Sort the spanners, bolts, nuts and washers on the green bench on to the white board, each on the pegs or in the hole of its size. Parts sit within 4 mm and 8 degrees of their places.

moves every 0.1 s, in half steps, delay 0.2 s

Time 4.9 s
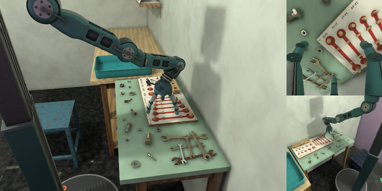C533 R523668482500600500591500542148t500416653i573542653m427542653e480585473

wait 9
R502500500500498500500
R508496501502490498500t500506500i495497500m505497500
R516492504506480497500t500512500i490494500m510494500
R519488510508464497500t500511500i490494500m510494500
R520482520510448497500t500509500i491495500m509495500
R504482537510434503500t500506500i491495500m509495500
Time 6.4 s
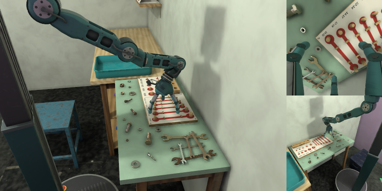C533 R524667483501600502587498549139t500422653i567539653m433539653e480585473

R482484550507424511500t500505500i491495500m509495500
R465486561504418515500t500505500i491495500m509495500
R451494563502418516500t500507500i491495500m509495500
R439498564500420518500t500508500i491495500m509495500
R431500563498420518500t500508500i490494500m510494500
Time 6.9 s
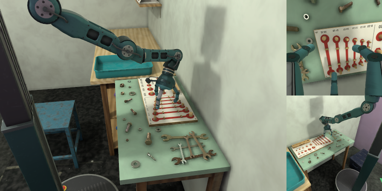C533 R523663494491599509541496591109t500434653i553531653m447531653e477586480

R425500560494420513500t500508499i490494499m510494499
R421500560495420509500t500508500i490494495m510494495
R415498563498422504500t500508500i490494489m510494489
R414498569500426496500t500510500i489494485m511494485
R417506575507430489500t500512494i490494489m510494489
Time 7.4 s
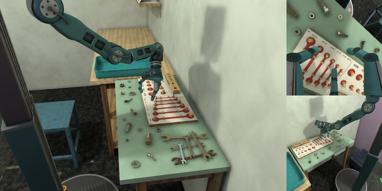C533 R504662510477597492468500595078t500446652i539522651m461522651e460597491

R423514580516432484500t500512489i491495494m510495494
R422536572522436484500t500511486i491495498m509495498
R421556558522440486500t500511489i495497499m505497499
R432568529517454494500t500509494i496497500m504498500
R447570502512468499500t500507498
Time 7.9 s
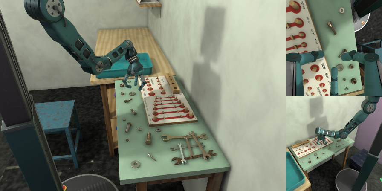C533 R482666530495599490416501555042t500464642i523513637m477513637e435611489

R467558490508482501500t500505500
R483540492506490499500t500505500
R492522495t500503500
Rt500504499i497498498m503498498
Rt500502500i500500499m501500500
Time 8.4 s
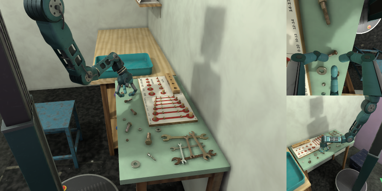C533 R470681533500600499404500529029t500476637i519511637m481511637e424618479

Rt500501500
Ri501501501
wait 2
R500514502
R500528502500498500500
R500536502
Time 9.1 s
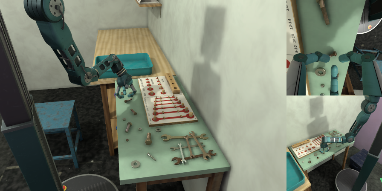C533 R469682532500600500404500529026t500479636i519511637m482510637e424618478

R500538502
R500532502
R500524500
R500516500
R500510500
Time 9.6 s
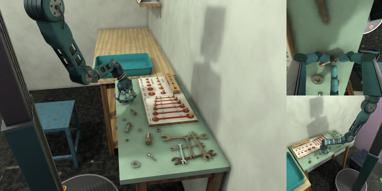C533 R469691533500600500404500528026t500479636i519511637m482510637e425617480

R502504500
hold
hold
hold
Rt500505500i496497500m504497500
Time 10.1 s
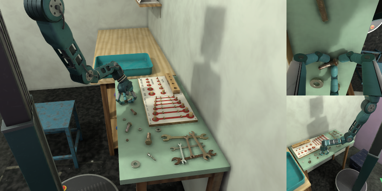C533 R469694533500600500404500528026t500479636i519511637m482510637e425617481

hold
Rt500505500i495497500m505497500
Rt500504500i495497500m505497500
Rt500504500i495497500m505497500
Rt500504500i495497500m505497500
Rt500500499i499499499m501499499
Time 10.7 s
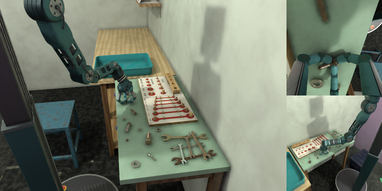C533 R469694533500600500404500528012t500485636i513507637m488507637e425617481

Rt500501498i496498496m504498496
Rt500502497i495497495m505497495
hold
Rt500502499i496498497m504498497
hold
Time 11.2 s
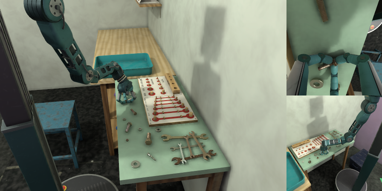C533 R469694533500600500404500528010t500486636i511507636m489506636e425617481

hold
R498494500502500500500
R500486498504502500500
R504474500508504499500
R509462505514508498500
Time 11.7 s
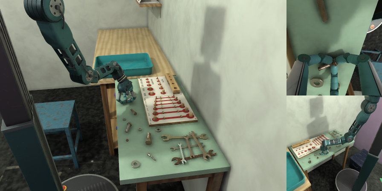C533 R469693533500600501404500528010t500486636i511507636m489506636e425617480

R523444515523514496500
R536428518531522495500
R552412504543534497500
R561408481553546498500
R560426448556558502500
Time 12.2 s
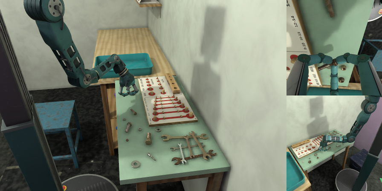C533 R475678536505598521409495541010t500486636i511507636m489506636e424619475

R555450426555564508500
R548474417555566512500
R541490420555566514500
R538498428555564516500
R539502436557564516500
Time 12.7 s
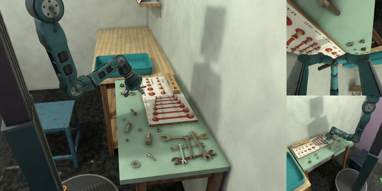C533 R491663521524576560445460573010t500486636i511507636m489506636e418622459

R538504444559564517500
R538504450561562517500
R540504452562560517500
R541504454562560517500
R543504457564558517500
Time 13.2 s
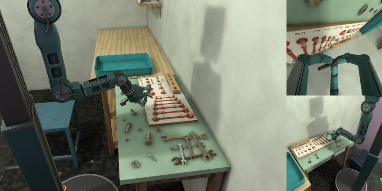C533 R502662505554544571496417555010t500486636i511507636m489506636e408623452

R543502458564556517500
R543502457565556515500
R546502453567556515500
R548502449569554514500
R548502449569554514500
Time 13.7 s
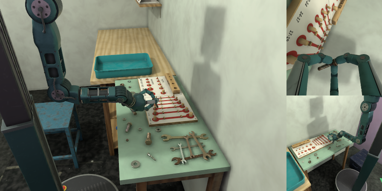C533 R515662492585516551524404490010t500486636i511507636m489506636e406622453

R550502449569554514500
R552502451567552512500
R545508461560544507500
R533510474548534503500
R517514488530522501500
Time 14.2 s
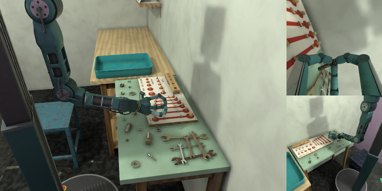C533 R529663477599507510512435425010t500486636i511507636m489506636e412623453

R506514499514510500500
R500510500504504498500
hold
hold
hold
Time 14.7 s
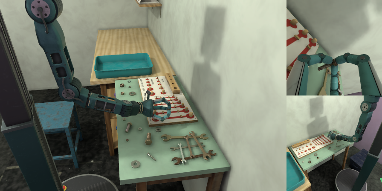C533 R533666474600507497501451413010t500486636i511507636m489506636e417622454

hold
B500500502
B500500507
B500500516
B500500525
R500500502 B500500533
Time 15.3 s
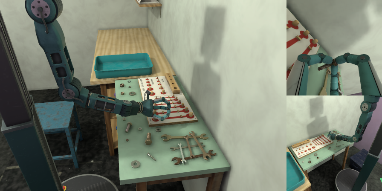C533 R532666476600507499502451413010t500486636i511507636m489506636e417622454

B500500540
R500500502 B500500547
R500500502 B500500554
Ri497497498m503497498 B500500560
B500500565
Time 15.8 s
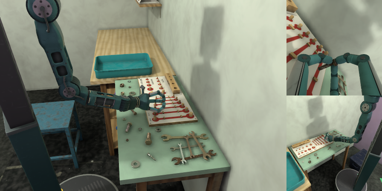C533 R526666496599507513515451414010t500486636i511507636m489506636e416622457

B500500570
R498500502i497497498m503497498 B500500574
Ri497497498m503497498 B500500577
Ri497497498m503497498 B500500580
Ri497497498m503497498 B500500582
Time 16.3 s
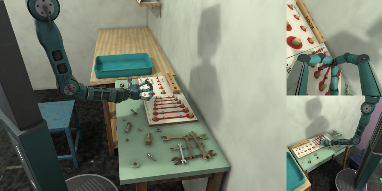C533 R508666529592507538536451421010t500486636i511507636m489506636e412622462

Ri497497497m503497497 B500500584
R500500500500498500500i497497497m503497497 B500500584
Ri497497497m503497497 B500500582
Ri497497498m503497498 B500500580
Ri497497498m503497498 B500500578
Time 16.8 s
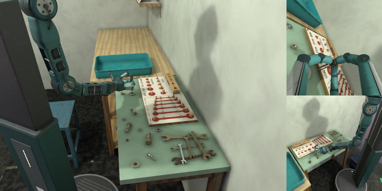C533 R477666560575507565559451436010t500486636i511507636m489506636e406622467

Ri497497498m503497498 B500500575
Ri497497498m503497498 B500500570
Ri497497498m503497498 B500500566
Ri497497498m503497498 B500500560
Ri498497498m503497498 B500500554
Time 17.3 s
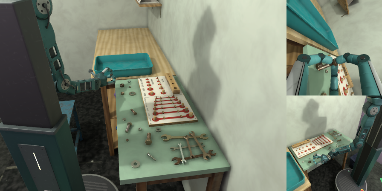C533 R441666579554507584575451456010t500486636i511507636m489506636e399622470

Ri498497498m503497498 B500500547
R502498500i498497498m503497498 B500500540
Rt500501499i498498498m502497498 B500500533
R502500498i498498498m502497498 B500500525
Ri498498498m502497498 B500500517
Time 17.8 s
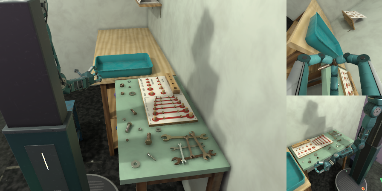C533 R416666585538507592582451470010t500486636i512507636m489506636e394622470

R502500500i498498498m502497498 B500500508
R502500500500502500500i498498499m502497499 B502500499
Ri498498499m502497499 B506500489
Ri498498499m502497499 B513500478
Ri498498499m502497498 B519499467
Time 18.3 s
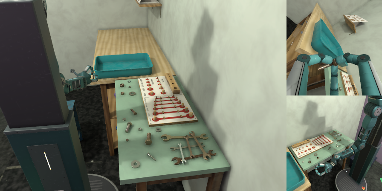C533 R411666586535507593583451473010t500486635i512507636m489506636e393622471

R502502504i498498499m502497498 B525499457
R504502504i498498499m502497498 B530499449
Ri498497498m502497498 B535498441
Ri498497498m502497498 B539498433
Rt500501500i498497498m502497498 B542497429
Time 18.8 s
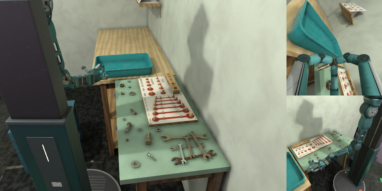C533 R431666595549507587578451461010t500486635i512507637m489506637e396622481

Ri498498499m502497498 B544497425
Ri498498499m502497498 B546497423
Ri498498498m502497498 B547496422
Ri498497498m502497498 B546496421
R502500498i498497498m502497498 B545496424
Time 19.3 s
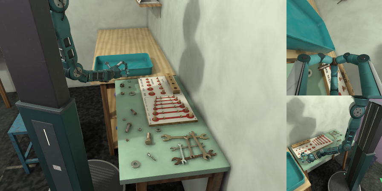C533 R472666602571507570563451441010t500486636i512507637m489506637e406622503

Ri498497498m502497498 B544497429
Ri498497498m502497498 B541497433
Ri498497498m502497498 B537497438
Ri499497498m502497498 B533498445
R498498498i499497498m502497498 B528498455
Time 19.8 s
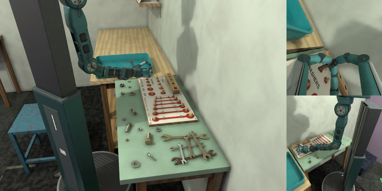C533 R514666598588507548544451425010t500486636i512507636m489506636e422622521

Ri499497499m502497498 B522499464
R496498500i498497499m502497498 B516499473
Ri498497499m502497498 B510499483
R496498500i498497498m502497498 B504499492
Ri499497498m502497498
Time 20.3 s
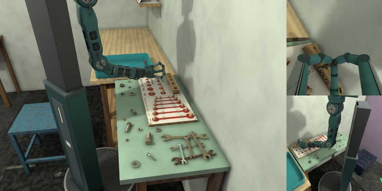C533 R535667592594507534533451420010t500486636i512507636m489506636e434622530

Ri499497498m502497498
Ri499497499m502497498
Ri499497499m502497498
Ri498497499m502497498
Ri498497498m502497498
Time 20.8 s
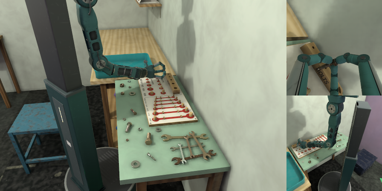C533 R535666591594507534533451419010t500486636i512507636m489506636e435622530

Ri498497498m502497498
Ri499497498m502497498
Ri499497499m502497498
R500498500i499497499m502497498 B500500500
R502492502i499497499m502497498
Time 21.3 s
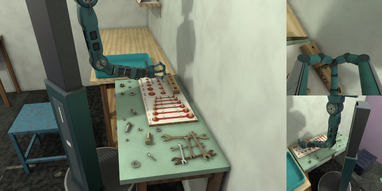C533 R535666591594507534532451419010t500486636i512507636m489506636e435622530

R508486505i498497498m502497498
R522484519i498497498m502497498
R538488534500498500500i498497498m502497498
R542504539i499497499m502497498
R537522532i499497499m502497498
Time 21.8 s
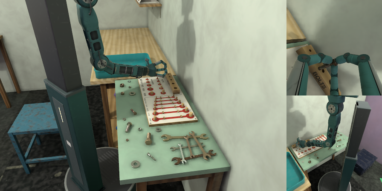C533 R538663594594507534533451419010t500486636i512507636m489506636e437622531

R522526519i499497499m502497498
R508520505t500502499i498497498m502497498
R498512498i498497498m502497498
Ri498497498m502497498
R500500500i498497499m502497498
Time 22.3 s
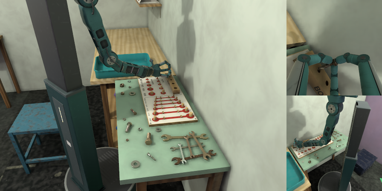C533 R545668599594507534533451420010t500486636i512507636m489506636e448620537

Ri498497499m502497498
Ri498497499m502497498
Ri498497498m502497498
Ri498497498m502497498
Ri498497498m502497498
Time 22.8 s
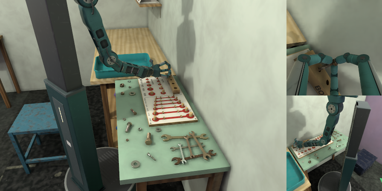C533 R545668599594507535533451420010t500486636i512507637m489506636e448620538

Ri499497498m502497498
R502500498i499497498m502497498
R507500495i499497498m502497498
R509502493500500498500i498497499m502497498
R507502493i498497499m502497498
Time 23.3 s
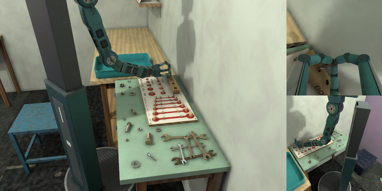C533 R545668599594507535533451420010t500486636i512507636m489506636e448620538

R504502496500500498500i498497499m502497498
R502504498t500501499i498497498m502497498
R500506500i498497498m502497498
R500510500i498497498m502497498
R500512500i499497498m502497498
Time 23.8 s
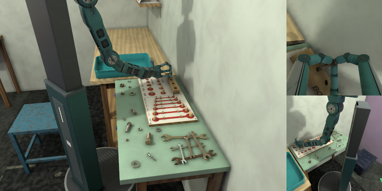C533 R546669598594505535532450419010t500486636i512507636m489506636e450620538

R500510500i499497498m502497498
R500510500i499497498m502497498
R500510500i499497499m502497498
R500506500i498497499m502497498
Ri498497499m502497498
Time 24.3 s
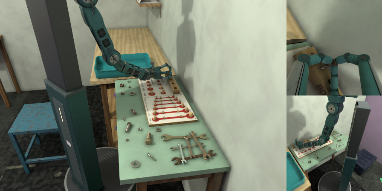C533 R546672598594505534532450419010t500486636i512507636m489506636e452619539

Ri498497498m502497498
Ri498497498m502497498
Ri499498499m501498499
Rt500501500i500499500m501499500
R500502500t500499500i501500500m499500500
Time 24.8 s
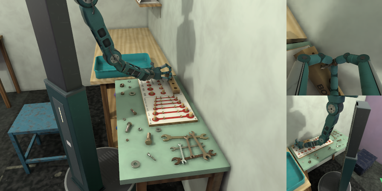C533 R546673598594505534533450419010t500486636i512507636m489506636e453619540

Rt500498500i501501500m499501500
R500500500t500497500i502501500m498501500
Rt500497500i502501500m498501500
Rt500495500i505503500m494504500
Rt500494500i506503500m492505499
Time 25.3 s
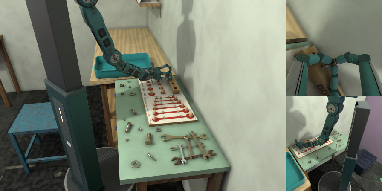C533 R546673598594505534533450419014t500483636i513508637m487507637e453618540

R500498500m492505499
R494494497m493504500
R489490495
R481478492502498500500m499500501
R472470485504500504500m502499501
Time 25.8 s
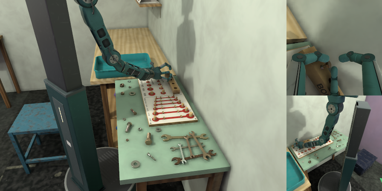C533 R546672597594506534533450420030t500477636i519511637m478513636e452619539

R460470465506502515500m503498500
R452474444511502525500
R444482421518506540500
R440486407522510553500
R439490399524516559500
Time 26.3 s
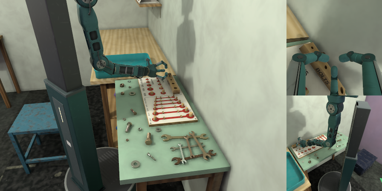C533 R536665588592517535539461416029t500477636i519511637m480512637e436622530

R440494393523520561500
R438496390523524563500
R438496390521528563500
R440496391517534560500
R442496391515538560500
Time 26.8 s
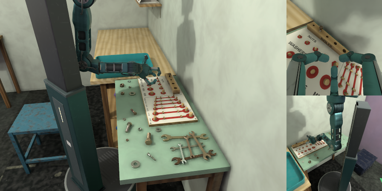C533 R518665559575559528534502406029t500477636i519511637m480511636e416621527

R442496391511540560500
R442498391507542559500
R442498389504544557500
R442502389498546556500
R442516391494548554500
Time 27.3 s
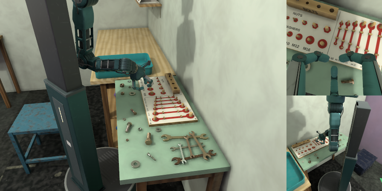C533 R500665529541590515491520403029t500477636i519511637m480511636e416621534

R447534398490546549500
R460556421492534537500
R476568449493522523500
R489562475495510511500
R497544490496504504500
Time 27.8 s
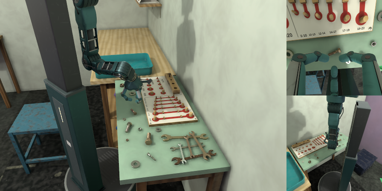C533 R485674504503600502450503413029t500477636i519511637m480511636e425622532

R500524498
R502510500
hold
hold
hold
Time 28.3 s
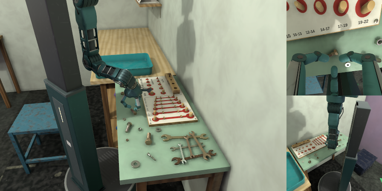C533 R483683501500600500447500415029t500477636i519511637m480511636e426622531

hold
R500502498500502500500
R502504496500504500500
R502508496500506500500
R502514496500506500500
R502524498500506500500
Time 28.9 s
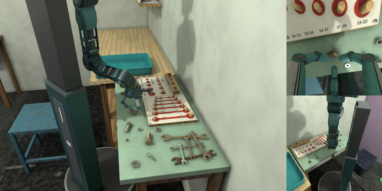C533 R484683501500600500446500416029t500477636i519511637m480511636e426622531

R502532498
R500536500
R500532500
R500524500
R500516500
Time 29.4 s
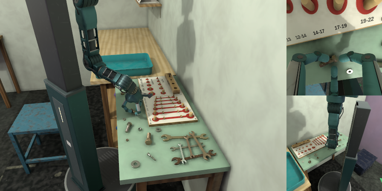C533 R484691500500600500443500418029t500477636i519511637m480511636e427622531

R500508500
hold
hold
Rt500504500i496498500m504498500
hold
Rt500504500i496497500m504498500
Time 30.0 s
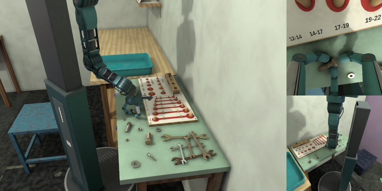C533 R484694500500600500443500418029t500477636i519511636m480511636e427622530

Rt500504501i496497500m504498500
Ri496497500m504498500
Rt500504500i496497500m504498500
Rt500504500i496497500m504497500
Rt500500499i499500499m501500499
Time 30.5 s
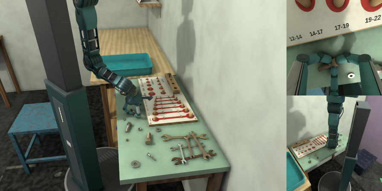C533 R484694500500600500443500418015t500483637i513507637m486508637e427622530

Rt500501498i497498497m503498497
Rt500502497i495497496m504498496
Ri496497497
Rt500502499
Rm503498498
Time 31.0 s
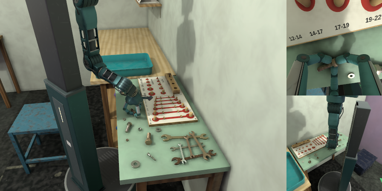C533 R484694500500600500443500418012t500484636i512507636m488507636e427622530

hold
hold
R500492500
R500484500
R500472502
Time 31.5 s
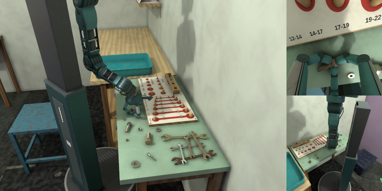C533 R484694500500600500443500418012t500484636i512507636m488507636e427622530

R502458502
R503438506502498496500
R509422513503492492500
R523412533506484485500
R538412555507474475500
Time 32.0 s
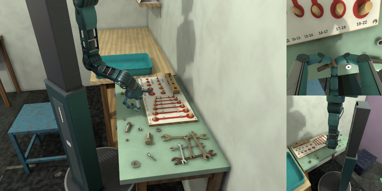C533 R485682501502600501444502417012t500484636i512507636m488507636e426622531

R552434572506464462500
R563462587507456455500
R566484594504454450500
R568498594502456448500
R570504596498458445500
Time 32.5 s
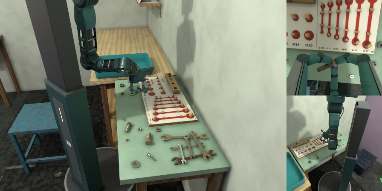C533 R499664520531594510475519405012t500484636i512507636m488507635e422622533

R570504596494460443500
R570504594488462442500
R570506594486466442500
R570506594485468440500
R570506594481472439500
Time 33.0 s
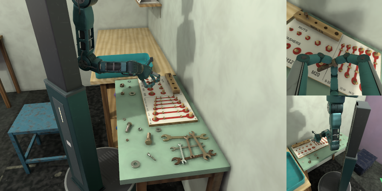C533 R518664546567570524521512403012t500484636i512507636m488507635e419622530

R570506594477476439500
R568508592477480439500
R566508590476484441500
R563510585476488445500
R553512568479492455500
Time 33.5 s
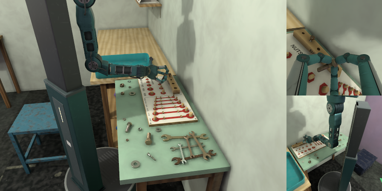C533 R538664572590531532540476412012t500484636i511507636m488507635e429623527

R537514548483496468500
R521518527490498483500
R507520511495498493500
R502514502
hold
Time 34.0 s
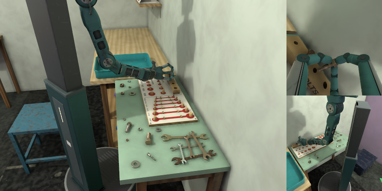C533 R548667586594507534533452419012t500484636i511507636m488507635e446621533

R500502500
hold
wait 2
R500500500502502498500
R500500500502502496500
R500504502
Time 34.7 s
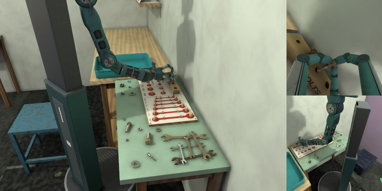C533 R548668586594507534533452419012t500484636i511507636m488507635e447621533

R500508502
R500512500
R500514498
R500514500
R500510500i496497497m503498499
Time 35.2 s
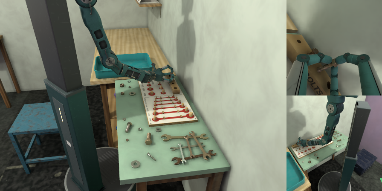C533 R548670586594505534532452418012t500484636i511507636m488507635e449620534

R500506500
hold
hold
hold
R500502500t500501499i498498498m501499499
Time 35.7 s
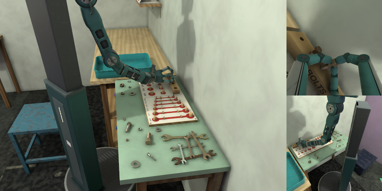C533 R548672586594505534532452418012t500484636i511507636m488507636e451620535

Rt500501500i499500500m501500500
Rt500499500i501500500m499500500
Rt500498500i502501500m498501500
Rt500497500m498501500
Rt500497500i503501500m497502500
Rt500493500i507504500m492505500
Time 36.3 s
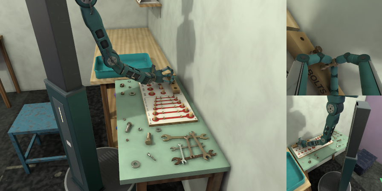C533 R548672586594505534532452418014t500483636i513507636m487507636e451620535

R498498500t500493501m491505500
R492492495502496498500t500494501m491505500
R483484490500492496500t500499500m493504500
R470474481493484491500t500501500m497501501
R457468467481478486500m501499501
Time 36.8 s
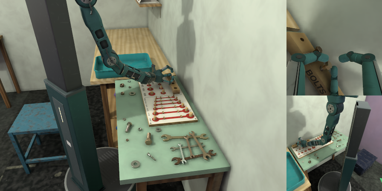C533 R548672586594504535532452419031t500475637i519511636m479512636e450620534

R442472443462472480500t500501500m503498500
R430478424444468476500m503498500
R428486409432468478500
R430492404425470484500
R433496400424474492500
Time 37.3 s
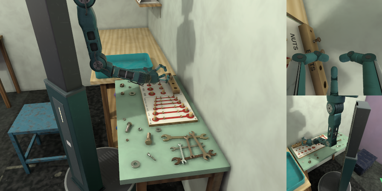C533 R534665574584504554540428443031t500476637i520512636m479512636e433623528

R433498398424476498500
R431496394427480506500
R430496392430484512500
R430496392436486519500
R429496394441490526500
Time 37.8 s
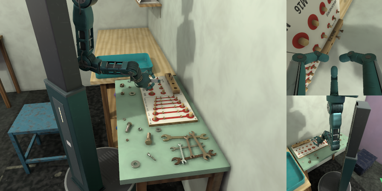C533 R515664547570541558542410513030t500476637i520512636m479512636e417622530

R427496393446498530500
R427498393452504535500
R432500392456508537500
R436506388459510540500
R439524395465512546500
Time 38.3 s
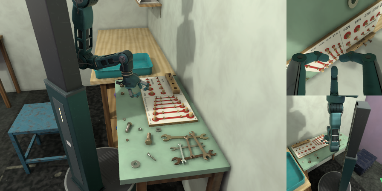C533 R494664516552580529559442556030t500476637i520512636m479512636e415621534

R440544405470512551500
R445562435483506546500
R451568468494500540500
R467558490499496530500
R480542498500496518500
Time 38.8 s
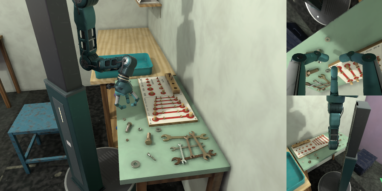C533 R476673490516599500579487560030t500476637i520512636m479512636e423622531

R492522499499498508500
R500508500
R502502502
hold
hold
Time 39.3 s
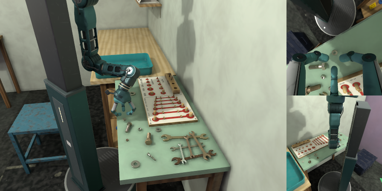C533 R470683488500600500579500561030t500476637i520512636m479512636e425622530

R500500500
hold
hold
hold
hold
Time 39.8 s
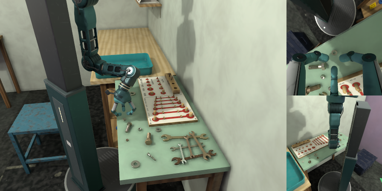C533 R470683488500600500579500561030t500476637i520512636m479512636e425622530

R500512500t500501500
R498526500502500502500
R498536502
R498538502500500500500
R498534500
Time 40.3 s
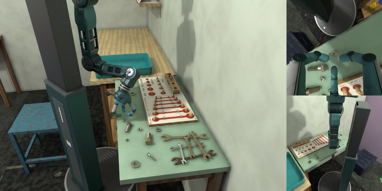C533 R470686488500600500579500561030t500477637i520512636m479512636e426622530

R498526500
R500516500
R500510500
hold
R500502500
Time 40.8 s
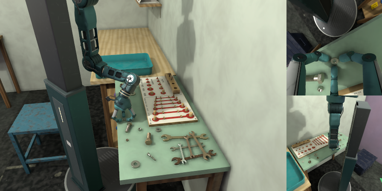C533 R470694489500600500579500561030t500477637i520512636m479512636e427622529

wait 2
Rt500503500i498499500m503498500
Rt500504500i496498500m504498500
Rt500504500
Rt500503501i496498501m504498501
Rt500503501i496498501m504498501
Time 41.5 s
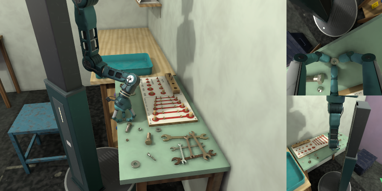C533 R470694488500600500579500561025t500480636i519511636m482511636e427622529

Rt500503500i496498500
Rt500504500i496498500m504498500
Rt500499500i499500500m501500500
Rt500501499i497498498m503498498
Rt500502498i495497497m505497497
Ri496498497
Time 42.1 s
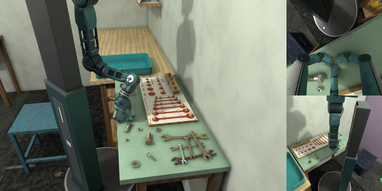C533 R470694488500600500579500561016t500483636i514508637m486508636e427622529

Rm504498498
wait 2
R500496502
R500486502
R502472504500496500500
R505460513500490500500
R516456536500474500500
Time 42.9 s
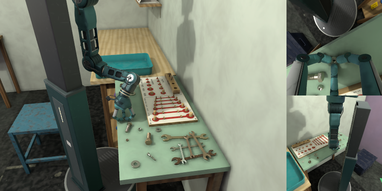C533 R470692489500600500579500562015t500484636i514508636m487508636e426623529

R529460562500456500500
R543470587500438500500
R549484606502428500500
R543494620502422500500
R532498624502422500500
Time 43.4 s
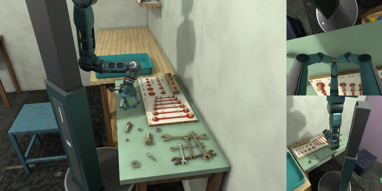C533 R477682504500600499549501587015t500484636i514508636m487508636e421622529

R522500625502420498500
R518502627504418498500
R522502625504418500500
R532500624502418500500
R537500623502418500500
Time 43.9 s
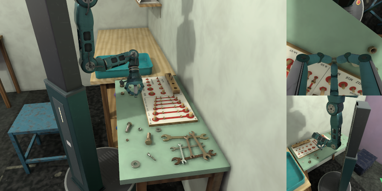C533 R484681538500600499477501597015t500484636i514508636m487508636e422622523

R539502623504418500500
R538502625504418500500
R537500623502418500500
R537500623502418498500
R537502621502420498500
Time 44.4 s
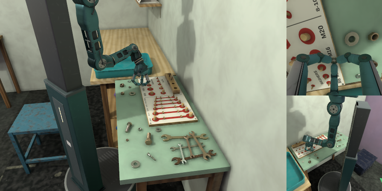C533 R494682571499600499416500554015t500484636i514508636m487508636e434622531

R534504608502428500500
R530506590502440500500
R519514561504460500500
R511520531504478500500
R505514513502490498500
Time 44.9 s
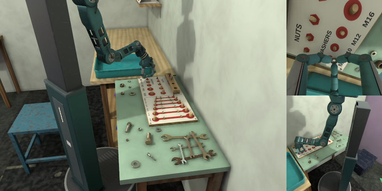C533 R502683599500600499400500493015t500484636i514508636m487508636e444620545

R502506502
hold
Ri497497498m503497497
hold
Ri497497498m503497497
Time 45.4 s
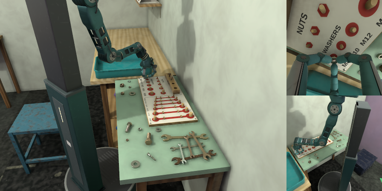C533 R503685602500600500401500486015t500484636i514508636m487508636e446619547

Ri497497498m503497497
Ri497497498m503497497
Ri497497499m503497498
R500500502i497497499m503497498
R500500504498502500500i497497498m503497497
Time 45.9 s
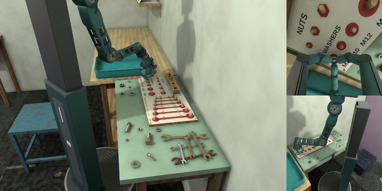C533 R503685601500600500401500486015t500484636i514508636m487508636e445619547

R500504504i497497498m503497498
R502508502i497497497m503497497
R502512500i497497498m503497498
R500514498i497497498m503497498
R500514500i497497498m503497498
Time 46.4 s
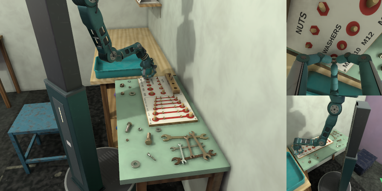C533 R503687602500600499401500487015t500484636i513508637m487508636e446618548

R500512500i497497497m503497497
Ri497497497m503497497
Ri497497497m503497497
Ri497497498m503497498
Ri497497498m503497498
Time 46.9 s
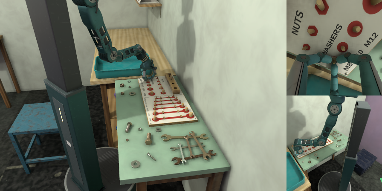C533 R503689602500600499401500487015t500484636i513508636m487508636e446618549

Ri498498499m502498499
Rt500501499i499499499m501499499
R500498500t500499500i501500500m499500500
Rt500498500i501501500m499501500
R500494500t500497500i502501500m498501500
R500484500t500494500i506504500m494503500
R496472500t500493500i507504500m493504500
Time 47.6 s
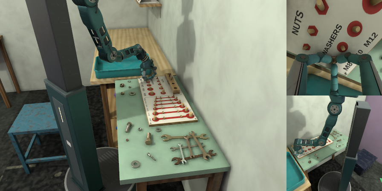C533 R503689602500600499401500487017t500482636i514508636m486508636e446618549

R476462499500504500500
R450458498500510500500m496502501
R414470496500520500500
R386484493500526500500
R386498493500526502500
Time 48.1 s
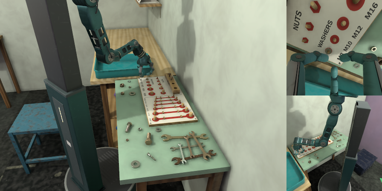C533 R496680602501600500400501492032t500475636i521512636m479512636e443620546

R404506495500522502500
R438514497500514502500
R466520498500508502500
R486516500
hold
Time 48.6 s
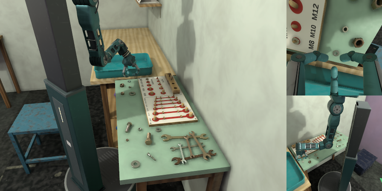C533 R471681600501600500401501511033t500475636i521512636m478513636e434622539

hold
R500500500
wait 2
R500502502500490500500
R500506502500480500500
R500510502500472500500
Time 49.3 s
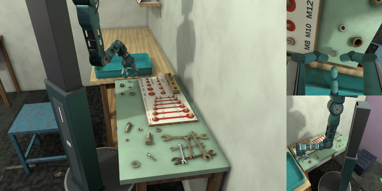C533 R470683600500600500401500512033t500475636i521512636m478513636e434622539

R500514500500470500500
R500524500502476500500
R500532500502484500500
R500534500
R500532500
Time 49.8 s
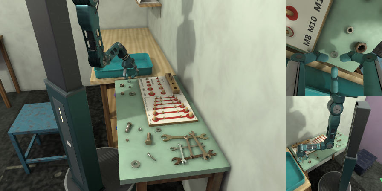C533 R470686601500600500401500489033t500475636i521512636m478513636e433622536

R500524502
R500516500
R500508500
hold
Ri501500500
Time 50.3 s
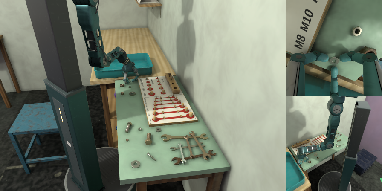C533 R470694601500600500401500486033t500475636i521512636m478513636e433622537

hold
Rt500503500i498499500m502499500
Rt500505500i496498500m504498500
hold
Rt500504500i496498500m504498500
Ri496498500m504498500
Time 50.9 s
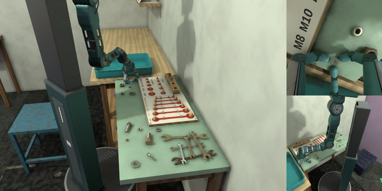C533 R470694601500600500401500486029t500477636i520512636m480512636e433622537

Rt500503500i496498500m504498500
Rt500503500i496498500m504498500
Rt500500499i499499499m501499499
Rt500501498i496498497m504498497
hold
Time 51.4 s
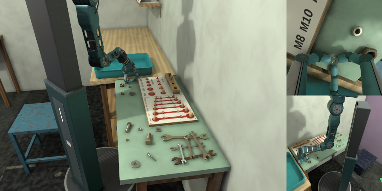C533 R470694601500600500401500486020t500482637i516509637m484509637e433622537

R500502500
hold
hold
R500494500
R500484500
R504470500
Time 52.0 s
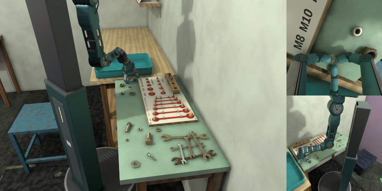C533 R470694601500600500401500486019t500481635i515509636m485509636e433622537

R510460497
R535456490
R563456481
R595470474
R616486469
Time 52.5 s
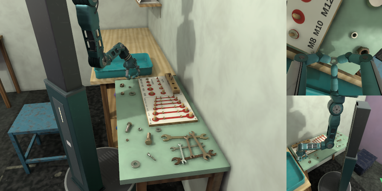C533 R475684599500600500401500486019t500481635i515509636m485509636e433622536

R612500468
R593506474
R560514485
R529520491
R508516497
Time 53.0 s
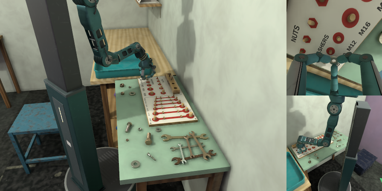C533 R502683592499600500401499486019t500481635i515509636m485509636e441621540

R502506500
R500502500
hold
hold
hold
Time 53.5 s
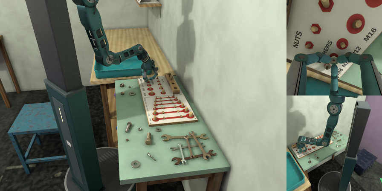C533 R505685591500600500401500486019t500481635i515509636m485509636e443621541

R500502502
R500508502
R500512502
R500514500i498497498m502497498
R500514500i498497498m502497498
R500512500i498497498m502497498
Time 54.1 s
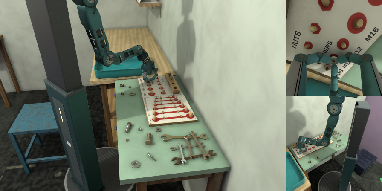C533 R505687592500600500401500486019t500481635i515509636m485509636e443621541

R500508500i498497498m502497498
Ri498497498m502497498
Ri498497498m502497498
Ri498497498m502497498
Ri498498499m502498499
Rt500501500i499499500m501499500
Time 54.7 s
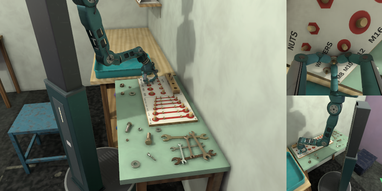C533 R505690592500600500401500486019t500481635i515509635m485509636e443620541

R500498500t500499500i501500500m499500500
R500496500t500498500i501501500m499501500
R500494500t500497500i502501500m498501500
R498484498t500495500i506503500m495503500
R499472494500504500500t500496501
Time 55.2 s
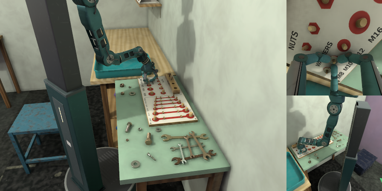C533 R505689592500600500401500486021t500480635i516509636m484509636e443620541

R495464475502518498500i504502501m496502501
R490460449502536498500
R481470417502560498500
R475482397502576496500
R473492384502584496500
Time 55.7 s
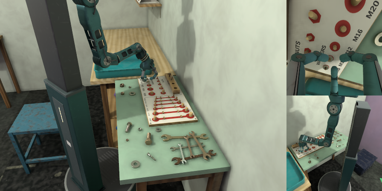C533 R503681584501600502400501506032t500475636i521512636m479512637e440621537

R473498382502586496500
R481500385504588496500
R487502386504588496500
R499502385506588499500
R507502384506586499500
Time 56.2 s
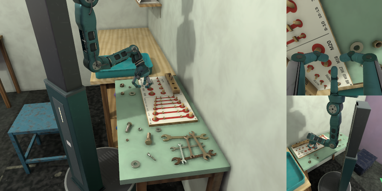C533 R497679553507600504434502575032t500475637i521512637m479512637e429623526

R507502380506584499500
R500502375508584499500
R490500374508582499500
R480500375508580499500
R467502378510580497500
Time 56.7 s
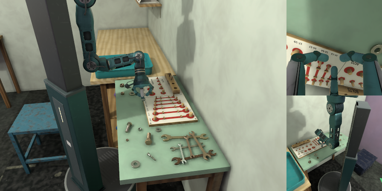C533 R497679521512599505508494600032t500475637i521512637m479512637e426622527

R457502380512580499500
R448502388512582499500
R443502395512582499500
R449504412512574501500
R458508429512562501500
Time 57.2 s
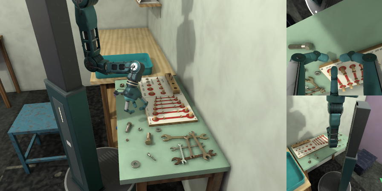C533 R486679489518598506573483566032t500475637i521512637m479512637e430623528

R473514451508542501500
R487518470504524500500
R495512487
R498506496
hold
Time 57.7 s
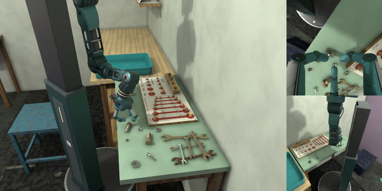C533 R478682475520598507593479529032t500475637i521512637m479512637e435622522

hold
R502500500500502500500
hold
hold
hold
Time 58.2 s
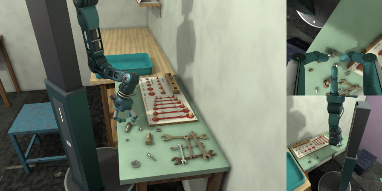C533 R478683475520598506594479528032t500475637i521512637m479512637e436622522

R500512498497498508500
R500526498494498517500
R500534498494498521500
R500536498494500521500
R502532498494500517500
R502526500496500514500
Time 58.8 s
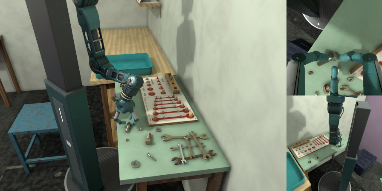C533 R478688474510599503595489530032t500475637i521512637m479512637e439622520

R500518500
R500510500
hold
hold
Rt500504500i498499500m502499500
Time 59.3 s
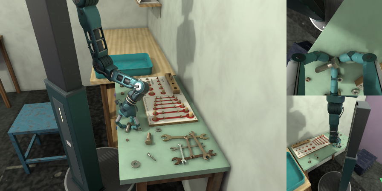C533 R478694474500600500595500530032t500475636i521512637m479512636e443621517

Rt500506500i496497500m504497500
hold
Rt500504500i496497500m504498500
Rt500503500i496497500m504498500
Rt500503500i496498500m504498500
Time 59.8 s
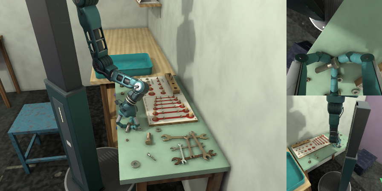C533 R478694474500600500595500530023t500481636i517510636m483510636e443621518

Rt500503500i496498500m504498500
Rt500499500i499500500m501500500
Rt500501499i497498498m503498498
Rt500502498i496498497m504498497
hold
Rt500503498i496497497m504497497
hold
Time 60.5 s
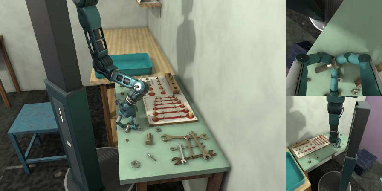C533 R478694474500600500595500530016t500483636i514508636m486508636e443621518

hold
R498494500498500498500m504498498
R498486500498500496500
R504474498497500492500
R512462497495500487500
R525444493492500479500
R541426493491500471500
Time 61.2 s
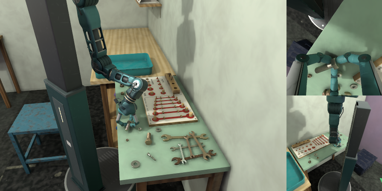C533 R479690474505600499595496530015t500483636i513508636m486508636e441621519

R551410510492498461500
R556404538495494453500
R550424576505488452500
R545450604517484456500
R547476618525482460500
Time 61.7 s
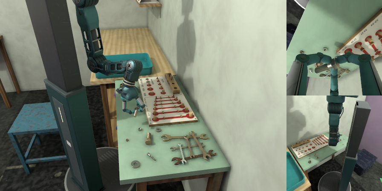C533 R492668478538592494588466533015t500483636i513508636m486508636e434622524

R553494621532482463500
R563502620538486464500
R570504614542490466500
R574504613546496469500
R576504611549502471500
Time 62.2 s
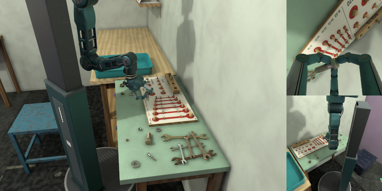C533 R507663511566571524565430530015t500483636i513508636m486508636e423622531

R578504611555506474500
R578506609561510481500
R576506609566516487500
R576504609569520494500
R574504609572522502500
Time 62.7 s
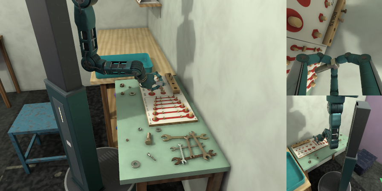C533 R528663542581536546547413486015t500483636i513508636m486508636e425622529

R573506607572524508500
R564510592563526511500
R553514570551526512500i497497498m503497498
R532518542533520508500
R514522518518512504500
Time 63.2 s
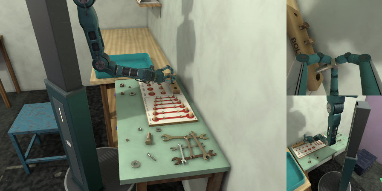C533 R547664569591511541539441429015t500483636i513508636m486508636e439622528

R504516504
R500508500502502500500i497497498m503497498
Ri497497498m503497498
Ri497497498m503497498
Ri497497498m503497498
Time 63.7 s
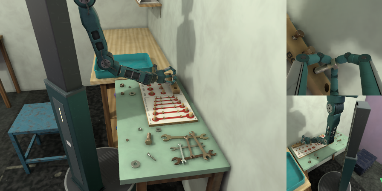C533 R550667573594508534534451419015t500483636i513508636m486508636e445621530

Ri497497498m503497498
Ri497497498m503497498
Ri497497498m503497498
Ri497497498m503497498
R502500500498500498500i497497498m503496498
R504500500496500496500i497497498m503496498
R504504502498500496500i497497498m503496498
R500508502i497497498m503496497
R498514500i497497498m503496497
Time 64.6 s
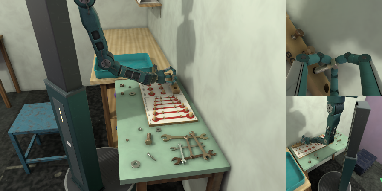C533 R551667573594507534533450420015t500483636i513508636m486508636e446621530

R500518498i497497498m503496498
R500518498i497497498m503497498
R500514500i497497498m503497498
R500510500i497497498m503496498
Ri497497498m503496498
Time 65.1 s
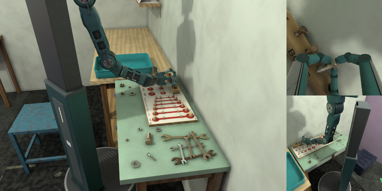C533 R551671573594506534533449420015t500483636i513508636m486508636e449620530

Ri497497498m503496498
Ri497497498m503496498
Rt500502499i498497499m502497498
Rt500501500i499499500m501499500
R500502500t500499500i501500500m499500500
R500500500t500498500m499501500
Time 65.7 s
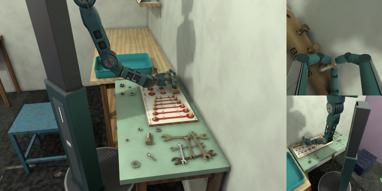C533 R551672573594507534533449420015t500483636i513508636m486508636e450620531

Ri502501499m498501499
Rt500497500i502501500m498501500
Rt500494500i506503500m495503500
Rt500489501i509505500m491505500
Rt500489501m492505500
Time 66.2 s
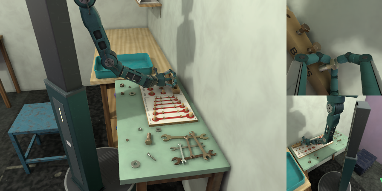C533 R551672573594507534533449420020t500481636i515509636m484509636e450620531

Rt500496500m495503500
Rt500501500i502501501
R494494499
R490482497t500502500
R483462492500500500500
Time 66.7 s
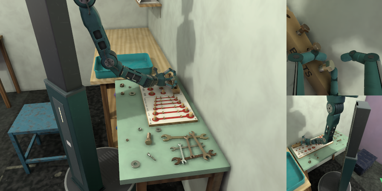C533 R551672573594507534533449420040t500471637i524514636m476514636e450620531

R477446485496500502500
R470442466479496504500m501500501
R464444444461494506500
R467458420445492510500m501500500
R470472404434488515500
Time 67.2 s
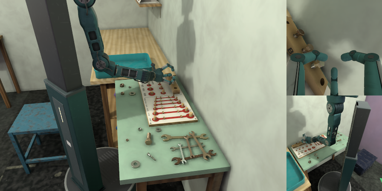C533 R546662569593511535535445424039t500472637i524514637m475514636e437622528

R474484394428482516500
R476492395426476518500
R478496395428470518500
R478496395429466520500
R479496397431460523500
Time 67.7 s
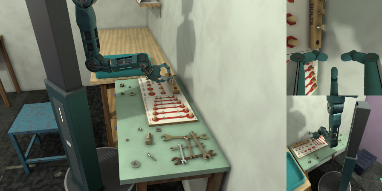C533 R537656543585543532551418474038t500472637i524514637m476514636e432623527

R479496399435454523500
R479498399441452524500
R479498401445450524500
R479498403449444526500
R480498405451442529500
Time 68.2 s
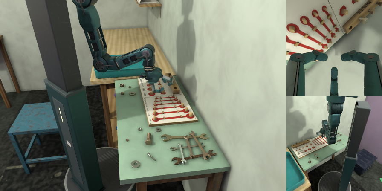C533 R530656515563574523562435544038t500472637i524514637m476514636e443621524

R481500403456440529500
R479502401460436532500
R479512401464434532500
R479524403470434533500
R480552409476440532500
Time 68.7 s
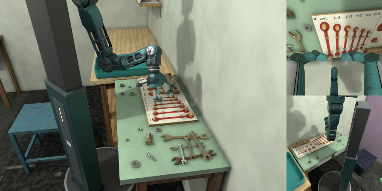C533 R523656488531594512535477591038t500472637i524514637m476514636e453619519

R485580422481448528500
R491592451488464519500
R497588475495480509500
R499570494498490504500
R500548500
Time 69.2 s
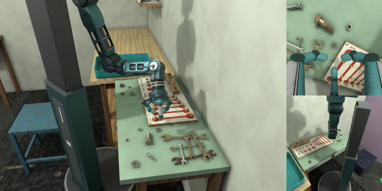C533 R517672466502600501491499600038t500472637i524514637m476514636e456617514

R500526502
R500510500
hold
hold
hold
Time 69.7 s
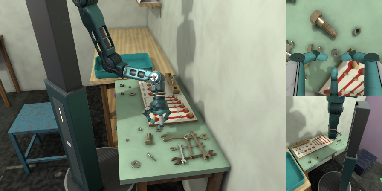C533 R517683464500600500486500599038t500472637i524514637m476514636e457617513

R500514500
R500528500
R498536500
R498538500
R500532500
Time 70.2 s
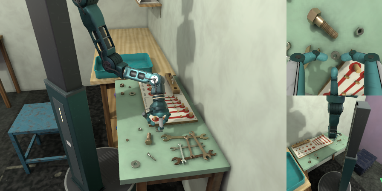C533 R517687464500600500486500599038t500472637i524514637m476514636e457617513

R500524500
R500516500
R500510500
R500508502t500499500
hold
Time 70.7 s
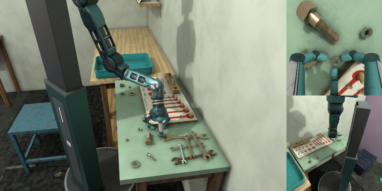C533 R517693464501600500486500599038t500473636i524514637m476514636e459616512

hold
Rt500499501
Rt500502501i497498500m502499500
Rt500505501i495497500m504498500
Rm504498500
Rt500504500i495497500m504498500
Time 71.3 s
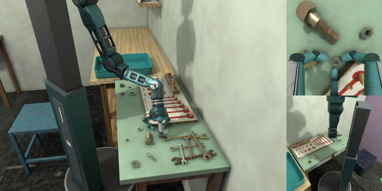C533 R517694464501600499486501599037t500473636i523514637m476514636e458616512

Rt500503500i496498500m504498500
Rt500503500i501500500m499500500
Rt500503500
R500504500t500504500
hold
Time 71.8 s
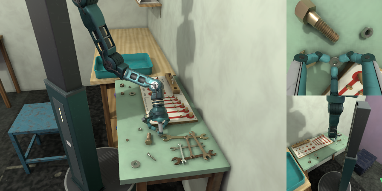C533 R517694464500600500486500599027t500480636i519511636m480511637e459616512

Rt500499500i499499500m501499500
Rt500499499i496498498m504498498
Rt500500499i495497498m505497498
Rt500502499
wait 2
R498496500t500501499
R498488502
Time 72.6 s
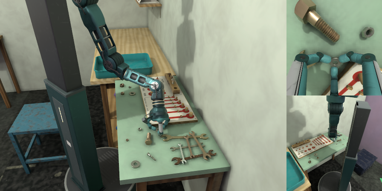C533 R517694464500600500486500599025t500482635i519511635m480511636e459616512

R500472504500498502500
R499462510500496500500
R498454534500488500500
R495454562500476500500
R492464592500464500500
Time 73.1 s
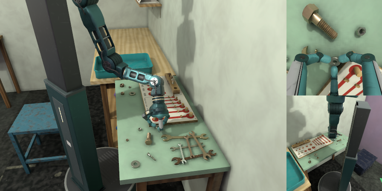C533 R516688466500600500484500599024t500482635i518510636m480511636e457617513

R489480614500454500500
R492492626502450500500
R496498626502450500500
R506500625502450500500
R514500624502450500500
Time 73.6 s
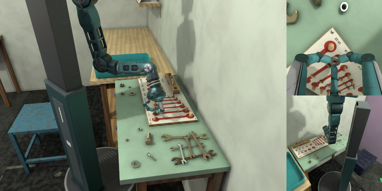C533 R514681494500600500448500585024t500482635i518510636m480511636e442622524

R514502626502450500500
R510502628502450500500i498498498
R502502629502452500500m503497497
R492500630502454500500m503497498
R482500627502454500500m503497498
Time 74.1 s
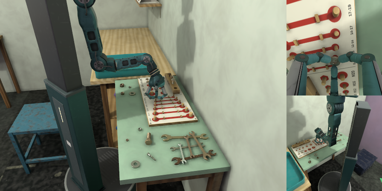C533 R517681528500600499415500553024t500482635i518510636m480511636e436622528

R476502624502452500500i498498499m503497498
R470502623502450500500i498498499m503497498
R464502621502452500500i498498499m503497498
R470506609504456500500t500501500i498498499m503497498
R480510590504462500500i498498499m503497498
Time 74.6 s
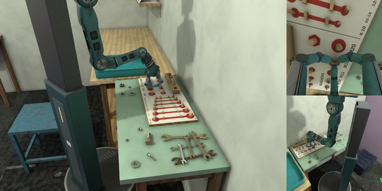C533 R510681562500600499401500511024t500482635i518510635m480511636e436622530

R489514561502476500500i498498499m503497498
R496520532502488500500i498498499m503497498
R501516512t500502499i498498499m502497498
Ri498498499m502497498
R500502500i498498499m502497498
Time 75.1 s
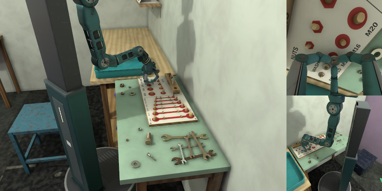C533 R506684579500600500401500486024t500481636i518510636m481511636e438622534

Rm502497498
R500500500i498498498m502497498
Ri499498499m501497499
Rt500501499i500499500m501498499
Ri500499500m501498499
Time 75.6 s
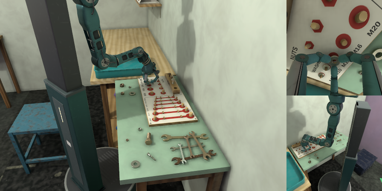C533 R506685579500600500401500486024t500481636i518510636m481511636e438622534

Ri500499499m501498499
R502498504502498502500t500502499i499498499m501497499
R503498506i499498499m501497499
R504502502i499498499m501497499
R502508500i499498499m501497499
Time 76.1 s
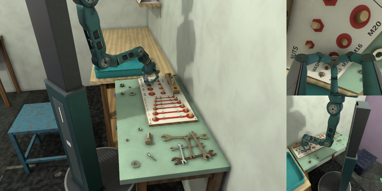C533 R506685580499600501401500486024t500481636i518511636m481511636e438622534

R500512500t500502499i499498499m501497499
R500516500i499498499m501497499
R500516500i499497499m501497499
R498514500i499497499m501497499
R500508500t500503499i498497499m501497499
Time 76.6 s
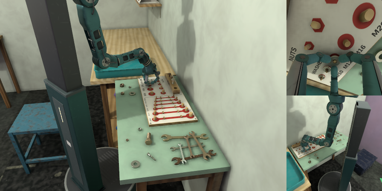C533 R507688580499600501401499486024t500482636i518511636m481511636e439622535

Ri498497499m501497499
Ri498497499m501497499
Ri498497498m502497499
Rt500502499i499498499m501498500
R498500500t500501500i499499500m500499500
R498498500t500499500i501500500m499500500
Rt500498500i501501500m498501500
R500496500t500498500i502501500
R500484500t500495500i503502500m497502500
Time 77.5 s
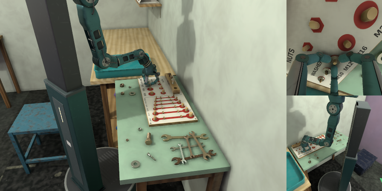C533 R507689580499600501401499486024t500482637i518511636m481511636e439622535

R500472496500504500500i502501500m499501500
R497464475500518500500
R496462449500536500500t500498500
R500470424500556502500
R509480404498574502500
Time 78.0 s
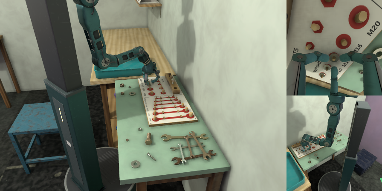C533 R506683578499600501400500491032t500476636i521512636m478512636e438622534

R520490396498582502500
R528498392498582502500
R531502389498580502500
R525500384496578500500
R516500379496578500500
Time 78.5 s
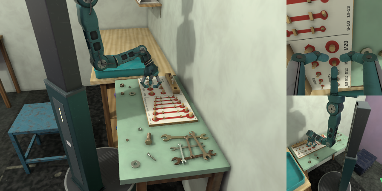C533 R510679553499600502416498554033t500475636i521512636m478512636e437622531

R508500376498576502500
R498500375498574502500
R490500376498574500500
R480500377496574500500
R469500378496574502500
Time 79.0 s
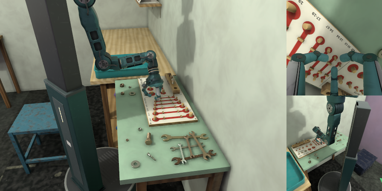C533 R513679520499600502473498596033t500475636i521512636m478512636e443622529

R461502385498576502500
R454500388498578502500
R449502394498580502500
R449502402498580502500
R453504416498572502500
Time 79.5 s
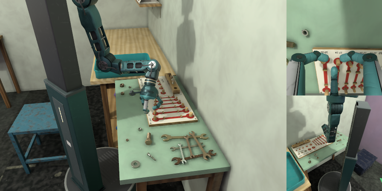C533 R504679488500600501542499591033t500475636i521512636m478512636e448621522

R463506434498560500500
R477512453498540500500
R489518473500522502500
R497512488500510502500
R500506496
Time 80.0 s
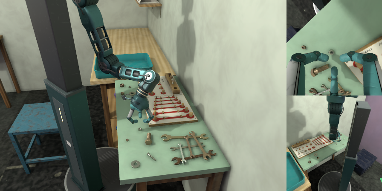C533 R493680468501600500586499551033t500475636i521512636m478512636e453618513

hold
hold
hold
R500502502500466500500t500501500i499500500
R500504502500430500500t500503498i496498498m503498498
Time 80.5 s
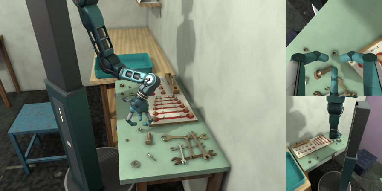C533 R493682466500600500588500547033t500475636i521512636m478512636e454618511

R498510502500406498500t500501500i499500500m501500500
R498514502500398498500t500502499i497498499m503498499
R498524502498420500500t500503499i497498499m503498499
R498532500498450500500t500499500i500500501m500500501
R500536500500476500500t500499501i502501501
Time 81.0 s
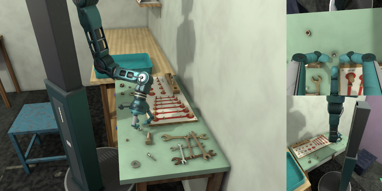C533 R492685466500600501536500593028t500477636i519511635m481511635e445621518

R500534500
R500526500
R500516500
hold
R500502500
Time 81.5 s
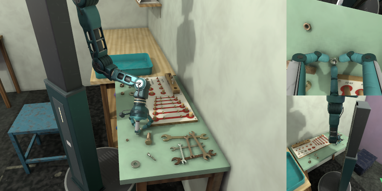C533 R492693466500600500521500598029t500477636i520511636m480511636e442621519

hold
R500500500
Rt500503500i498499500m502499500
Rt500505500i496498500m504498500
Rt500505500
Rt500504500i496498500m504498500
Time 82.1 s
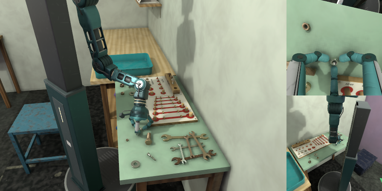C533 R492694466500600500521500598028t500478636i520511636m480511636e443621519

Rt500503500i496498500m504498500
Rt500503500i496498500m504498500
Rt500499500i499500500m501500500
Rt500500499i498499498m502499498
Rt500502498i496498497m504498497
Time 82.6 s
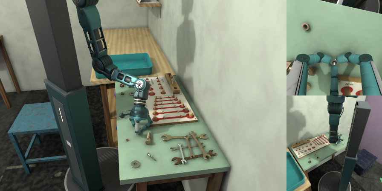C533 R492694466500600500521500598017t500484636i515508637m485508637e443621519

hold
Rt500503499
hold
hold
R500492500
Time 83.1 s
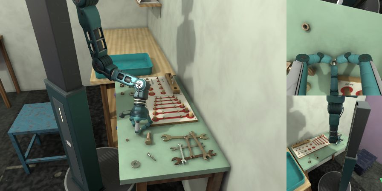C533 R492694466500600500521500598016t500484636i514508636m486508636e443621519

R500484500
R500470504
R503460510500498500500
R517452532500492500500
R530452558500486500500
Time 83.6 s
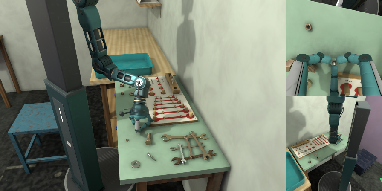C533 R492690467500600500521500598015t500484636i514508636m486508636e442621520

R547464584500478500500
R559480605502474500500
R559492617502474500500
R555498621502474500500
R547500624502474500500
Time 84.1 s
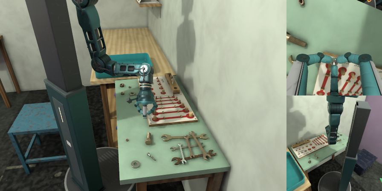C533 R502680484500600500506500600015t500484636i514508636m486508636e441622524

R536500627502474498500
R526500630502474498500
R517502633502474500500
R509502634502472500500
R507500632502472500500
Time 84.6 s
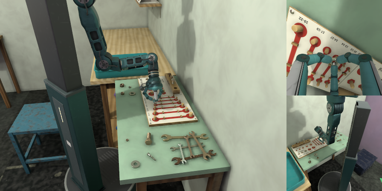C533 R513679518500600499482501598015t500484636i514508636m486508636e444621529

R516500631502472500500
R526502630502472500500
R534502631502472500500
R536500627502472500500
R532502612502476500500
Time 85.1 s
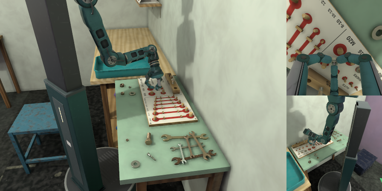C533 R517680554500600499457501590015t500484636i514508636m486508636e451619539

R526506591502480500500
R518514558502488500500
R509520531502494500500
R503514510
R500506502500498498500
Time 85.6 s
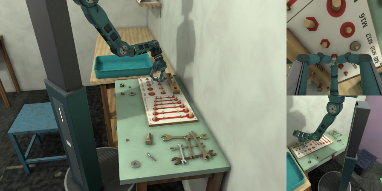C533 R525681581500600500440500580015t500484636i514508636m486508636e464611554

hold
hold
hold
R502502498504506500500t500502498i497497498m503497498
R502506498508512499500
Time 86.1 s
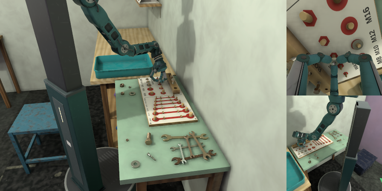C533 R525683582500600500438500579015t500484636i514508636m486508636e464610556

R500514498
R498520498502502500500
R500518500
R500516500
R500512500i497497498m503497498
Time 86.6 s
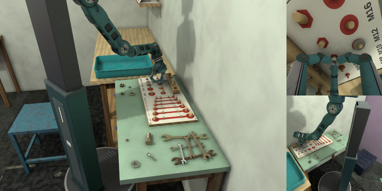C533 R525686582501600504442497582015t500484635i514508636m486508636e465610555

Ri497497498m503497498
Ri497497498m503497498
Ri497497498m503497498
Ri498498499m502497499
R500498498t500501500i499499500m501499500
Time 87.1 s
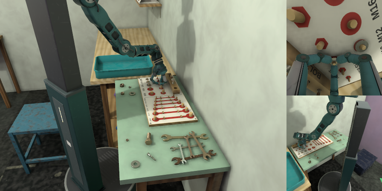C533 R525689582500600504442497582015t500484635i514508636m486508636e466610556

Rt500499500i501500500m499500500
R500496498t500498500i501501500
R500494500i502501499m498501499
R500486500t500497500i502501499m498501499
R500474500t500494500i505503500m495503500
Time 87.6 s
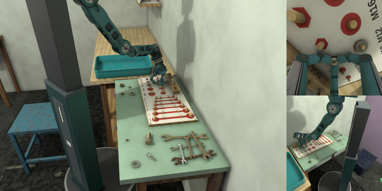C533 R525688582500600503442497582018t500483636i515509636m485509637e465610555

R500454498t500489501i510506501m491505501
R500432496500502500500t500488502i511507501m489506501
R503408490500504500500t500491501
R508392481500506502500
R516390466500510502500
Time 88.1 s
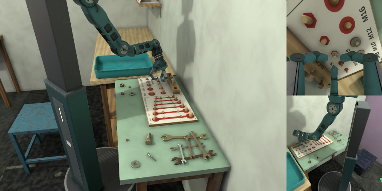C533 R525678582501600504443497582038t500472636i524514636m476514637e463611554

R524396450498516502500
R532420427498522502500
R540444408498528502500
R546470396498532502500
R548488393498534502500
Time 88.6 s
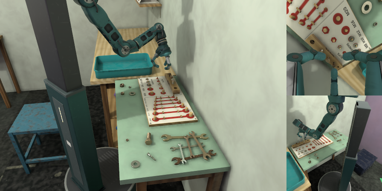C533 R530651570501600503454497589048t500467637i528516637m472516637e468610551

R549498389496536502500
R548502391496534502500
R543504404496530500500
R535506421498524500500
R522512446498518500500
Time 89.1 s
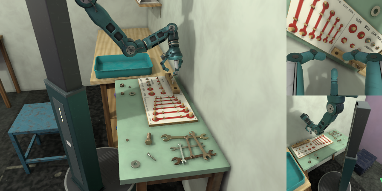C533 R543647541500600501484499599048t500467637i528516637m472516637e479606541

R511516471498510500500
R505512489
R502506498
hold
hold
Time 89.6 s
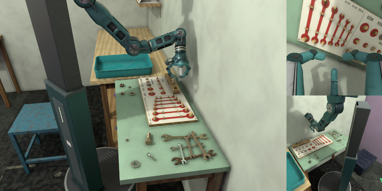C533 R549650528499600500498500600048t500467637i528516637m472516637e484603536

hold
hold
B499500495
B498500486
B496500474
R500500496 B495500464
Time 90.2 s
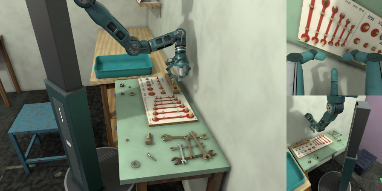C533 R549650528500600500498500600048t500467637i528516637m472516637e484603535

B493500455
B492500448
R498498498 B490501441
B489501433
B489501428
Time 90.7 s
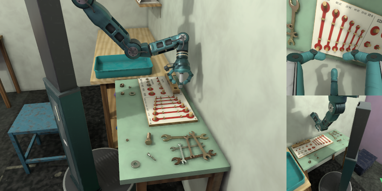C533 R547651506499600500512500599048t500467637i528516637m472516637e484603523

R498500500500502498500 B489501424
R500500500 B488501422
R500500500500500500500 B487501421
B487501420
B488501420
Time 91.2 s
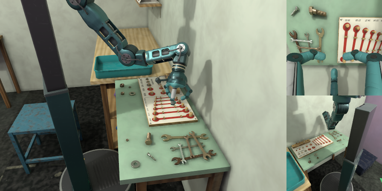C533 R536650467500600500540500592048t500467637i528516637m472516637e479603501

B488501423
B489501428
B490501434
B491501439
B491501446
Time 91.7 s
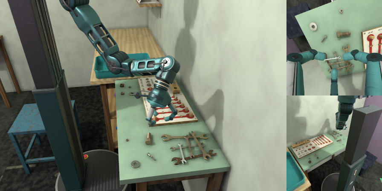C533 R512650430500600500564500577048t500467637i528516637m472516637e468603479

B493501455
R502500502 B494500465
B496500474
B497500483
R504500502
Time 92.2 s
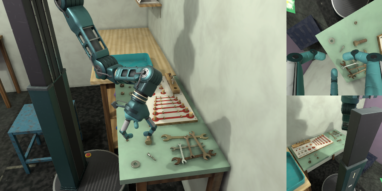C533 R491650411500600500578500563048t500467637i528516637m472516637e457603467

hold
hold
hold
hold
hold
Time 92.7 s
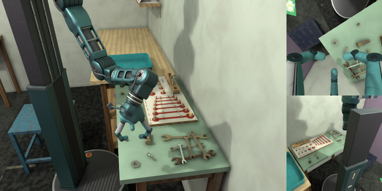C533 R488650408500600500579500561048t500467637i528516637m472516637e456603465

R500504500
R500512500e500514500
R500526500e500528500
R500540500e500538500
R500550500e500542502
R500550500e500544502
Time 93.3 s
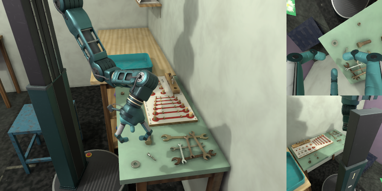C533 R488654408500600500579500561048t500467637i528516637m472516637e456606465

R500546500e500544500
R500540500e500542500
R500538500e500542500
R500542500e500542500
R500544500e500542500
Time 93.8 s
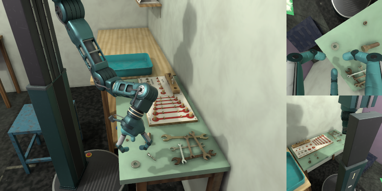C533 R488666408500600500579500561048t500467637i528516637m472516637e455618465

R500542500e500542500
R500540500e500542500
R500540500e500542500
R500534500e500540500
R500522500e502534498
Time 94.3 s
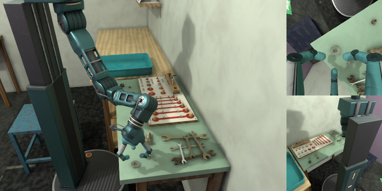C533 R488678408500600500579500561048t500467637i528516637m472516637e455629465

hold
hold
hold
R500502502
hold
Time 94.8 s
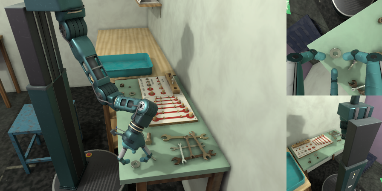C533 R488683408500600500579500561048t500467637i528516637m472516637e456636465

R500504500
R502514502
R502526504500498500500
R502536504
R502538502
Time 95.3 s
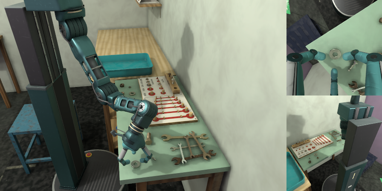C533 R488685409500600500579500561048t500467637i528516637m472516637e456636465

R502532502
R500524502
R500516500
R500510500
hold
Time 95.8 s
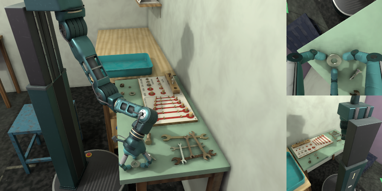C533 R488693409500600500579500561048t500467637i528516637m472516637e455637466

hold
Rt500503500i497498500m503498500
Rt500505500i496497500m504498500
R498502500m505497500
Rt500504500i496498500m504497500
Rt500505500i496498500m504498500
Ri496498500m504498500
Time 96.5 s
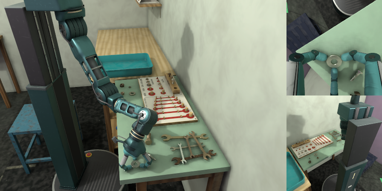C533 R488694409500600500579500561040t500471636i525514636m475514636e455637466

Rt500499500i499500500m501499500
Rt500500499i497498498m504498498
Rt500502498i496497497m505497497
Rt500504498i495497497
hold
Rt500503499
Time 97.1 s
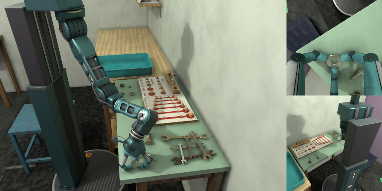C533 R488694409500600500579500561035t500474636i522513636m478513636e455637466

hold
R500500500
R500494500498500500500
R500486502496502496500
R502476504493508489500
R505468507488516483500
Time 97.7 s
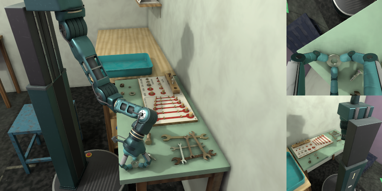C533 R488693409501600499579500561033t500474636i521512636m479512636e455637467

R510462515481524472500
R516460534478532461500
R521466567479538449500
R523476597483542440500
R521486617493538441500
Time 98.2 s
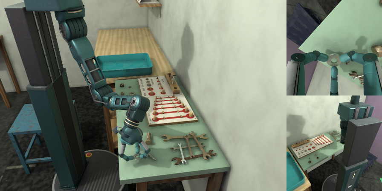C533 R492684414524595481589486544033t500474636i521512636m479512636e448644474

R520494629504532444500
R521500633514528449500
R519502633523526456500
R519502633530524461500
R521502635536524466500
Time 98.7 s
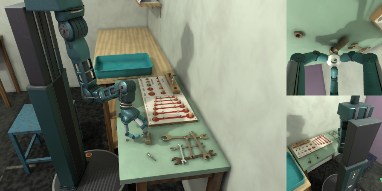C533 R498681447559574467580442514033t500474636i521512636m479512636e428654497

R521502635541524472500
R523500633547522479500
R523500633548522487500
R523500635549522495500
R523500635550520504500i497497499
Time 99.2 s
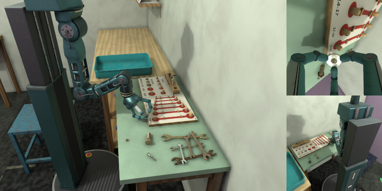C533 R504680483570567476561426473033t500474636i521512636m479512636e415655504

R521500635549518512500
R519500637544518519500
R515500636540518525500
R513498638537518532500
R511498640532518540500
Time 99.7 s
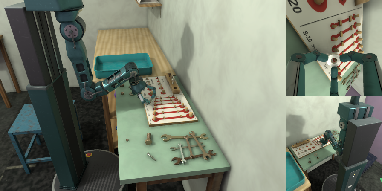C533 R508681520560580492557451434033t500474636i521512636m479512636e423655504

R507498638525522549500
R505498631518526554500
R504500611510530551500
R504504587503528547500
R504512553500522532500i497497498m503497498
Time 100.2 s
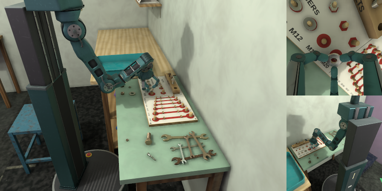C533 R508681556522598502551491415033t500474636i521512636m479512636e446649515

R505516525500514518500i497497498m503497498
R503512508499506508500i497497498m503497498
R504504502i497497498m503497498
Ri497497498m503497499
Ri497497498m503497499
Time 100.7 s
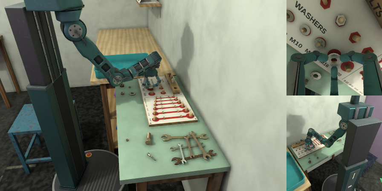C533 R508684566500600499539499408033t500474636i521512636m479512636e457643522

R500500500502500500500i497497498m503497498
Ri497497498m503497498
Ri497497498m503497498
Ri497497498m502497498
R500500500498500500500i497497498m502497498
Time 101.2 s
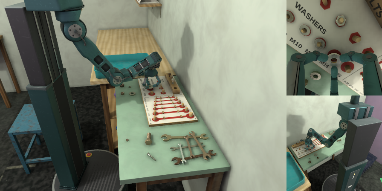C533 R508685566500600500539500408033t500474636i521512636m479512636e457643522

R502500500496500504500i497497498m502497498
R502502500493500505500i497497498m502497498
R502510500t500503498i497497498m502497498
R500518500498500502500i497497498m502497498
R500518500i497497498m502497498
R500514500i498497498m502497499
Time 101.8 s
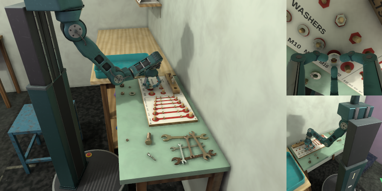C533 R508686566497600497539498408033t500474636i521512636m479512636e458642523

R500508500i498497498m502497499
Ri498497498m502497499
Ri498497499m502497499
Ri498497499m502497499
Rt500501499i499498499m501498499
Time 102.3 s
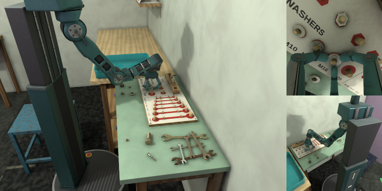C533 R508689566497600496539498408033t500475636i521512636m479512636e458642523

Rt500501500i500499500m500499500
R500498500t500499500i501500500m499500500
Rt500498500i501501500m499501500
R500494500t500497500i502501500m498501500
R500484500t500497500i504502500m496502500
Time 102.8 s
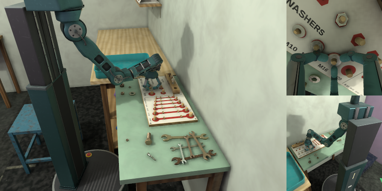C533 R508689566497600496539498408033t500474636i521512636m479512637e458642523

R496474500500502500500m496502500
R481464506500508500500
R462460514500516498500
R433468525500530498500t500499501
R408482532502540498500
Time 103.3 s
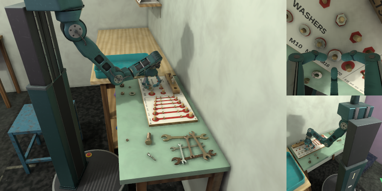C533 R507683566497600497537498407041t500471636i525514636m475514637e458642524

R399494537502542496500
R401500537502542496500
R414504533502538498500
R429508524502532500500
R454514515502520500500
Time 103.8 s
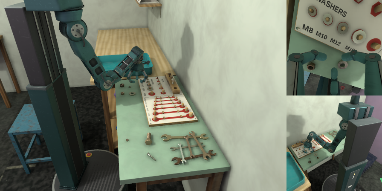C533 R484679575500600499503499400043t500470637i525515636m474515637e439650521

R477518508502510500500
R492514503500504500500
R498506502
hold
hold
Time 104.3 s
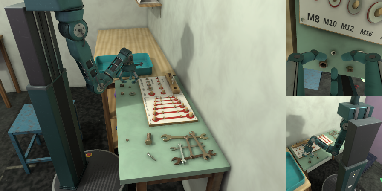C533 R473682579500600500486500401043t500470637i525515636m474515637e430653518

hold
R500508500500498500500t500504500i498499501m503498500
R500516500500496500500t500506500i496498501m505497500
R500524500500494500500i496498500
R500526502500494500500t500504500i495497500m505497500
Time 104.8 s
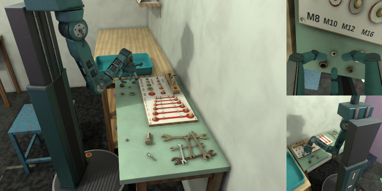C533 R473683579500600500487500401040t500472637i525514637m476514637e430653518

R500528502t500503500
R500528500502496500500t500499499i498499499m502499499
R500526500t500502498i496498497m504497497
R500520500t500499500i499500500m501500500
R500514500t500502499i497498499m503498499
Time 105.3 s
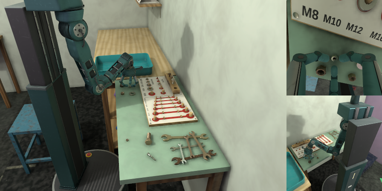C533 R473691579500600500492500400028t500476636i519511636m481511636e429653516

R498508500t500501501i501501501m498501501
hold
R500500500m498501501
hold
hold
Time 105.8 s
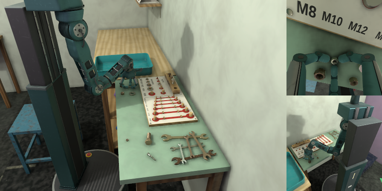C533 R473693579500600500492500400026t500478636i519511636m482511636e428654515

Rt500505500i496498501m504498500
hold
Rt500505500i496498500m504498500
Rt500504500i495497500m504498500
Rt500504500i495497500m504498500
Rt500504500m504498500
Rt500500499i498499498m502499499
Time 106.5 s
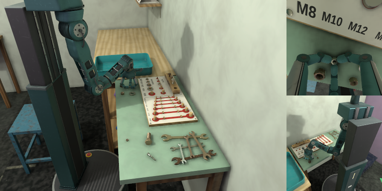C533 R473693579500600500492500400016t500484637i514508637m486508636e428654515

Rt500502497i496498495m504497496
hold
Ri496498497
Rm503498498
hold
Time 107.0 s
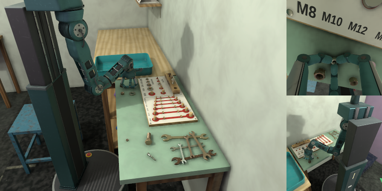C533 R473693579500600500492500400013t500485636i513507636m487507636e428654515

hold
R500494500
R500486500
R502474500
R508466503500502500500
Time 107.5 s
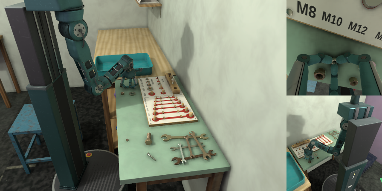C533 R473693579500600500492500400013t500486636i513507636m487507636e428654515

R527458507498504500500
R551454514498508500500
R576464523500514500500
R596476527500516500500
R607486530500518500500
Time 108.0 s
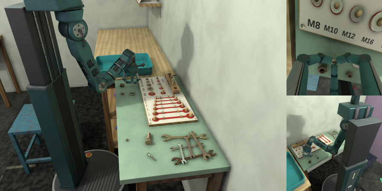C533 R478683581500600500488500401013t500486636i513507636m487507636e434652520

R609494530500518500500
R607500530500518500500
R605502530500518498500
R594504527500516498500
R576508521502512498500
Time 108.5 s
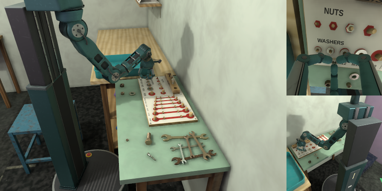C533 R506680589499600500472499404013t500486636i513507636m487507636e453642532

R547516513502508498500
R521520506
R508514503500502498500
R502506502
hold
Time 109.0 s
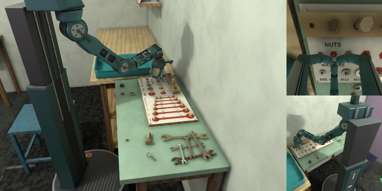C533 R523683594499600500463500407013t500486636i513507636m487507636e464632538

hold
hold
R500502500502500498500
R500504502502500496500
R500506502
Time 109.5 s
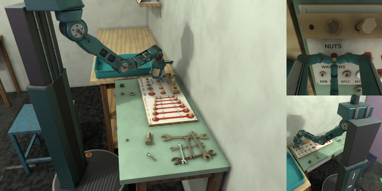C533 R524684594500600500462500407013t500486636i513507636m487507636e464632539

R500508502
R500514500
R500516500
R500518498
R500514500
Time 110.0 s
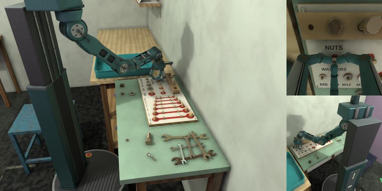C533 R524687594501600501462501407013t500486636i513507636m487507636e464633538

R500508500
Rt500501500i498498499
Ri498497499
Ri498497499
Rt500501499i498498499m502498498
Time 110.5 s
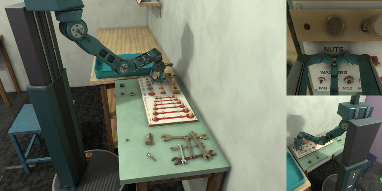C533 R524689594501600501462501407013t500485636i513508636m487507636e463633538

Ri499499499m501499499
R500498500t500499500i501500500m499500500
R500496500i501501500m499501500
R500494500t500498500i502501500m498501500
R498486500t500497500i502501500m498501500
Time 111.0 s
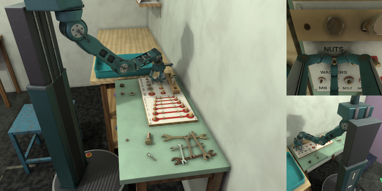C533 R524689594501600501462501407015t500484636i514508637m486508636e463633538

R496474496t500493500i506503500m494503500
R482466484500498500500t500488501i510506500m490506500
R463464470500494500500t500486501i512507501m487507501
R435472449500490502500
R415482430498486502500
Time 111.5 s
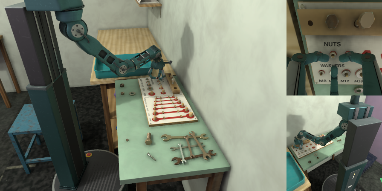C533 R521683592502600501464502407033t500474637i521512637m479512636e462634537

R404492421498484502500
R400496420498484502500
R400500420498484502500
R406504423498484502500
R415506432498484504500
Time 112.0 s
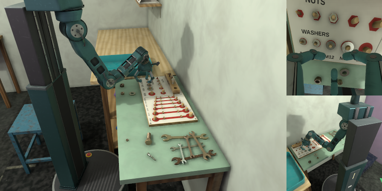C533 R497679573502600501476501403049t500467637i528516637m472516637e445648523

R428508444498486504500
R452514460
R474520479500496502500
R489514491
R498508498
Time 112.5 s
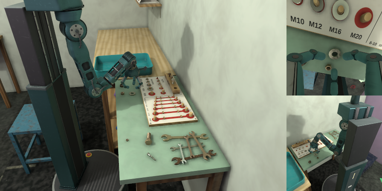C533 R479681558500600500487500401049t500467637i528516637m472516637e427654510

hold
hold
hold
R500512500
R500526500
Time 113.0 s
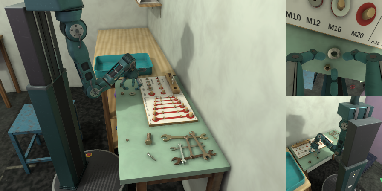C533 R478683557500600500487500401049t500467637i528516637m472516637e426655509

R500536500
R500538500
R500534500
R500526500
R500516500
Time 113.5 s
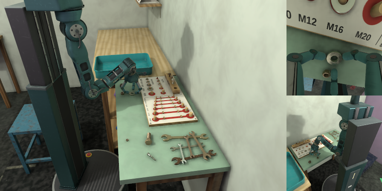C533 R478691557500600500487500401049t500467637i528516637m472516637e423655507

R500510500
hold
hold
Rt500503500i498499500m503498500
Rt500505500i496498500m505497500
hold
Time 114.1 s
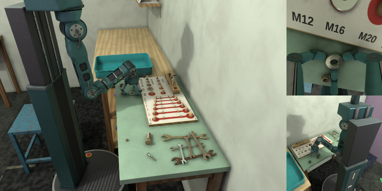C533 R478694558500600500487500401049t500467637i528516637m472516637e422655507

Ri495497500m505497500
Rt500506500i498499500m501500500
Rt500503499i498499499m502499499
Rt500504497i495497497m505497497
hold
hold
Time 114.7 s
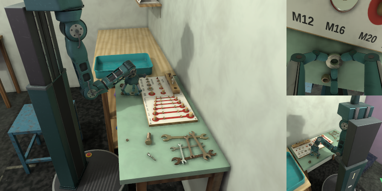C533 R478694558500600500488500401039t500473637i525514637m475514637e422655507

Rt500503499
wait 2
R500494500
R500484500
R502470500
R508460499498502500500
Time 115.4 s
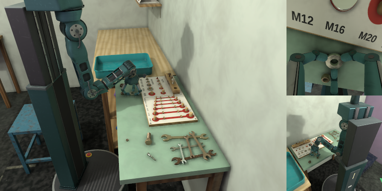C533 R478693557500600500487500401038t500472636i524514636m476514636e422655507

R531450493498506500500
R558448488500512500500
R589464482500520500500
R609484476500526500500
R607496476500526500500
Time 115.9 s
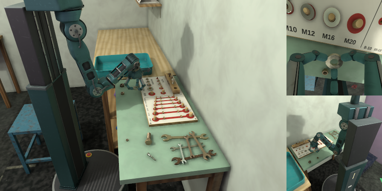C533 R487682556500600500481500402038t500472636i524514636m476514636e430654510

R589504480500522500500
R558514486500514498500
R529520493500506498500
R508516499
R502506500
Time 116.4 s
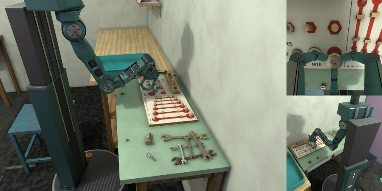C533 R510683550499600500463500407038t500472636i524514636m476514636e446650514

R500502500
hold
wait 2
R498504502
R498510502
R500514502
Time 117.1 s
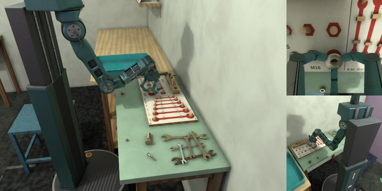C533 R511684550500600500463500407038t500472636i524514636m476514636e446650513

R500518500
R500518500
R500514500
R500508500
hold
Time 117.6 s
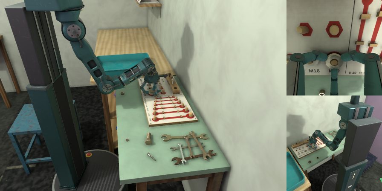C533 R510688551500600500463500407038t500472636i524514636m476514636e445650513

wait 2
R500498500t500502499i498499499m502499499
R500496500t500500501i499500500m501500500
Rt500499500i501500500m499500500
R500494500t500498500i501501500m499501500
R500484498t500498499i502501499m498501499
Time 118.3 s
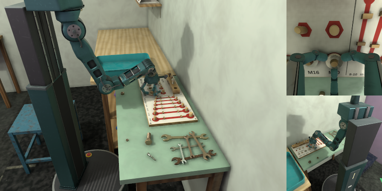C533 R510689551500600500463500407039t500472637i524514636m476514636e444650513

R499470494500502500500t500497500i502501500m498501500
R497462472500506500500t500498500i502501500m498501500
R496462443500512500500
R494470407500518500500
R491482378500522500500
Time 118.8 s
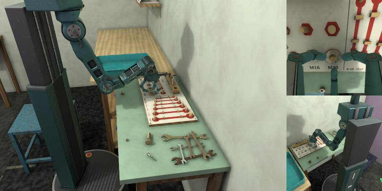C533 R510683548500600500461500408045t500469637i527515636m474515636e445650513

R491492364498526500500
R491498362498526502500
R491502362498526502500
R491502362498526500500
R491500362498526500500
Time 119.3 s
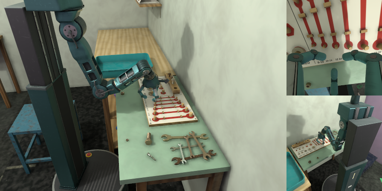C533 R508679517500600501443501418046t500468637i527516636m473516636e440652503

R491500362500526502500
R493500362500526502500
R493502362498524502500
R493502362498524500500
R491502364498526500500
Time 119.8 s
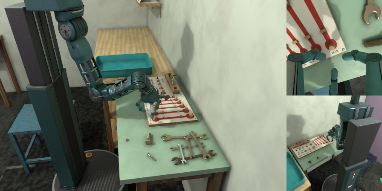C533 R506679479500600501424501435046t500468637i527516636m473516636e439651493

R491502378498524500500
R495506399498518500500
R498512431498512500500
R498516464498508502500
R500514486
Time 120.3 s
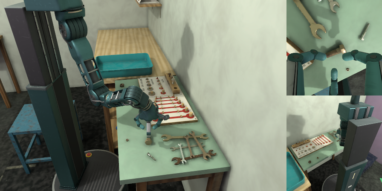C533 R504680446500600501412501452046t500468637i527516636m473516636e443647479

R500506496
hold
hold
hold
R500514502t500504499i496498500m504498500
R500528502
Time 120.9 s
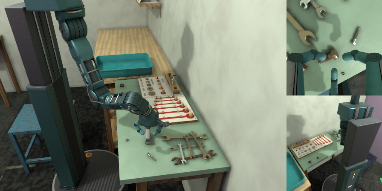C533 R503682441500600500411500455046t500468637i527516636m473516636e444646477

R500536500500498500500t500504500
R500538500t500502499i498499499m502499499
R500534500t500501500i500500501m500500501
R500526500498500498500
R500516500i500500501m500500501
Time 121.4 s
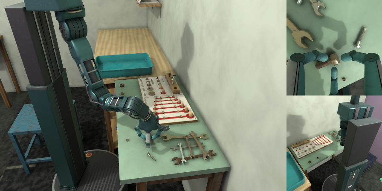C533 R503690441499600500411500454038t500473636i524514636m477514636e443647478

R500510500
hold
hold
Rt500502501i497498500m503498500
Rt500505501i495497500m505497500
hold
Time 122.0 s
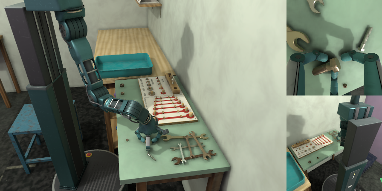C533 R503694441500600500411500454037t500473636i524514637m477514637e442648479

Rt500504500i495497500m505497500
Rt500503500i495497500m505497500
Rt500503500i495497500
Rt500504500i495497500m502499500
Rt500504500i499500500m499500500
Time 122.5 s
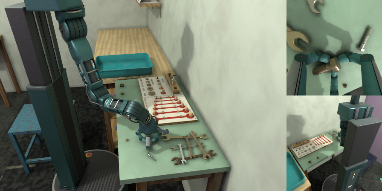C533 R503694441500600500411500454022t500480637i516509637m484510637e442648479

Rt500500498i498499498m503498498
Rt500501497i495497496m506497496
hold
hold
Rt500502499m504498498
hold
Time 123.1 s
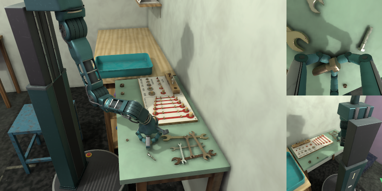C533 R503694441500600500411500454019t500481636i515508636m485509636e441648479

hold
R500492500
R500482500
R502466500
R502452502500498500500
R503428508502496498500
R506410517503492494500
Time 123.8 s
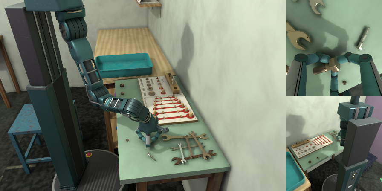C533 R503690441500600500411500454019t500481636i515508636m485509636e442648479

R516398540502482486500
R527400565503470476500
R538426593504458466500
R544458614500448460500
R549482622497446455500
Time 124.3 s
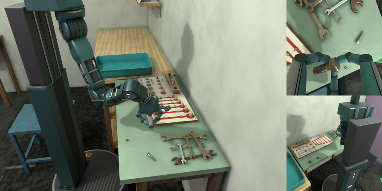C533 R507667449511599501419510442019t500481636i515508636m485509636e445646477

R551496624493446451500
R551502624489448451500
R551504624485450450500
R551504624480452447500
R551504624476456445500
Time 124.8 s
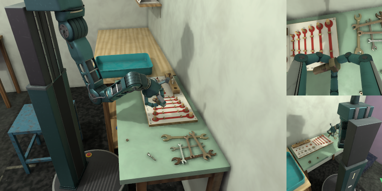C533 R521661482548587511465530411019t500481636i515508636m485509637e440651490

R551504624474458445500i496498498m505497497
R551504622470462446500
R553504623466466446500
R553506625464470444500
R553506623460476443500
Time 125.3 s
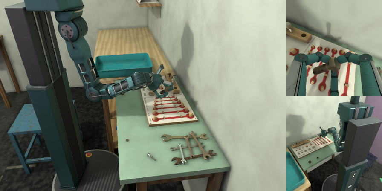C533 R536661516578559519515512402019t500481636i514508636m485509636e433654500

R551508620460480443500
R546508608463484450500
R538512589468490458500
R524518559477494471500
R513522532486496484500
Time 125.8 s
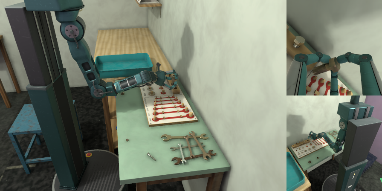C533 R550662548595522523530466411019t500481636i514508636m485509636e436653507

R505516511
R502506502
R500500498500500500500
R500500498
hold
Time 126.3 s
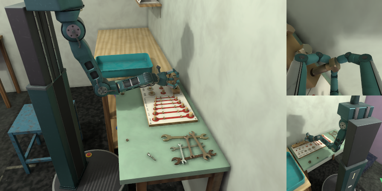C533 R554665557596511524526452417019t500481636i514508636m485509636e439652510

hold
hold
R500502500502500502500
R500508500502500504500m504496496
R500516500
R500522500500500502500
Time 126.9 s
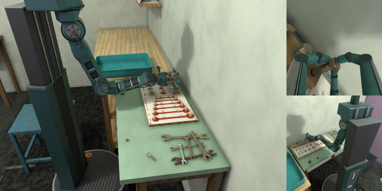C533 R554666557596512524527453416019t500481636i514508636m485509636e439652510

R500522500
R500518500
R498510500
hold
hold
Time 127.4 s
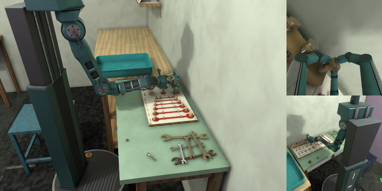C533 R554671557596513524527453416018t500481636i514508636m485508636e440652510

Ri497497499m504496497
R500500500i498498499m503497498
R500502500t500501500i499499500m501499500
Rt500499500i501500500m499500500
Rt500498500
Ri502501499m499501499
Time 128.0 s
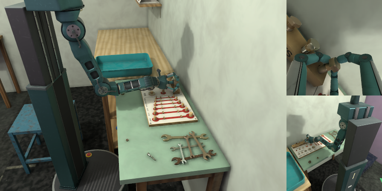C533 R554672557596513524527453416019t500481636i515508636m485509636e440652510

Rt500497499i502501499m498501499
Rt500494500i506504500m494503500
Rt500488500i510506501m489507500
Rt500488500m488507500
Rt500495500m493504500
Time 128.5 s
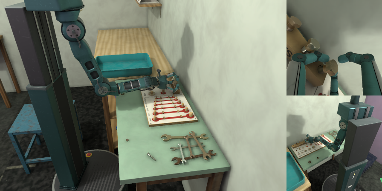C533 R554672557596513524527453416027t500476636i518510636m481511636e440652510

Rt500501500m499501500
Ri501501500
R498498500
R494486497t500501500
R489472495
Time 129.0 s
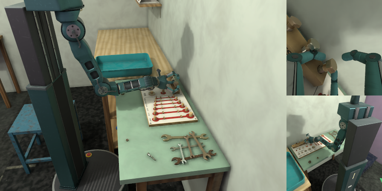C533 R554672557596513524527453416046t500468636i526515637m472516636e440652510

R481452490504500502500
R474438477509502509500
R477438439523506525500
R483448401538512540500
R493466382547518549500
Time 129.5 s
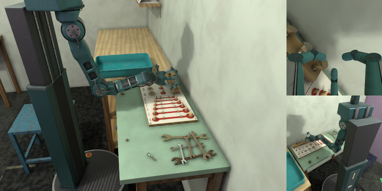C533 R550662554596516524529456415045t500469636i527515637m473516636e436653509

R502482377550524554500
R506492374550530556500
R508496374548534556500
R508498376544538555500
R506496376540542555500
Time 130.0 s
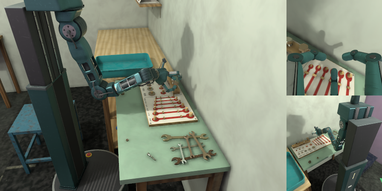C533 R547655524585548521520507402045t500469636i527515637m473516636e440652501

R506496376536548552500
R506498376532552552500
R508498378528556551500
R508498378524558551500
R508498378521560549500
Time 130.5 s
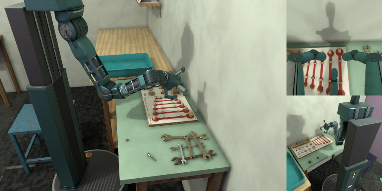C533 R548655490560579515468540414045t500469636i527515637m473516636e453646489

R508498376515562548500
R508504376509564545500
R507518380505566545500
R506548392500560540500
R506574408494550532500
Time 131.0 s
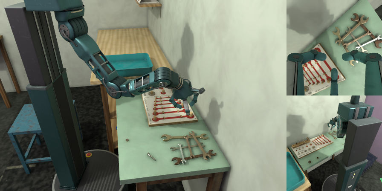C533 R549655456525597506413525456045t500469636i527515637m473516636e468632474

R505590440494534519500
R501590472495518509500
R499574492
R500552500
R502528500498500500500
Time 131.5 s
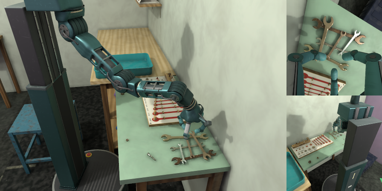C533 R550674435500600501400500494045t500469636i527515637m473516636e476621468

hold
hold
R500500502
hold
hold
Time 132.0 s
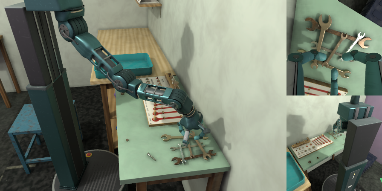C533 R550681434500600500400500495045t500469636i527515637m473516636e476620468

hold
R500508500t500504500i495497500m504497500
R500514500t500509500m508495500
R500518500t500506500m504498500
R500520502t500504500i495497500m504498500
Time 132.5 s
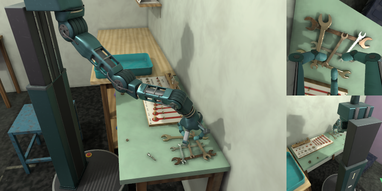C533 R550682435500600500400500495041t500471636i525514637m475515636e476621468

R500524502t500502500m503498500
R500526502t500498500i499500499m501500500
R500524500t500501499i497498498m503498499
R500520500t500501500i499500500m501499500
R500516500500502498500t500501499i498499499m502499499
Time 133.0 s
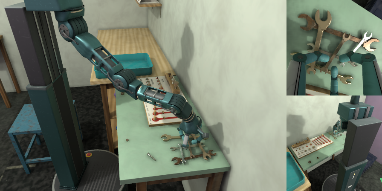C533 R550688435500600500400500495030t500476636i519511636m480511636e476620468

R500514500t500503499i496498498m504498498
R500512500500500500500t500501501i501500501m500500501
R500506500
R500502500
hold
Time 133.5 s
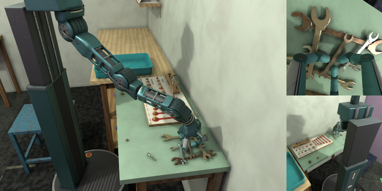C533 R550692435500600500400500496024t500479636i517510635m483510636e477618467

hold
Rt500502500i497498500m503499500
Rt500505500i495497500m504497500
hold
Rt500504500i495497500m505497500
Rt500503500i495497500m505497500
Rt500498500i500500499
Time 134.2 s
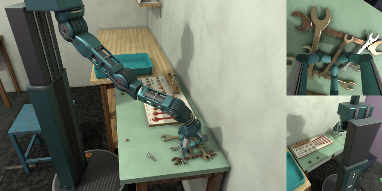C533 R550692435500600500400500496018t500483636i515509637m485509637e477618467

Rt500498500m505497499
Rm506497499
Rt500502499i497498499m502499498
Rt500505498i494496497m504498496
Rt500507497i492495496m505497495
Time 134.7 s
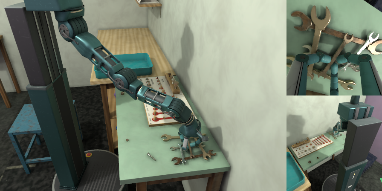C533 R550692435500600500400500495014t500482636i514508636m490506637e477618467

Rt500505497i495497497
Rt500505497
hold
Ri496497497
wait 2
R500496500
R500488500
R500478500
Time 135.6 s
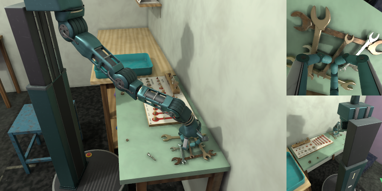C533 R550693435500600500400500496008t500484636i510506635m492505635e477618467

R500466500t500504498i497498498
R500458500
R500460500
R500468500t500506497i496497497m505497497
R500482500i495497497m506497497
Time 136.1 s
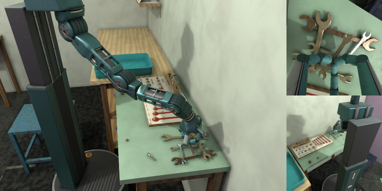C533 R550686435500600500400500496006t500484636i508505634m493504634e476621468

hold
hold
hold
R498488502498496500500
R498476504496490500500
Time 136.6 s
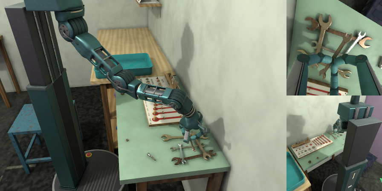C533 R550681435500600500400500496004t500484637i507504634m494504634e476621468

R499470506490480501500
R503468510481470504500
R502468518473458509500
R499470526466450514500
R498478532466446516500
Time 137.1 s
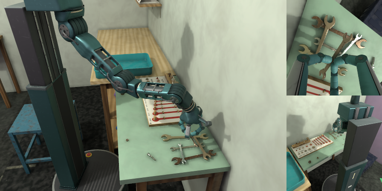C533 R550675436500600492402498481004t500484637i507504634m494504634e475622470

R496484536468444517500
R494490538468444519500
R494494540468446519500
R493498542470446521500
R493498544470446521500
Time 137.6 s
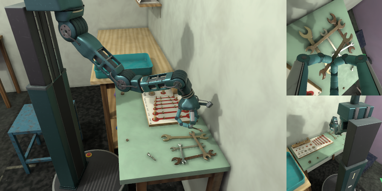C533 R549670443498592460424473440004t500484637i507504634m494504634e477626480

R493500545470446521500
R493502545472446521500
R493502545471446523500
R493502545471446523500
R493500545471446523500
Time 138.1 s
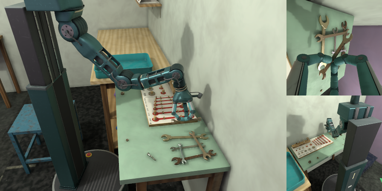C533 R548669455509577437469442425004t500484637i507504634m494504634e474632491

R493500545471446523500
R495502548471446523500
R495502548471446523500
R495502546471446525500
R495502546471446525500
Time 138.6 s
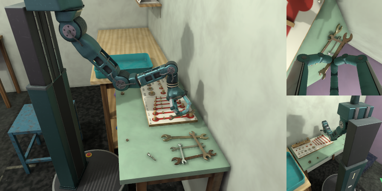C533 R546669467530562428520422441004t500484637i507504634m494504634e469638501

R497500548471448525500
R497500548471448527500
R499500548469448527500
R499500548469448527500
R501500548471450529500
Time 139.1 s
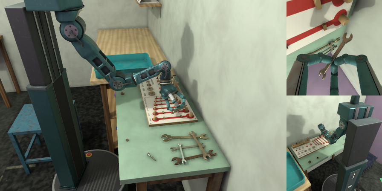C533 R546669480552553433559421484004t500484637i507504634m494504634e462642509

R501500548470450531500
R500500550470452531500
R498500552470452533500
R498500554470452535500
R498500554472454537500
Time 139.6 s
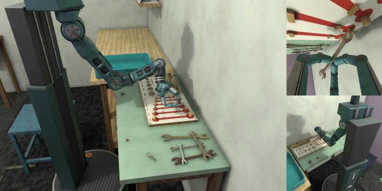C533 R546669494567552447573442536004t500484637i507504634m494504634e458644514

R498498554471456539500
R498498556471458541500
R498498558471460543500
R496500558473460545500
R494500558475462547500
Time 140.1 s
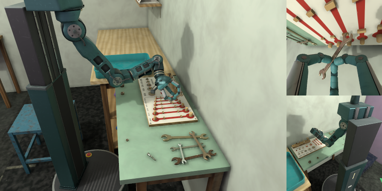C533 R545669509566564461562483577004t500484637i507504634m494504634e458643520

R492502555477464548500
R486506551476466552500
R481510546478468554500
R475518540482472556500
R468528531484476557500
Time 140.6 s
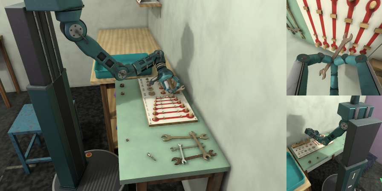C533 R543670524546581463529526592004t500484637i507504634m494504634e464636530

R466536520486480551500
R469538509489486543500
R481534504493492529500
R494528501498496514500
R500518500502498504500
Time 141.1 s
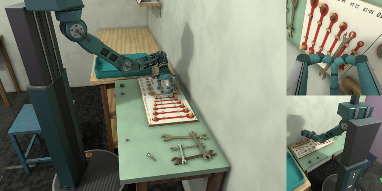C533 R534678531512589457492545589004t500484637i507504634m494504634e470629537

R500506500
R500500500500500500500
hold
hold
R500502502504500500500
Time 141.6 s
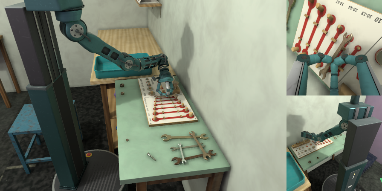C533 R533683531507589456487545589004t500484637i507504634m494504634e471626538

R500506502508500501500
R500510500
R500510500504500500500
R500512500
R500514500500500500500
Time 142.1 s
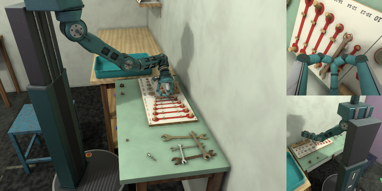C533 R533684531507591459487542590004t500484637i507504634m494504634e471627537

R500512500
R500508500
R500504500
hold
hold
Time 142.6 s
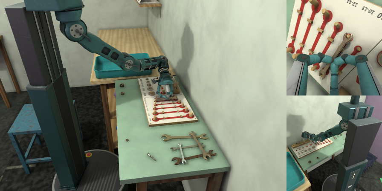C533 R533687531506591460487541590004t500484637i507504634m494504635e472626537

R500502500i497498498m503498497
Rt500502498i502501500m498501500
Rt500497500i508505502m491505502
Rt500495500i510506502m489506502
Rt500495500i511506503m489506502
Ri510506503m494503501
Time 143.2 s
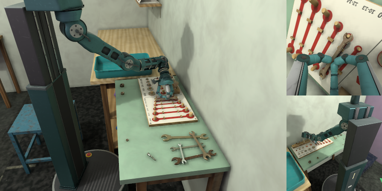C533 R533687531507591460487541590007t500484637i509505634m492505634e472626537

Ri508505503
R498502500i507504503
R498490500t500501500
R496478496t500501500
R494468479502502498500i499499500
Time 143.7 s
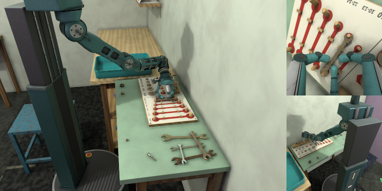C533 R533687531506591460487541590026t500479637i519511636m482510636e472626537

R489466456504504498500i496498499
R479474421508508499500
R472484394512512497500m501500500
R467492380514512498500
R467496378512512497500
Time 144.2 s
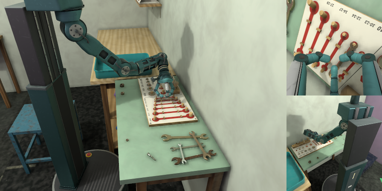C533 R530680522506593463490537592025t500480637i519511637m482510637e466635529

R467498378512514497500
R467498378512514499500
R467498378512514499500
R467500378512514499500
R465500377512514499500
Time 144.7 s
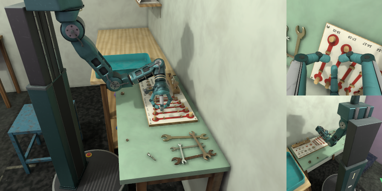C533 R521679489504597475502525597024t500480637i518511637m483510636e457645510

R467498378512514499500
R467500378512514499500
R467500378512514501500
R467500380512514501500
R469500382512514501500
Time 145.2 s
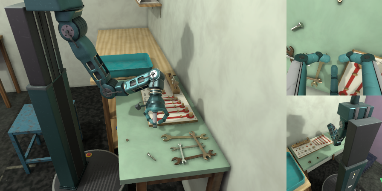C533 R512679456502599488515512598024t500480637i518511637m483510636e453647495

R472504394510512501500
R476506411508510501500
R484510442504506500500
R491514469502504500500
R497514488
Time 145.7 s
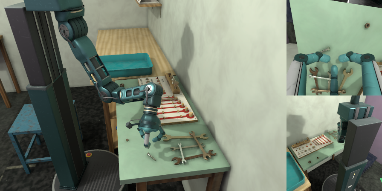C533 R504680427500600499526501596024t500480637i518511637m483510636e456642479

hold
hold
hold
hold
R500514500
R500528502
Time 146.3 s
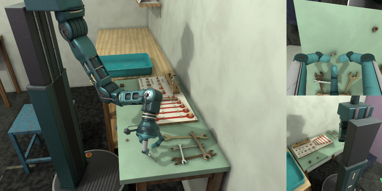C533 R503682423500600500528500596024t500480637i518511637m483510636e456641476

R500536502
R502538500
R502534500500498500500
R500526502
R500518500
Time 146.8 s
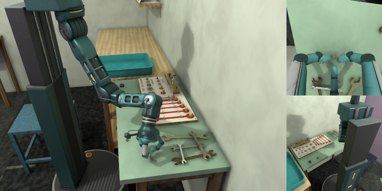C533 R503689423500600500528500596024t500480637i518511637m483510636e455642477

R500510500
hold
hold
hold
Rt500504500i495497500m504497500
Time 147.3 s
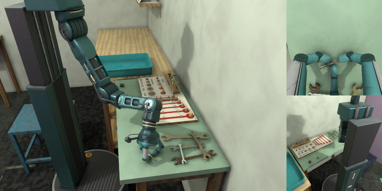C533 R503694423500600500527500596024t500480637i518511637m483510636e454642477

hold
Rt500504500i495497500m504497500
Rt500504500i495497500m505497500
Rt500504500i495497500
Rt500504500i495497500m505497500
Rt500504500i497498499m502499500
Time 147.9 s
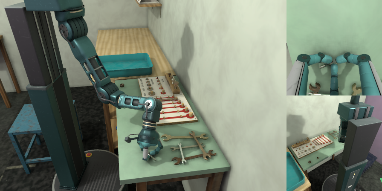C533 R503694423500600500527500596011t500486637i512507637m488507637e454642477

Rt500501499i497498498m502499498
Rt500502497i495497495m505497495
hold
Rm504498497
Ri496498497
hold
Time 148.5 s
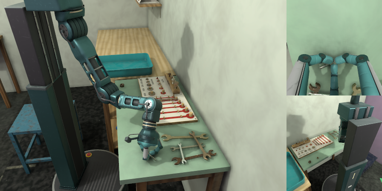C533 R503694423500600500527500596007t500487636i510506636m490506636e454642477

hold
R500492500498502500500
R500484502496504498500
R500470502492506495500
R502456504489508493500
R510434501485512488500
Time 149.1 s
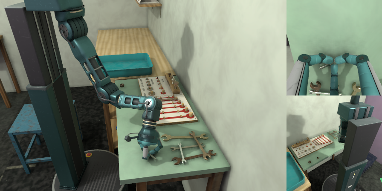C533 R503692423501600499529501596007t500487636i510506636m490506636e454642478

R520416504482516480500
R526396519479522468500
R525390543478526459500
R523408579483526454500
R520440609491522451500
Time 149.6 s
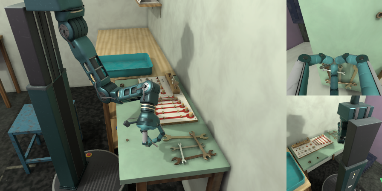C533 R507672424516597483542509590007t500487636i510506636m490506636e453644482

R518468625499516454500
R519488633507510458500
R523500635510504461500
R525504636512498461500
R525506636514496461500
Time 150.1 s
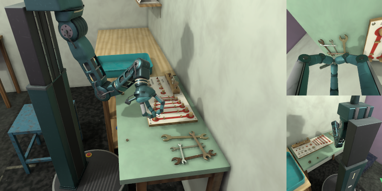C533 R514656452551581470559493580007t500487636i510506636m490506636e445650496

R525506636516496462500
R527506636518494462500
R529506634522492462500
R531506634526494463500
R531506636530496463500
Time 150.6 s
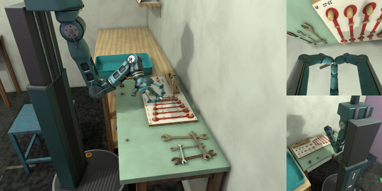C533 R521656489577560480549462578007t500487636i510506636m490506636e433654506

R529506636534496464500
R529506636538496464500
R529506636544498465500
R527508636548500467500
R525508636554500470500
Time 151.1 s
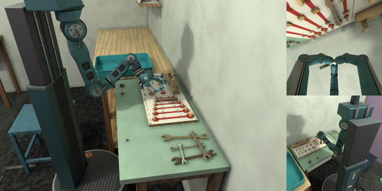C533 R530656525594533496528428564007t500487636i510506636m490506636e429654510

R525506638559500472500
R521506635565502477500
R519506635568504481500
R517506633574504486500
R518506629578504489500
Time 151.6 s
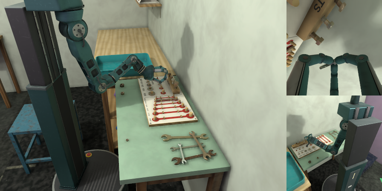C533 R537656562600506502505402518007t500487636i510506636m490506636e434652519

R517508619581504495500
R516514608582504501500
R516526594582506505500
R517536580578506509500
R514542556561502509500
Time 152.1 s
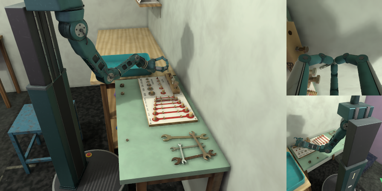C533 R541657594600497495495414449007t500487636i510506636m490506636e442645535

R511546531543500509500
R507540513523500507500
R504528504510498501500t500501499m503498498
R500516502504498500500t500501500i497498498m502498499
Rm502498499
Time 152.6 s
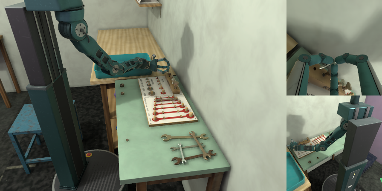C533 R544667607599507492496448414007t500487636i510506636m490506636e448638545

Rm502498499
R500502500m502498498
hold
hold
hold
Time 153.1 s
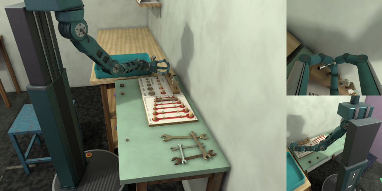C533 R544669607600507493497450413007t500487636i510506637m490506636e448637545

R500504500
R500508500
R498514500
R498518500
R500520502498500502500
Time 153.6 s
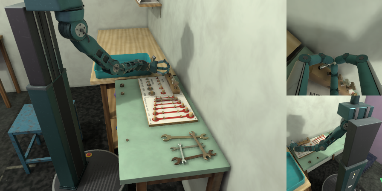C533 R544670607600507493497450413007t500487636i510506637m490506636e449637546

R500516502
R500508500
hold
hold
hold
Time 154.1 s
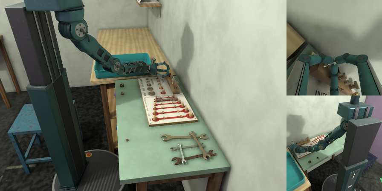C533 R544674607599507493497449414007t500487636i510506637m490506636e450635548

hold
R500502500t500501499i499499499m501499499
Rt500500499i499500500m501500500
Rt500499500i501500500m499500500
R500498500t500498500i502501500m498501500
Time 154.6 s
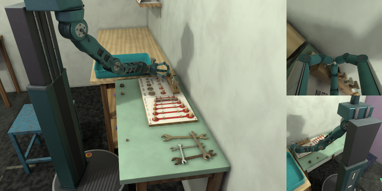C533 R544675607599508493498449414007t500487636i510506637m490506636e450635548

Rt500497500
Rt500497500i503502500m497502500
Rt500492500i508505500m493504500
Rt500487501i512507500m488507500
R496494500t500490500
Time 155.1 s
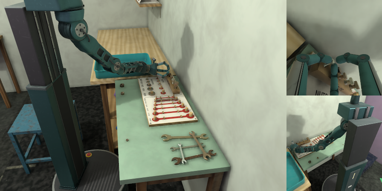C533 R544675607599508493497449414014t500483636i513507637m487508636e450635548

R488488499t500494501m491505501
R478480500t500499500
R466470500502500502500m499501500
R447470492502500514500
R429474484501500528500
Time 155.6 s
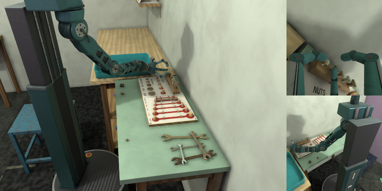C533 R541671607599508493498449414040t500472637i524514637m475515637e447638545

R412480478501500542500
R396484472504500553500
R387488469504500559500
R387492465503500563500
R385494463503502567500
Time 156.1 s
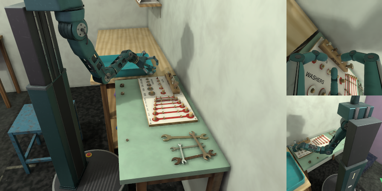C533 R518667602590542494516454413040t500472637i524514637m475514637e436647535

R388494461502502569500
R388496461502502569500
R388498461502502569500
R388508461502502569500
R390520462502502569500
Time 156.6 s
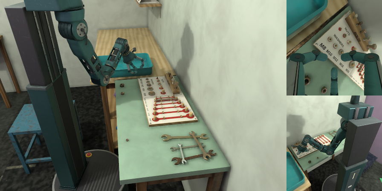C533 R485667592550587498541474412040t500472637i524514637m475514637e434649532

R409538468502502557500
R434556479501502542500
R461560488501504526500
R485548494
R498530498500502504500
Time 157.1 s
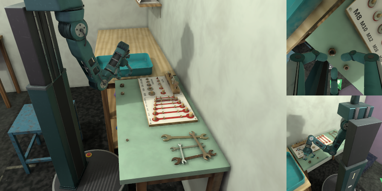C533 R459676584503600500548499412040t500472637i524514637m475514637e432651524

R502512500
R500504500500500500500
hold
R500500500
hold
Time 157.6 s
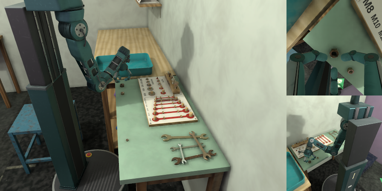C533 R458682584500600500547500412040t500472637i524514637m475514637e430652521

hold
R500512500
R500526502
R500536500
R500538500500502500500
R500532500
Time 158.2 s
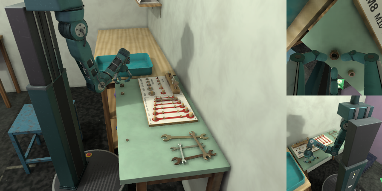C533 R458686584500600500547500412040t500472637i524514637m475514637e430653520

R500526500
R500518500
R500510500
hold
hold
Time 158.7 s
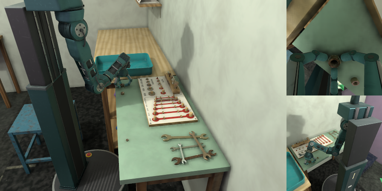C533 R458693584500600500546500411040t500472637i524514637m475514637e428653518

hold
Rt500506500i495497500m504497500
hold
Rm504497500
Rt500503500i495497500m504497500
Ri495497500m504497500
Rt500498500i500500499m504497500
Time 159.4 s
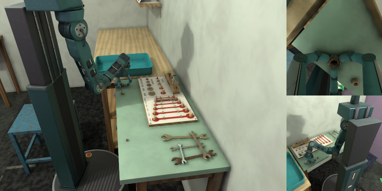C533 R458693584500600500546500411030t500478637i520511637m479512637e428653518

Rt500500498i497499497m502499498
Rt500503497i495497496m504498496
Rt500502498i496498498m502499498
hold
Rt500501500
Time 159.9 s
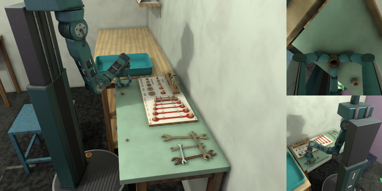C533 R458693584500600500546500411027t500477636i518511636m481511636e428653518

hold
hold
R500492500
R502484500
R504470498
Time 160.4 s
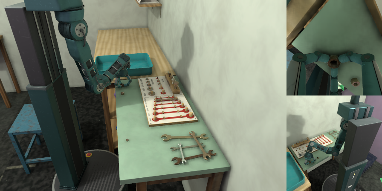C533 R458693584500600500546500411027t500477636i518510636m481511636e428653518

R508458497500502500500
R530450487500510500500
R555448476500520500500t500502499i497497499m502498499
R587460463500530500500i497497498m502498498
R608476452498538500500i496496498m503497498
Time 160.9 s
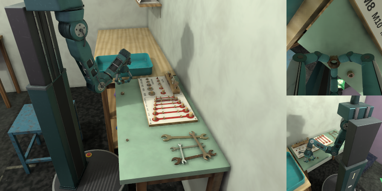C533 R461684583500600500543500410027t500477636i518510636m481511636e431652520

R619488447498542500500t500503499i496496498m503497498
R621496447500542500500i496496497m503497498
R621500447500542500500i497496497m503497498
R619500447498542498500i497496497m503497498
R618500449498542498500i497496497m503497498
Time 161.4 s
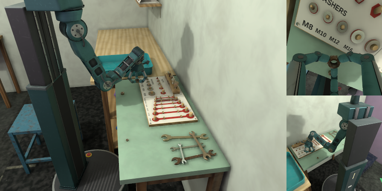C533 R490678570499600500510500400026t500478636i518510637m481511636e442650520

R616502449500542498500i497496497m503497498
R606504453500536498500i497496498m503497498
R587508463498530498500i497496498m502497498
R557516476498520498500i497496498m502497498
R530520487500510498500i497496498m502497498
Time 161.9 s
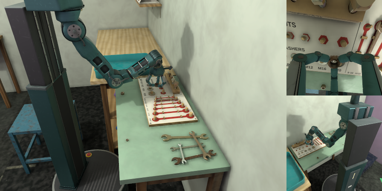C533 R521679556499600500472500404026t500478636i518510636m481511636e458643518

R510514497500504498500t500503498i497496498m502497498
R502506500i497496498m502497499
Ri497496498m502497499
Ri497496498m502497499
Ri497496498m502497499
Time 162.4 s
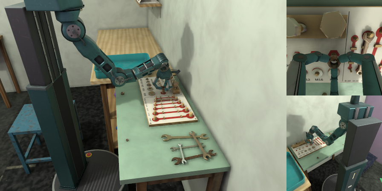C533 R530682553500600500462500407026t500478636i518510636m481511636e462641517

Ri497496498m502497498
Ri497496498m503497498
Ri497496498m503497498
Ri497496498m502497499
R500502502502500496500i497496498m502497499
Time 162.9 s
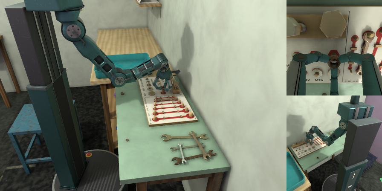C533 R529682553500600500462500407026t500478636i518510636m481511636e462641517

R498506502503500494500i497496498m502497499
R498516502i497496498m502497498
R500524500i497496498m502497498
R500528500i497496498m502497498
R500524500i497496497m502497498
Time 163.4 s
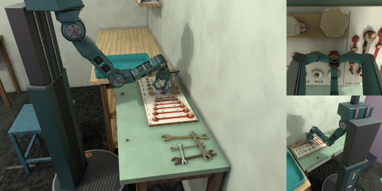C533 R529684553502600501462502407026t500478636i518510636m481511636e460642517

R500514500i497496498m502497499
Ri497496498m502497499
Ri497496498m502497498
Ri497496498m502497498
Rt500502499i498497499m502497499
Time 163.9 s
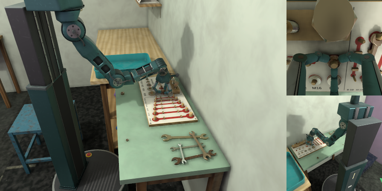C533 R529689553502600501463502407026t500478636i518510636m481511636e459643517

Rt500501500i499499500m501499500
R500498500t500499500i501500500m499500500
Rm499501500
R500494500t500498500i502501500m498501500
R500484500t500497500m498501500
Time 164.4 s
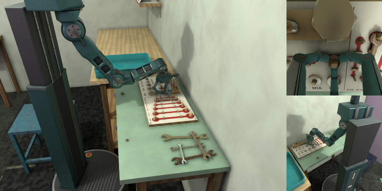C533 R529689553502600501462502407027t500478636i519511637m481511636e459643517

R500470496500502500500i502501500m498501500
R500456482500506500500i502501499
R502450460500510500500i502501499
R507458420500520500500
R510470388500528502500
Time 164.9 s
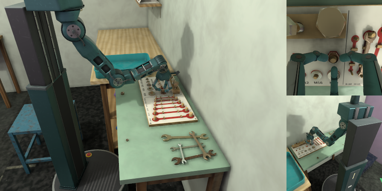C533 R529683552503600501461502408033t500474636i521512637m478513636e460643516

R510486372500532502500
R510494370500534502500
R510500372500534502500
R510500372500534502500
R510500372500532502500
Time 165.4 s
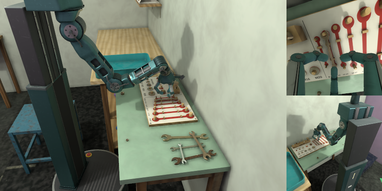C533 R532676523502600501439502421035t500474636i522513636m478513637e459644506

R512500373498532502500
R512500371498534500500
R510500370498534500500
R510500372498532502500
R512498373498532502500
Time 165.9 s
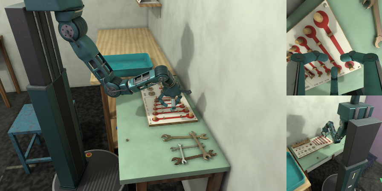C533 R535676488501600501417502444035t500474636i522513636m478513637e460643493

R510500372498534500500
R510500370498534500500
R510502372498532500500
R510502374498532500500
R508508388498528500500
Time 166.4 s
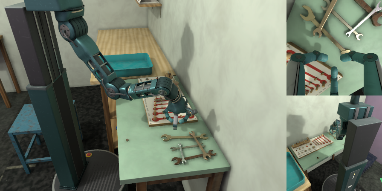C533 R538676453500600501404500473035t500474636i522513636m478513637e465636478

R508514410498524500500
R506524444498516500500
R503526476
R501518494
R502506498
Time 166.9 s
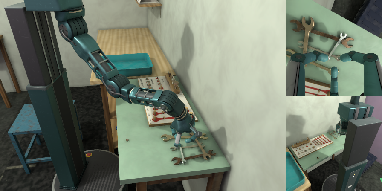C533 R540679426499600500400500496035t500474636i522513636m478513637e469625465

R500502500
hold
hold
hold
R502512502500502500500t500505500i496498500m504498500
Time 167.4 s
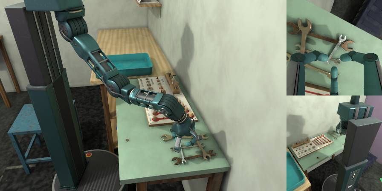C533 R540682425500600500400500496035t500474636i522513636m478513637e469625464

R502526502
R500536500t500501500i499500500m501500500
R500538500t500502499i497499499m503498498
R500532500t500501500i499499500m501499500
R502524500t500500499i498499499m502499499
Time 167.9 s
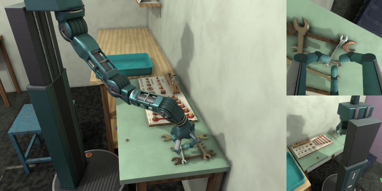C533 R540687425500600500400500497028t500478636i519511636m481511637e470625464

R500516500t500502499i496498498m504498498
R500510500t500501500i499500500m501500500
Rt500502499i497499499m503499499
Rt500500501i502501502m498501502
hold
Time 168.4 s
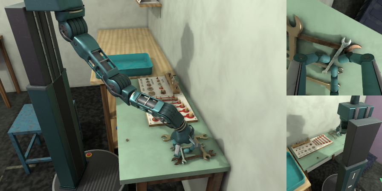C533 R540693425500600500400500497022t500480635i516510635m484509635e470624464

hold
Rt500502500i498499500m502499500
Rt500505500i496498500m504498500
Rm504497500
Rt500504500i496498500m504498500
Rt500504500i496498500m504497500
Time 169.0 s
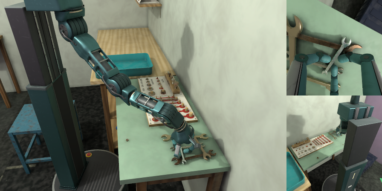C533 R540693425500600500400500497020t500482636i516509636m484509636e470623464

Ri496498500m504497500
Rt500498500i496497500m505497500
Ri495497500
Ri495497499m505497499
Ri495497499m505497499
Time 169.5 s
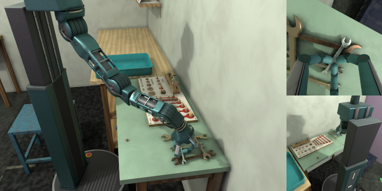C533 R540693425500600500400500497010t500485637i512507637m489506637e470623464

Ri495497500
Rt500503499i498499498m502499498
Rt500505497i495497495m505497495
Rt500507496i494496493m506496493
Rm506497495
Rt500504498i496497497m504498497
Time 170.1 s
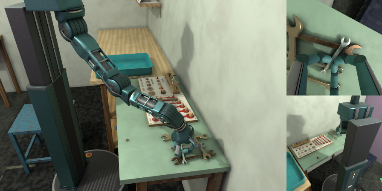C533 R540693425500600500400500497005t500483636i507504637m493504636e470623464

Rt500504499m504498498
hold
hold
hold
R500498500
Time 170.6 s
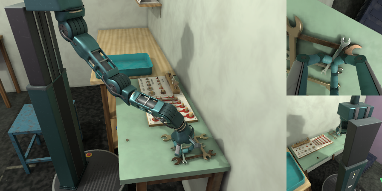C533 R540692425500600500400500497004t500484636i507504636m494504636e470623464

R500490500
R498480500
R500466500t500504498i495497497m505497497
R500458500t500505497i494496496m506497496
R502458500m507496496
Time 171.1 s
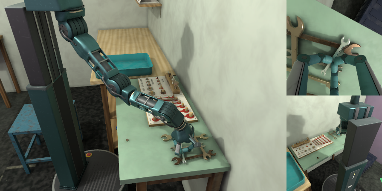C533 R540690425500600500400500497003t500485637i507504636m494504636e470624464

R500468500t500506496i493496495m507496495
R500482500
hold
hold
hold
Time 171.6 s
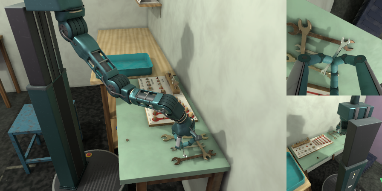C533 R540682425500600500400500497002t500486637i506504636m494503636e469625464

R501490508502496500500
R500484520502490500500
R497484542504482500500
R493490566506472501500
R492494592510460499500
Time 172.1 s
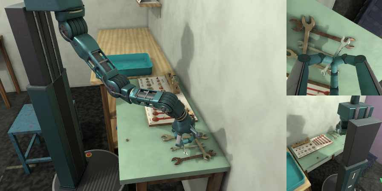C533 R540679428500600501400500492002t500486637i506504636m494503636e469625465

R490496610512452497500
R489498617512450497500
R489498617513448495500
R491500618513448495500
R491500620513448493500
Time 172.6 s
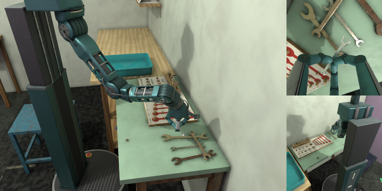C533 R537678455500600510412504454002t500486637i506504636m494503636e466633474

R489500619515448494500
R489500617515448492500
R489500617513450491500
R489500617513450489500
R489500617513450487500
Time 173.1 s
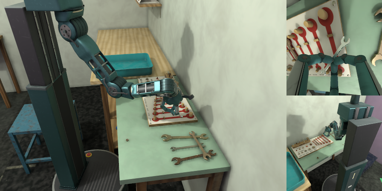C533 R534678488499598521445517418002t500486637i506504636m494503636e465638484

R491500618513450487500
R491502618514450485500
R489504614514452485500
R491506602511458487500
R493508584509464489500
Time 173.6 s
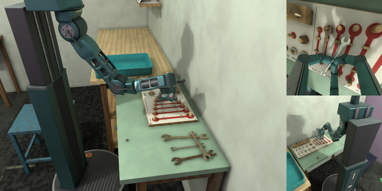C533 R531678521499595531491531405002t500486637i506504636m494503636e466639495

R496516556507476491500
R497522528505488494500
R499516508
R500506500
hold
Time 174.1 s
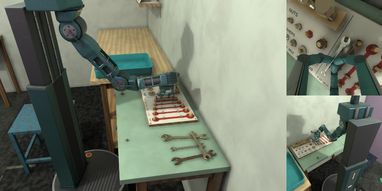C533 R530682537498593537516536408002t500486637i506504636m494503636e468638502

R500500500
hold
hold
R498504500502500498500
R498508500
R498510500500502498500
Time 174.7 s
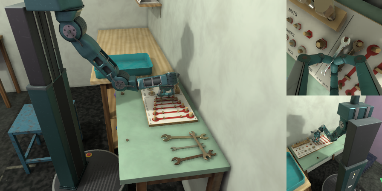C533 R530683537499593537516537408002t500486637i506504636m494503636e468638502

R500510500
R500508500
R500508500
R500506500
R500506500
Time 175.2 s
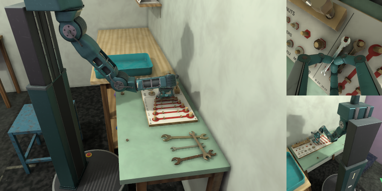C533 R530685537500593537515537408002t500486637i506504636m494503636e467639502

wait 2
R500502500
Rt500503497i497498497m503498497
Rt500498499i505503499m495503500
Rt500495499i510506500m490506500
Rt500494501i510506501m488507502
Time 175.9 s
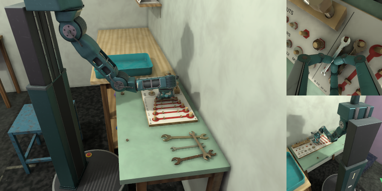C533 R530686537500593537515537408002t500486637i506504636m494503636e467639502

Rt500496500m488507502
Rt500499500m489506503
R498500498m491505503
R498490498m492505503
R497478494500502500500m494503503
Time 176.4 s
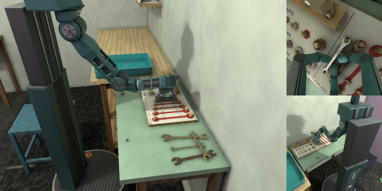C533 R530686537500593537515537408021t500480636i517510637m485509634e467639502

R487470476498512504500m500500501
R469470452495522509500m504498500
R452478422492536513500m505497499
R441486399488548517500
R434494390486552519500
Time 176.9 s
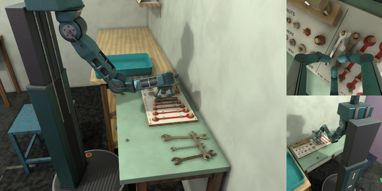C533 R527680532500594535506535407026t500480636i517510637m479512637e463642500

R434498390486552517500
R436502390486554515500
R436502390484554514500
R436500390485554512500
R434500388485556512500
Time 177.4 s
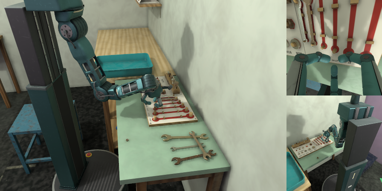C533 R510678503501597524457522412023t500480636i517510637m482510637e444650494

R436502388485556510500
R438502386485556508500
R436502386485556508500
R436502388485554506500
R443504401485548504500
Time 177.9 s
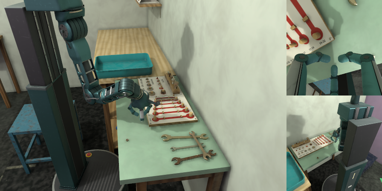C533 R492678472501599512417507444023t500480636i517510637m482510637e431653492

R451508418488540503500
R466514446490528503500
R481518468494516501500
R494514485
R498508496
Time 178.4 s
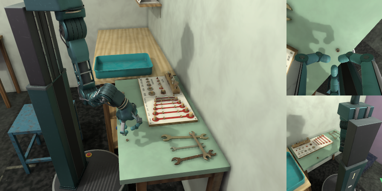C533 R478680449500600501402501482023t500480636i517510637m482510637e426654491

R500502500498500502500
hold
hold
hold
R500514500500506500500
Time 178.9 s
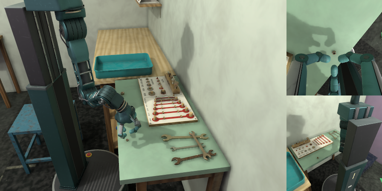C533 R477682447500600500401500484023t500480636i517510637m482510637e425654492

R500528500500512500500
R498536500500512500500
R498538500500510498500
R498534500
R500526500
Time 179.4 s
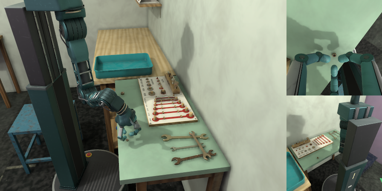C533 R477687447500600500400500491023t500480636i517510637m482510637e424654494

R500518500
R500510500
R500504500
hold
hold
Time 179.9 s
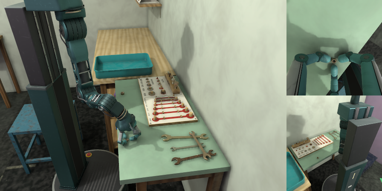C533 R477693447500600500400500493023t500480636i517510637m482510637e422655497

hold
Rt500504500i495497500m505497500
hold
Rt500504500
Rt500504500i495497500m505497500
Rt500504500i495497500m505497500
Rt500504500i495497500m505497500
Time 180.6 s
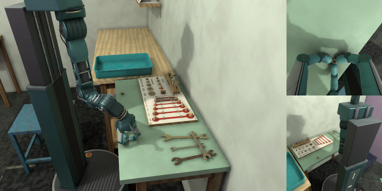C533 R477693447500600500400500493014t500484636i513507637m487508637e422655497

Rt500500499i498499498m502499498
Rt500502498i496498496m504498496
Rt500502497i495497495m505497495
Ri496498497m504498497
hold
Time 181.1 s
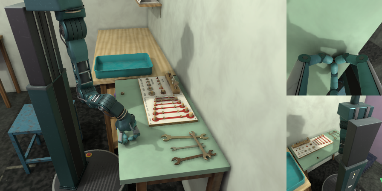C533 R477693447500600500400500493008t500486636i510506637m490506637e422655497

hold
R500494500
R500486502
R502472504
R507460513500498500500
R518454534500492500500
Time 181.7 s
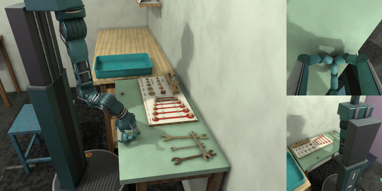C533 R477691447500600500400500493008t500486636i510506636m490506636e422655497

R532458560500486502500
R547470588500480502500
R557482607502476500500
R555492619502476498500
R549498622500476498500
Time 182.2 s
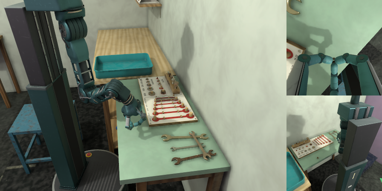C533 R485681463499600499402499481008t500486636i510506636m490506636e424655497

R538500627502476500500
R530500630502476500500
R520502631502474498500
R513502632502474498500
R516500631502474500500
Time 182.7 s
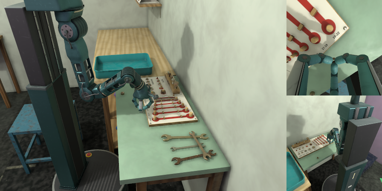C533 R496680497499600499409499459008t500486636i510506636m490506636e424655502

R522500631502474500500
R530500630502474498500i497497498m503497498
R536500629502474498500i497497498m503497498
R538502629502474500500i497497498m503497498
R540500629502472500500i497497498m503497498
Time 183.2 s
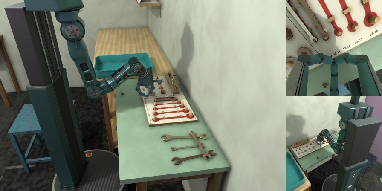C533 R501680532500600499421499438008t500486636i510506636m490506636e430654506

R538500627502474500500i497497497m503497497
R538500625502474498500i497497497m503497497
R540500625502474498500i497497497m503497497
R540500627502474500500i498497498m503497498
R540500627502474500500i498497498m503497498
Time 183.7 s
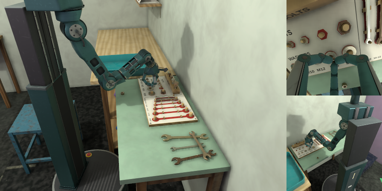C533 R511681567500600499439499421008t500486636i510506636m490506636e446648520

R538502625502474498500i498497498m502497498
R534504608502478498500t500503498i498497497m502497497
R529508586502482498500i498497497m502497497
R520514555502488498500i498497498m502497498
R511518527i498497498m502497498
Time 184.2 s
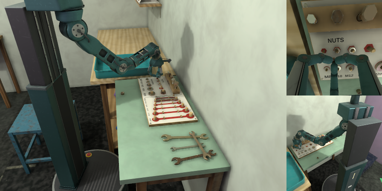C533 R520681599499600499458499409008t500486636i510506636m490506636e462633540

R505514509502498500500i498497498m502497498
R504506500i498497498m502497498
R502502498i498497498m502497498
Ri498497498m502497498
Ri498497498m502497498
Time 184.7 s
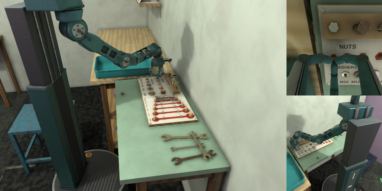C533 R523684604500600499462499407008t500486636i510506636m490506636e466626545

Ri498497498m502497498
Ri498497498m502497498
Ri498497498m502497498
Ri498497498m502497498
R500502500500500502500t500504498i498497498m502497498
R498504500500502504500i498497498m502497498
R500508500i498497498m502497498
R500514498t500503498i498497498m502496498
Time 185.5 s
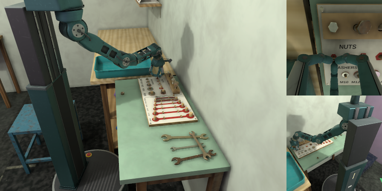C533 R522685604499600499462499407008t500487636i510506636m490506636e466626545

R500516498i498497498m502496498
R500514500i498497498m502496498
R500508500i498497498m502496498
Ri498497498m502496498
Ri498496498m502496498
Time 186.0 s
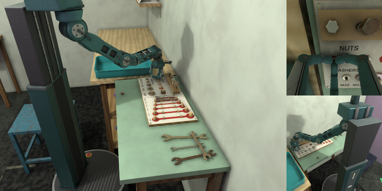C533 R522688604498600499462499408008t500487636i510506636m490506636e466625545

Ri498496498m502496498
Ri498497499m502497499
Rt500501500i499499500m501499500
Rt500499500i501500500m499500500
R500498498t500498500i501501500m499501500
R500494498t500497500i502501500m498501500
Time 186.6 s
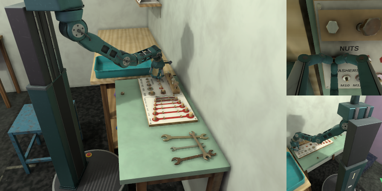C533 R522688604498600499462499408008t500487636i510506637m490506636e466625546

R500484500t500494500i507504500m494504500
R500472498t500492500i509505500m491505500
R499454490
R497440475500502500500
R495438441500504500500
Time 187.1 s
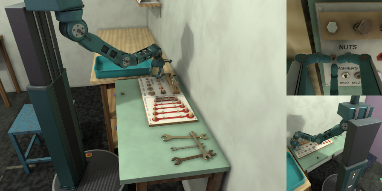C533 R522685604498600500462499408020t500480636i515509636m485509636e466626545

R492450407500506500500
R491472384500508500500
R490490376500508500500
R490502388498508500500
R492508409498506500500
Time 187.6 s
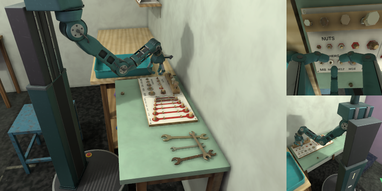C533 R521671586499600500458500409029t500477636i520511637m480512636e462635534

R495516439498504500500
R498520466
R500514486
R500508496
hold
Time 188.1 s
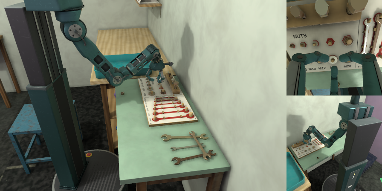C533 R519674564500600500453500412029t500477636i520511637m480512636e456643522

R500500500
hold
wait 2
B500500497
B502500490
B504500479
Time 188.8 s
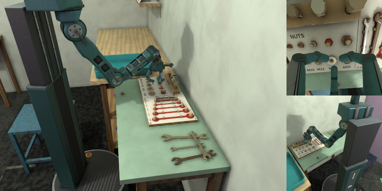C533 R519675564500600500453500412029t500477636i520511637m480512636e456643522

R502500498 B506500468
B507500457
B508500448
R500500498 B510499440
B512499434
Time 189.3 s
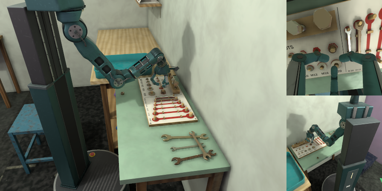C533 R528675549500600500444500417029t500477636i520511637m480512636e460643516

R500500498 B513499429
B513499425
R500500498 B513499422
B513499420
B513499421
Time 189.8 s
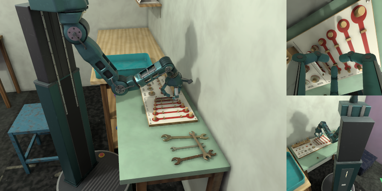C533 R541675512500600500424500435029t500477636i520511637m480512636e467643499

B513499424
B512499429
B511499434
B510499440
B509499448
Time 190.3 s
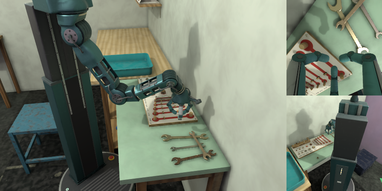C533 R543675469500600500409500459029t500477636i520511637m480512636e468643477

B508499458
R500500502 B506500468
B504500478
B501500488
R500498504
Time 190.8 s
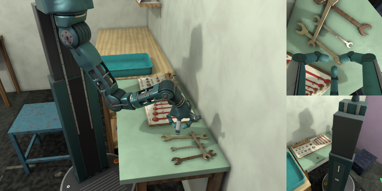C533 R539675444500600500403500475029t500477636i520511637m480512636e466643463

hold
R500500502
hold
hold
hold
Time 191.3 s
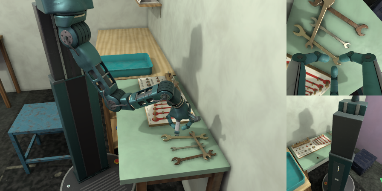C533 R538675443500600500403500476029t500477636i520511637m480512636e466643462

hold
R500484500
R506472499
R533472490
R561480481
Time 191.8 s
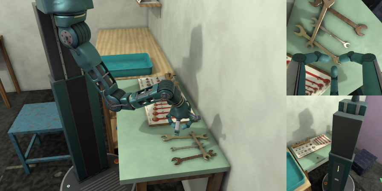C533 R539673443500600500403500476029t500477636i520511637m480512636e466643462

R585494473
R594510470
R575532474
R548550483
R523550492
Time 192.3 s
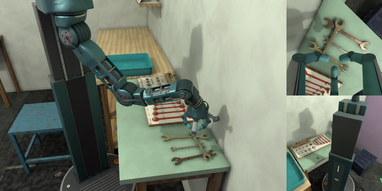C533 R558671437499600500403499476029t500477636i520511637m480512636e480632457

R508538499
R502524500
hold
R500502500
hold
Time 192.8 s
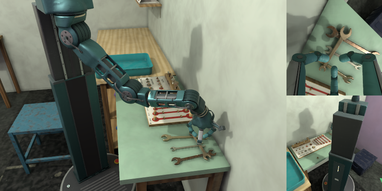C533 R562681435499600500403499476029t500477636i520511637m480512636e484627456

hold
R500512500
R500526500
R500536500
R500538500
R500534500
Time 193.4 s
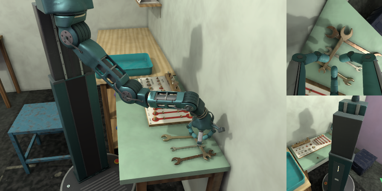C533 R562684435500600500403500476029t500477636i520511637m480512636e484628456

R500526500
R500516500
R500508500
R500504500
hold
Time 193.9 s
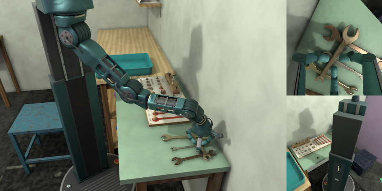C533 R562692435500600500403500476029t500477636i520511637m480512636e485627456

Rt500500501
hold
Rt500503501i498499500m502499500
Rt500505500i496497500m504498500
Rm504498500
Rt500504500i496497500m504497500
Rt500503500i496497500m504497500
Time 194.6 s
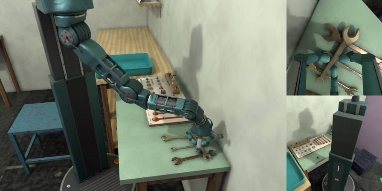C533 R563692435500600500403500476025t500480636i518510637m481511637e485627456

Rt500498500i495497500m504497500
Rm505497499
Ri495497499m505497499
Ri500500499m505497499
hold
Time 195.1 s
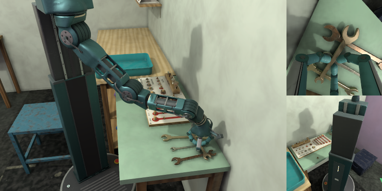C533 R562692435500600500403500476016t500481636i513507637m487508637e485627456

Rm504497500
Rm502499500
Rt500503499i496498498m503498497
Rt500506498i493496496m505497495
Rt500508496i491495494m508495493
hold
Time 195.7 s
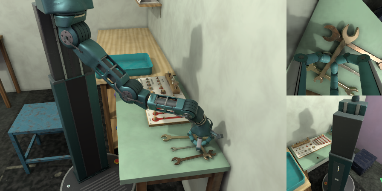C533 R562692435500600500403500476011t500480636i511506636m491505636e485627456

hold
R500498500
R500496500
R500488500
R500478500
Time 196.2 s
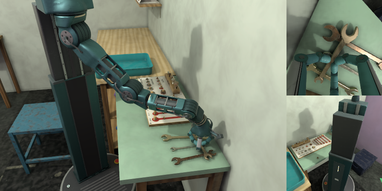C533 R562692435500600500403500476008t500481636i509505635m493504635e485627456

R500464500
R500456500
R500458500
R500468500
R500482500
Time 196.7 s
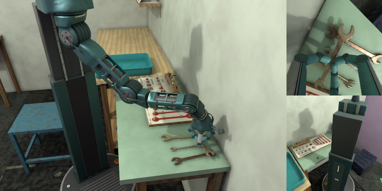C533 R563684435500600500403500476007t500481636i509505634m494503635e484628456

Ri495497496m505497495
hold
hold
R497490508500496498500
R494484517502490498500
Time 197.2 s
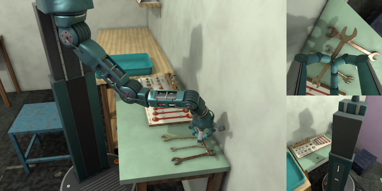C533 R563681435500600500403500476007t500481637i508505633m494503634e484627456

R486484537504480498500
R480488556506470499500
R471492577506458497500
R465494595509448495500
R462498602511444493500
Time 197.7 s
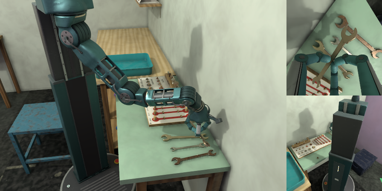C533 R559678445501600503409502459006t500481637i508505633m494503634e482631458

R463498600509444493500
R463500600509444493500
R462500602509444491500
R462500602509444489500
R462500602509446489500
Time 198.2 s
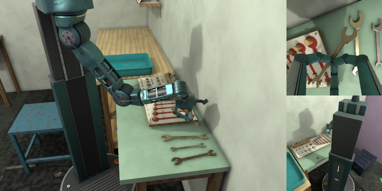C533 R549678473504599512442512420006t500481637i508505633m494503634e475638466

R462502602509446489500
R463502598508446487500
R468504587508452487500
R474510572505462489500
R483518546503476494500
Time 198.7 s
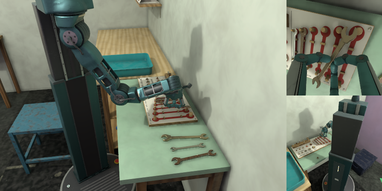C533 R539678500508597522491523403006t500481637i508505633m494503634e470643475

R491522525502486498500
R497514508
R500506500
hold
hold
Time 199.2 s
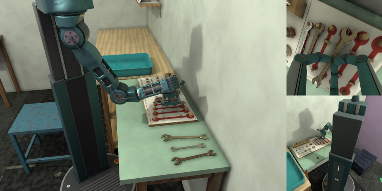C533 R536682510508596525508525403006t500481637i508505633m494503634e468644479

hold
R500500500512496499500
R500504498524492499500
R500506496530490499500
R500508498528490499500
R500506500518492498500
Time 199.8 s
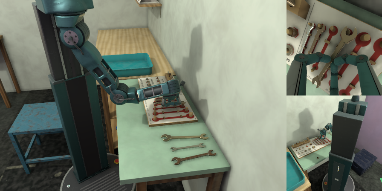C533 R536683510507594534511533406006t500481637i508505633m494503634e469644477

R498504500510496499500
R498502500
hold
hold
hold
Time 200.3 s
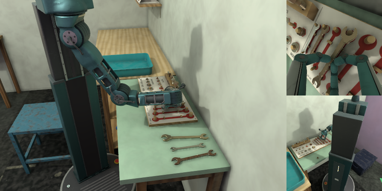C533 R536684510505587548516547413006t500481637i508505633m494503634e470643474

hold
R500500500500498502500
hold
R500504500500498502500
R500508500
R500510500
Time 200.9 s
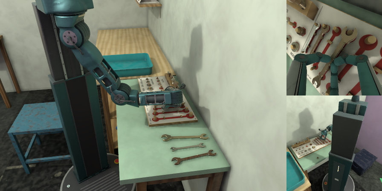C533 R536685510504587548516547413006t500481637i508505633m494503634e471642474

R500510500
R500510500
R500508500
hold
hold
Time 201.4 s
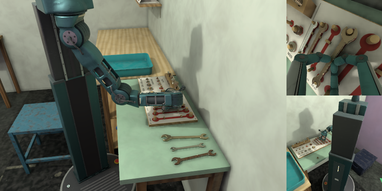C533 R536687510503588548516547413006t500481637i508505633m494503634e471642474

hold
R500502500t500505497i497498499m503498497
Rt500501498i504502501m495503500
Rt500496500i511506503m487507502
R498498500t500494501i514508504m485509503
R498500500t500494501i512507503m485509503
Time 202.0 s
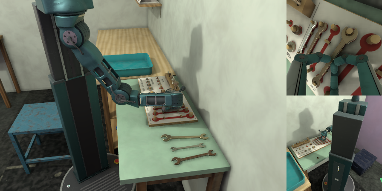C533 R536688510503588548516547413009t500481636i509505633m493504634e472642474

Rt500497500i506503501m487507502
Rm489506502
R494502497m489506502
R494490497m490506503
R493478491
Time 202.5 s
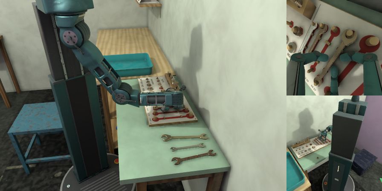C533 R537687510504588548517547413032t500475637i522513637m481511634e472641474

R499470472494502501500m493504503
R510468445486504502500m500500501
R520474414479506504500m505497500
R525484388473506505500m506496499
R526494378471506505500
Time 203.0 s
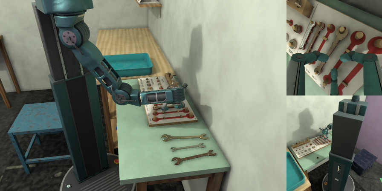C533 R538681501503591542514541410038t500475637i522513637m472516638e473641472

R526496376469506505500
R524498376469506505500
R523500380470506503500
R522504392472506501500
R520506412476506501500
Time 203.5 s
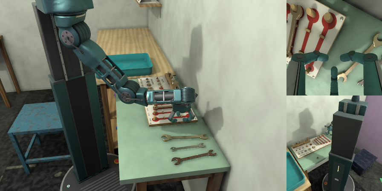C533 R544680467501599516507516402034t500475637i522513637m478513637e482632462

R513512441484504502500
R508516467490502501500
R504512486
R500504496
R500502500
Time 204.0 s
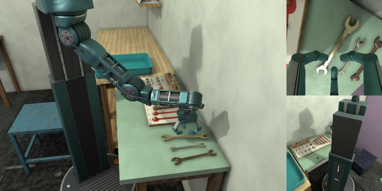C533 R548683449500600500504500400034t500475637i522513637m478513637e487624455

hold
hold
hold
R500512502
R500526502
R500536502
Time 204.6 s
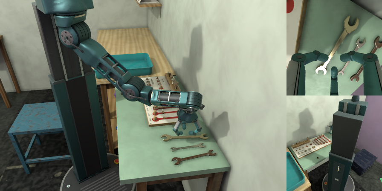C533 R548683449500600500504500400034t500475637i522513637m478513637e487624455

R502540500
R502534500
R500526500
R500516500
R500510500
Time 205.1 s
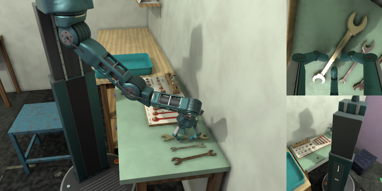C533 R548692450500600500504500400034t500475637i522513637m478513637e488623455

hold
Rm501500500
Rt500500499i498499499m502499499
Rt500502499i495497498m505497498
Rt500503498i494497497m506497497
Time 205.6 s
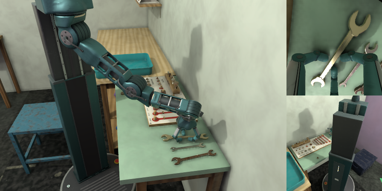C533 R548694450500600500504500400034t500475636i522512636m478513636e489622455

Rt500506498i492495496m508496496
Rt500507498i492495496m508495496
hold
Rt500505498i495497498m505497498
Rt500507497i495497498m505497498
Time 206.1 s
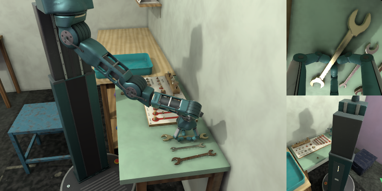C533 R548694450500600500504500400018t500480634i514508633m486508633e489622455

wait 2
R500500498
R500498498
R500490498
R498478500
R500464500
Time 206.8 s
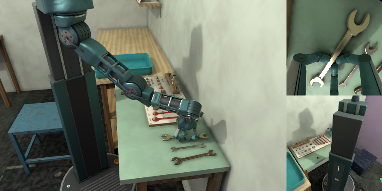C533 R548694450500600500504500400015t500480635i512507633m488507633e489622455

R500456500
R500456500
R500466500
R500480500
hold
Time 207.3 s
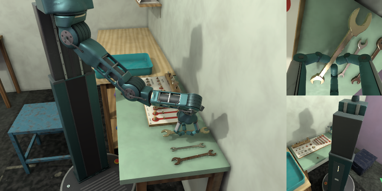C533 R548684449500600500504500400015t500480635i512507633m488507633e487624455

hold
hold
R500492500498500498500
R500486500497498494500
R508476501492492485500
R518468502489486477500
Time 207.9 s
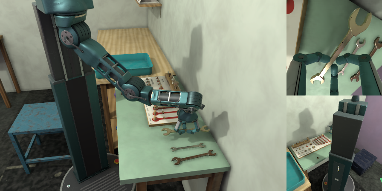C533 R548683449500600499504499400015t500480635i512507633m488507633e487625456

R526464505484478466500
R525466511479470457500
R516474516475462457500
R504484521472458461500
R495490526472456467500
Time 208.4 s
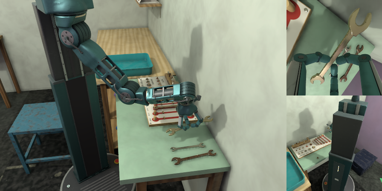C533 R554675450527596489518484403015t500480635i512507633m488507633e481632460

R489496529471456471500
R483498528471454475500
R481500528468450478500
R481500528468450482500
R481500530468450484500
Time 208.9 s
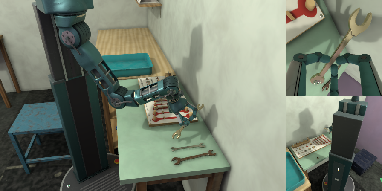C533 R554672457561578485544450425015t500480635i512507633m488507633e467644468

R481500528467450488500
R481500528467448490500
R483500526467448492500
R485498526466448496500
R487498525466450498500
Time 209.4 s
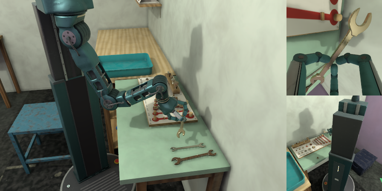C533 R549672465576565496561426471015t500480635i512507633m488507633e457649473

R487498525468450500500
R489498527468448502500
R493498525468446502500
R495498526467448504500
R495498526467448506500
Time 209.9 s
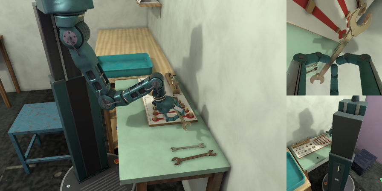C533 R545672472575565513561425525015t500480635i512507633m488507633e454650476

R495496526469448511500
R495496526468448513500
R497496526468448515500
R497498526470448517500
R497498528470448519500
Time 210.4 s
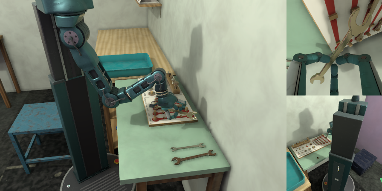C533 R544672479559576526541444572015t500480635i512507633m488507633e458649478

R495502526472450521500
R491506525473452525500
R487512523473454529500
R484518518475460529500
R485522512479468526500
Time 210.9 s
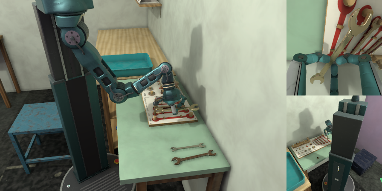C533 R542673486530592525508472596015t500480635i512507633m488507633e467644483

R489526507486480519500
R496524502491488511500
R498516500
R500506500
hold
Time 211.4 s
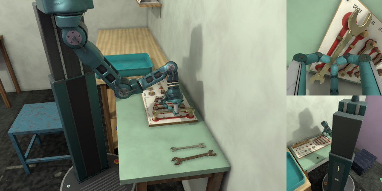C533 R538680489505599513486488598015t500480635i512507633m488507633e471641488

hold
hold
R498506500496500498500
R498512502494500497500
R500514502496500498500
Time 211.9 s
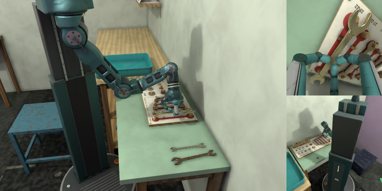C533 R538681489505599512486489598015t500480635i512507633m488507633e471642488

R502512500
R500514498
R498514498
R498512500
R498508500
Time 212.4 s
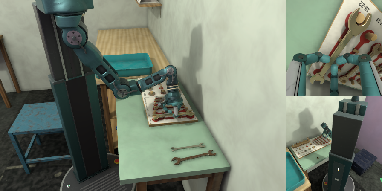C533 R538685489506599510486491599015t500480635i512507633m488507633e470643488

R498504500
hold
hold
hold
hold
R500500500t500505498i497498498m503498498
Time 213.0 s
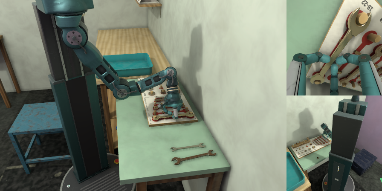C533 R538687489506599510486491599015t500480635i512507633m488507633e469643488

R500502500t500502499i499499499m501499499
Rt500499500i501500500m499500500
R500496500t500499500i501501500m499501500
Rt500498500i502501500m498501500
Rt500498499i503502500m497502500
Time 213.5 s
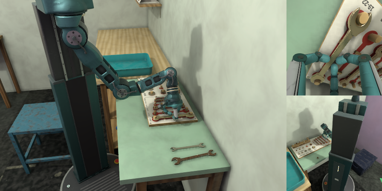C533 R538688489506599510486491599016t500478636i512507634m488507634e469643488

R498490500t500497499i505503500m495503500
R501476494t500499500i506503501m494503501
R505468474498498502500t500500501i505503502m495503502
R512468447498496502500
R519476418496496502500t500500501i502501502m498501502
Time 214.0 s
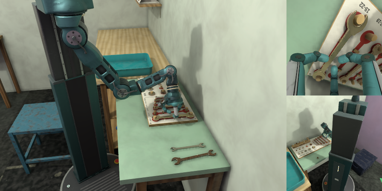C533 R538684488506599510486491599027t500476635i518510634m482510634e469643488

R524486394496496502500
R525494382496494504500
R525498380494494503500
R525500382494494501500
R525500382494494501500
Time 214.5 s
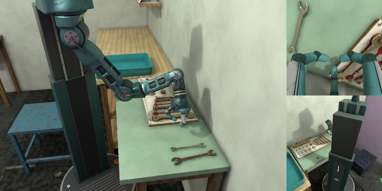C533 R544679462503600506481494598030t500476637i520512636m480512636e475640479

R525500382494494501500
R525502384494494501500
R523504398496496502500
R519506416496496500500
R512512443
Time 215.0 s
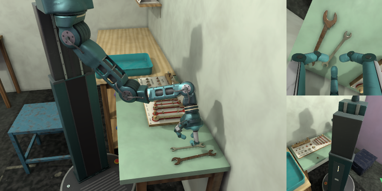C533 R551680430500600502476498597030t500476637i520512636m480512636e482632465

R507516471498498500500
R503512488
hold
R500502500
hold
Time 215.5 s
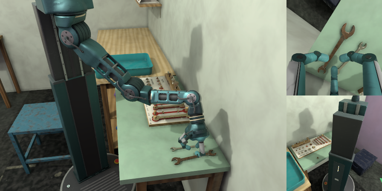C533 R553683419500600501474499597030t500476637i520512636m480512636e487626458

hold
hold
R500512502
R500526502498500500500
R500536502
R502538502
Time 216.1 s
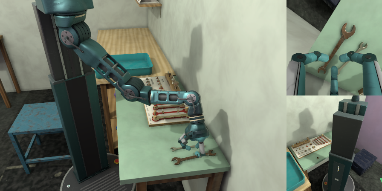C533 R553684419500600500474500597030t500476637i520512636m480512636e486626458

R500534500
R500526500
R500518500
R500510500
hold
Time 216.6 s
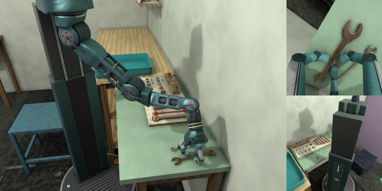C533 R553693420500600500474500597030t500476637i520512636m480512636e487626458

Ri501500500
Rm499501500
hold
Rt500503500i498499500m502499500
Rt500505501i496498501m504498501
hold
Rt500504500i496498500m504498500
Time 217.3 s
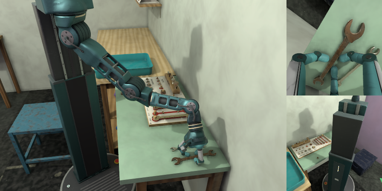C533 R554694420500600499474501597028t500478636i520511636m480511636e487625458

Rt500504500i496497500m504497500
Rt500504500i496497500m504497500
Rt500498500i496498500m504498500
Ri495497500m505497500
hold
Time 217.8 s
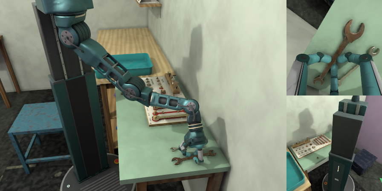C533 R554694420500600499474501597018t500483637i515509637m485509637e487625458

Ri495497500m505497500
Ri495497500m505497500
Ri495497500m505497500
Ri495497500m505497500
Rt500502499i497498499m503498499
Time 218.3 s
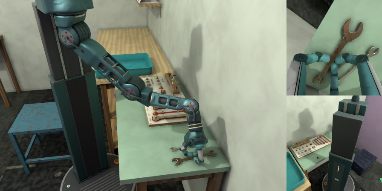C533 R554694420500600499474501597011t500479637i509505637m491505637e487625458

Rt500505498i496498497m504498497
Rt500508496i493496494m507496494
Rt500510495i491495492m509495492
Rt500509495
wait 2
R498502500
R498500500
R498490500
R500480500
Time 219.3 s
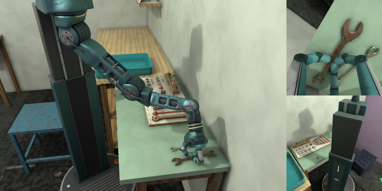C533 R554694420500600499474501597008t500480636i508504637m493504637e487625458

R500466500
R500456500t500506497i492496494m507496494
R500456500t500507495i493496494m507496494
R500466500i492496494
R500482500
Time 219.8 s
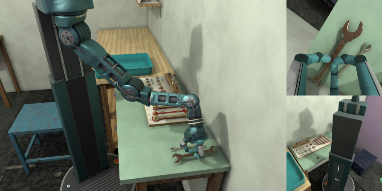C533 R553686420500600499474501597006t500481637i506504636m494504635e486627458

hold
hold
hold
R500484500502502498500
R500468500503508494500
R500452500505516489500
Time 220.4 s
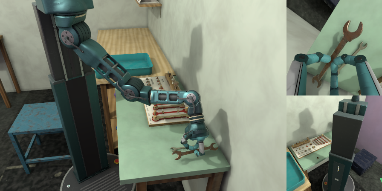C533 R553683420500600500474500597006t500481637i506504636m494504635e486627458

R502442502510526483500
R503434506519536474500
R503434512528542469500
R498448522532544469500
R494464532535546472500
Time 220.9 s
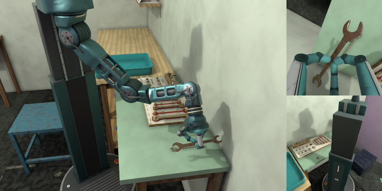C533 R554670421515599507493494600006t500481637i506504636m494504635e485628457

R492478539539544472500
R489486543541544474500
R487496547545542479500
R487500549546542481500
R488502553546540483500
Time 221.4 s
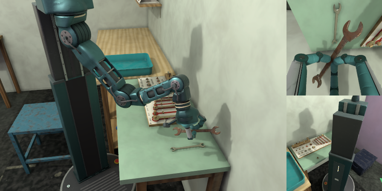C533 R554661430548584525527459587006t500481637i506504636m494504635e477634456

R490502553546540487500
R490502551547540489500
R490502551547540491500
R490502549549540495500
R492500549551538498500
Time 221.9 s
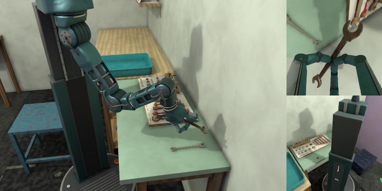C533 R552660444571562534545424547006t500481637i506504635m494503635e467642459

R493500547550538502500
R490500549552536506500
R490500549551534512500
R493500547551532516500
R493500547550530520500
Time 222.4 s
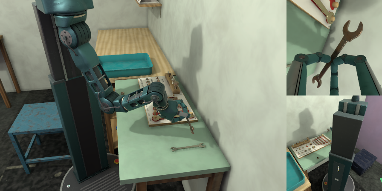C533 R550660458583547530552415490006t500481637i506504635m494503635e457648464

R493498547550530524500
R494498550549526528500
R494498552549524532500
R494498552546522537500
R496498552542518541500
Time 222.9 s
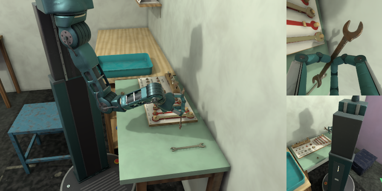C533 R548660471582550529556443440006t500481637i506504635m494504635e455649467

R496498552539516545500
R496498552537514548500
R497502548532512554500
R497506546526510557500
R494514540520510559500
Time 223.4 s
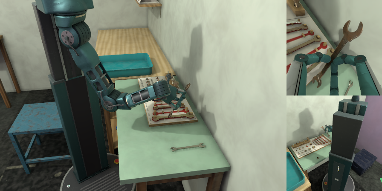C533 R546661486564567538555494417005t500481637i506504635m494504635e461647468

R488522533515512560500
R481536526511512562500
R478548520507510561500
R477556511502510555500
R479558506499510544500
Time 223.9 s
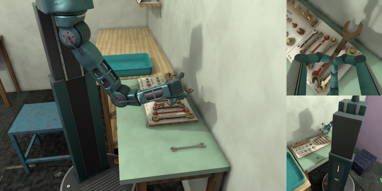C533 R542667497525585547536536414005t500481637i506504635m494504635e472641469

R488550501497508530500
R494538499498504516500
R498520500499502506500
R500508500
hold
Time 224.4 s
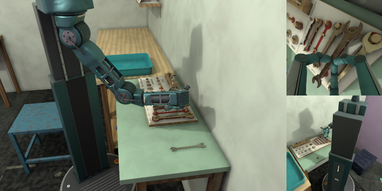C533 R537681498496589546515546412005t500481637i506504635m494504635e477637469

hold
hold
R500504500500500498500
R502510500
R500514500
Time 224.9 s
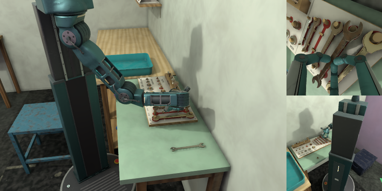C533 R537682498496589546514546412005t500481637i506504635m494504635e477637469

R500512500
R500512500
R500512500
R500512500
R500512500
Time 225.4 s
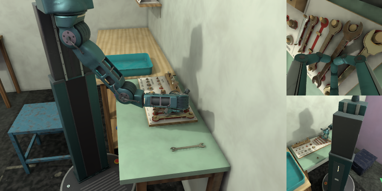C533 R538686499497589546514546412005t500481637i506504635m494504635e477637469

hold
hold
hold
R500500500t500506496i494497495m506497495
R500502500t500503498i502501498m498501498
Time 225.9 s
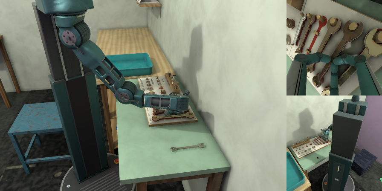C533 R538688499497589546514546412005t500481637i506504635m494504635e478637469

R500500500t500498500i510506501m490506501
Rt500497501i513507502m487507502
Rt500496500i511506502m487508502
Rt500498499m489506501
Rm491505501
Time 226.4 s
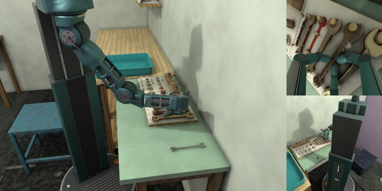C533 R538688499497589546514546412020t500479637i516509636m486508636e478637469

R498500496
R498490496m494504502
R499476490500502500500m495503502
R504468468495512506500m499501502
R511468441487524511500m503498500
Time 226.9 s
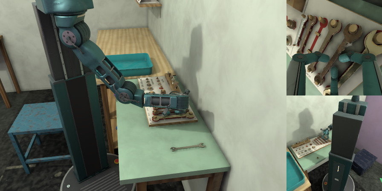C533 R538686499497589546514546412031t500478636i520511637m477513636e478637469

R518476409478540516500m505497499
R523486384474552519500
R524494372472558517500
R524498372470560515500
R524500372469560511500
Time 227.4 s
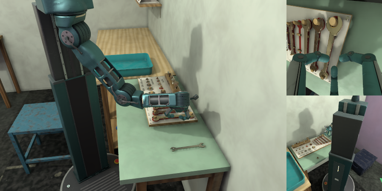C533 R542680476498595531478530407029t500478636i520511637m480512637e477636463

R524500376469558507500
R522502390473552505500
R520506408478544502500
R513514437484530500500
R506518464490518499500
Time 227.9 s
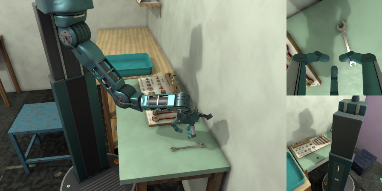C533 R548680443499600506431504428028t500478636i520511637m481511636e478633455

R504512486494508499500
R500508496
hold
hold
hold
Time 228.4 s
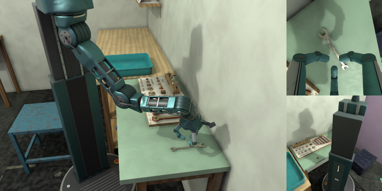C533 R550683435500600500423500436028t500478636i520511637m481511636e478633453

R502512500
R502526500
R504534498
R504538498
R502532498
R500526500
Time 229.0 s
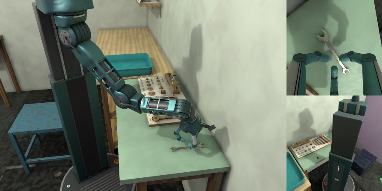C533 R550688435500600500423500436028t500478636i520511637m481511636e478632453

R498516500
R500508500
R500504500
hold
hold
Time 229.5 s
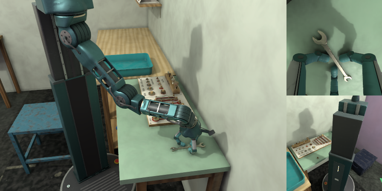C533 R551694435500600500423500436028t500478636i519511636m481511636e478632453

Rt500504500i496498500m504498500
hold
Ri496498500m504498500
Rt500503500i496498500m504498500
Rt500503501i496498501m504498501
Rt500503501i496498501m504498501
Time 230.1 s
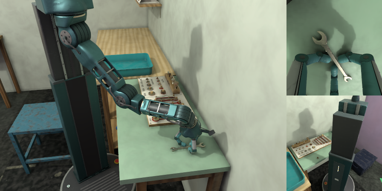C533 R551694435500600500423500436020t500481636i516509636m484509636e478632453

Rt500504500i501500500m504498500
Rt500504500m505497500
Rt500505500
Rt500504500m505497500
Rt500505500m505497500
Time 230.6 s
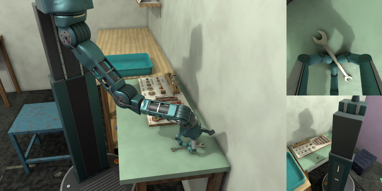C533 R551694435500600500423500436013t500486637i515509637m489507637e478632453

Rt500505500
Rt500505500m504498500
Rt500501499i498499499m502499499
R498506500500500500500t500502497i495497497m505497496
hold
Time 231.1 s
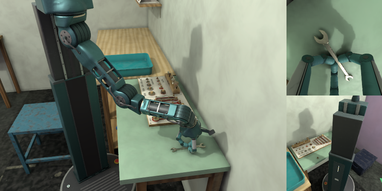C533 R551694435500600500423500436007t500492637i517510637m493504638e478632453

Rt500503497i494497497
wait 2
R500502498
R500498498
R500490498
R500480500
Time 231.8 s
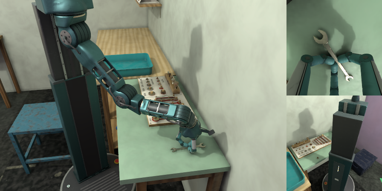C533 R551694435500600500423500436006t500491636i516509636m493504636e478632453

R498466500
R498458500t500504498i495497497m505497496
R500458500i494497496m506496495
R502468500t500505497i494496496m507496495
R502482500i493496495
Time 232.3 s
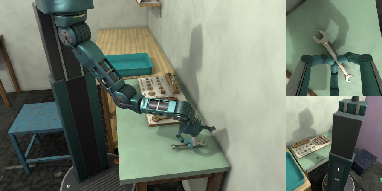C533 R550687435500600500423500436006t500491636i515509637m493504636e478633453

Rt500506496i492496495m508495494
Ri492495494
hold
hold
R497490506
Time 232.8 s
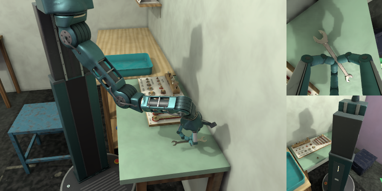C533 R551683435500600500423500436005t500491636i515509637m494504637e478632453

R496480518
R492478539496500500500
R487482561494502499500
R482488591490502499500
R479492614488502499500
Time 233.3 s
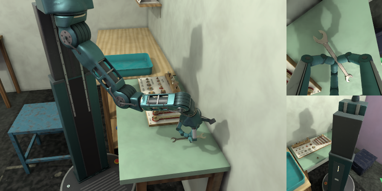C533 R550680439500600499423500436005t500491636i515509637m494504637e477634456

R476496626488502499500
R476498626488502499500
R476500624488500497500
R478500624488500497500
R476500624488502499500
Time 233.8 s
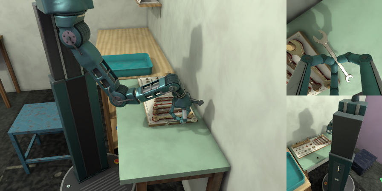C533 R544678469502599488422494438005t500491636i515509637m494504637e468644473

R476500624490502499500
R478502624490502497500
R478502622488502497500
R480504608490500499500
R482506589492500499500
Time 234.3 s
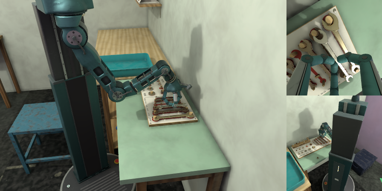C533 R538678502504597477421489440005t500491636i515509637m494504637e463646489

R488514557
R494520532498500498500
R499516512
hold
hold
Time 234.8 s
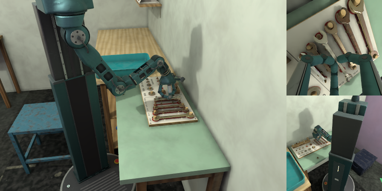C533 R534681522505595471420486441005t500491636i515509637m494504637e462645499

hold
hold
R498506498490500497500
R498512498482502496500
R498514500486502496500
R500512502
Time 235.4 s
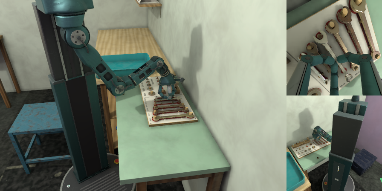C533 R534682523507595468420486442005t500491636i515509637m494504637e461645499

R500512500
R500508498
R500506498
R500506500
hold
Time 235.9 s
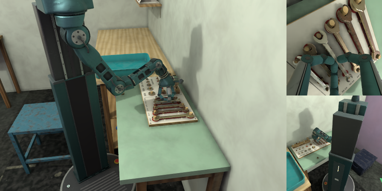C533 R534686522508592462419483443005t500491636i515509637m494504637e460645500

hold
hold
R500500500t500504497i493496495m506496495
Rt500496499i499499497m498501497
Rt500487500i505503499m488507499
Rt500485502i507504500m485509501
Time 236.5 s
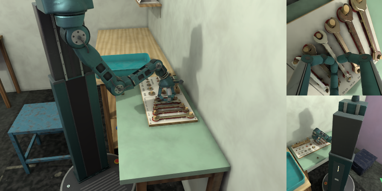C533 R534687522508592462419484443005t500491636i515509637m494504637e460645500

Rt500487502i507504501m484509502
Rt500494500m486508502
Rm488507502
Rm489506503
hold
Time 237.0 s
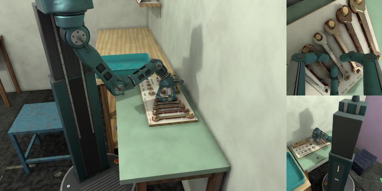C533 R534686522508592463419484443030t500475637i522512636m482510634e461645500

R496506502m493504504
R496496500
R492484501500498502500
R477472509501486506500m500500501
R455466521505472511500m505497499
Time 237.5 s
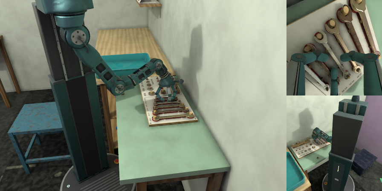C533 R534685523507593463419483443038t500475636i522513636m473515637e461645501

R428474532506456517500m506496499
R407484542510442521500m505497499
R398492547511436523500
R396496549511436523500
R396500549512434521500
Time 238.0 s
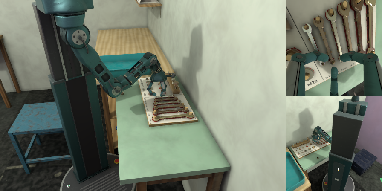C533 R519679530507595470444479420035t500475636i522513636m477513637e455647499

R396502549514434520500
R394500549514434518500
R394500549514434516500
R396502549515432514500
R398502547513434511500
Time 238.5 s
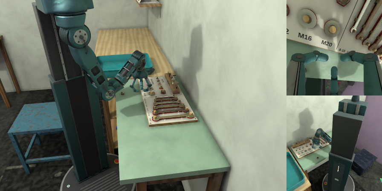C533 R491678543505599485505484401034t500475636i522513636m478513637e446651497

R409504542513442510500
R426508536511452507500
R449514524508466505500
R472518513504482504500
R489514507502492502500
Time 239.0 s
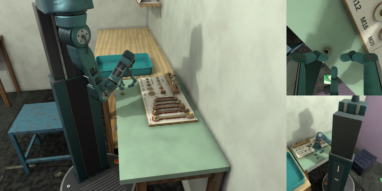C533 R466679555502600498558497419034t500475636i522513636m478513637e439652496

R498506502
hold
hold
R500500500
hold
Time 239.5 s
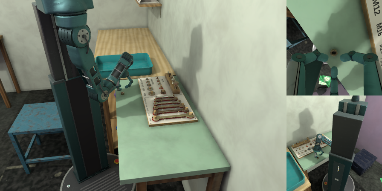C533 R462682557500600500565500424034t500475636i522513636m478513637e438653496

hold
R500514500502506500500
R498526502502512500500
R498536502500512500500
R498538502500508500500
R500534502500506500500
R500526500
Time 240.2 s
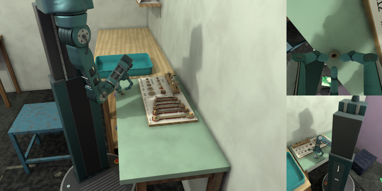C533 R462687557500600500560500420034t500475636i522513636m478513637e436653493

R500518500
R500510500
hold
hold
hold
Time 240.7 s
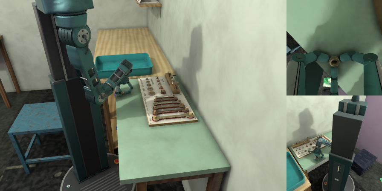C533 R462693557500600500558500419034t500475636i522513636m478513637e435654492

Rt500504500i496497500m505497499
hold
Rt500504500i496497500m505497500
Rt500503500i496497500m504498500
Rt500503500i496497500m504498500
Rt500503500i496497500m505497500
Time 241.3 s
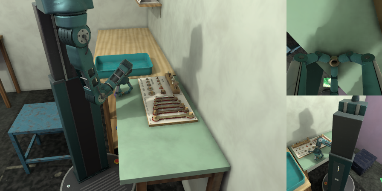C533 R462693557500600500558500419025t500479637i518510637m483510637e435654492

Rt500499499i499499499m501500499
Rt500501498i497498497m503498497
Rt500503497i495497496m504497496
Rt500503498
Rt500502499i496498498
hold
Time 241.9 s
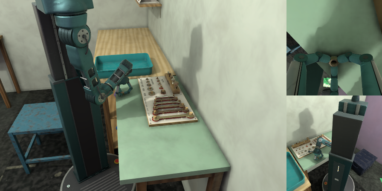C533 R462693557500600500558500419020t500480636i516509636m485509636e435654492

hold
R500492500
R500484500
R504470500
R512458503500504500500
R538452506500518500500
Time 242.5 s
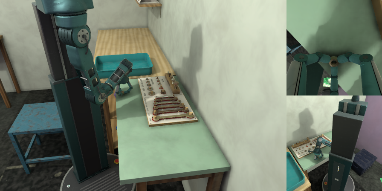C533 R462692557500600500558500419020t500480635i516509636m485509636e435654492

R567452512500530500500
R599464517500544500500
R623480520500554500500
R633492521500558500500
R634496523500560500500
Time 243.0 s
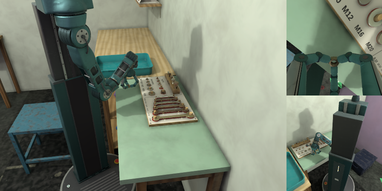C533 R475680560500600500540500408020t500480636i516509636m485509636e443651499

R636500523500560498500
R632502523498558498500
R617504519500552498500
R597508517500544496500
R563516509500528496500
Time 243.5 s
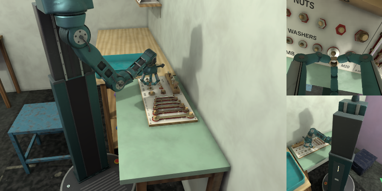C533 R512679566499600500485499401020t500480636i516509636m485509636e461642509

R534520506500514498500
R512516503500506498500
hold
R498504500
hold
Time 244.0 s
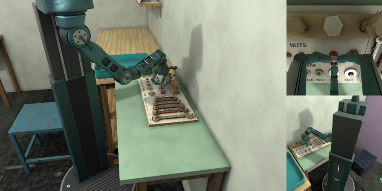C533 R527683568499600500462500407020t500480635i516509636m485509636e469635512

hold
hold
R500502502498500496500
R500506502499500494500
R498516502t500501500i496497497m504497498
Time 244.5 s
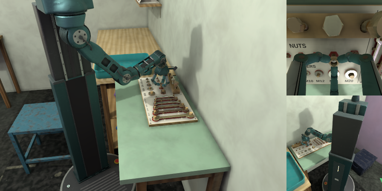C533 R527683568500600500462500407020t500480635i516509636m485509636e469636512

R498522500
R498524498
R500520498t500502499i496497497
R500512500m503497497
R500504500m503497497
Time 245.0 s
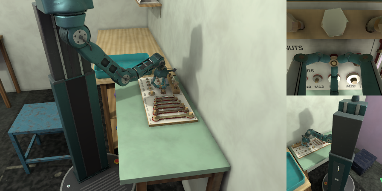C533 R527688569503600499462500407020t500480636i516509636m485509636e467637512

Ri496497498m503497498
Ri497497498m503497498
Ri497498498m503498498
R500498500t500501500i499499499m501499499
Rt500499500i501500500m499500500
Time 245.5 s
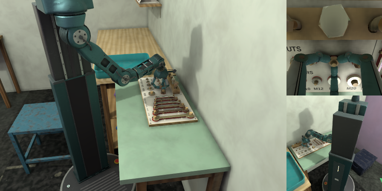C533 R527689569503600499462500407020t500480636i516509636m485509636e467637512

R500496500t500498500m499501500
R500494500t500497500i502501500m498501500
R500484500t500497500m498501500
R500470500t500495500i505503500m494503500
R496448496t500490501i510506500m490506500
R491426491t500489504i512507504m488507504
R474408477t500493503
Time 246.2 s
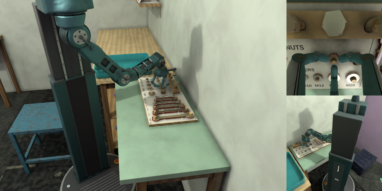C533 R527686569503600499462501407028t500476636i519511636m481511636e467637512

R452402460
R428424438
R412454422
R401480413
R401496413498500502500
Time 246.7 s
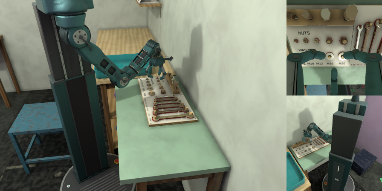C533 R517663560504600500462501407052t500466640i530517640m470517640e464640509

R410506422t500499501
R427510435
R451514456
R471518475
R487516490
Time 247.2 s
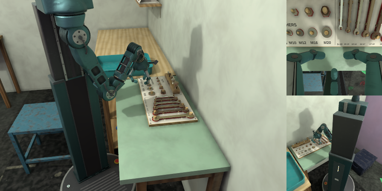C533 R493661539504600500462501407053t500465640i530517640m470518640e447651495

hold
hold
hold
hold
hold
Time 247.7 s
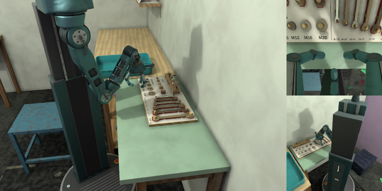C533 R489664536503600499462500407053t500465641i530517640m470518640e443653492

hold
hold
hold
hold
hold
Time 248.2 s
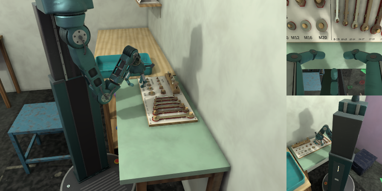C533 R489664536503600499462500407053t500465641i530517640m470518640e443652492

hold
hold
hold
hold
hold
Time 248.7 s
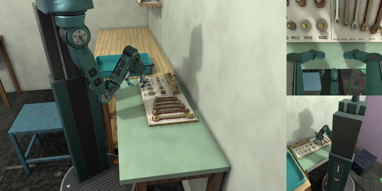C533 R489664536503600499462500407053t500465641i530517640m470518640e443652492

done
